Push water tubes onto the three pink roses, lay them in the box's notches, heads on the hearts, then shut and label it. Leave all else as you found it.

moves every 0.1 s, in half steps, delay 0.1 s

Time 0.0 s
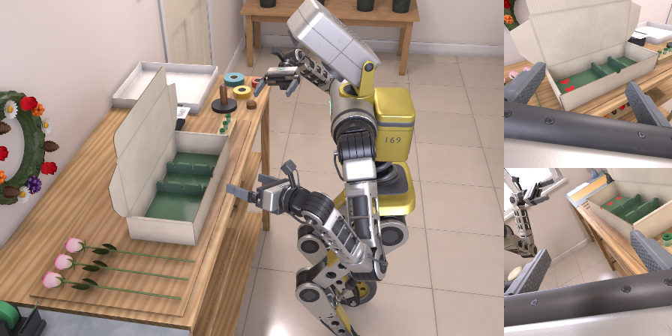C537 R509715639459516410413522544110e584753704 L488705510424514563564530570110e566759489

hold
B496500500
B487500501
B475500502
B463500502
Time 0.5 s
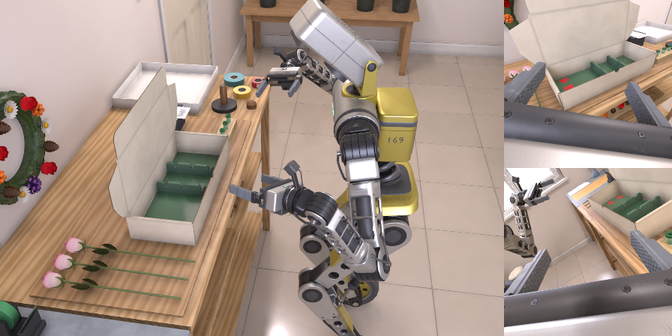C537 R512715638459516410413523544110e586753704 L491706510424514563564530571110e569759489

B452500502
B444500503
B440500504
B438500504
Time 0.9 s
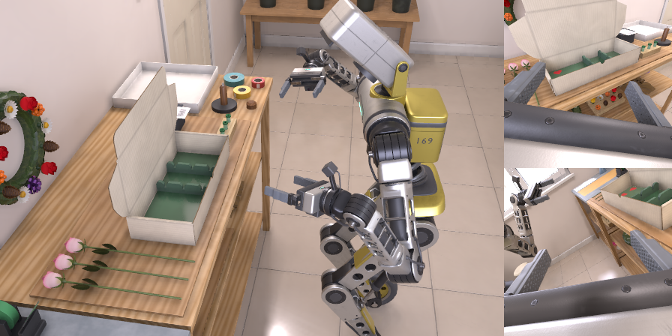C537 R534715636460516410413522543110e605753702 L514706507423514563563530571110e589759487

B439500503
B443499503
B449499503
B457500503
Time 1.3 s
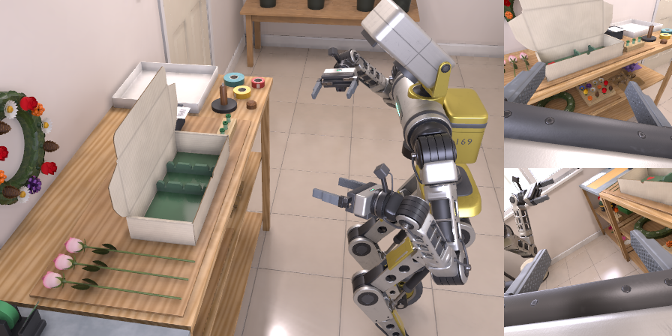C537 R560715633461516410412522542110e631753700 L542705504423514562563530572110e617759484

B467500502
B479500501
B491500501
B500500505
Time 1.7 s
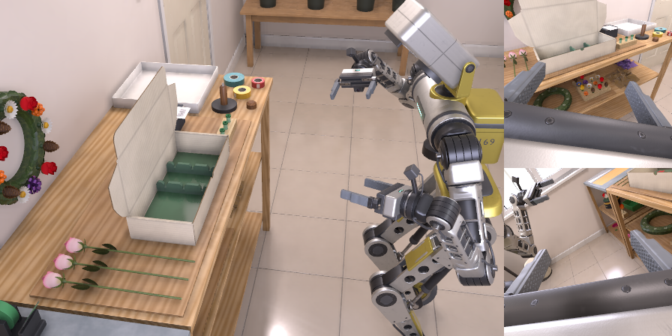C537 R573715631461516409412522542110e646753699 L555705502422514561562530572110e634759483

B505500514
B507500525
L502500499 B508500535
R499500498 B510501545
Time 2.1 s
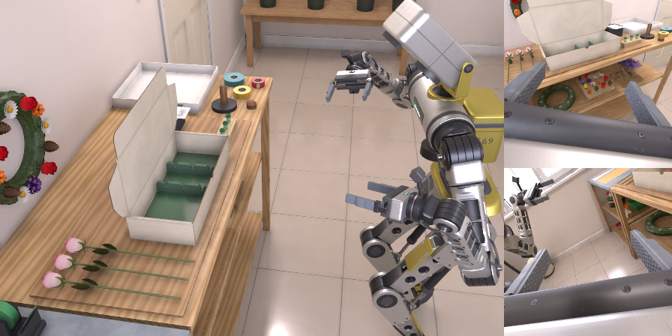C537 R568715628466516407410522537110e640753699 L558705498419514557558530575110e637759483

B512501554
B514501561
B516501567
L502500499 B517501572
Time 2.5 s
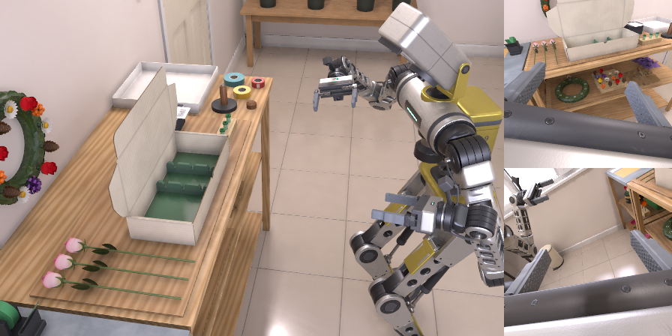C537 R556715613483516403405522521110e616752696 L569705484410514542544530584110e648759483

B518501575
B518501577
B518502577
B518502576
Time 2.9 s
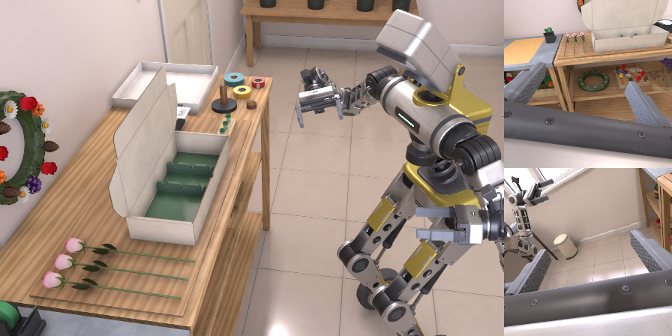C537 R545715592506516402403522498110e584752687 L587705469403514520523530592110e664759486

B518501574
R500500500 B517501570
B515501563
B513501556
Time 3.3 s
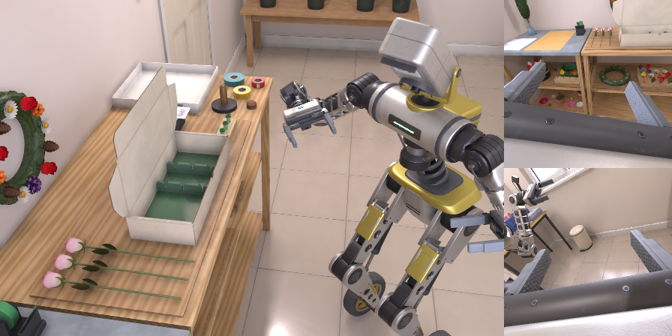C537 R538715569528516405405523476110e555752670 L607705458401514498502530595110e679759493

B511500549
L497500500 B510500540
B507500530
B505500519
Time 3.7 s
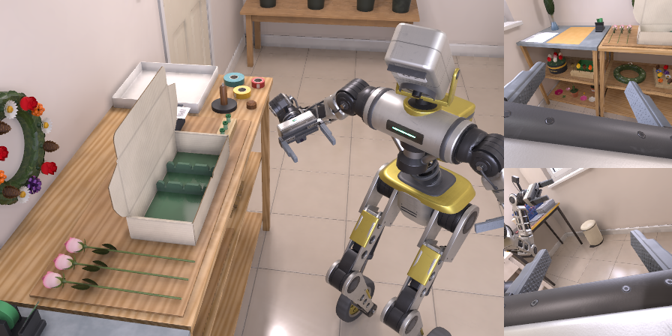C537 R537715554541516410410522463110e538752655 L621706454402514484489530595110e687759499

B502500508
R500500503 L498500501 B502500497
B504500487
B508500478
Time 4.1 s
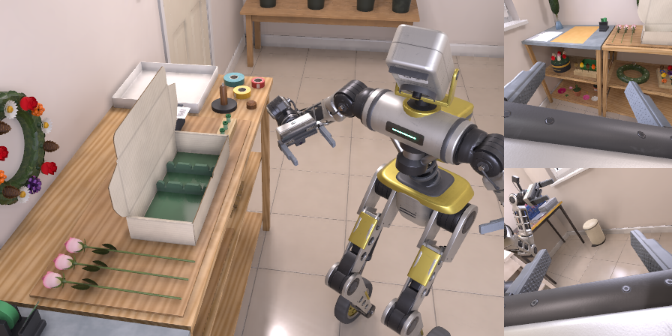C537 R537715552542516411410522462110e535753652 L622706454402514483488530594110e689759500

L497500500 B512500468
L497500500 B515499458
R498500501 B518499450
B521499443
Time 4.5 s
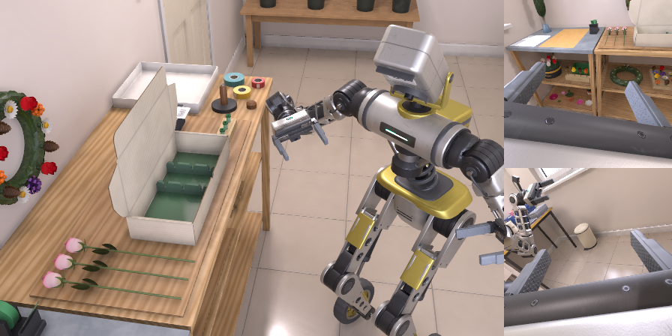C537 R530715558532516407407522472110e539753656 L604706450401514494498530595110e678759491

L499500498 B523499436
L497500500 B525498430
B526498426
B527498424
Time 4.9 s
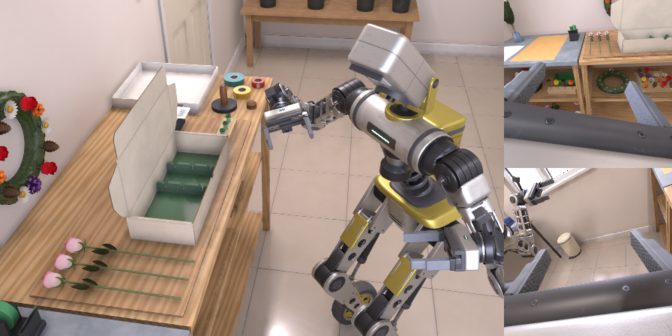C537 R520715570512516402403522492110e548753663 L570706449402514514517530594110e652759474

B528498422
B528498421
B527498423
B526498426
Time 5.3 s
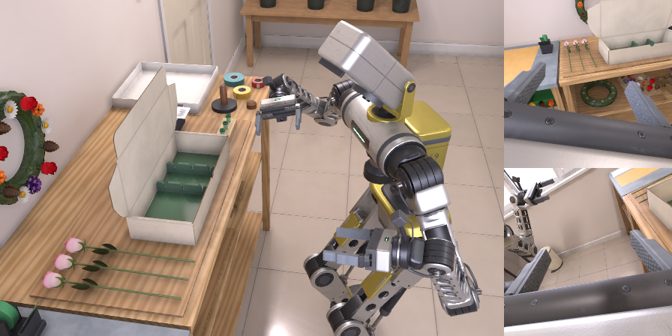C537 R511715586488516402404522515110e561753670 L530706457408514537540530587110e616759462

B525498429
B524499434
B522499440
B519499447
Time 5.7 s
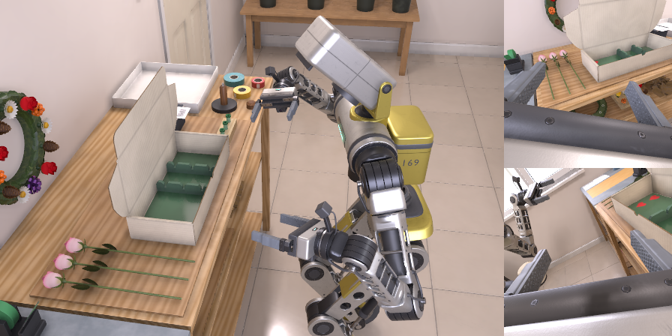C537 R507715601468516407409522535110e574753673 L498706472418514556557530576110e582759458

B516499455
B512500465
L503500498 B509500474
B506500484
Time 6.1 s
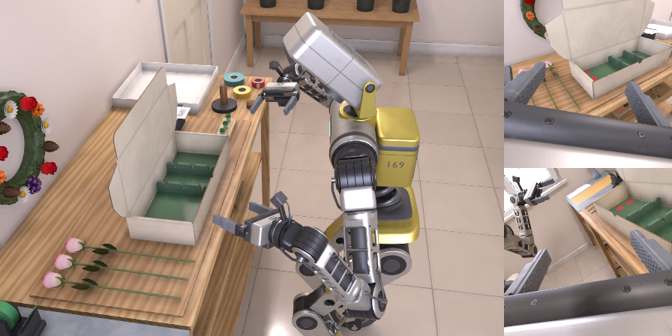C537 R506715611456516412415523547110e583753674 L481706484426514566566530568110e560759459

R499500498 L502500499
hold
hold
hold
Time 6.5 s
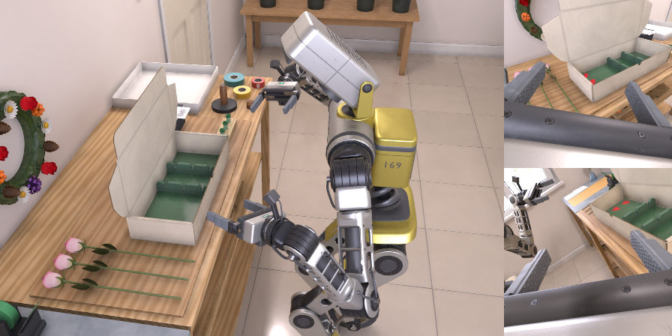C537 R506715612454516413415522548110e584753674 L479706485427514567568530567110e556759460

hold
B502500504
B505500513
B508500520
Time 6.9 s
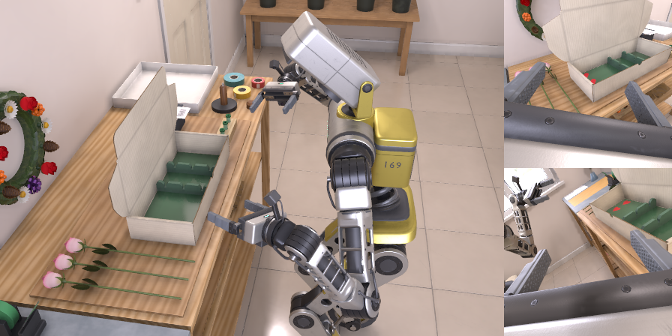C537 R505715612455516412415522547110e583753674 L479705484426514566567530568110e556759460

B506500516
hold
hold
hold
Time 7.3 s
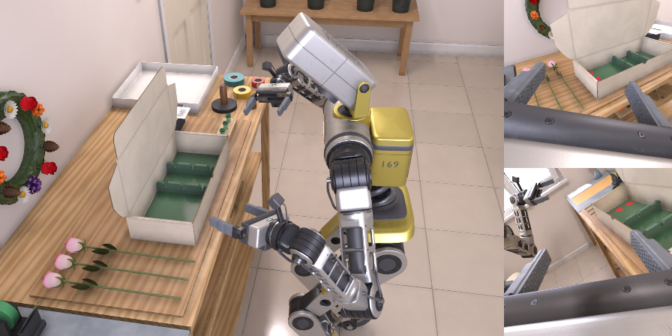C537 R501715609459516410413522544110e576753675 L480706481424514564564530570110e558759460

hold
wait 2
L497500500
L493500500497500502500
L486500498495498506500
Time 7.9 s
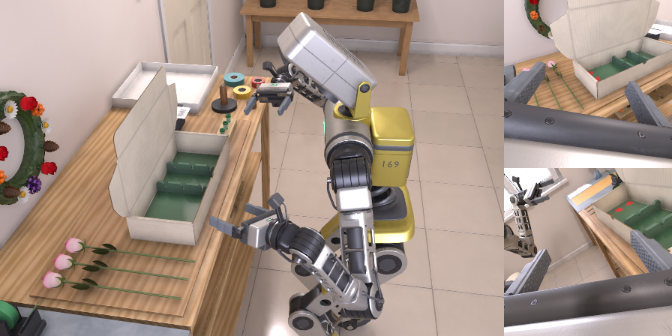C537 R501715610458516411413522544110e577753675 L479706481424514564564531570110e558759460

L480500497493496508500
L473498498490496510500
L466498498488496514500e478502501
L458498497485494516500e475504504
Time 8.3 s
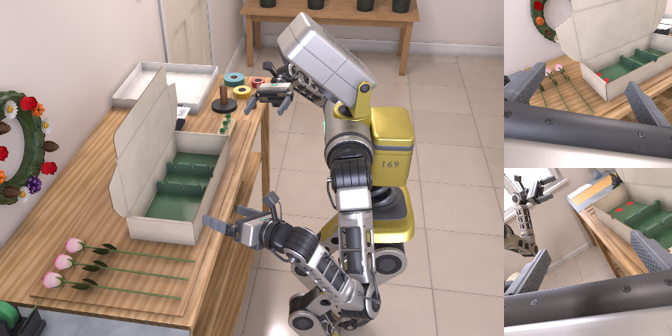C537 R501715610458516411413522544110e577753675 L474705481422513561560540569110e556758459

L453498498479492518500e474500502
L447496500476492521500e471500502
L443496500472490523500e468500501
L438496501468490527500e467498500
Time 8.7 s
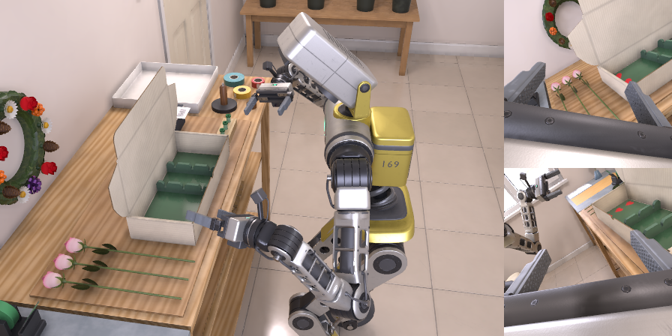C537 R501715610458516411413522544110e577752675 L463705481417510555549559564110e550759460

L435492504462488529500e464496502
L432488506457488530500e461494502
L431486512452488533500e458492501
L430484517446486535500e458490501
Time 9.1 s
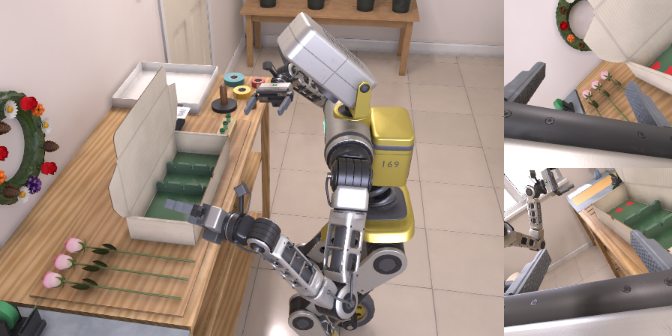C537 R501715610458516411413522544110e577752675 L448703482411506545528585545110e542758460

L431480522442486536500e457488502
L434474525436486538500e455484504
L438470531428484541500e455484504
L443466540424484545500e455482504
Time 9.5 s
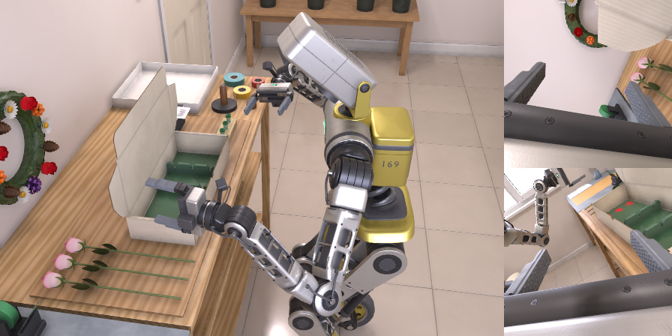C537 R501715610458516411413522544110e577752675 L433698487406498534498600502110e532755460

L449460548419484546500e456478501
L455456556414484549500e456474501
L462456563406482555500e460474500
L472464563400480563500e474476495
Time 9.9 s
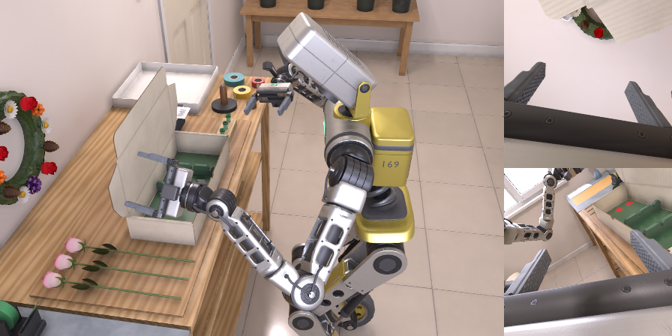C537 R501715610458516411413522544110e577753675 L422689498406482529468574441110e522750461

L488482551406482565500e496482488
L505506534420486560500
L519524526429492556500
L531524532435498556500
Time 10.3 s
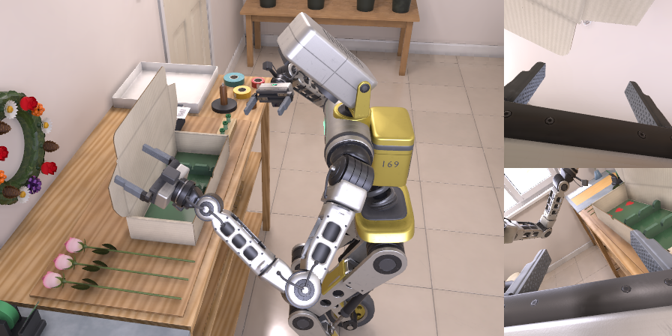C537 R501715610458516411413522544110e577752675 L421687508416461536460502409110e520746459

L546508545434504562500
L564490565430510567500
L577478580430516570500e491468482
L581484582430520567500e485468486
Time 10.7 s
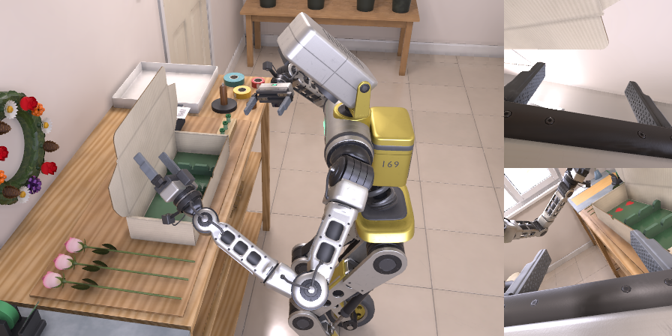C537 R501715610458516411413522544110e577753675 L432687520440451563472439426110e524742453

L576500575430520560500e482462486
L568522564428520554500e484458485
L554544549427518550500e485458486
L540560530427514542500e490460487
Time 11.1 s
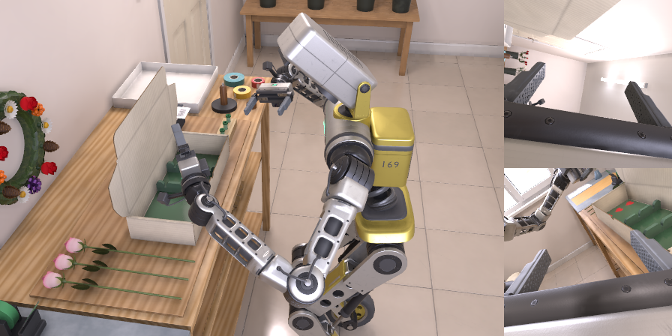C537 R501715610458516411413522544110e576753675 L448690535470475592501404474110e521734450

L527570510426510538500e493462488
L513576490427506532500e496464488
L501576472429502526500e499466488
L492570456431498522500e499464488
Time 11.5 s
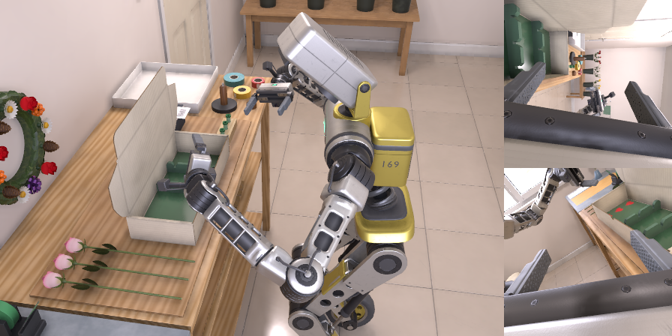C537 R501715610458516411413522544110e577753675 L453706536477521595527408527110e519726447

L484564442434494519500e500468490
L480554430439492516500e503472490
L480544423442490513500e504476492
L480534420447486510500
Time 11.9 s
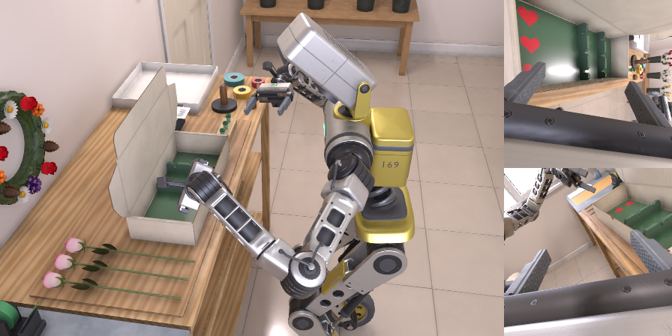C537 R501715610458516411413522544110e576753675 L450719522468560573536436568110e520719445

L481524422452484509500
L484516422458484507500
L486508425464486505500
L490504433468486504500
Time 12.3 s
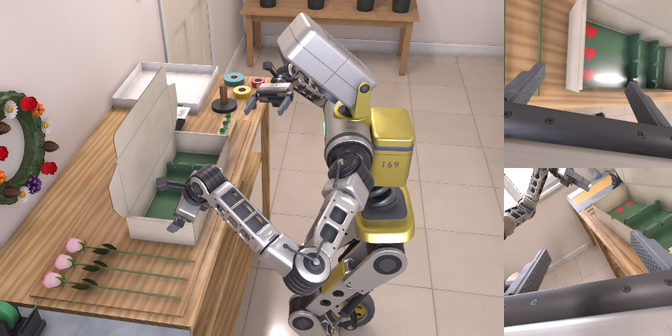C537 R501715610458516411413522544110e576753675 L446724505457579544530466589110e521714443

L491500442472486503500
L494498449477488502500
L497496460481490502500
L498496471487492502500
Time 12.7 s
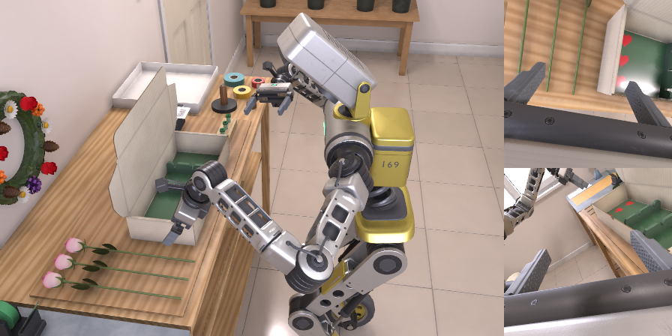C537 R501715610458516411413522544110e576753675 L444724492452584523521485597110e522712442

L498498481491496502500
hold
hold
L500500500
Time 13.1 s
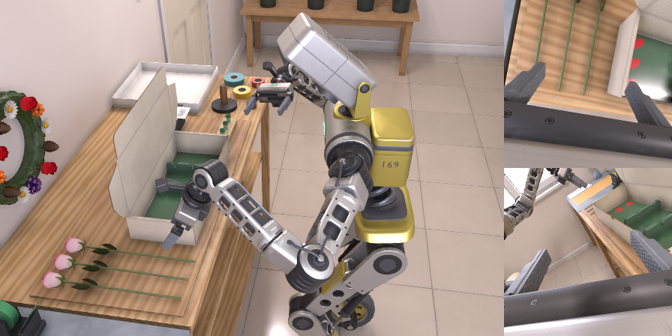C537 R501715610458516411413522544110e576753675 L444723489450585517519491598110e523711442

hold
L500500500500498500500
R493506520503508500460 L490502510499498496460
R480516563508524501460 L469508528499500488460
R469526598511536502460 L454512542495500484460
R464530609514540502460 L452514546495500484460
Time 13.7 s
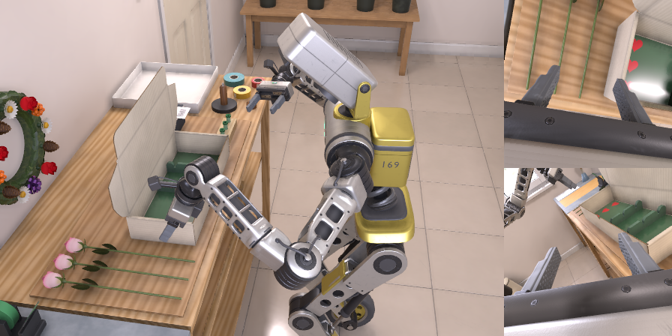C537 R498717619448520417419520555070e579753673 L439725492455588517518491598065e517712446

R467528610516540501500 L456518538496500485461
R467528610516540501500 L459526526498500487500
R468528607514540502500 L465532516498500491500
R468530604514538502500 L469542506498500494500
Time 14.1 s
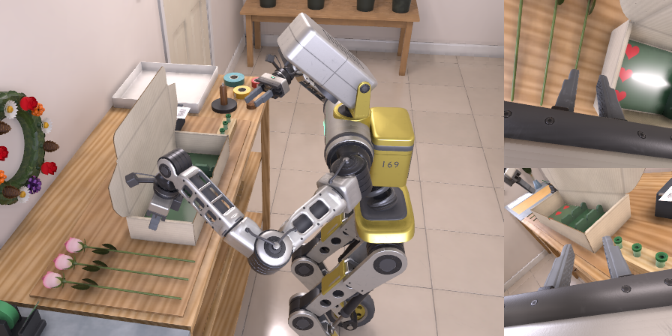C537 R492723640428526436437513576040e586755670 L431728499465592514517491598026e502714457

R467536590513536500500 L473548498
R465548564511532502500 L475552494499500498500
R465560536508526501500 L476552491
R464570512508522501500 L476554491500500497500
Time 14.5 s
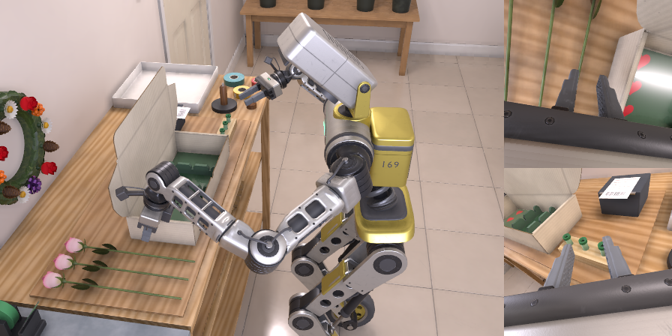C537 R483733660412530462462503592040e589757667 L424740499468594513516492598026e499717460

R470562497506516501500 L482544493
R485532494 L492520496
L499504498
hold
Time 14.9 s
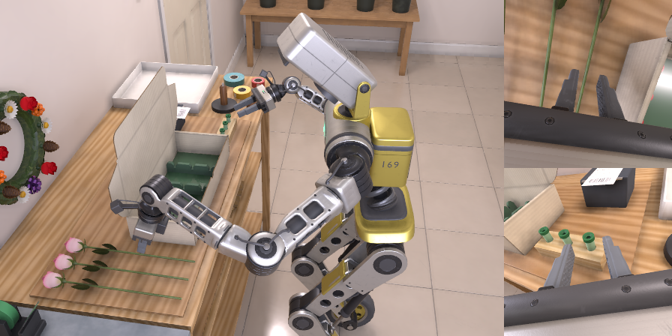C537 R478743661409531472470500595040e590760661 L421747498469594513516491598026e499719462

hold
R482508493 L492520503
R464518489 L486540505
R454522489 L483548508
R459520488500502500500 L485542506
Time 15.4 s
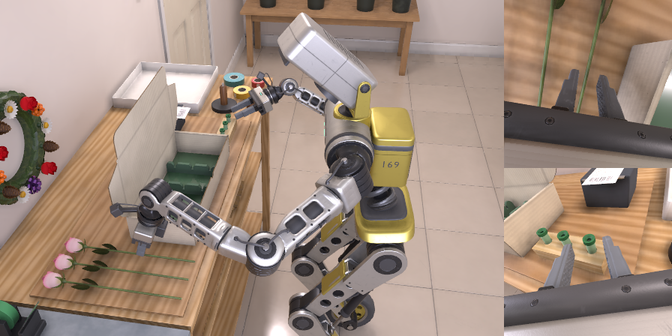C537 R474745659409531471470500595040e587761662 L419752499469594513516491598026e499721463

R477512492 L491526504
R493502498 L497508500
R500500500
R500500500 L500500500
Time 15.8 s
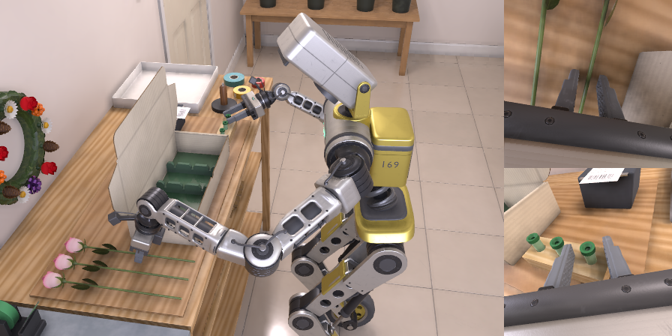C537 R469748658409531472471500596040e583762663 L417758499469594513516491598026e498723464

R500500500500500500493 L500500500500500500493
hold
R500500500500500500493 L500500500500500500493
L500500500
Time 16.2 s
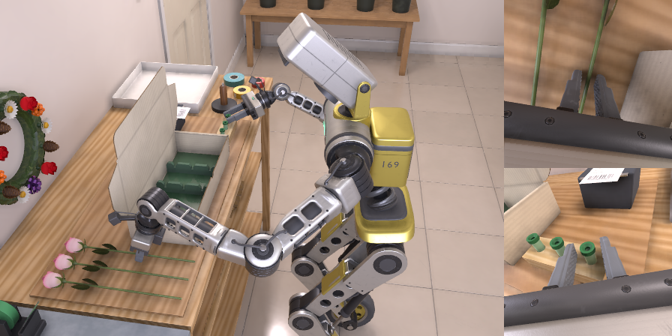C537 R469748658409531472471500596033e583762663 L417758499469594513516491598019e498723464

R500500500500500500493 L500500500500500500496
hold
R500500500500500500493 L500500500500500500497
hold
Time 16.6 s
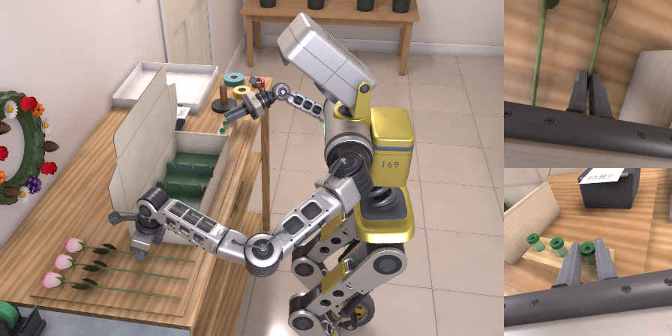C537 R469748658409531472471500596019e583762663 L417758499469594513516491598006e498723464

R500496500
R500472500
R502448499500498500493
R506440491499496496504 L500500500500500500504
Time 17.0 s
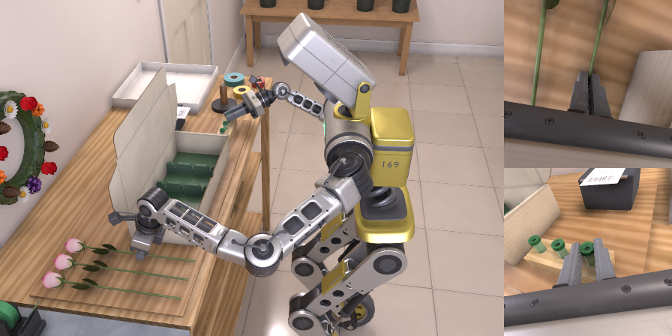C537 R469745658409531472471500596017e582761664 L417758499469594513516491598004e498723464

R512440479496494491500 L500498500
R520442460491488482500 L500490500
R526444448489482476500 L500480500
R527450440488480474500 L500476500
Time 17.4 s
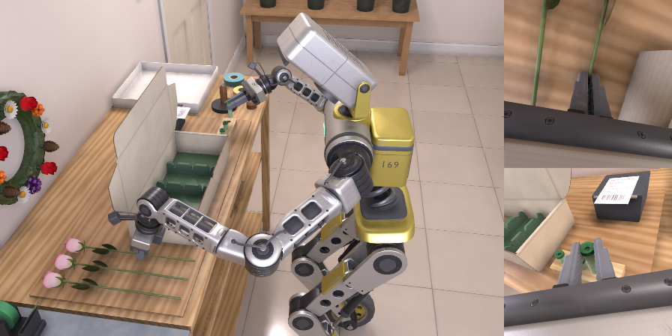C537 R471732653413537466466506594017e577755673 L417757499469594513516491598004e498723464

R526458431487480472500 L500476500
R516472418487480472500 L500478500501500502500
R507486410487482472500 L500478500503498500500
R500496410489484476500 L502480499503496500500
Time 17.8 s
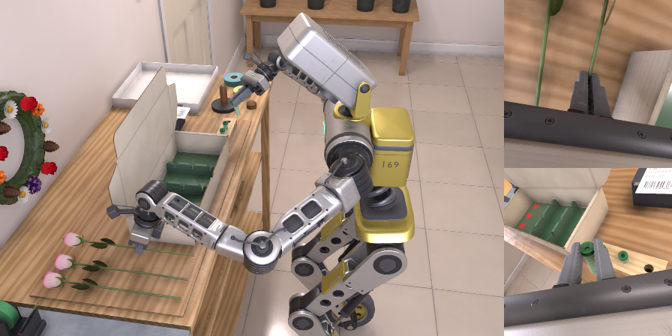C537 R476723637429550450455523587017e568741684 L417752500469594514516491598004e497721464

R496500415489484478500 L503482498503496500500
R495502416489484478500 L503482498504496499500
R494502412489484478500 L503480498504494499500
R494502405488484477500 L505480496504492499500
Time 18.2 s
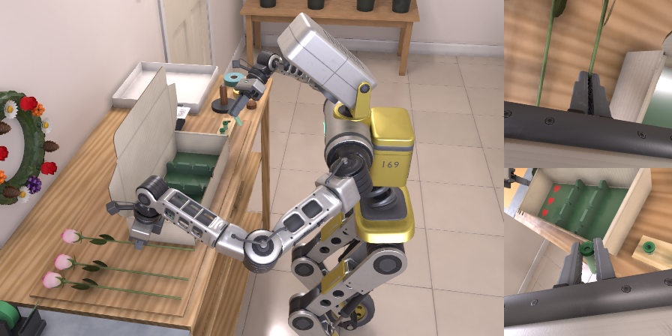C537 R476723618446557439451538579017e556728690 L418747499469594515513489598004e497719464

R495502396488482477500 L508478497507492500500
R495500394488480474500 L508478497509492498500
R495500394487482472500 L508478497509490498500
R495500394488482474500 L505478496509490498500
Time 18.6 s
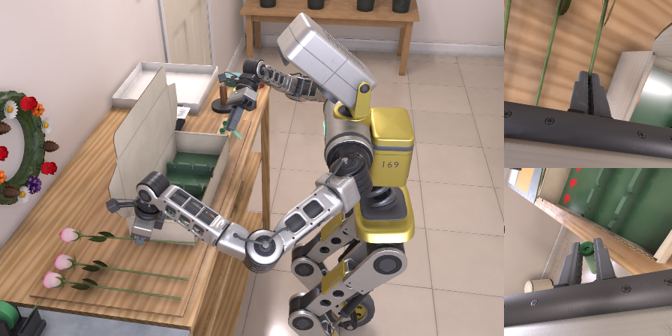C537 R475723596466560427450554568017e532733680 L419743498468593518507484598004e498718462

R498500394488482474500 L506478495507490500500
R496500395487482472500e430514417 L506478495507490500500
R496500395485482474500e441516414 L508476497510492500500
R496498395486482475500e448510414 L508476497510492500500
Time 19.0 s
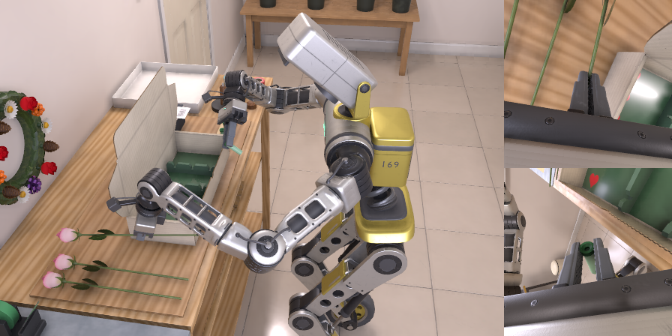C537 R474723573490557419455570555017e514736663 L421738498468592521499478597004e499717461

R496498398488482474500 L506478495507490500500
R496496398487482472500 L506478495507490500500
R496498398487482472500 L508476497509490498500
R495496396488482474500 L508476497509490498500
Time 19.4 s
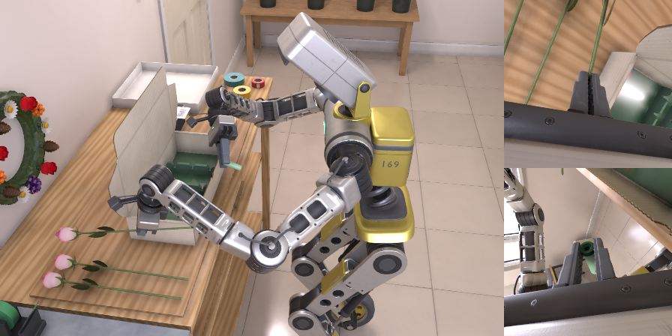C537 R473723549513549414464584542017e503738643 L422733497466591525492471595004e500716459

R494496399488482474500 L505478496507490500500
R494496399487484472500 L505478496507490500500
R493496400485484474500 L506476495509490498500
R492496403486484475500 L506478495509492498500
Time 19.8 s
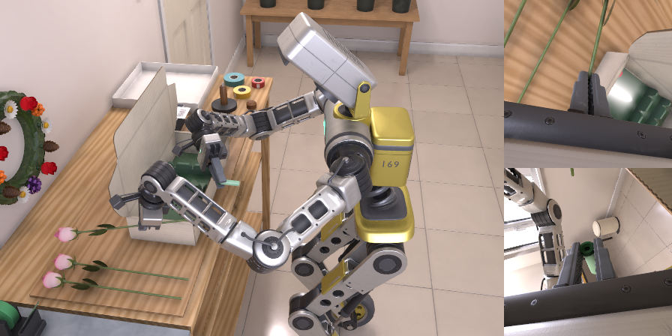C537 R473722529533537413476592531017e498735621 L423728496465590527486466593004e501714458

R493496418490486480500 L505482496507492500500
R495496434492488483500 L505484496506494501500
R497496442492490483500e499440426 L504484499504494499500
R496498461494494489500e502450453 L503490500
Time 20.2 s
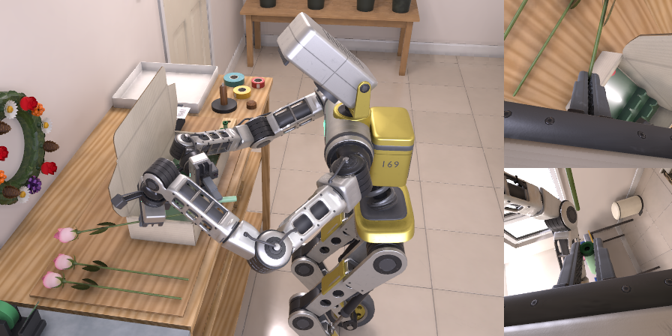C537 R471721508550521416491598519017e498726599 L425723495464588530479460589004e502713457

hold
hold
hold
L517502502500500503500
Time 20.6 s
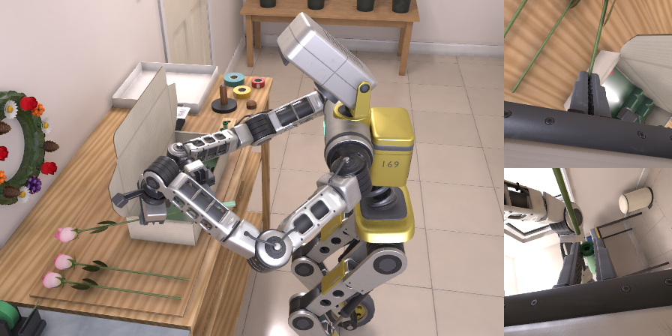C537 R471721503553517417495598517017e498720593 L425722495464588531477460589004e502713457

L535502506499500506500
L546500511
L550500513
L550500513502500499500
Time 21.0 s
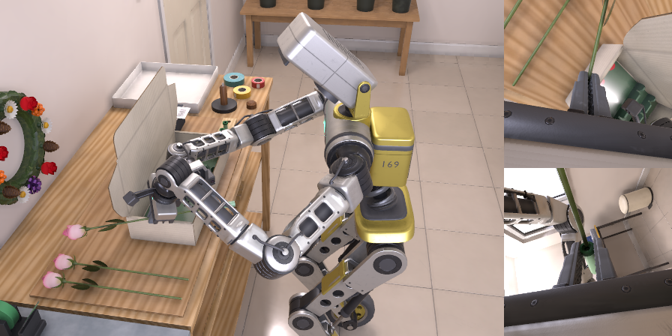C537 R471721503553517417495598517017e498720593 L432722496461587530478459589004e506714453

L548500511
L540500510
L530500507
L521500504
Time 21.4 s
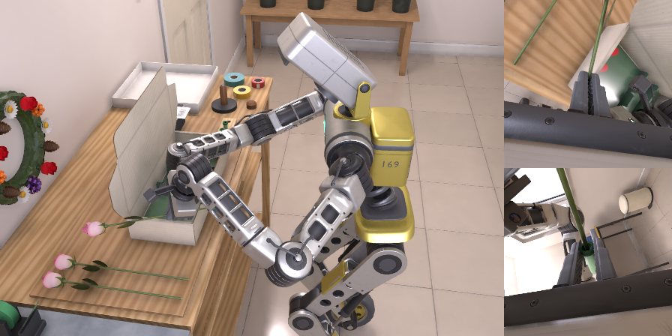C537 R471721503553517417495598517017e498720593 L442722499462587531478459588004e512715449

L515500504
hold
hold
L506502505
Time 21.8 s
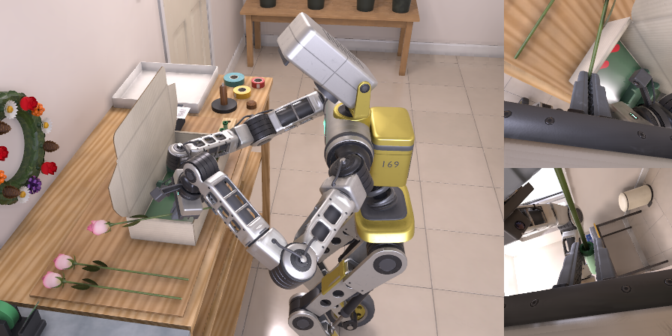C537 R472721503555517418495598517017e498720593 L444722499461587530478459588004e514714447

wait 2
L497502502
L490502500
L492502499
R497500500500502500500 L496500498
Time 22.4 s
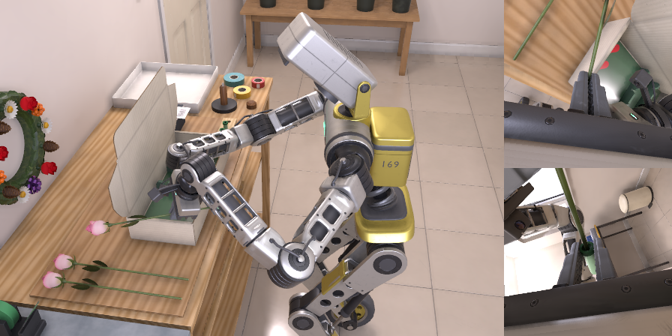C537 R471721503553517417495598517017e498720593 L443722499462587531478459589004e513715448

hold
hold
R500500500500500500523
hold
hold
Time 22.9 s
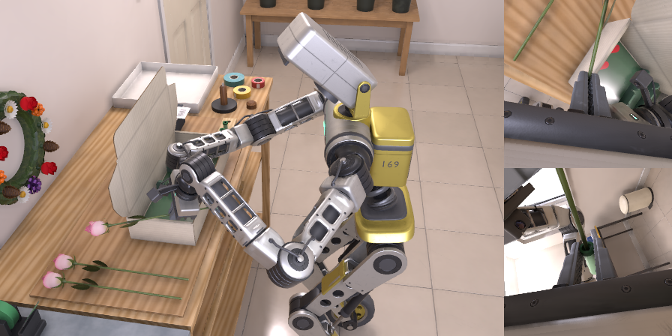C537 R471721503553517417496598517025e498720593 L443722499462587531478459588004e513715448

hold
R498500504
R486496528
R474492555502502503500 L500500503500498500500
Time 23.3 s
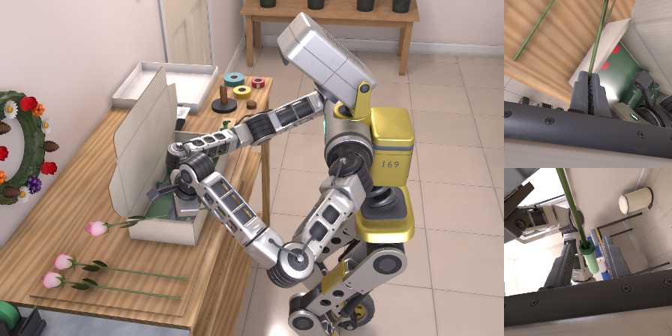C537 R470721504553517417496598517040e498720594 L443722499462587531478459588004e513715448

R480494567504506509500 L500500510498488501500
R496502568506510515500 L502498516497480500500
R504506572507514520500 L503498518499474498500
R506508585511516524500 L504500522499470498500
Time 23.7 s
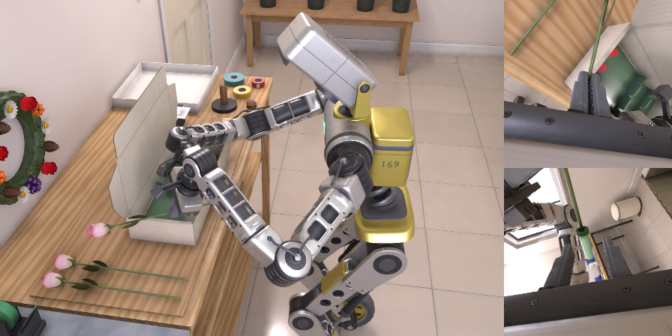C537 R467721518546524414488597521040e495725608 L443722501459588526468460586004e512715449

R510510600514518529500 L504500525497466500500
R512508606513520530500 L505500526497464500500
R514508605513520530500 L504500529497464500500
R511506604514520532500 L502502539499466498500e462492533
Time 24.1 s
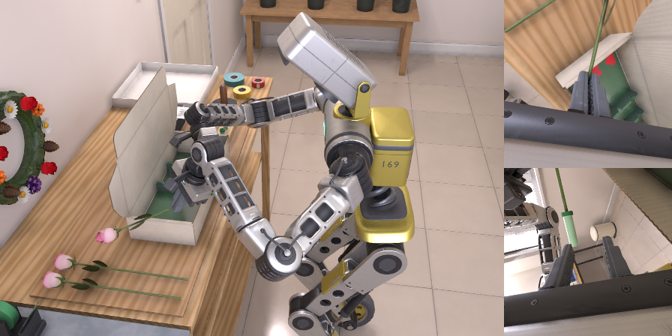C537 R469723541525541412472590534040e498731634 L444722507454588513446461575004e507715453

R510506607514520532500e544500602 L496504555500468500500e459476536
R510506607514520529500 L492508576501470502500e454464545
R510506607514520529500 L487510590502470503500e449454556
R510506607513518530500 L483510598502472503500e446450568
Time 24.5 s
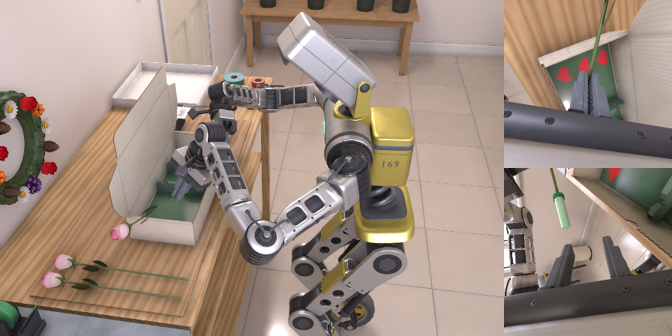C537 R471724564499553415459577549040e508731658 L443724521453588501430461560004e498710461

R510506607513518530500 L483512600502472503500e447460582
R509504608514520529500 L483512600502472503500e451462594
R509502608516522531500 L483512600501474504500e459468598
R507504610516522531500 L484512602501474504500e465486606
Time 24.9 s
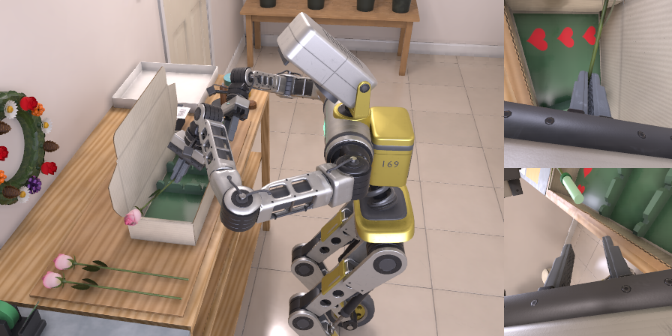C537 R473725588473559424451560563040e525728678 L439726543451587492419459543004e486700479

R507504610514520529500 L484512599502474503500
R508502607512520529500 L484516592502476503500
R508502601512520529500 L482520583502478503500
R508504594513518528500 L481530564502484503500
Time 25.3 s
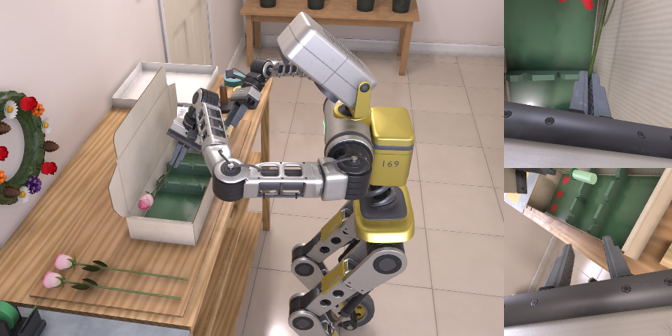C537 R475726612448556436451542577040e552718692 L435730564452586483413457526004e480698503

R509506588514516525500e614362499 L479542548504490502500
R505510584512518526500 L473556538503494500500
R501522582512520529500 L471566534503496500500
R500532573512520526500 L476554525
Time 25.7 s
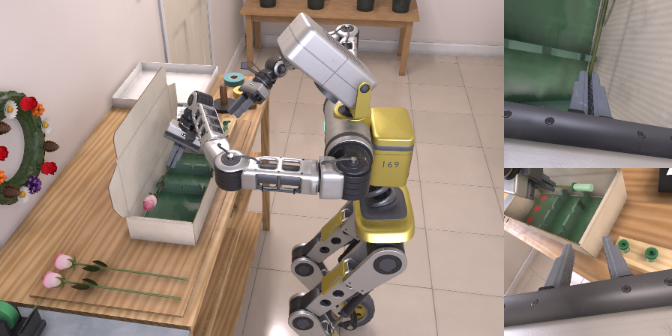C537 R477728631429550449455524586040e577691692 L430740575453586480412456518004e480702518

R500532550508516521500e498418474 L488528511
R500530530506510518500
R499532526508510517500
R497540542510516523500
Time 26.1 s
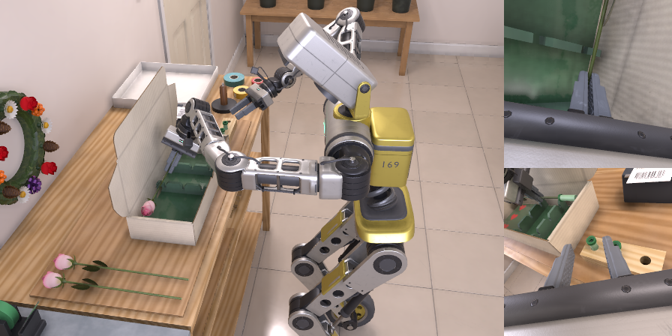C537 R477735641418540460462512592040e578674687 L427746577453586481412456517004e481705522

R499546548512518526500
R501530534508512517500
R501510512
hold
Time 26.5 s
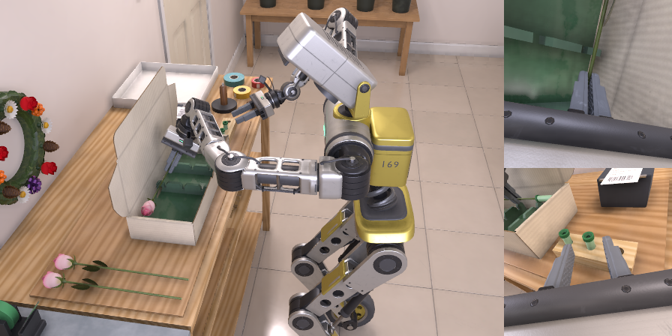C537 R477743649409531471470501595040e572675688 L427746577453586481412456517004e481705522

R499500498500502500500
hold
hold
R480508493500498500500 L497522500499498498500
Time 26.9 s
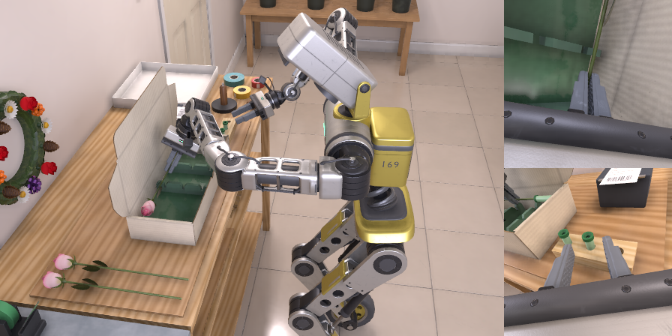C537 R477743649409531472471501596040e572675689 L427746577453586481412456517004e481705522

R460518487 L493542500
R452524486502500499500 L494544502
R458520487 L498532501
R476510491 L500516500
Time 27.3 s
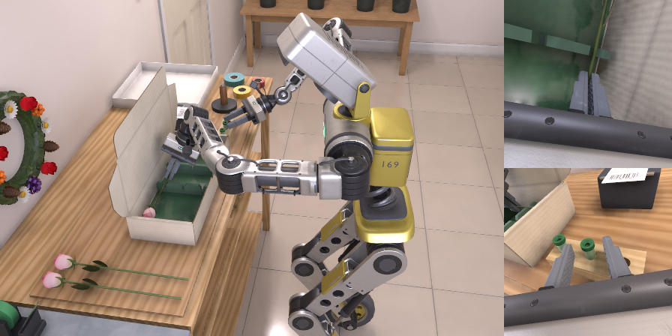C537 R468747646409531472470500596040e568685692 L426753578454586480412456517004e481709523

R493504498
hold
hold
R500500500500498500493 L499500498500500500522
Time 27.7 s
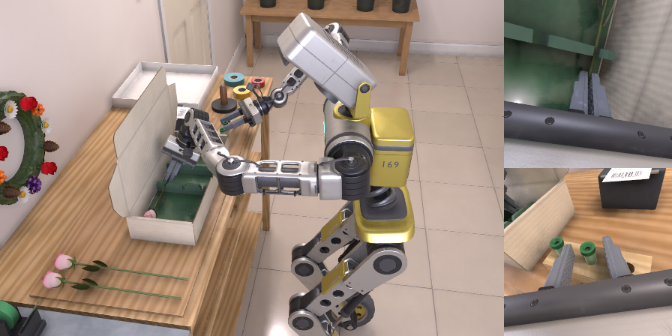C537 R466748646409531472471500596040e567690693 L427754578454586480412456517004e481710523

hold
R500500500500500500493
hold
R500498500500500500493
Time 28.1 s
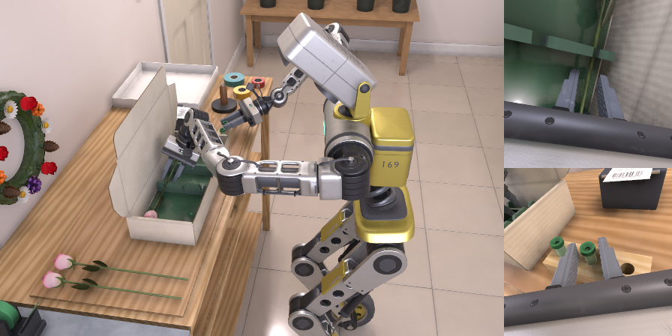C537 R466748646409531471470500595028e567690693 L426754577454586480412456517026e481710523

hold
R500500500500500500493
hold
R500500500500500500493
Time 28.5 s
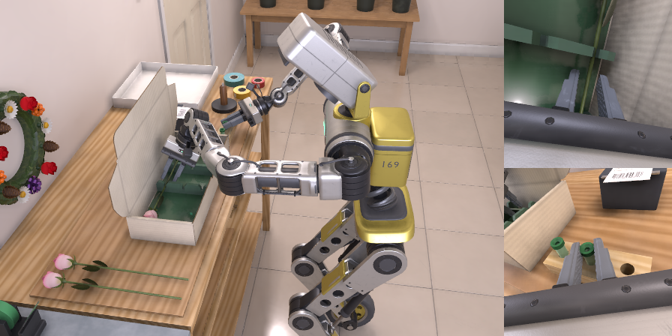C537 R466747646409531471470500595017e567690693 L426754577454586480412456517026e481710523

hold
hold
Re506514501
Re515522504
Re518524504
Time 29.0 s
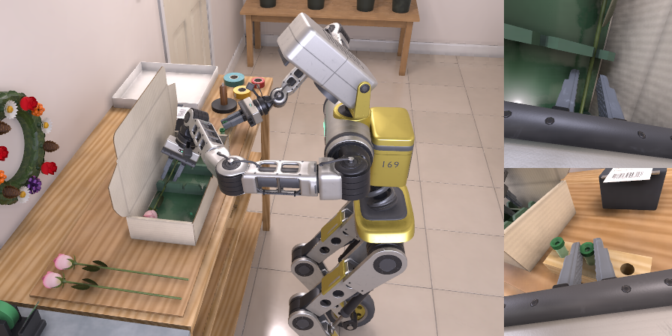C537 R466747646409531471470500595017e568691693 L426754577454586480412456517026e481710522

hold
Re511518502
R500502500
Re508516501
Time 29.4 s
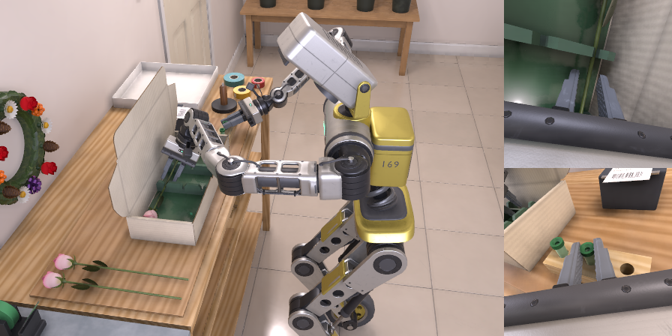C537 R466747646409531471470500595017e570695694 L426755577454586480412456517026e481710522

hold
Re508514501
hold
Re507512502
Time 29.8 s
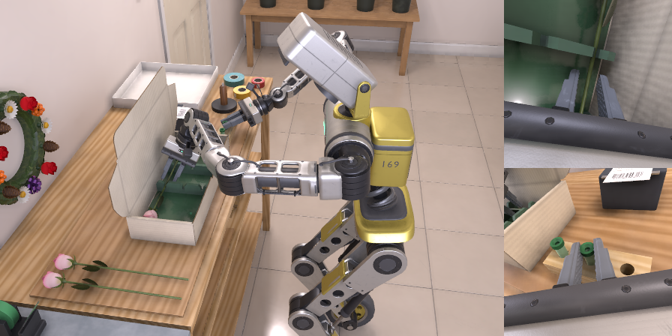C537 R466747646409531471470500595017e572698694 L426755577454586480412456517026e481710522

hold
hold
Re506510501 Le502500499
hold
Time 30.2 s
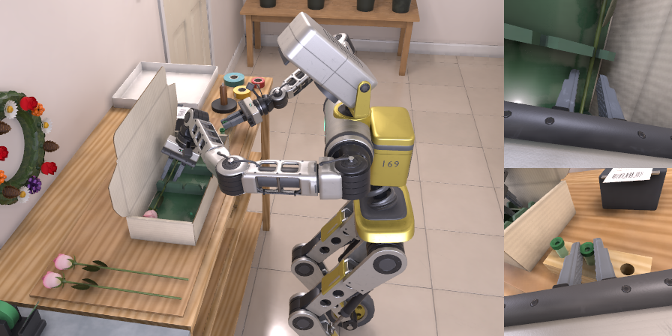C537 R466747646409531471470500595017e573700694 L426754577454586480412456517026e481710523

hold
Re504510499 Le501500502
hold
hold
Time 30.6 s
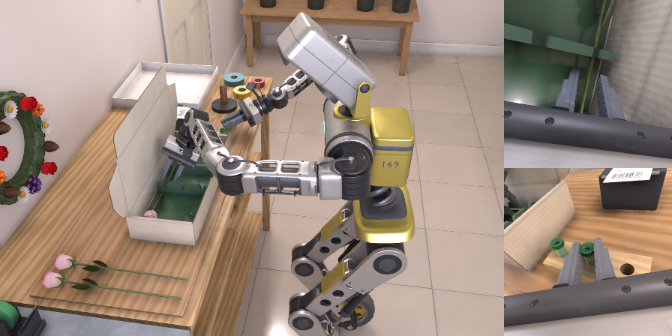C537 R466747646409531471470500595017e574702694 L426754577454586480412456517026e481710522

hold
hold
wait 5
R500492500 L503490500
R500468500 L511462504
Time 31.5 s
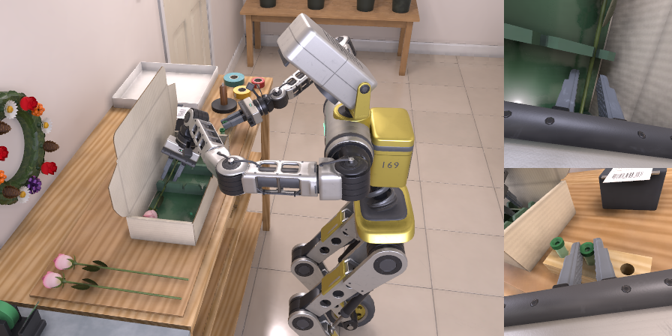C537 R466747646409531471470500595017e574702694 L426754577454586480412456517026e481710523

R502446499e522490499 L517438502
R506444491498498497500e526498498 L520434493500504500500
R508448484496494491500e520504497 L517442482499508498500
R514456475495492486500e512496496 L516452468496512498500
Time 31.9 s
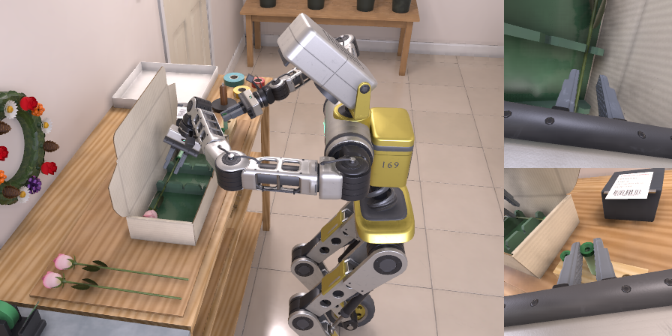C537 R467738645410532471469501595017e578701693 L430743577453586481412456518026e481704521

R519458466492488483500 L516460458495516496500
R522462459491486482500 L516466451495520496500
R521466452490486480500e492482499 L516464441492524496500
R523462440489482476500 L518460424491528494500
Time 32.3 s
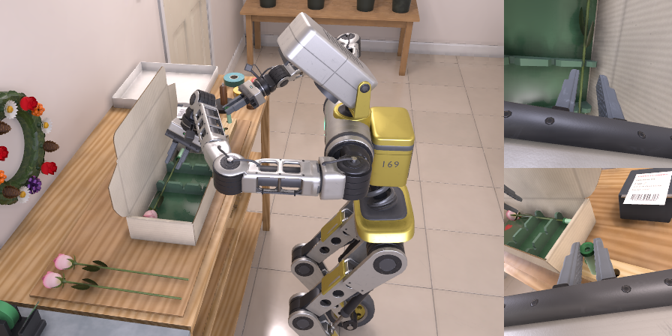C537 R470729639416540463463509592017e580698693 L433734569453587484414458530026e480700510

R521468424487480472500 L511466412491534494500e516468401
R513478410486478471500 L500480407490540493500e525474394
R503492400487478470500 L491494404487544492500e530492403
R496500395487480470500 L484504402487546492500
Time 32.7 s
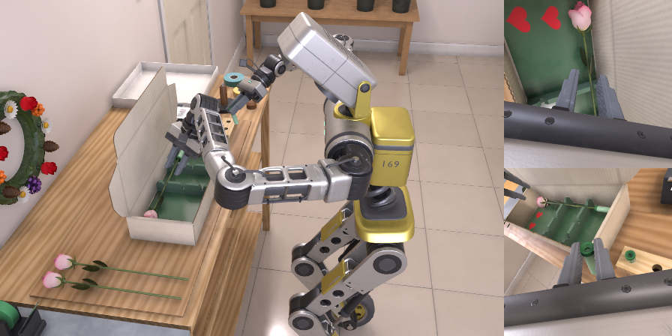C537 R475723623432551447454526585017e570702694 L435727550452587490424465554026e483695489

R495504394486482471500 L482506399487546492500
R497504392486480471500 L482506399487546492500
R498504394487480470500 L483508400487548492500
R498502394487480470500e389522446 L483508400487548492500
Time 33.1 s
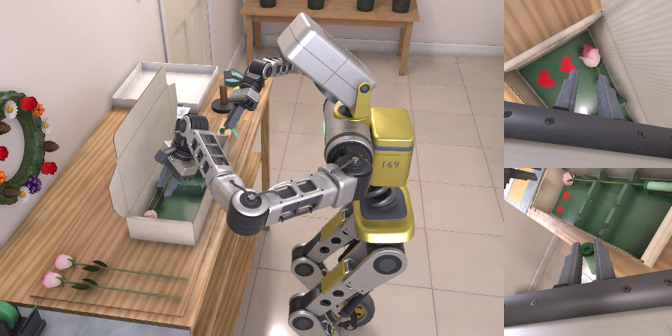C537 R474723599454558433450546573017e542713690 L432728528455589498446475580026e492697469

R498500391486480471500e400514440 L482506399488548494500
R498500394486480471500 L482506399488548494500
R498500394486480471500 L481512404486544495500
R496500395486480471500 L480522413486542495500
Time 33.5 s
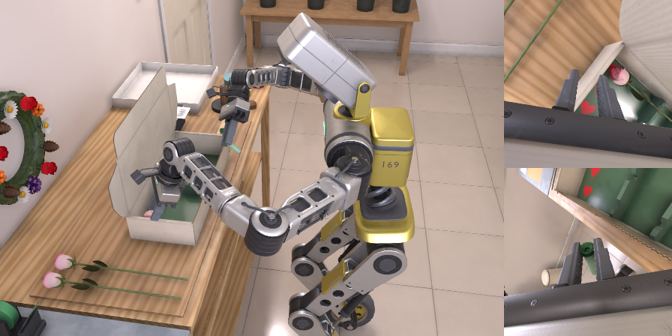C537 R473723575480558421452564560017e519718676 L428729506460592505478485596026e501699457

R498498397486480471500 L478536427488536494500
R498498397486480471500 L474552442492530496500
R498498397486480471500e448512404 L471562454493526498500
R498498397486480471500 L469566458493522498500
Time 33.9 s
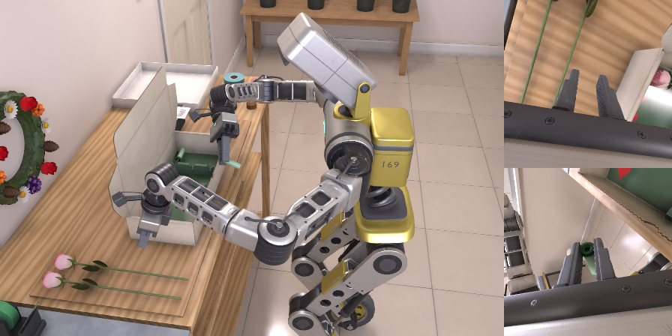C537 R473723552506551414460580545017e503723657 L423737489465593508505493600026e505702454

R499498426490486480500 L477550472496516498500
R499500468496494491500 L492522489497506500500
R500498497499500498500
L501498502
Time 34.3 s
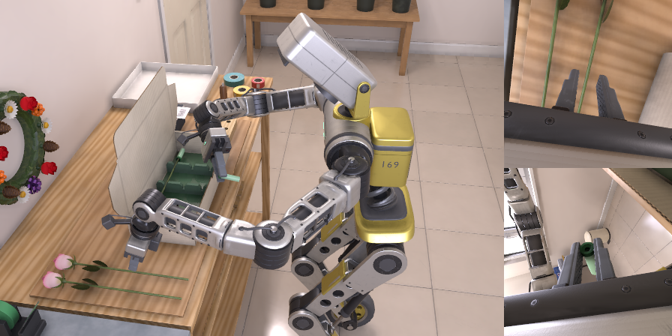C537 R472723536523543413469588535017e497725641 L418747483468594509516496599026e503705455

L499500498500500500500
L496514501
L489532506
L485546506
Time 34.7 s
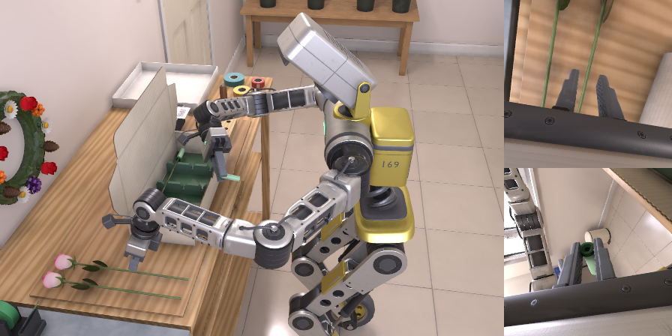C537 R473723537522543412469588535017e497725641 L418748483468594509516497599026e503705455

L483548508
L488534504
L496514501500502500500
L500502500
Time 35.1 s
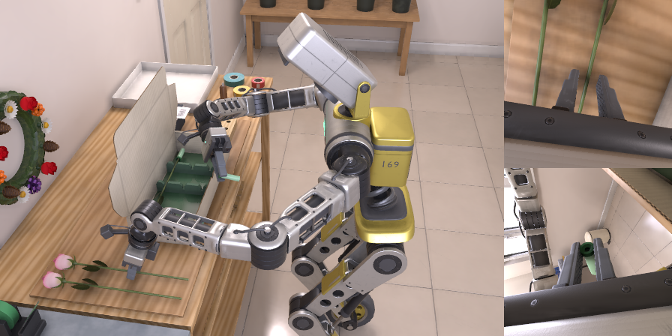C537 R472723537522543412469588536017e497725641 L415757484468594509516496599026e501709457

L500500500500500500500
L500500500500500500493
hold
L500500500500500500493
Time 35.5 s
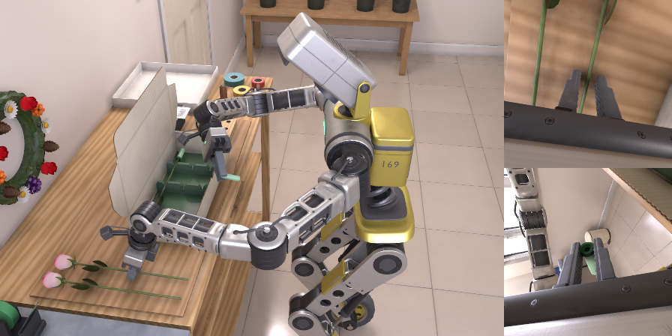C537 R472723537522543412469588535017e497725641 L415758484468594509517496599019e501709458

hold
L500500500500500500496
hold
L500498500500500500497
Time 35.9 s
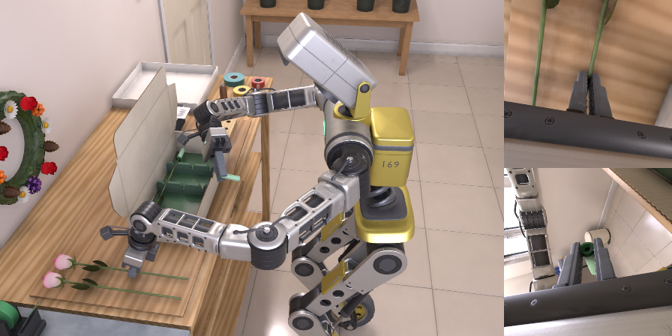C537 R472723537522543412469588535017e497725641 L415758484468594509517496599005e501709458

hold
hold
R500500483499496496500 L500500500
R498498457496492488500
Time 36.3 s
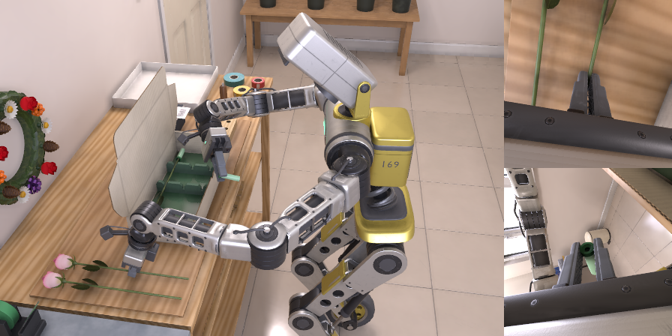C537 R472723537522543412469588535017e497725641 L415758484468594509517496599004e501709458

R498498441492490483500 L499502498500500500504
R499498438491488482500
R497498440491488482500 L501482502500498500500
R496496438491488482500e495494424 L501454502
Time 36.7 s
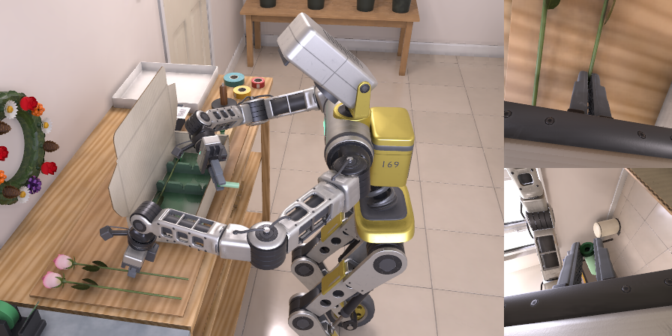C537 R472722525534536413477593529017e495726628 L415758484468594509517497599004e501709458

R497496440492488483500e498486424 L506436505507494500500
R497496440492490483500 L515434514516486498500
R496496441492490483500 L520436520520480497500
R496496441492488483500 L522438523523476498500
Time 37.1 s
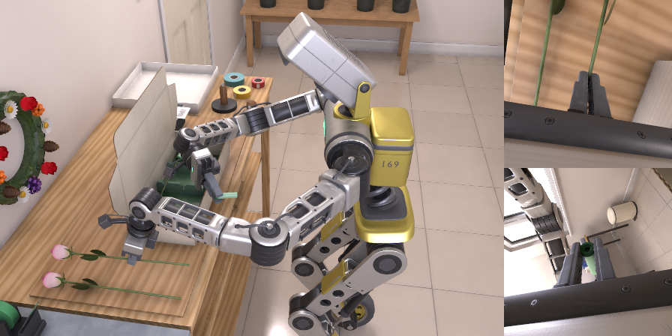C537 R471722512546525415488597521017e494724610 L416746486468594512511491599004e501705457

R496498455495492486500 L524440522526474498500
R500502480498498494500 L525438524526474498500
L525436526526474498500
L525436526526474498500
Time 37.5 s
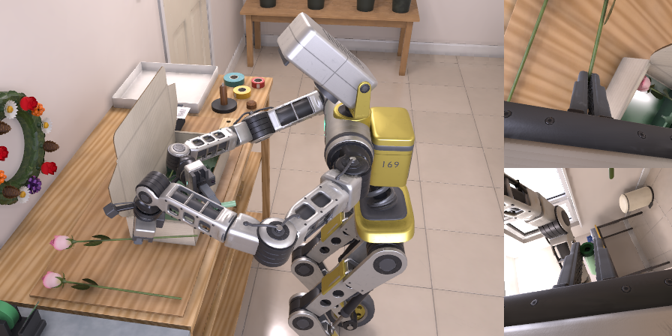C537 R471721502553516417496598517017e497719594 L422732491466591523491472596004e505702453

L519452518520480497500
L509478508510490497500
hold
hold
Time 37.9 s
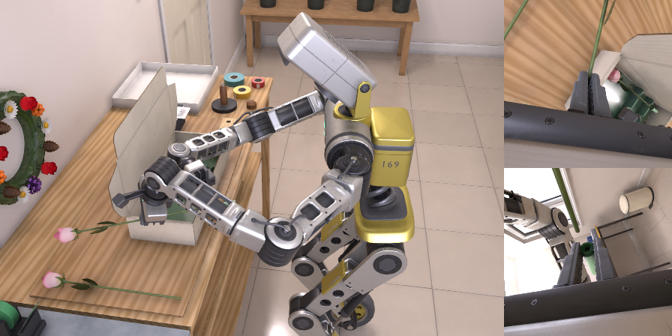C537 R471721503553516417496599517017e497719595 L425722495464588531478460589004e507700452

hold
L516500505498500504500
L536500511498500507500
L547500512499500506500
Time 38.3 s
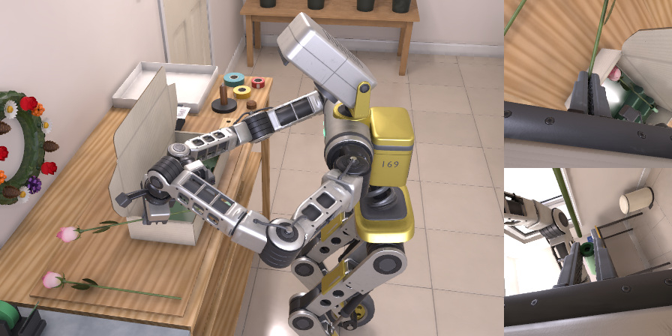C537 R471721503553516417496599517017e497719595 L428722495462588530478460589004e508700451

L550500513
L550502513
L548500511
L542500509
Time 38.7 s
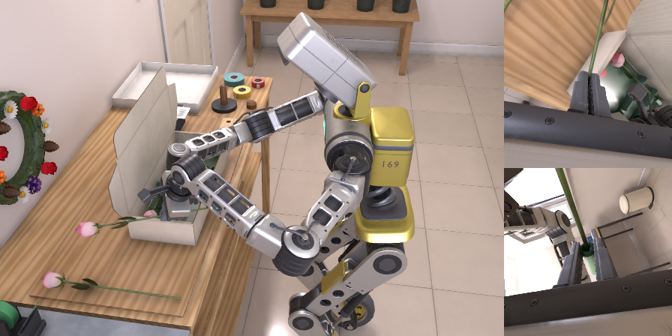C537 R471721503553516417496599517017e497719595 L439722498461587530478460589004e515701446

L530500507
L519500506
L514500505
L511502504
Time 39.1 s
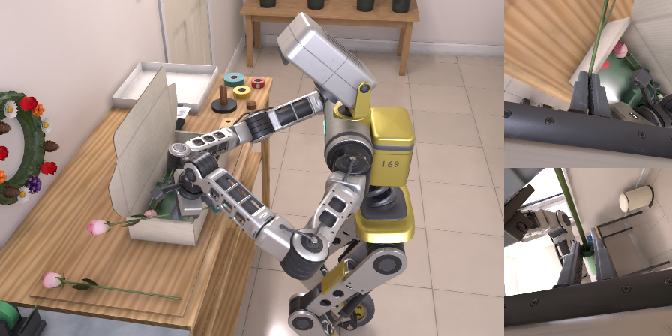C537 R472721503554517417495598517017e497719595 L444722499460587530478459589004e520701443

L508502504
R490500500
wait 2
L497500502
L487500500
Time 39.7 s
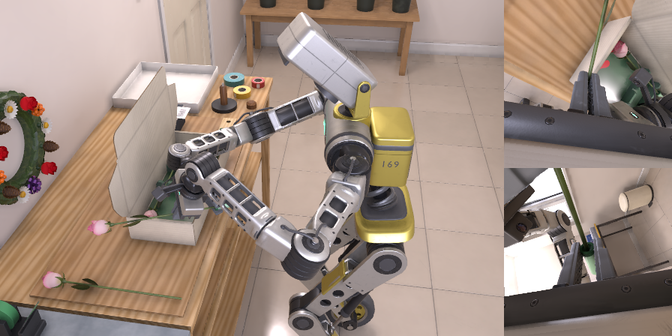C537 R472721503554517418495598517017e497719595 L445722499460587530478459589004e520701443

L489500498
hold
hold
R501500502500500500523 L496500498
hold
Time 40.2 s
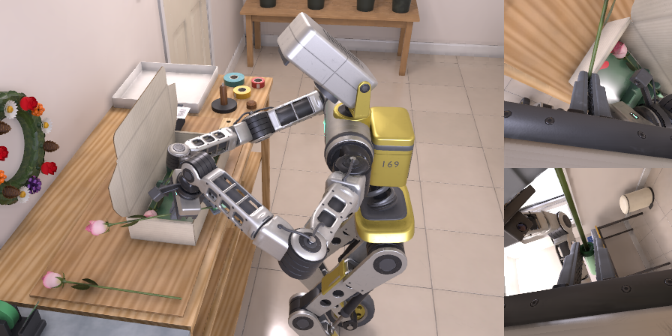C537 R471721503553516417496599517017e497719595 L443722499461587530478459589004e519701444

hold
hold
R498500504
R485496526
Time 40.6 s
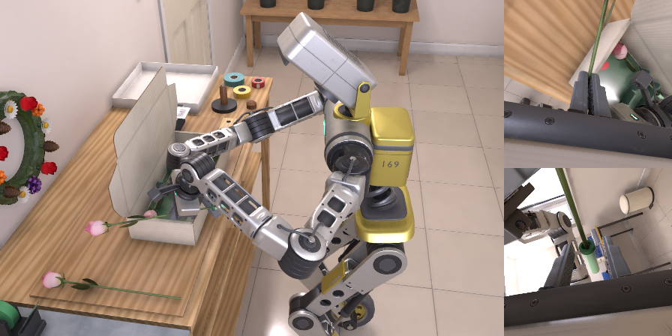C537 R471721503553516417496599517040e497719595 L443722499461587530478459589004e519701444

R474492552501502504500 L501498502500498500500
R479496566506506511500 L500498507500488500500
R495502566508510517500e486524598 L501498514498480501500
R503506570508514521500 L503500518497476500500
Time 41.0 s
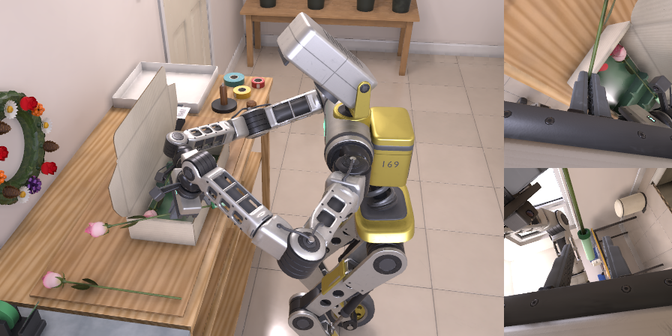C537 R467720514549522415491598520040e495721604 L443722500459587528473459587004e518701444

R505508584512518526500 L504500522499472498500
R509508598514522529500 L504500525499468498500e481490512
R514508605515522534500 L505500526497466500500e476488515
R514508605515520534500 L505500526497464500500e473490518
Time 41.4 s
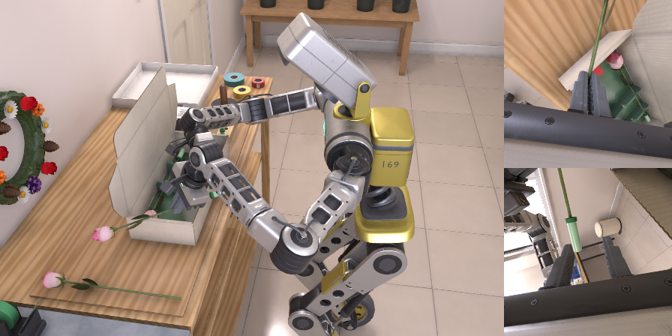C537 R468722534529538412475592532040e495725631 L444722505455588517453461579004e515700446

R511508604515520534500 L504502535499466498500
R508508607516522535500e551478614 L503504548499468498500
R509508608515522534500 L500506567498468497500
R509506608515522534500 L498510584498470497500
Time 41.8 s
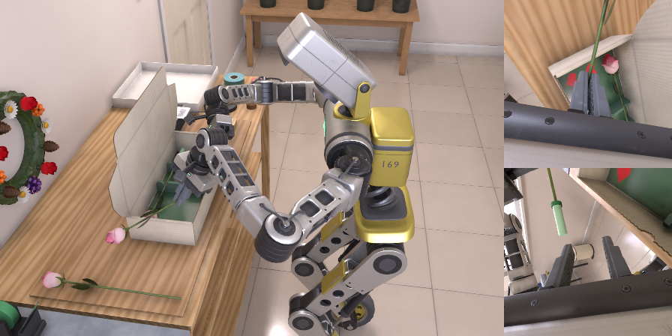C537 R470724558501553415459578548040e504723658 L445723514453588503434463565004e507698452

R509506608515522534500 L495512594498472497500
R509504608515522534500 L496512598498474497500
R507504610515522534500 L496512598498474497500e443480600
R507504610516524535500 L496512598498472497500e456468601
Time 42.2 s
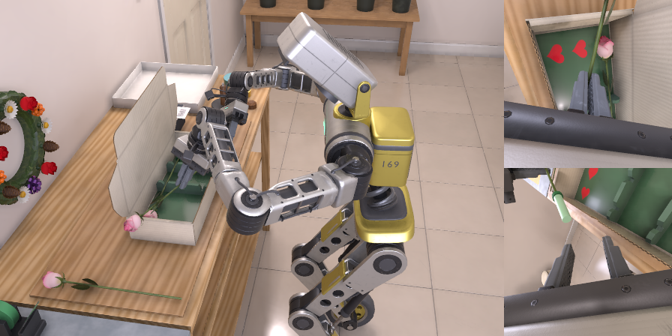C537 R472725582472559424451559564040e522719678 L444726535457590492420466550004e491695471

R507504610517524532500 L497512600499472498500e463472610
R508502611517522532500 L497512600499474498500e472476613
R507504610515522534500 L496516595500474497500e484472612
R506508605515524534500 L497520590500476497500
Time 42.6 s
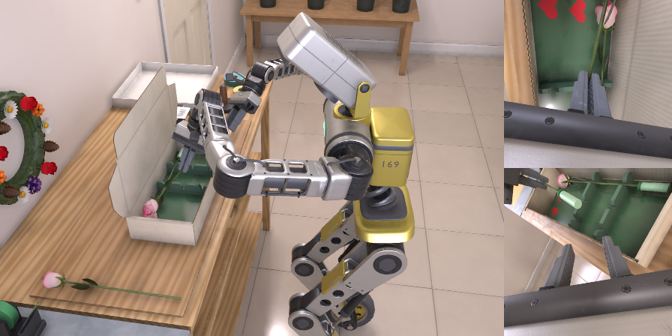C537 R474726606445556439451537579040e547712692 L443728557462591481411469533004e482689495

R502520593514524532500 L495534574500482497500
R502532579514522529500 L495550556502488499500
R500534557512516523500 L495552536503494500500
R500532537509512518500 L496548521503498500500
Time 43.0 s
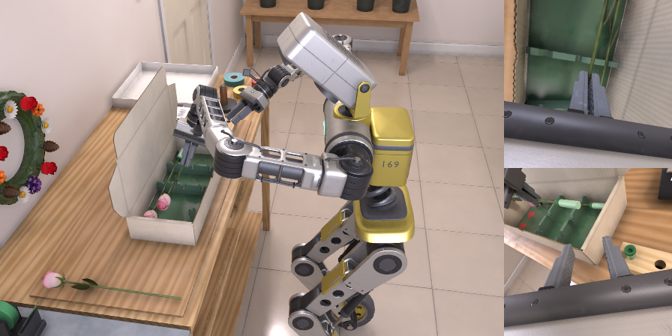C537 R475731625423546456459517589040e572700694 L442737572466591477407471521004e481690515

R498532531508512517500 L495546514502498499500
R498530531508512517500 L497534512502498499500
R498530531508512517500 L499516506
R498530531509512518500
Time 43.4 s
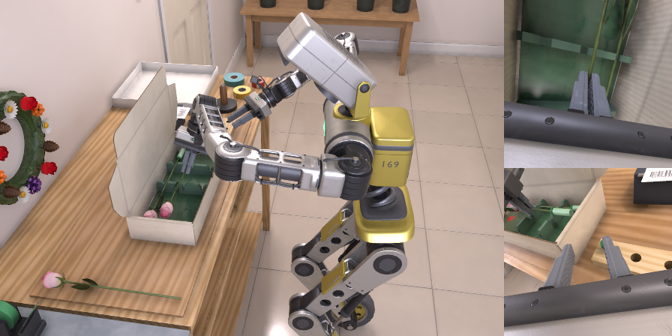C537 R475738633415538465465508593040e577698693 L441745575467592478406471519004e481695518

R499528528508510517500
R499518516504506509500
R501506504502502503500
hold
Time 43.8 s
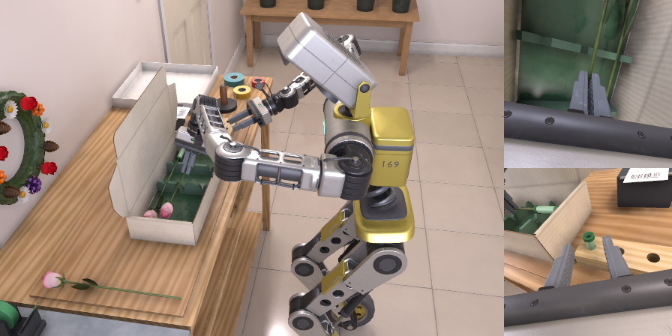C537 R474743637409531472470501596040e579701693 L441746575467592478406471519004e481695518

hold
R480510493 L500522500500498500500
R459518488 L500544500
R450522487 L498546501
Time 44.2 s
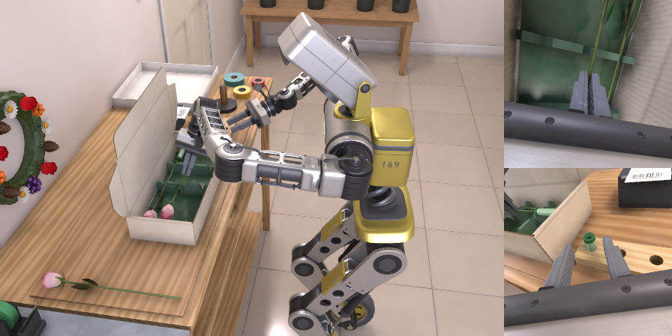C537 R472744636409531472470500595040e576702694 L441749575467592478406471518004e481696518

R458520487 L501530502
R476512491 L501516502
hold
hold
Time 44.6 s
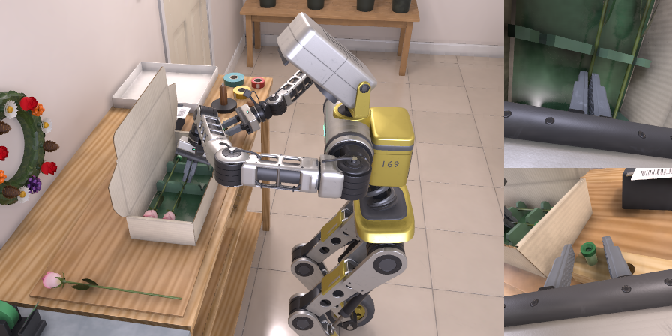C537 R464748634409531472470500595040e566707694 L441755575467592477406471518004e480700519

R501500502
R500502500500500500493 L500500500502500499522
hold
R500500500500500500493
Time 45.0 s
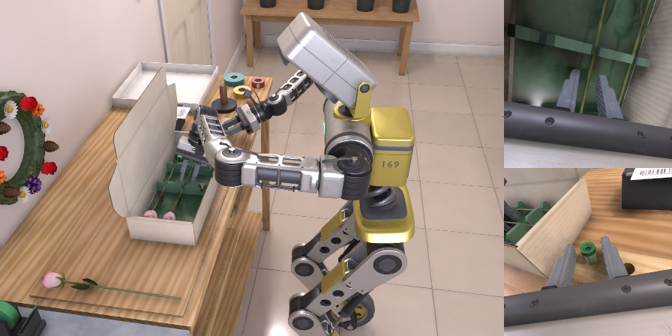C537 R464748634409531472470500595033e566707694 L441755575468592478406471518026e480700519

hold
R500500500500500500493
R500500500
R500500500500500500493
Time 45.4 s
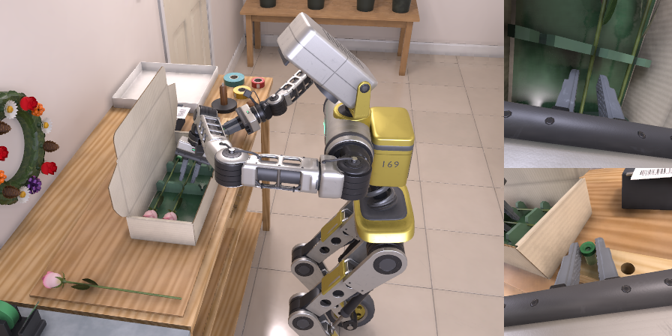C537 R464748634409531472470500595021e565707694 L441755575468592478406471518026e480700519

hold
R500500500500500500493
hold
R500496500 L500494500
R500472500 L505468504
R502448499 L511438504
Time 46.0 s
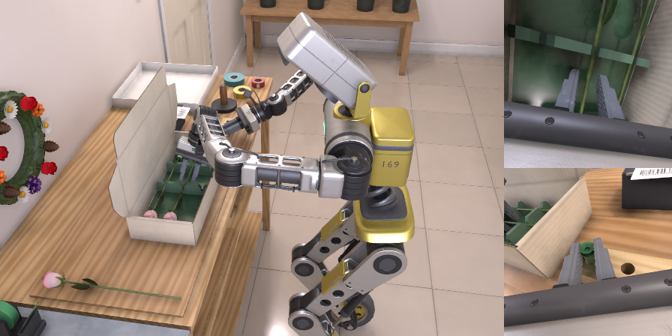C537 R464747634409531472470500595017e566707694 L441754575468592478406471518026e480700519

R506438491498496497500 L509426496498506501500
R510440483496492491500 L504430479497512500500
R516448468494490485500 L496442458496518498500
R522456459490488480500 L491452444496524498500
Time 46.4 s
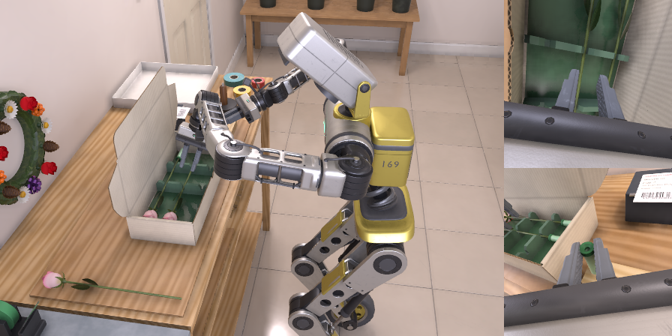C537 R465735632411534469468503595017e569704694 L443740574466592478407471522026e481692516

R524460452490484477500 L487458430496528498500
R526460441488482474500 L484458419495532496500
R524466425486480471500 L483466410492536496500
R515478414486478468500 L478482404492538496500
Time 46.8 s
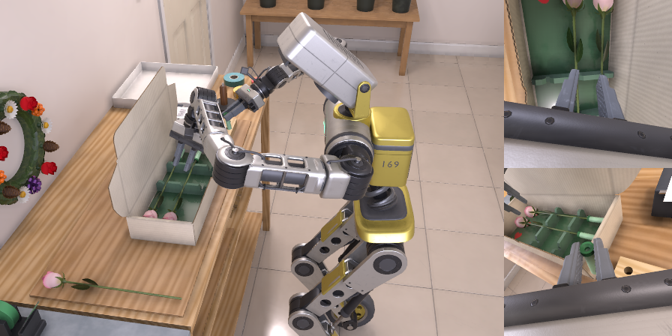C537 R470725622422545457459516590017e566703694 L440729559464592483413474542026e482688500

R507490402486478468500 L477496400493538498500
R501500394485478466500e390488477 L477502400493538498500e515508444
R500504393485478466500 L477504400492538496500e538510414
R499502396485478466500 L479506398495540496500
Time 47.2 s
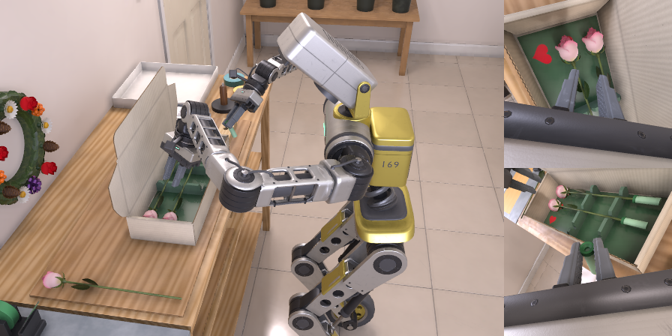C537 R473723600443556439451536579017e545704692 L435727537462592488429479567026e487689480

R500504393485478466500 L480506397493540498500
R498502394484478469500 L479508398492540496500
R499500396484478469500 L477504400493540498500
R499500396485478466500 L479504398493538498500
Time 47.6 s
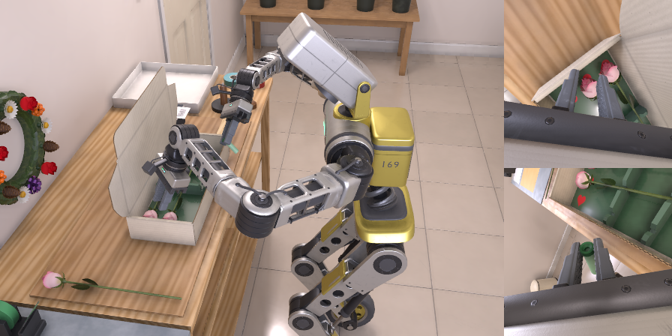C537 R472723577470559425450557565017e522703681 L431729514462592496452484586026e497692463

R499500396485476466500 L479506398492538496500
R499500396484478469500e431526414 L479506398492540496500
R499498396484478469500e439528408 L480508403493538498500e528506474
R499498396485478466500e447532400 L478516411493536498500
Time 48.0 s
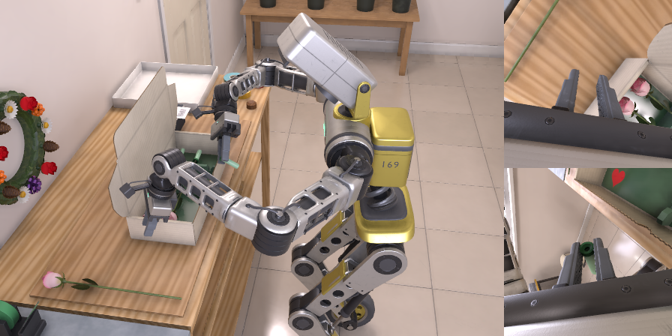C537 R472723553499554416457576549017e504708663 L426730492464593502479490597026e505695454

R499496398485478466500 L475530424493534498500
R499498398484480469500 L473550438494530499500
R498496397484480469500 L472560449494524499500
R496496398486478468500 L470566457494522499500
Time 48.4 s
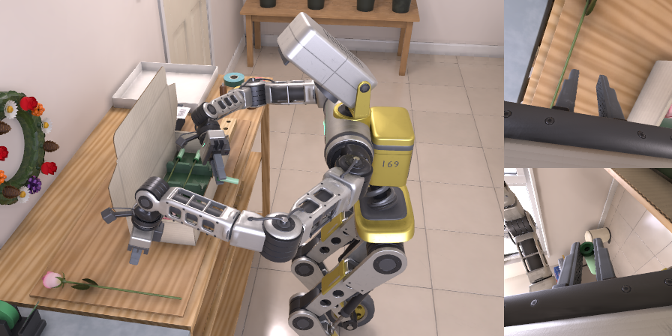C537 R472723530526541413471590533017e494716638 L420736474466594507504494600026e507698452

R497496420488482474500 L476556468496518498500
R499498458495492486500 L488528484497510500500
hold
hold
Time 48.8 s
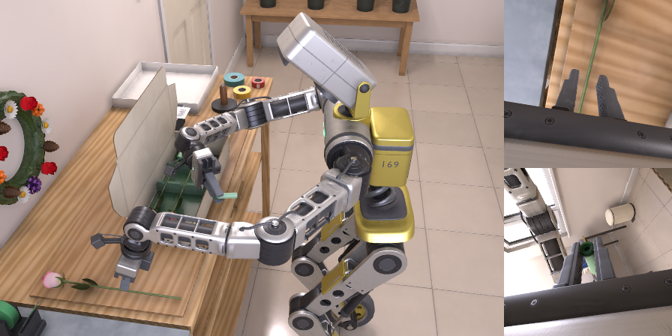C537 R472722514544527415485596523017e493720615 L416748467468594509516496599026e504701454

hold
L494520502
L488540507
L483550508
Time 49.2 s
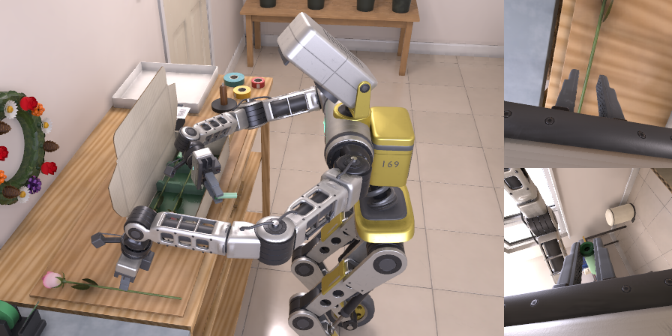C537 R472722514544528414485596523017e493720616 L415749468468594509516497599026e504702454

L486544505
L492526503
L497508502
hold
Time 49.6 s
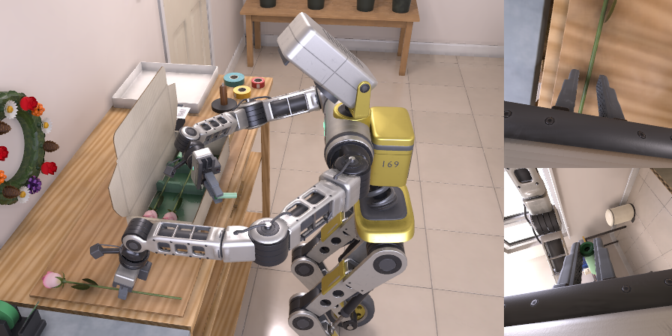C537 R472722514544528414485596523017e493720616 L412758469468594509516497599026e502705457

hold
L500500500500500500493
hold
L502500499500500500493
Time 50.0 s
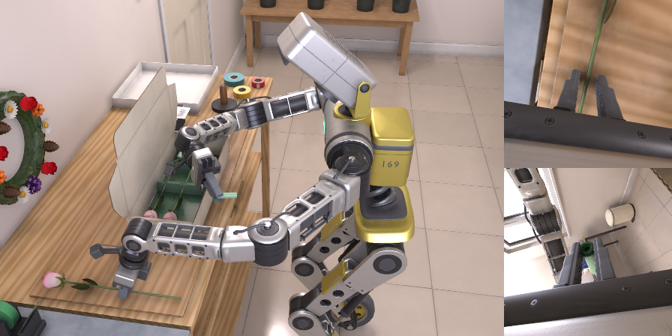C537 R472722514544528414485596523017e493720616 L412758469468594508516497599019e501705457

hold
L500500500500500500496
hold
L500500500500500500497
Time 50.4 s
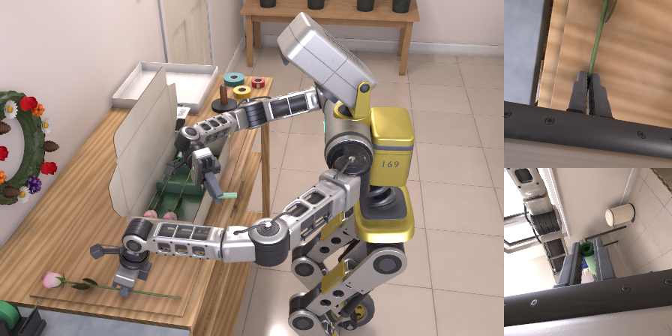C537 R472722514544528414485596523017e493720616 L412758469468594508516497599005e502705456

hold
hold
R500500493498498497500
R500500483496496495500
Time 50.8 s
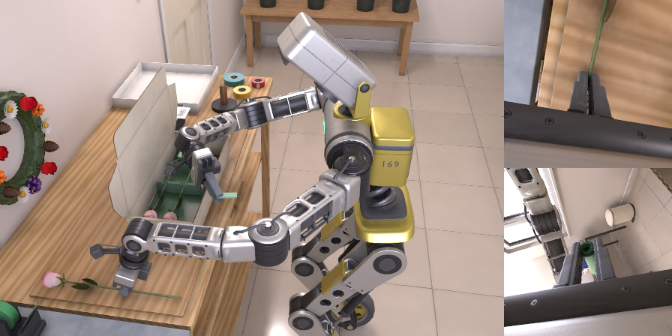C537 R472722514544528414485596523017e493720616 L412758469468594509516497599004e502705456

R500500477497496492500 L500500500500500500504
R500498480497496492500 L500494500
R498498481498496494500 L500470503502498499500
R498498481498496494500 L500446507503496500500
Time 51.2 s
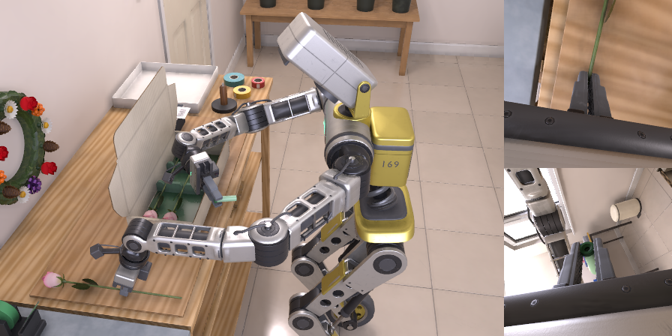C537 R471722510548523415489597520017e493720609 L412757469468594508516497599004e502705456

R500498480498496494500 L508434521510490500500
R499500478495496494500 L515434536517484500500
R499498478495496494500 L519436548523478498500
R498498481498496494500 L519438556525474496500
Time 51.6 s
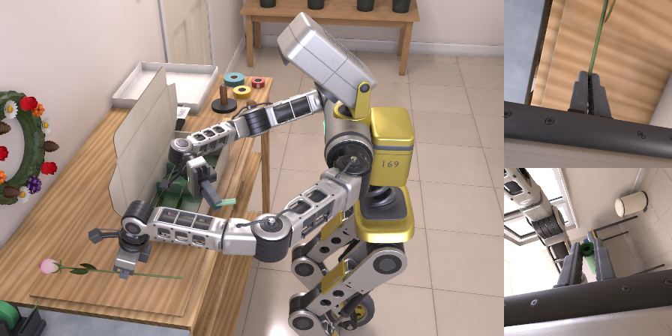C537 R471721505551519416493598518017e495718601 L414744474467594513509489599004e503701455

R500500490 L522438559526474498500
R502500496 L520436557526474498500
R500500500 L520436557528472497500
L518442554525474496500
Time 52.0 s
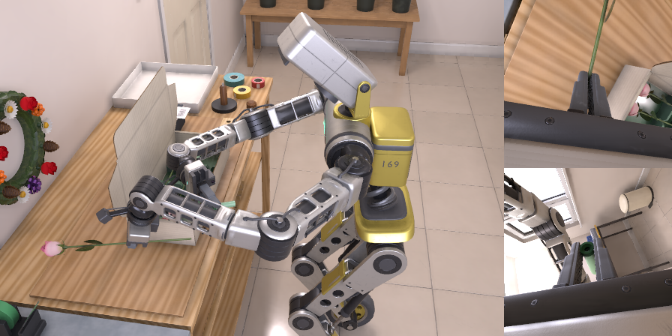C537 R471721503553517417495598517017e496717596 L419730486465591524489470595004e505698454

L512464533516486498500
hold
hold
hold
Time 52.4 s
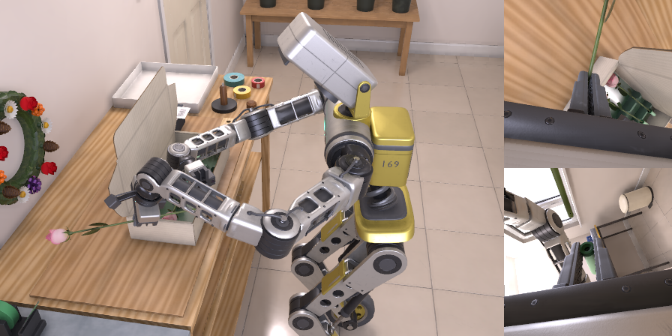C537 R471721503553517417495598517017e496717596 L421722494464588531477459588004e506696453

L537502510500498503500e528498477
L572502519499496506500e556498458
L573498518e552502463
L559500516
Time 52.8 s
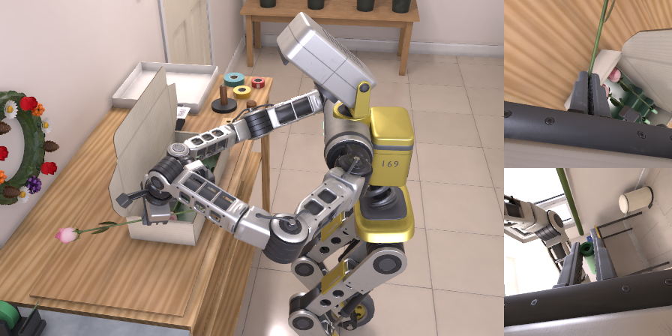C537 R471721503553517417495598517017e496717596 L429722496461587530477459588004e512696448

L551500514
L547500512
L540500510
L532500509
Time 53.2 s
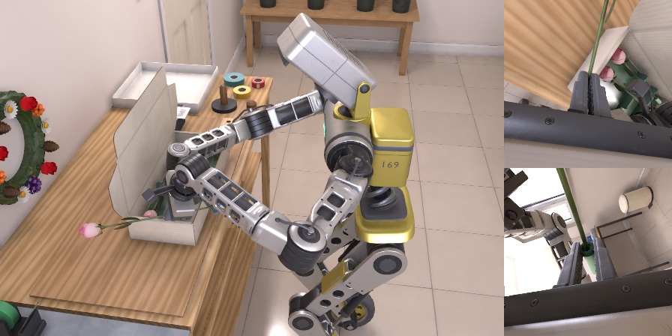C537 R471721503553517417495598517017e496717596 L441722499461587530477459588004e519697444

L521500504
L516500505
hold
hold
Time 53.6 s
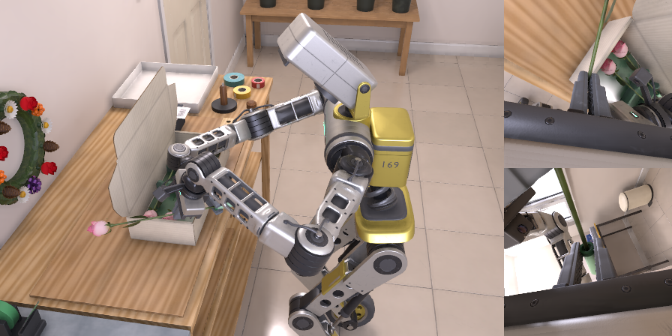C537 R472721503555517418495598517017e496717596 L445722499460587530477459588004e522698442

L508502507500502497500
hold
L506502505
L497502502
L487502500
L489502498
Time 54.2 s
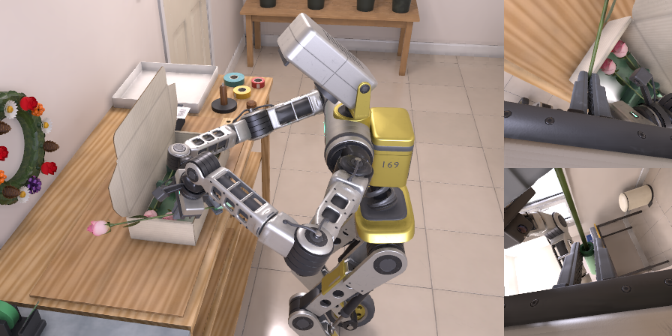C537 R472721503554517417496598517017e496717596 L445722500461587530477459588004e522698443

hold
hold
R503500500500500500523
hold
L497500500
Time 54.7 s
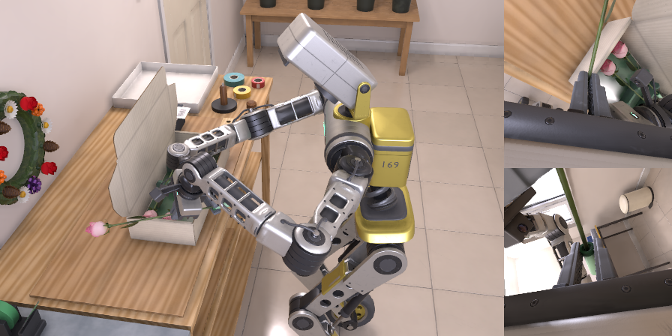C537 R471721503553517417496598517028e496717596 L444722499461587530477459588004e521697443

hold
R496500505
R484494529
R473488558502498503500 L500500503500498500500
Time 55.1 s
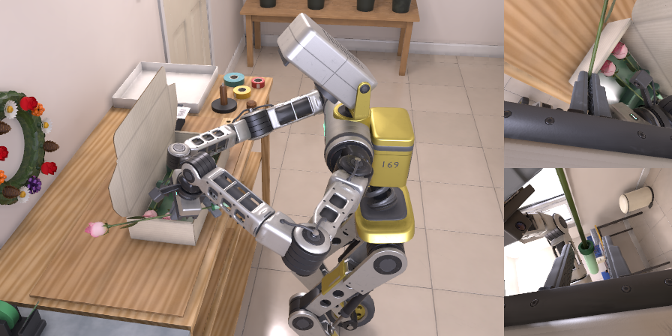C537 R471721503553517417496598517040e496717596 L444722499461587530477459588004e520697443

R484484582509492516500 L501500512498484501500
R502482596516488525500e479476586 L503498520497472500500
R512482606521486532500e484476592 L505498526497466500500
R514482609522486533500e491480584 L505500526497464500500
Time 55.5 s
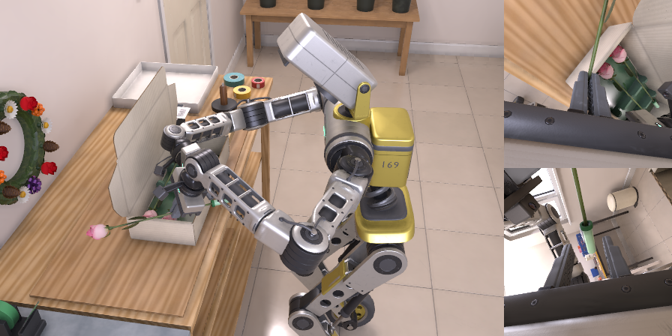C537 R468718520555528421484596523040e492714609 L444722502458587525467460585004e519697444

R513482608521486534500e494472579 L504500525499464498500
R512482609522484536500 L505500526499466498500
R513480610524484535500 L505502534496466498500
R513478610522484533500 L506502545496468495500
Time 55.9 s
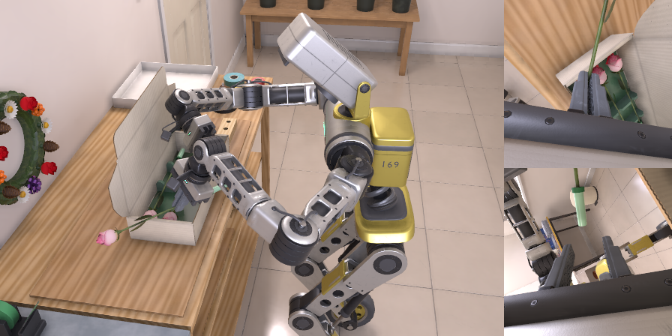C537 R471714544551555434457583535040e491708628 L445722507454588511445462574004e513694447

R511478612522484533500e516452571 L508506564495470494500
R510480610524484535500e523448570 L508510581493470490500
R510480610524484535500e525454566 L510514593493472488500e427476590
R507478610522484533500e526470558 L509514596493472488500
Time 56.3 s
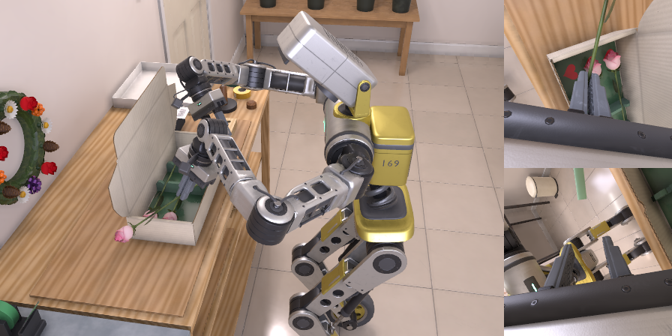C537 R473709568540577450433561542040e495698644 L446724521458591497427468560004e500690460

R501474602521486532500e515498536 L510510597494472489500
R500486563514492519500e504516512 L511512592494474489500
R497496520e500510500 L506508555497486492500
Re497506492
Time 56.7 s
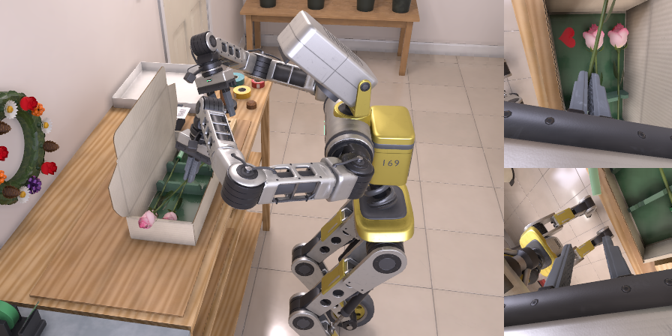C537 R474705589525590466418539543040e499696653 L449727542468594484413478544004e487684482

R502498496500500500500 L500498500
L499498498500500500500
R498500501
R495496504502504503500
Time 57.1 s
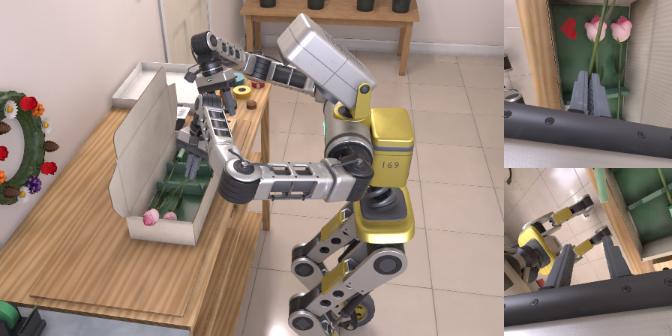C537 R474705589525591466418539542040e498697652 L449727544470594484412479543004e486685485

R478474524507522520500e521460532
R460450547510542537500e546424558 L502502506500498500500
R454438562508552544500e550432557 L505504536498490497500e491484542
R454434565506552545500e545456544 L506508565494482492500e486474581
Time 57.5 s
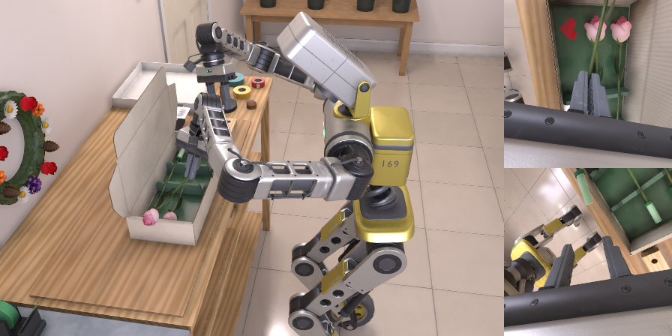C537 R469699594506594468422524557040e503688658 L449727545470594483412479542004e486684486

R453432568505548546500e540466537 L508510577493478490500e490470597
R456430568505546546500e540472533 L509512576496478491500e495478596
R459428566502544546500 L510518567497482492500e501482584
R458428561499540548500 L512528556498486494500e502494569
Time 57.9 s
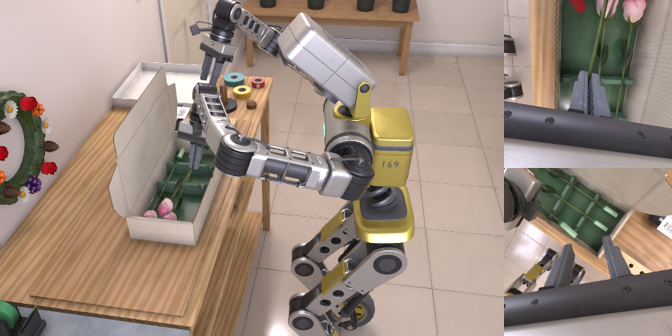C537 R459684609462590478445498584040e513680667 L451729560480595475405488529004e484679505

R458428547500530550500 L512540543499488496500
R457428530501522552500 L514550532500492497500
R453430518502516553500 L515558524502494499500
R456436515502510549500 L516558518503496500500
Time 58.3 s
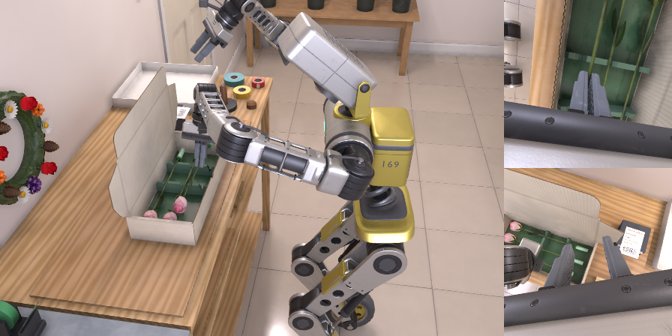C537 R450668620428568491471482594040e518677672 L453738570486595473402492520004e484681517

R474460509502506529500 L510536510
R491486502500502510500
hold
hold
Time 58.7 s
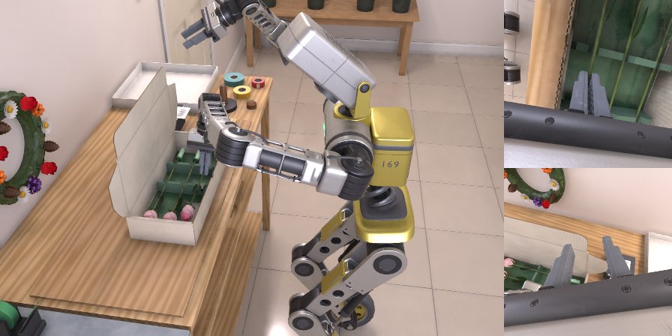C537 R444659622413550496481476595040e519678672 L456746573486596474402491518004e483685519

hold
hold
L500522500
L500544500502500499500
L500544500
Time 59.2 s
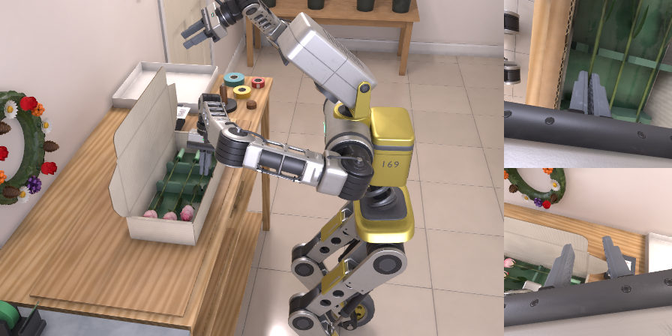C537 R444659622413550495481476595040e519678672 L456747573486596474402491518004e482686519

L500530500
L502516499
hold
hold
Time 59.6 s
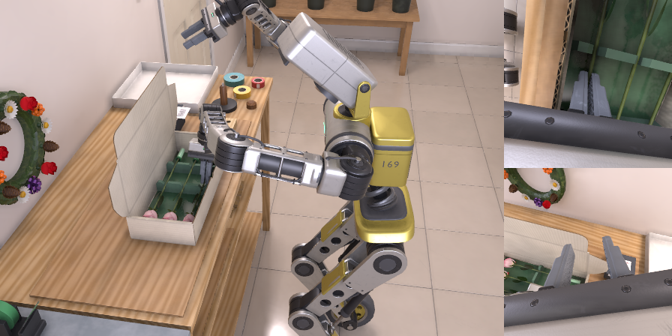C537 R444659622413550495481476595040e519678672 L456754573487596474402492518004e482689519

hold
L498502501502500499512
hold
L501500502
hold
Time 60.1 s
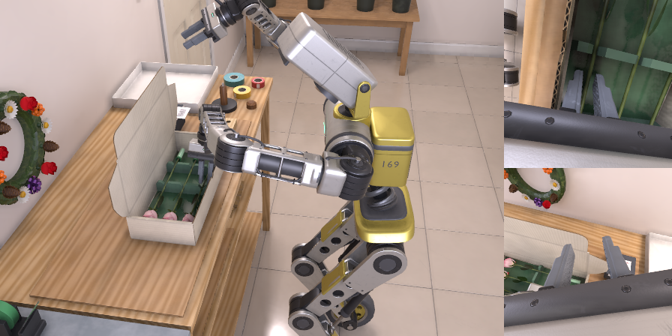C537 R444659622413550495481476595040e519678672 L456755573487596474402492518016e482689519

Re511490504
Re524476509
Re533468510
Re536466508
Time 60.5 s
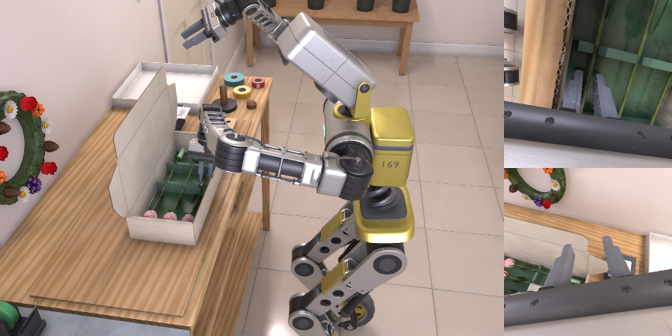C537 R444659621413550495481476595040e521675673 L456754573487596474402492518016e482689519

Re535464504
Re534466502
Re533466500
Re533466498
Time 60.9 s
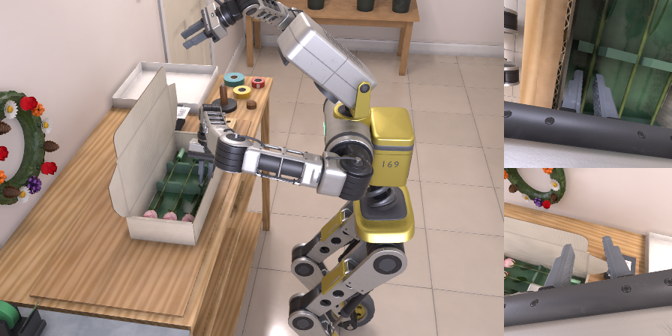C537 R444659621413550496481476595040e529667674 L456755573487596474402492518016e482689519

Re534466495
Re534466492
Re533466490
Re533466488
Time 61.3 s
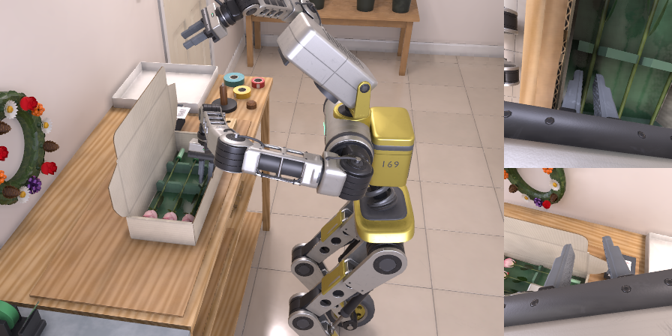C537 R444659622413550495481476595040e536660673 L456755573487596474402492518016e482689519

R491494502502500509500e527474490 L501484502
R472480506502502526500e510492497 L503450508
R458472507503500538500e498506504 L503424508498504501500
R455476504504496539500 L503424500497510500500
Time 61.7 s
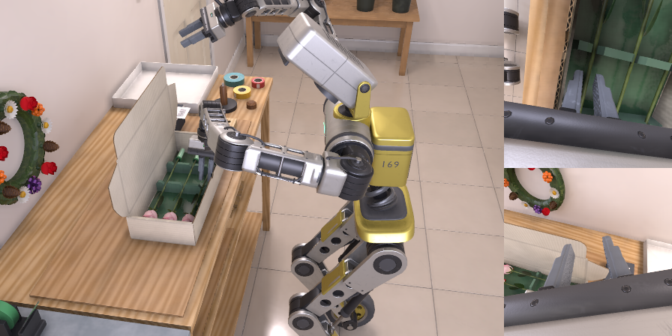C537 R441657622409542496484473595040e542655671 L456749573487596474402492518016e482687519

R458482494503492538500 L498436487496520498500
R463486480502486536500 L490450470492534496500
R468490471504478532500 L484460459486546495500
R475492466506472531500 L482466453485550494500
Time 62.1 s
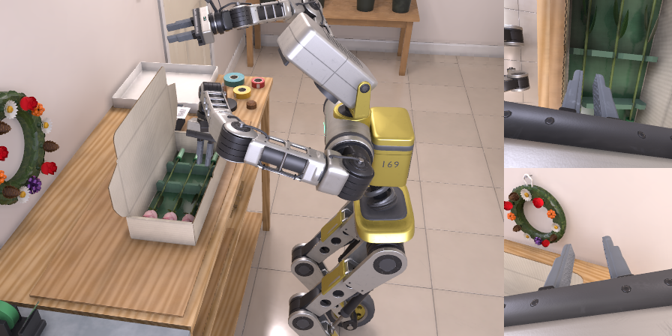C537 R433653621402518493487468594040e538659673 L456736572485595474405493530016e484679516

R482494466506470528500 L483468450486552495500
R491498464508466521500 L482468449486554495500
R501498464509462516500 L482468449485554494500
R508504464513460510500 L483468450485552494500
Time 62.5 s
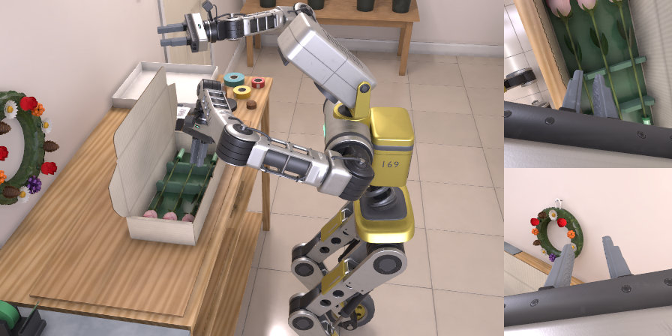C537 R428652613405496469473459587040e534666676 L452728560476593471427502568016e485675507

R516510465518460507500 L481468452486552495500
R526510468520460503500e533434468 L481468452486554495500
R531514474524460495500e536424455 L483468450486554495500
R537524482529464488500e528434454 L484468452485552494500
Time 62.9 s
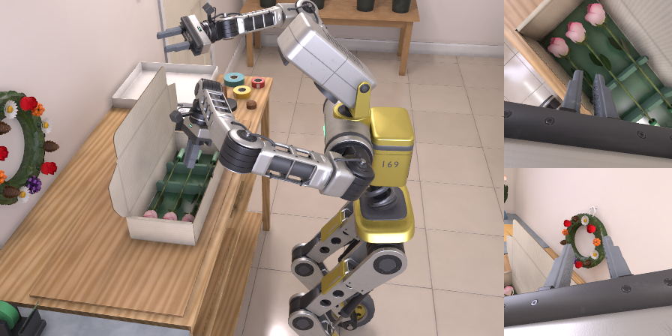C537 R431654605419497441451447570040e538659674 L447720549468591473460513591016e488673496

R540538487534468482500e520456467 L482468453484552495500
R544542495539474478500e513476480 L482468453486554495500
R544548502544480475500e511484484 L482468453486554495500
R542550509547488472500e508482481 L480468453485552494500
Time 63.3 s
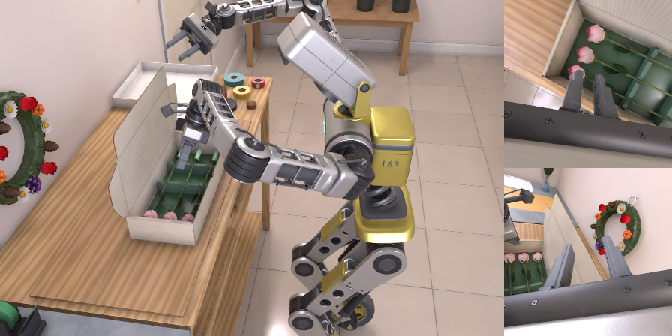C537 R440660603437523426431440541040e543649666 L444713538462590478500524597016e492671484

R531550522550496473500e505480476 L479470456485552494500
R516550538550506473500e497482472 L475470456486554495500
R504550549550514473500e490482470 L469468458486554495500
R500548553548518474500e484484469 L461468462485554494500
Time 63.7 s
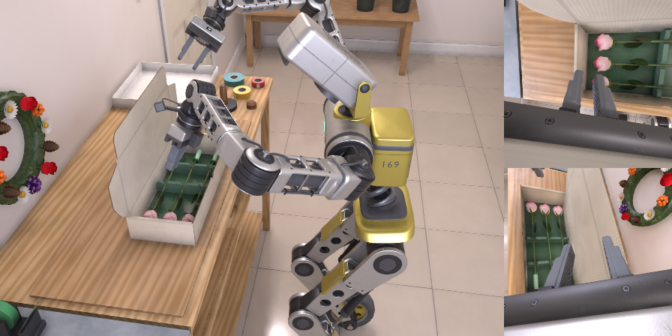C537 R447671608448560439417446517040e544646662 L439706528457589485539533586016e496672475

R496548558549522476500e479488468 L457468462485554494500
R493546560550524477500e473492468 L454470462486554495500
R493544560549526478500e468494467 L454468462485554496500
R494540562550528480500e465498466 L455468464485554496500
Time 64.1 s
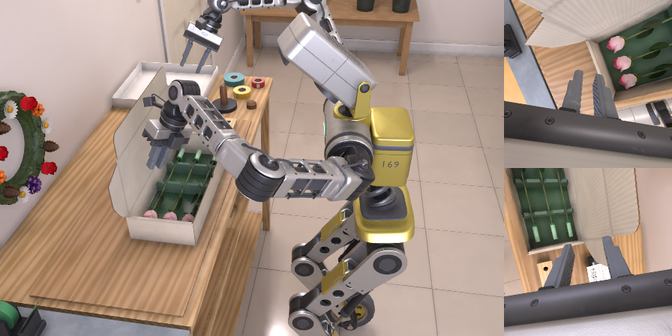C537 R446682620455586475411457513040e539643655 L430699520457590493571539559016e498673471

R482534553542524486500e455510476 L455470466486554495500
R457526532521512494500e443528490 L454472465486552495500
R439524518506504498500e434542499 L454476469485552496500
R434524515e434548499 L456486481486548495500
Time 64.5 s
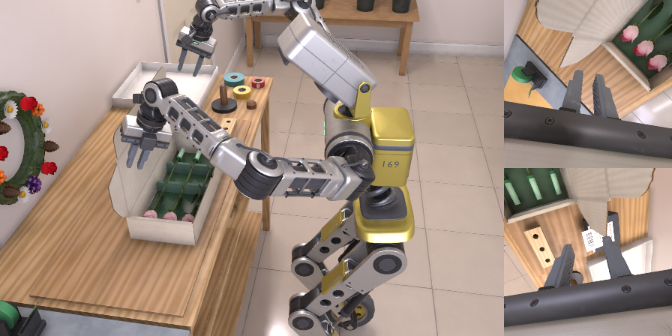C537 R441689631463593507409463517040e529646650 L419692511459591501589540523016e496672474

R447520510e448540497 L453498490488544497500
R474510505 L451512502488540497500
L462514506490530497500
R500498500 L481508504
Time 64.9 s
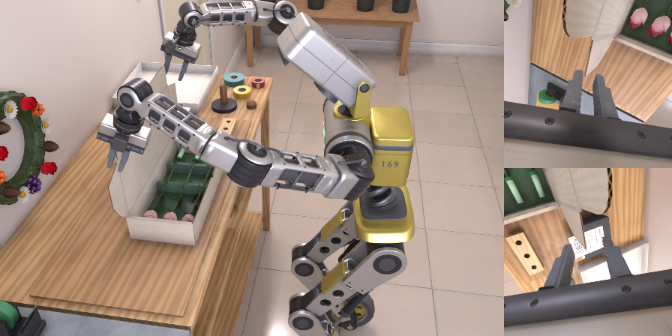C537 R430693633464593507408463517040e518654650 L409692509463593506592537488016e491672485

L494502499498504501500
hold
hold
R498524501498500501493e496514518 L498524501501498502500
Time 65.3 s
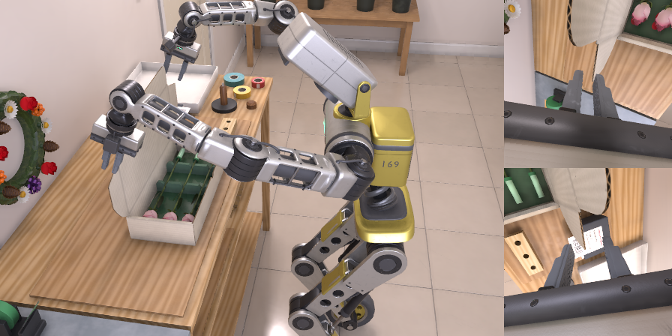C537 R430693633464593507409463517040e518654650 L407693509464593507591537481016e489672489

R494550502e491530532 L496548501
R491560502e487536530 L491560502501500502500
R491552502498502501493e488534524 L491554502503496500500
R498530501491522502500e493522518 L498532501509476498500
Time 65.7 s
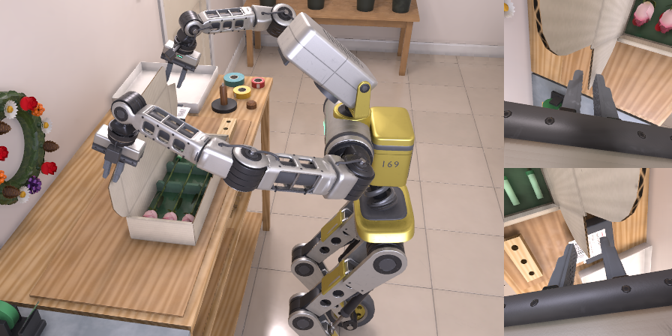C537 R429702634463593507409463517033e517659655 L406701510463593507591538481016e489677484

R504510499482544503493 L504510499518456497500
R508500497479552506500 L509500498523448498500
R509498496479554506497 L510500500522446496500
R512500496478554501500 L512500499521446494500
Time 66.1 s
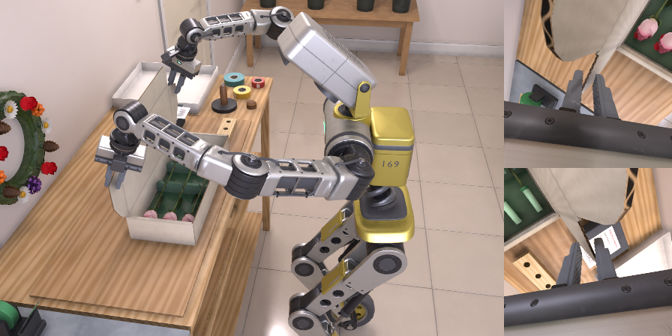C537 R429706634462592507418464544019e517661657 L406706510462592507592537511016e490679481

R514502495477552500500e502504506 L513500500520448493500
R512502493479552498500e499506506 L514500502518448491500
R514502492479552496500 L517500502517448490500
R514502489480552493500 L518500504518448487500
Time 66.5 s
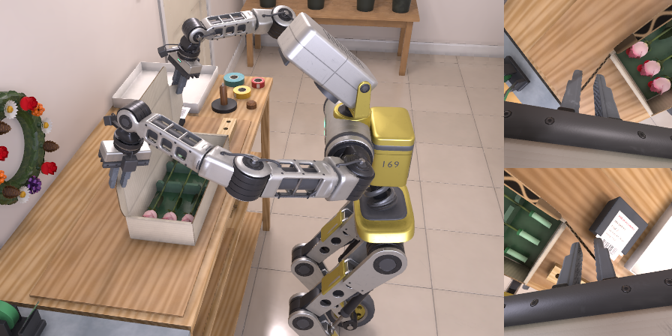C537 R433706632465594506443474578018e517661658 L409706510465594506581527552018e491678479

R516502488481554492500 L519502506516446485500
R514502485481554492500 L519502508514446485500
R513502480483552490500 L521502512512448486500
R513502478484550489500 L522502516511450484500
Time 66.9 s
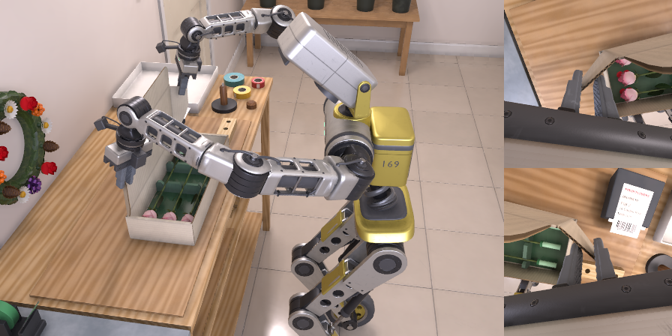C537 R436706630474596505478489597017e517660656 L414706511474596504556512582017e490677481

R512502473487548490500 L521502522508452484500
R510502470490542487500 L519502526505456484500
R508502467491536484500 L519500528502462483500
R504502465492530483500e470516467 L516500528501470482500
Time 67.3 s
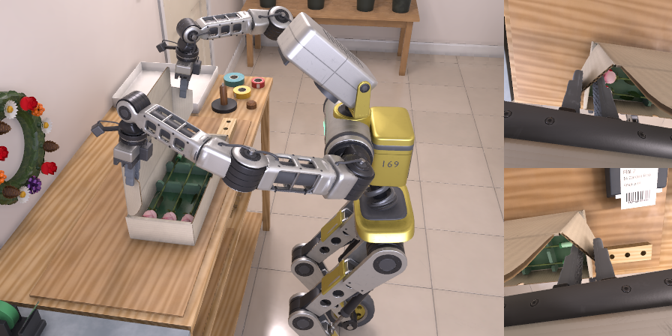C537 R439706625484599504513499599016e514659651 L418706515484599502524502597016e489676486

R502500469494524485500e472516469 L512500529501478484500
R500500480 L507502520500488490500
R500500493499502498500
L501500502
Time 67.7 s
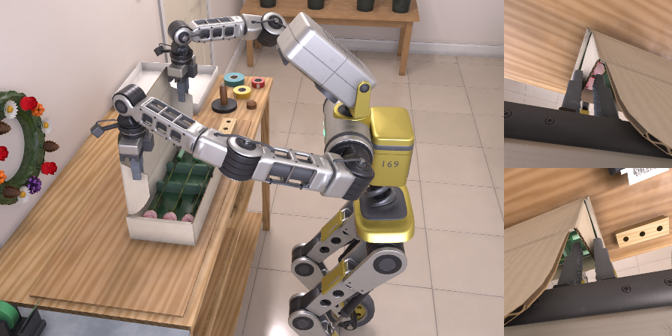C537 R439706619494600501530501595016e509661645 L421706520494600501506500600016e487675494

L500500500500500500500
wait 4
L498500501
R499500498499500498500
hold
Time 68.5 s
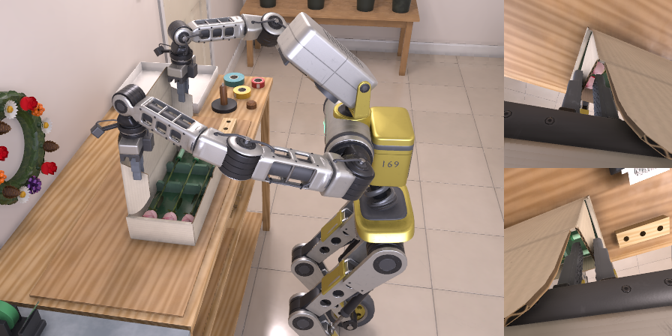C537 R439706619494600501530501595016e509661645 L421706520495600501506500600016e487675494

hold
R500500500500500500496 L501502502500500500496
hold
L500500500500500500497
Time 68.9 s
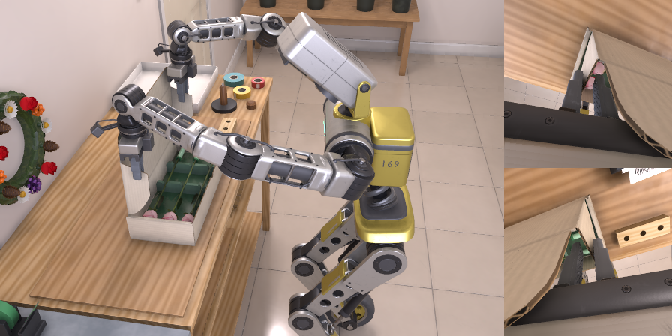C537 R439706619495600501530501595014e509662644 L421706520495600501506500600012e487675494

R500500500500500500497
L498500501500500500497
R499500498500500500497
L501500502500500500497
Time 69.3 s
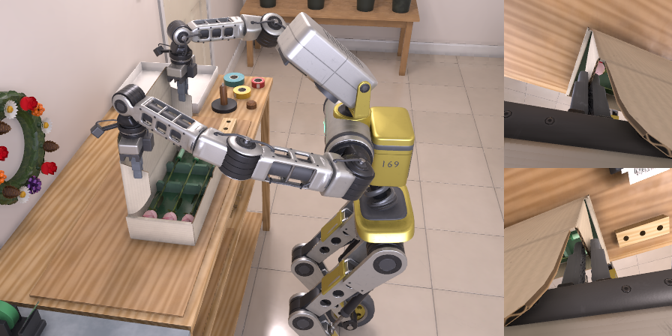C537 R439706619495600501530501595009e509662645 L421706520495600500506500600003e487675495

R500500500500500500497 L501500502
hold
L500500503500500500506
R502500499501502502506 L501502502501500502500
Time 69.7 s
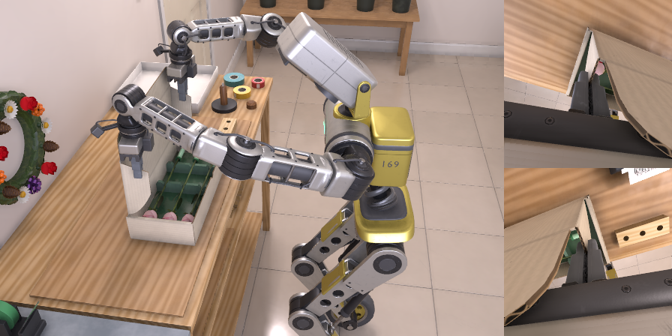C537 R439706619495600501530501595002e509662644 L421706520495600500506500600002e487675494

R510506497503502510500 L510506497503500510500
R522510496504500522500 L522512496503502520500
R531516494506500528500 L528516494505500526500
R535522494507500532500 L534522495507500532500
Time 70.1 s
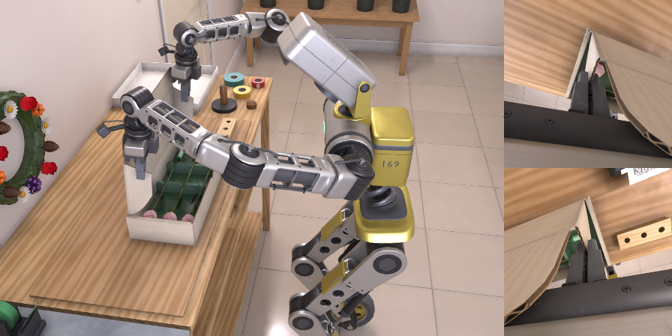C537 R442707618487599503530502595002e513659650 L423707519487599502507499600003e489676484

R540526493506500535500 L538528491506500535500
R542536493508500537500e548498551 L541536492509500538500
R544544492508500541500e539508548 L544544492508500541500
R544554492508500544500e526518541 L544554492510500543500
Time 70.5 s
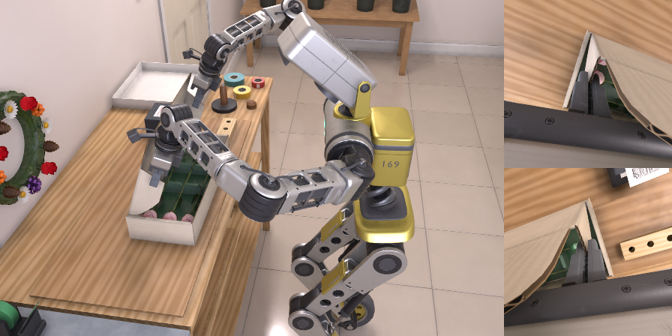C537 R450713617459591508529505596003e526655661 L431712518458591507508495600003e500682462

R541560492508500541500e504532535 L541560492508500541500
R534564495507502540500e484538522 L532564493507500540500
R526566495506502538500e465548514 L526566495508500537500
R519560496505500534500e456550501 L520560497507500532500
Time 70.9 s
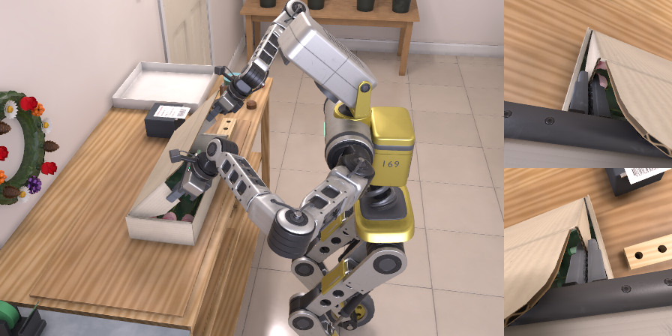C537 R459724615430570513527508596003e528661668 L440724516430570513510492599003e514692447

R512552499506500528500e454540489 L513552498506500528500
R507538500504502519500e462530486 L507538500503500520500
R503522498503502510500 L504522502502500509500
R500502500500500497500e498508504 L500502500499500496500
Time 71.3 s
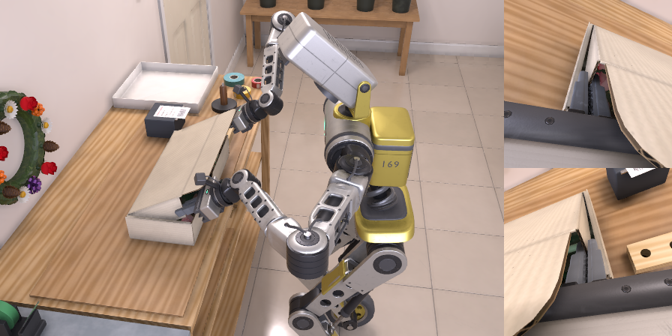C537 R462734615416552515524511596003e519670668 L443734515416551516513489599003e522701442

R496484501498500481500e520502520 L496484501496500481500
R488466504496502468500e534486522 L488464501493498468500
R482450506493502458500 L481450502490498457500
R476444505492502453500 L475444504490498453500
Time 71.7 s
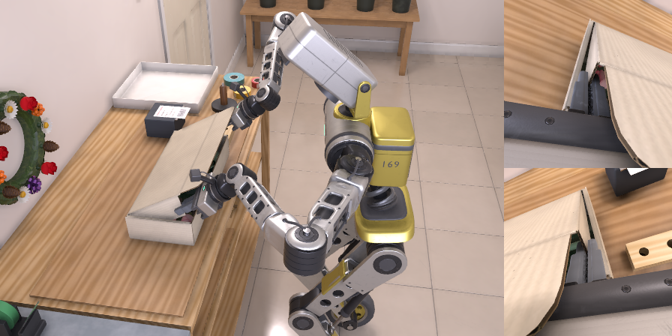C537 R461731615423562515526509596003e522669671 L442731516423562515511490599003e519697444

R476446505491502454500 L476446505491498454500
R484464502493500470500 L484464505496500471500
R493486500497500490500 L494486502497500490500
hold
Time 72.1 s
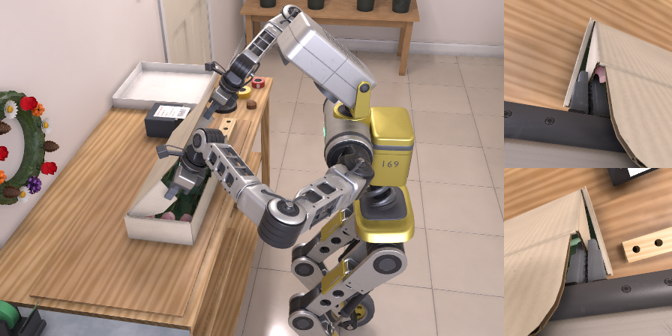C537 R456720616446584510528507596003e526665670 L438720517447584511509493599003e508687453

R502500499
R502500499501500502540 L498500501501498502540
R500500500500500500540 L498500501501498502540
R500500500500500500533 L500500500500500500540
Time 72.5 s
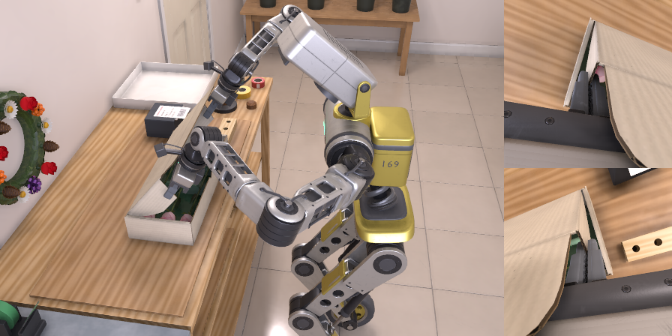C537 R456720616446584510528507596011e526665670 L438720516447584510509493599008e508687453

L501502502500500500540
L500500500500500500539
hold
hold
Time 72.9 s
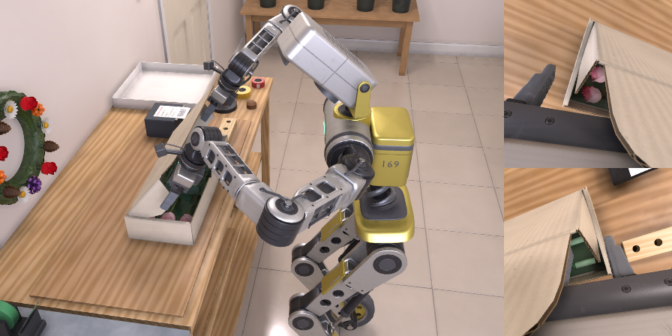C537 R456720616446584510528507596044e526665670 L438720517447584510509493599085e508687453

R509488498 L512478493496504501500
R519470496 L528448487490512503500
R528462494500502500500 L535432484488520504500
R530466490497502500500e520482500 L534434485485524504500e523478490
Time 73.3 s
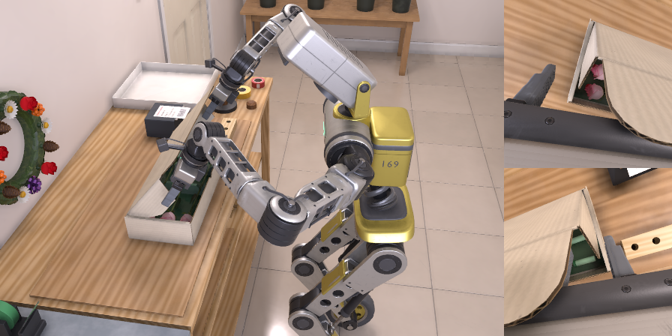C537 R458717615446584510528507596044e527664670 L441715515446584509513497599085e509686452

R533482480488504501500e518488504 L518450491478534504500e513478498
R536498471480508503500e513498508 L500468497469546506500
R535512464475512504500 L487482502463554508500
R533518458474512505500 L484486505462558509500
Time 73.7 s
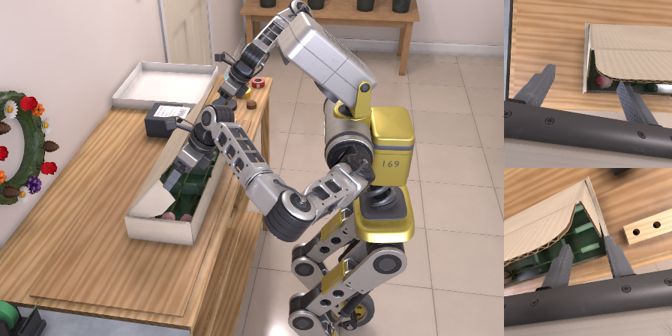C537 R466713611445584505531515594044e531661671 L445703513446584510538514591085e512682451

R525520456471512504500 L484488505462560509500
R518522457470512503500 L482488506460560507500
R505522456471512504500 L482488513459560508500
R492522456472512503500 L488490524460560510500
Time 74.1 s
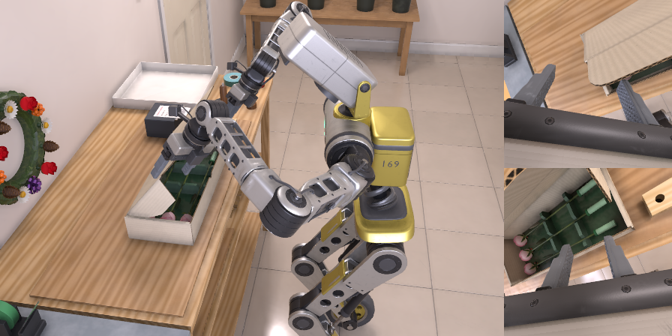C537 R472717602443582492539536585044e530663672 L441700514445583510571540558085e510681454

R482520456471514504500e475506486 L496492541462560509500e484482522
R474520455471514504500e472508483 L500492560462558509500
R470520457471512504500e468516484 L508494577468548507500
R469520458471512504500e466520485 L510496587476536505500
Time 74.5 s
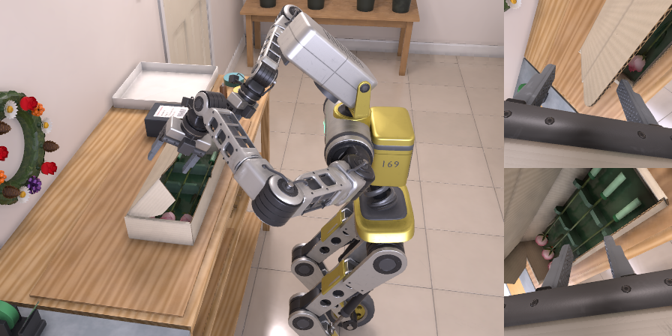C537 R468721592439577481546554570044e525665669 L440698523444582510583556507085e506677459

R470520457471512504500 L514498592487522502500
R472520456471512504500 L518500597496508501500
R470518457472514506500 L520500600
R472518459471514504500 L518500601
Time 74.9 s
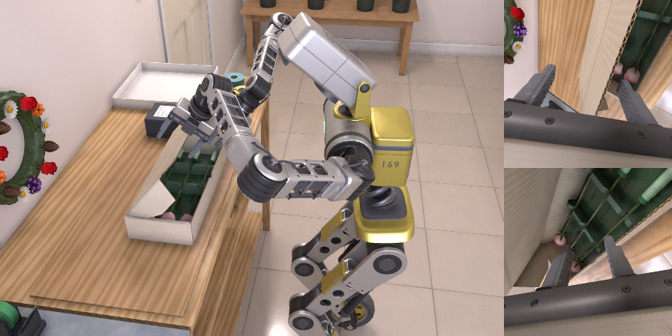C537 R461726582434569471550569552044e516670665 L443698543444582511581557485085e498671472

R473520458471512504500e460560487 L517500600e478472581
R472518459471512504500e460574490 L519500598
R481512472478508504500e474556492 L514500569
R492504489 L506500528
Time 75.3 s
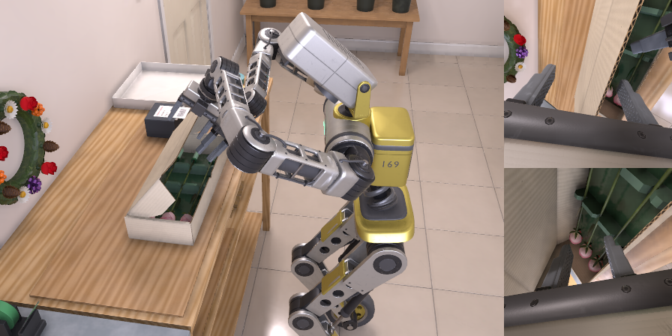C537 R455730572429560463552580530044e507683662 L447698566444582510581557485085e493665491

hold
hold
R498526501501502502460e491536502 L503504498501502504460
R497548502501502502460e487570502 L506510498502502509460
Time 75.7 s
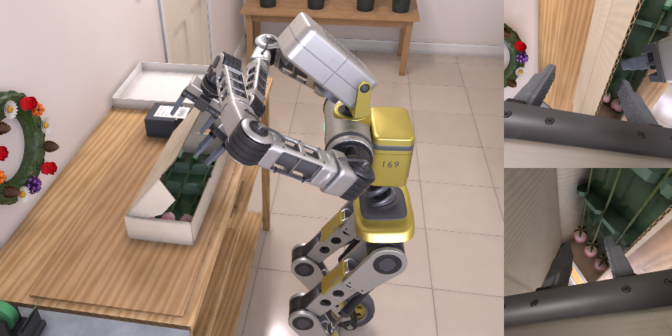C537 R454731571427557462551582526044e506685662 L448698569444582511581557485085e492665494

R506548501500502500461e491572504 L506512498501502512460
R514536499e496556505 L507510500502500513460
R513520498500500500500e498530501 L504504499504500519472
Re499510498 L497502500505500526500
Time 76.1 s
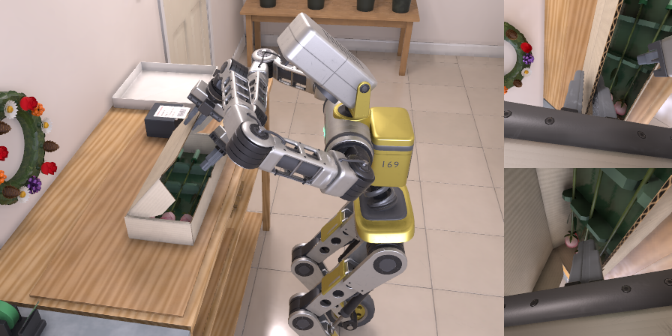C537 R455740571427557463551582526000e504699662 L449700569437577512575564485003e493665491

L493500500507500540500
L493502500508500551500
L493502500509500556500
L490500500509500556500
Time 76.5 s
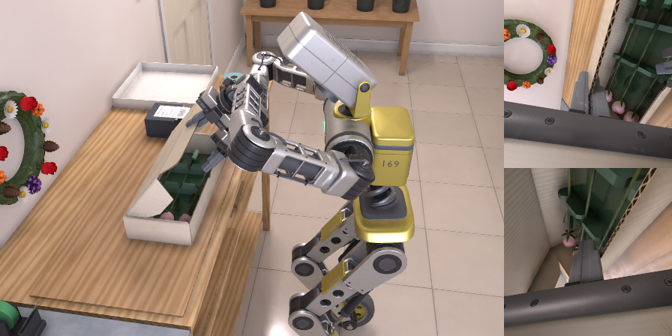C537 R456741571427557463551582526000e504701662 L449701569419556516555583489002e493665488

L488500501508500554500
L490500503509500548500
L494498502506500531500
hold
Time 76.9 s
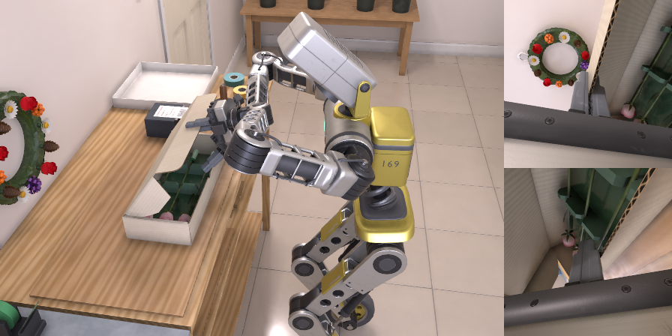C537 R456741571427557463551582526000e504701662 L447701569404522519521598496002e491669490

L496496501
hold
L497494500500500503540
L508484497497498492540
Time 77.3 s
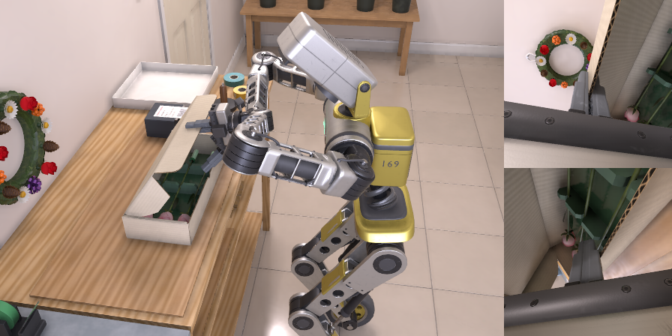C537 R455741571427557463551582526000e504701662 L447701569404518519518598497003e490670491

L521476494493498478540
L532454496491500462540
L539436498490500447528
L531432504490498440500
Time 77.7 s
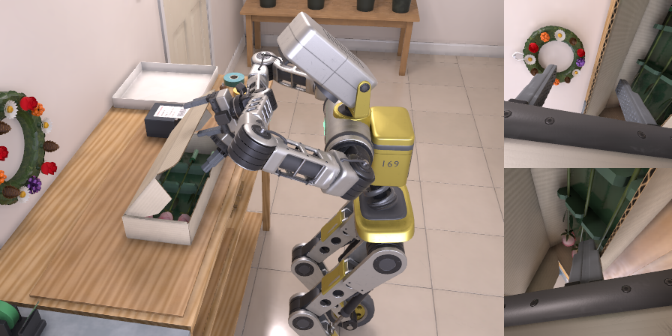C537 R456741571427557463551582526000e504700662 L452693568410540517539592492085e494664488

L514440512489500438500
L488464517489502438500
L466486515488502441500
L468498511492500459500
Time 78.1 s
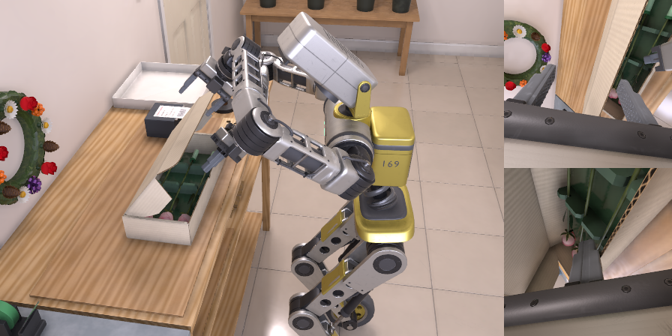C537 R456741571427557463551582526000e504700662 L453682571437577512576564485085e497658494

hold
hold
hold
L497500500500500500500
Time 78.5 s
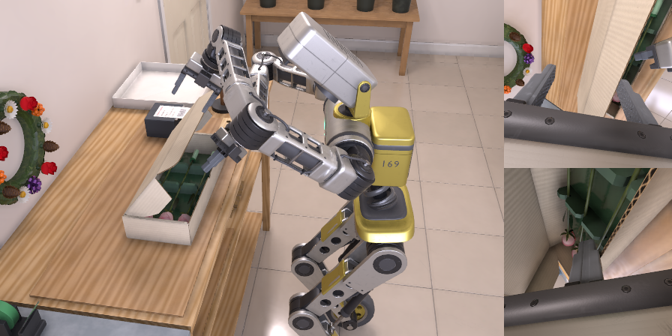C537 R456741571427557463551582526000e504700662 L450682572448585510583553484085e495659500

L497504500
L494520499
L492530499
L490526500
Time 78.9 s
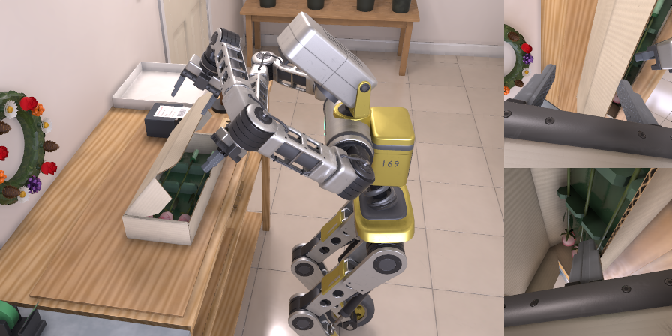C537 R456741571427557463551582526000e504700662 L449685572448585510583553483085e494660500

L491518502
L494512502
L494512502
L496518501500500500500
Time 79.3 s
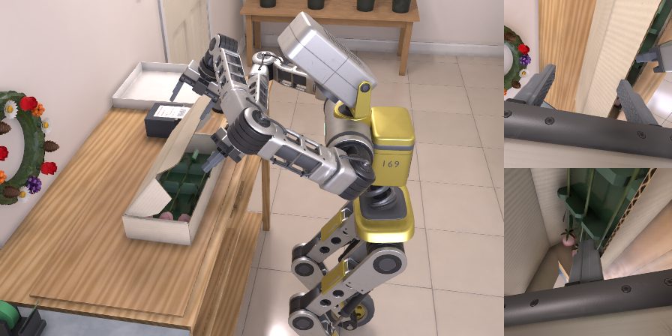C537 R456741571427557463551582526000e504700662 L448688572448585510583553483085e493661499

L498526501500500497500
L498534501500500497500
L496540501500500497500
L494544502499500496500
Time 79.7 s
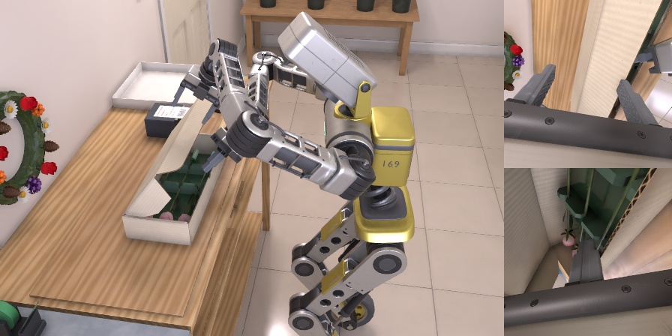C537 R456741571427557463551582526000e504701662 L449693572451587510585550483086e492663499

L491548502499500496500
L485552504499500496500
L480552503498498494500
L475550504497498490500
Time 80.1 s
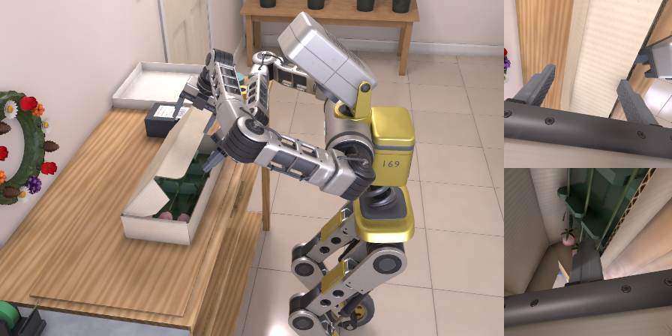C537 R456741571426557463551582526000e504701662 L449701572457590509588544482086e490667499

L471548504497500482500
L469546506496500481500
L469542506497500482500
L471534504498500484500
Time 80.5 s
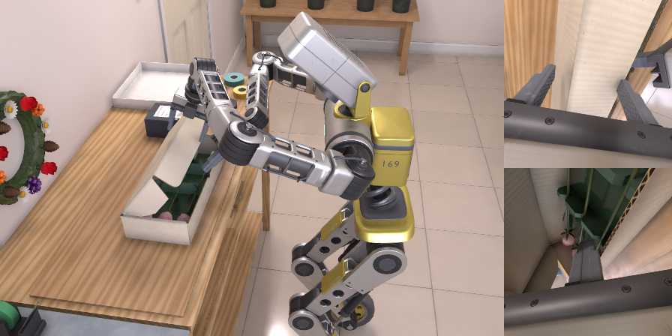C537 R456741571426557463551582526000e504701662 L444711573470595506593530481086e487672503

L475526504499500488500
L482516503499498496500
hold
L494504499500500503500
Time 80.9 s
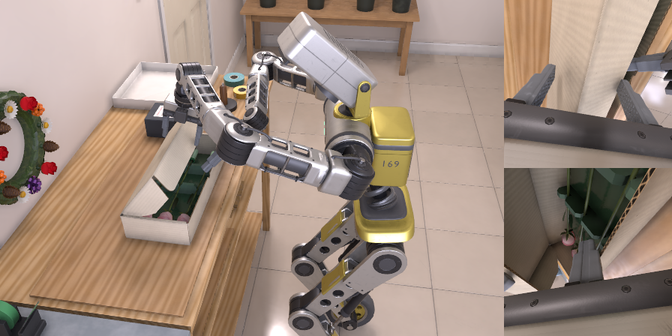C537 R456741571427557463551582526000e504700662 L441715574479598505596522481086e485675508

hold
L494504499500500503462
hold
hold
L497502500
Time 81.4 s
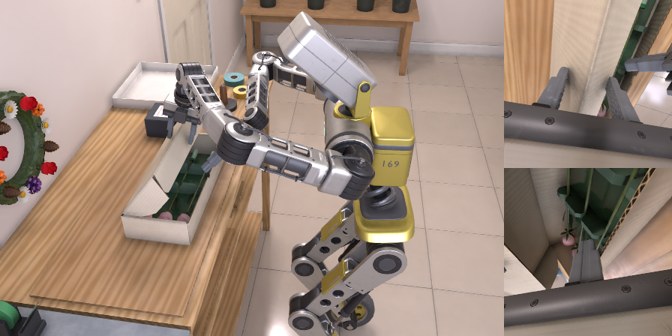C537 R456741571427557463551582526000e504700662 L440715574478597504596523481050e485675509

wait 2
R504494502
R520466510e512502519
R533446528502500499500e523508530 L500504500
R532456556504500495500e542502549 L504506499500500503500
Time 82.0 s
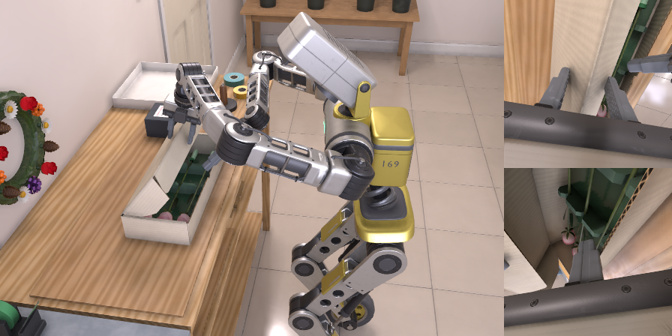C537 R458738572427557463551582526000e505701664 L440715574478597504595523481049e485675509

R528476577504500492500 L509512498502500506500e503494480
R527486590504502489500 L515522496502500513500
R526492598506502488500 L519530496503500518500
R526498601506502488500 L524540495504500522500
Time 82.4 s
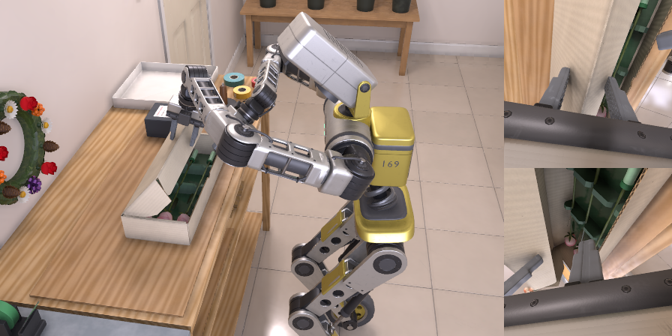C537 R465731587430562465556578528000e518699677 L442717573472596506594529481049e485674505

R526498601506502488500 L524546495505500524500
R524496599506502488500 L522548496504500522500
R522496599506502488500 L519548496503500520500
R513498598504502492500 L516548495504500515500
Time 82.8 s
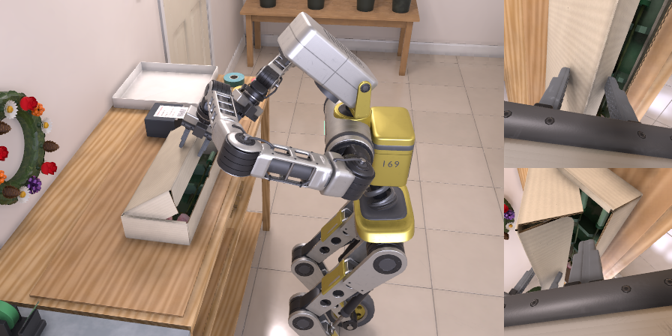C537 R471730610435570469563572531000e540699690 L448724572455589509587546483049e486675497

R501502594500504500500 L513544498503500510497
R476506588494506515500 L509534498500500503500
R454508582486506528500 L506524498
R438510577482508536500 L503516498
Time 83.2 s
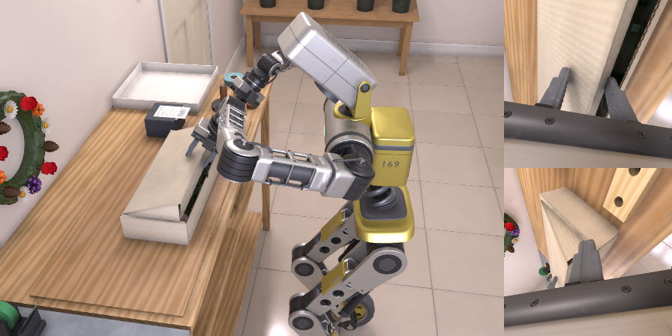C537 R470730630433568470562573528000e561702694 L451732572447584511582554484049e486678495

R429510576478510541500
R426510575477508542500
R436508568480508540500
R461504544488506527500
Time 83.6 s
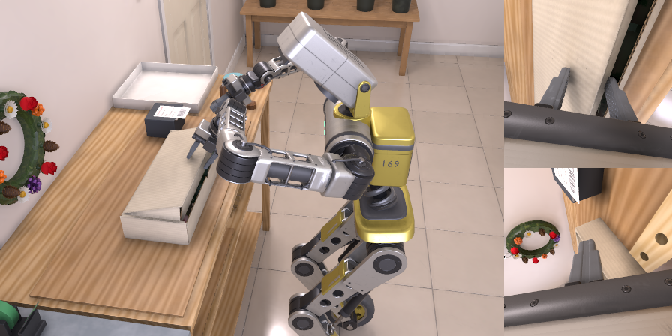C537 R456732648415541466539591512000e569703694 L451734572447584511582554484049e485678494

R482502519492502513500
R487500512496502508500
R487502510498500507500
R487502512496500505500
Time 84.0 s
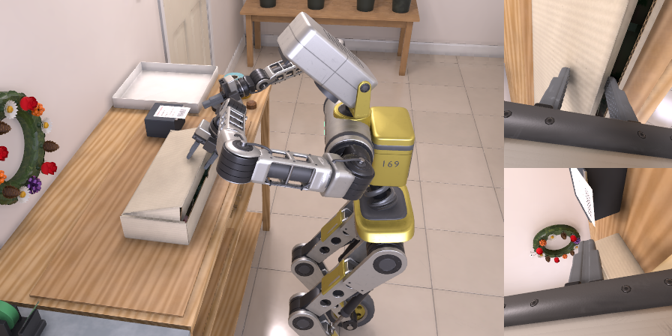C537 R450732654409526466526597504000e567704694 L451734572447584511582554484049e485678494

R488502514495502506500
R488500514496502508500e493506500
R487502512496502508500e492508499
R488502514496502508500e492508499
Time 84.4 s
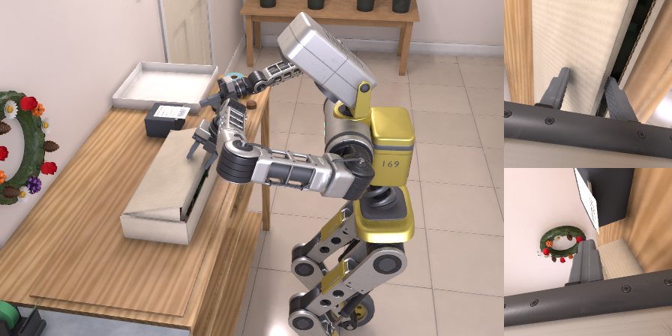C537 R447733657408520466520598501000e565705694 L451734572447584511583554484049e485679494

R488500514498502507500e494512499 Le498502501
R488502514498502507500
R491504512496502505500
R495498506
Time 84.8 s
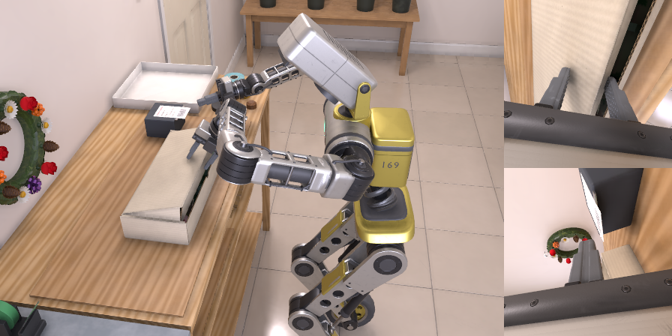C537 R445733660407514467515599498000e564707694 L451734572447584511583554484049e485679494

hold
hold
hold
R482518496500500500530 L508506497494500475517
R466532491 L516506495490500453500
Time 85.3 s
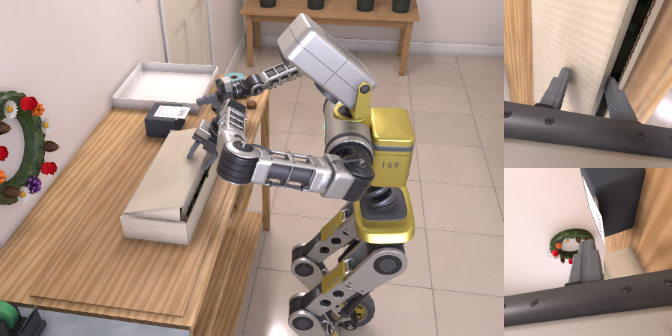C537 R444733661406512468514599497000e564707694 L451734572447584511583554484049e485679494

R462532489 L516508498490500447500
R470522490500498500500 L513510498492500453500
R474512492 L512520499494500465500
R477504492e480522493 L509526498495500476500
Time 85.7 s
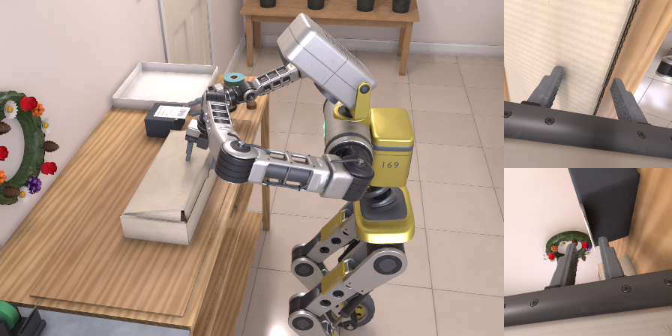C537 R437739658406512467514599498030e556712693 L454735571479598505596522481066e484681498

R480504493e485522494 L507532500496500485500
R482506496e484512495 L504534499497500492500
R486500495e488506497 L503524500498500494500
Re497500500
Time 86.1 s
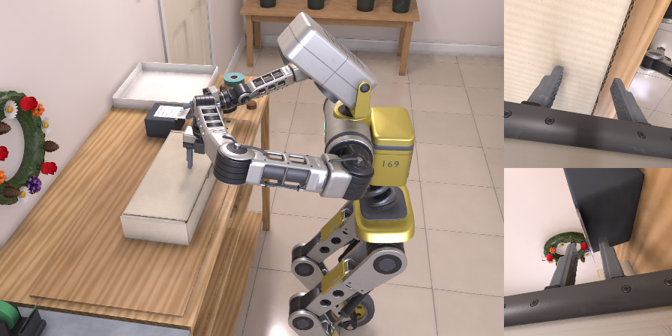C537 R432740657407512467514599497030e551716692 L455740571490599502598510481066e482685501

hold
hold
R500500500500500500470 L502490499
L502472499
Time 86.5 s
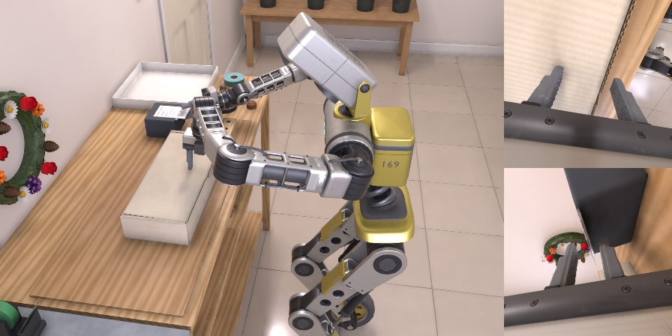C537 R432740657406512467514599497030e551716692 L455741571491600502598509481066e482685501

L500460500
L501460502
L500476500
Re498492501
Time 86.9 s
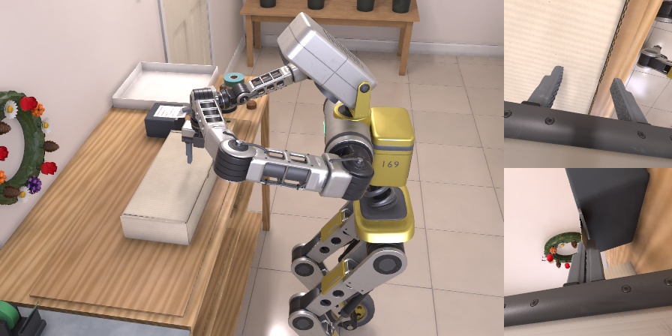C537 R431740657406512467513599497000e551716692 L455734571492600502598508481066e483682502

hold
R509486498e508488504 L492492496500500503500
R519462496e522484506 L481480492501500504500
R524454489e525482506 L479480488502500506500e503494498
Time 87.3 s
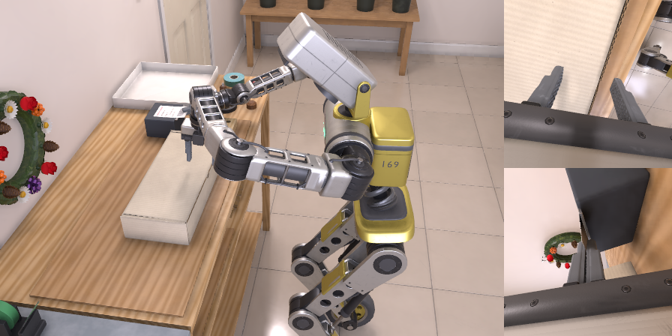C537 R432739656406512467514599497000e551714692 L455732570491600502598509481066e483681502

R516472485e511494502 L480490490e502492493
R511486482e504482502 L481498492501500504500e504494495
R511488482 L484498492
R513482480 L485496494501500504500
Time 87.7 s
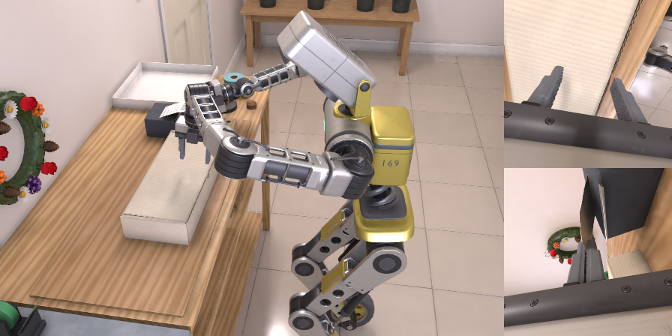C537 R436733654407512466514599497000e555711693 L450729568488599503597513481066e484679500

R511484482500502500500 L484494492
R516486471 L480496490501502504500
R526482451 L469494486500500507500
R534478435499500498500 L460492480502500509500
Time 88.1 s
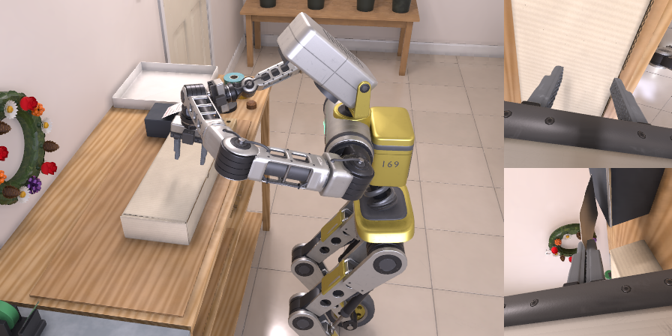C537 R439729649406512467514599497000e555706694 L446728566485599503597516481066e484680499

R534478422 L455490476503500510500
R531482412500500497500 L452488476503500510500
R524490405 L449488476501500512500
R513496400 L449488476501500512500
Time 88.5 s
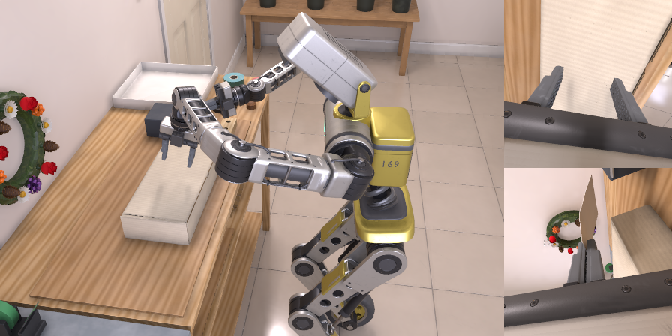C537 R446724632406513467515599497000e553702693 L437726562477597505595523481066e484680497

R504500399499500498500 L449488476503500510500
R500502397 L449488476504500512500
R499504396e397488452 L449488476502500513500
R498504397 L449488476501500512500
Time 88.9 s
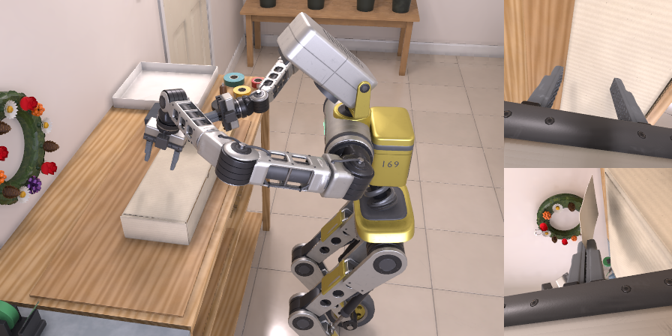C537 R448724609407514467516599497000e535701688 L425723556469595507593531482066e485680495

R499502398 L448488474501500512500
R499504398 L453490480503500510500
R499504398500502497500e414498415 L477500520502500506500
R500506403e424500409 L504512565
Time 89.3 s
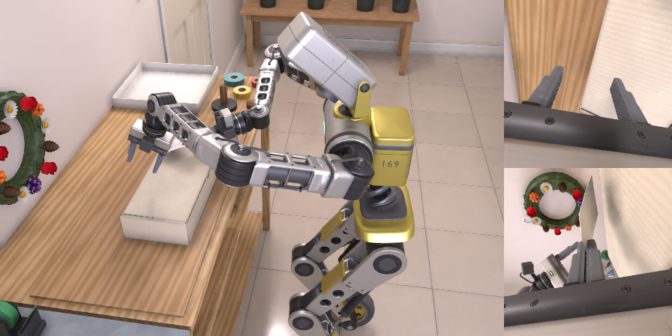C537 R447725587406514467516599496000e513700673 L414721551461592508590539482066e484681495

R501516424500500500500e446512425 L516520585
R501530452 L518524581500500503500
R501542474 L515530566
R501548492 L511534552
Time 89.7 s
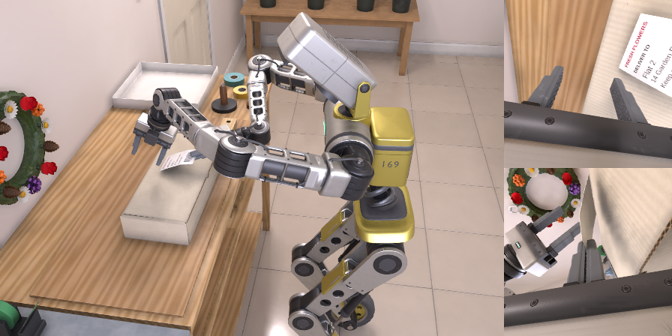C537 R447729570406515468517599496000e501703657 L416725566460591508590541482066e483682506

R500532500 L507538532
R500512500 L502538516
L501532504
R500500500 L501526502
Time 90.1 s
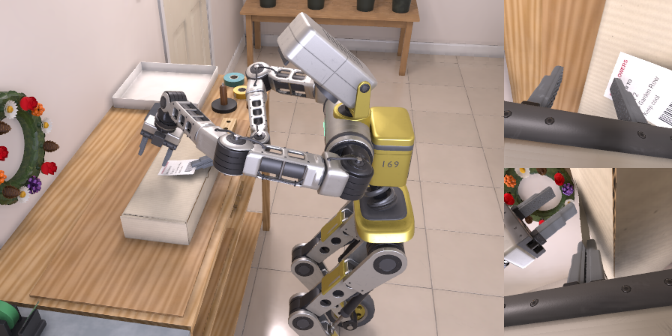C537 R448735569406515468517599496000e500708656 L418733574460591508589541482066e482686511

L500514500
L500510500
hold
hold
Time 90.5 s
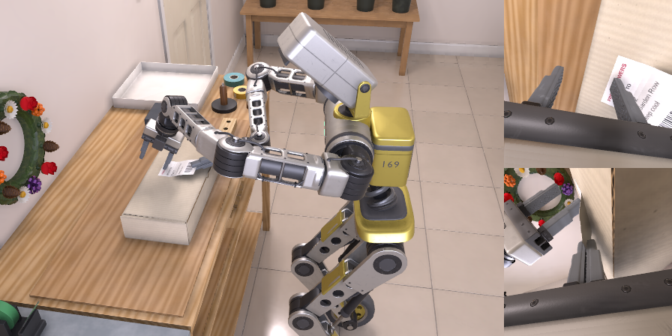C537 R447735569406515468517599497000e500708656 L418735574460591508589541482065e481687511

R500500500500500500513
hold
hold
hold
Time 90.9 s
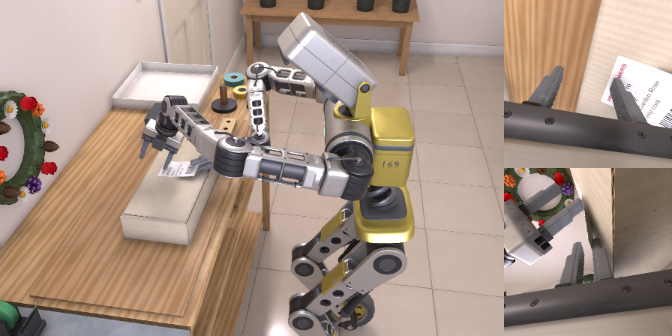C537 R448735569406515468517599497013e500708656 L418735574460591508589541482065e481687511

R510496507502500496500
R530488520503500488500
R541478544506500478500e526450545 Le499504498
R532472573512500469500e552428569
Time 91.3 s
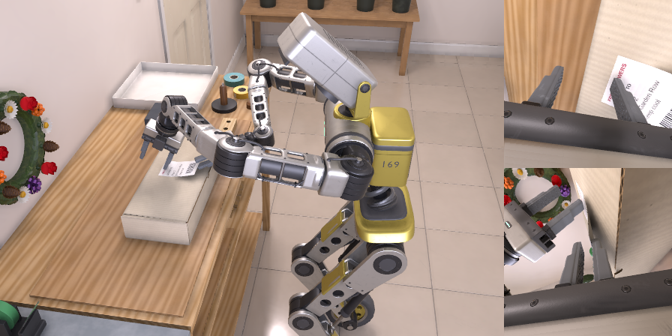C537 R452734572408522468523597499013e501705658 L418735575460591508589541482065e481687511

R527468592514500462500e576420581 L497502500
R527468600513500460500e594424582 L497490500
R529466598513500460500e601436572 L515484496
R530464597514500459500 L552492489
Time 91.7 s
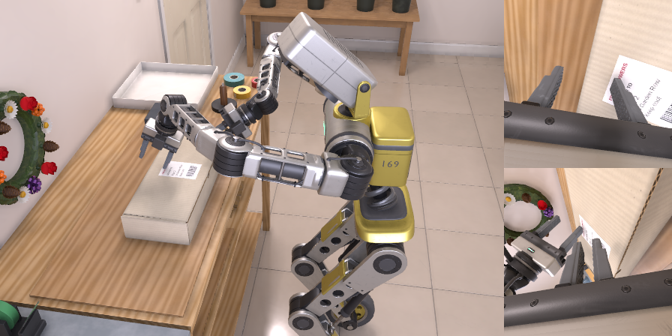C537 R458727592417549472549587508013e517689675 L418734574460591508590541482066e481687511

R525468576510500467500 L562506486500500500500
R513484538505500484500 L534518492
L506520498
hold
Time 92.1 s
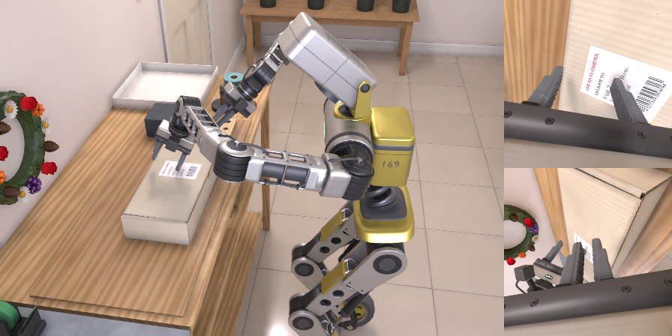C537 R463721605428565475564576513013e533683684 L428735573460591508589541482066e482685504

L499502498
L499490498
L515484496
L548492491e508480471
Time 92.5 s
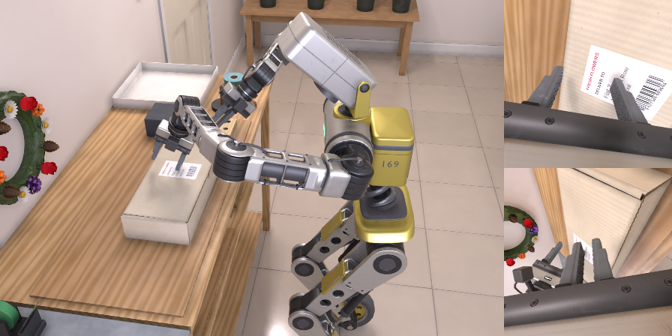C537 R463722605428565476564576513013e533683684 L428734572460591508590541482066e482685504

L559506488
L534518492
L509518498
L498510501
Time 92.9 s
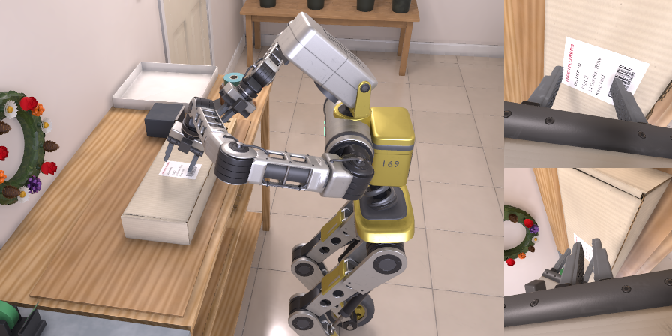C537 R463722605428565476564576513013e533682684 L437735571460591508589541482066e483682498

L498508501
hold
hold
R500486510502500493540 L499480498
R503470520505500486540 L498452494
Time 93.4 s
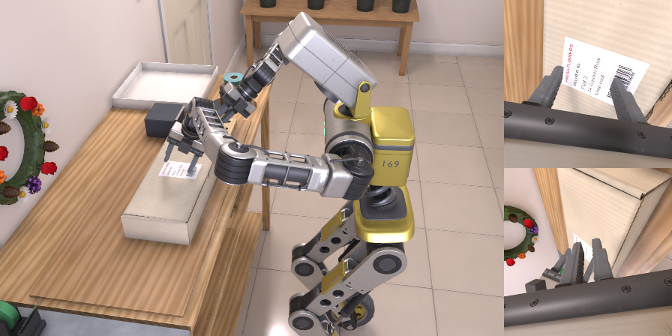C537 R463722605429566476565575513016e533682684 L437735570460591508590540482066e483682498

R508460524504500485529 L501430472
R510462523504500485500 L503428448
R507464522506500485500 L502430433
R507464522506500485500 L503430430
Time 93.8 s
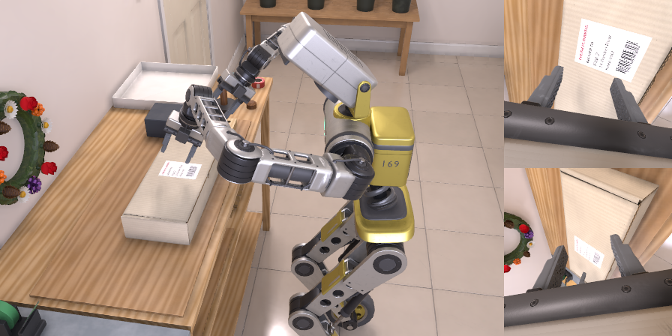C537 R464713610437574478573567516060e536679684 L437721562460591508589541482066e486677493

R507462522506500485500 L503430430
R507466522505500486500 L504434435
R504480512501500492500 L502460459
R501494504
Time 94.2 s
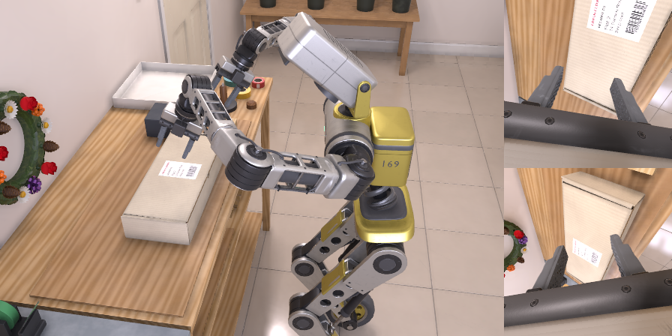C537 R466705615445581481579558518060e537676683 L438706548460591508589541482066e492673482

hold
hold
hold
hold
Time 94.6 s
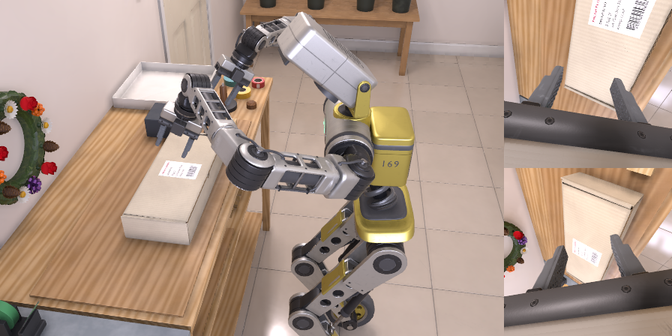C537 R466705615445581481580558518060e537676683 L438706547460591508589541482066e492672481

L500500500
hold
hold
hold
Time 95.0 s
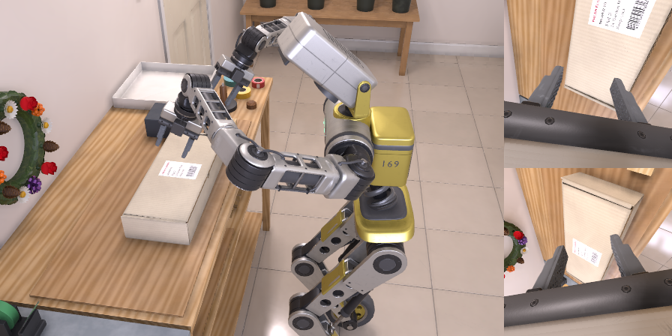C537 R466705615445581481579558518060e537676683 L438706547460591508589541482066e492672481

hold
hold
hold
hold
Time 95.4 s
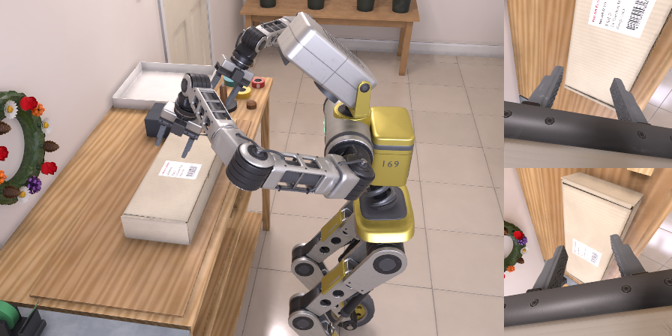C537 R466705615445581481579558518060e537676683 L438706547460591508589541482066e492672481

done
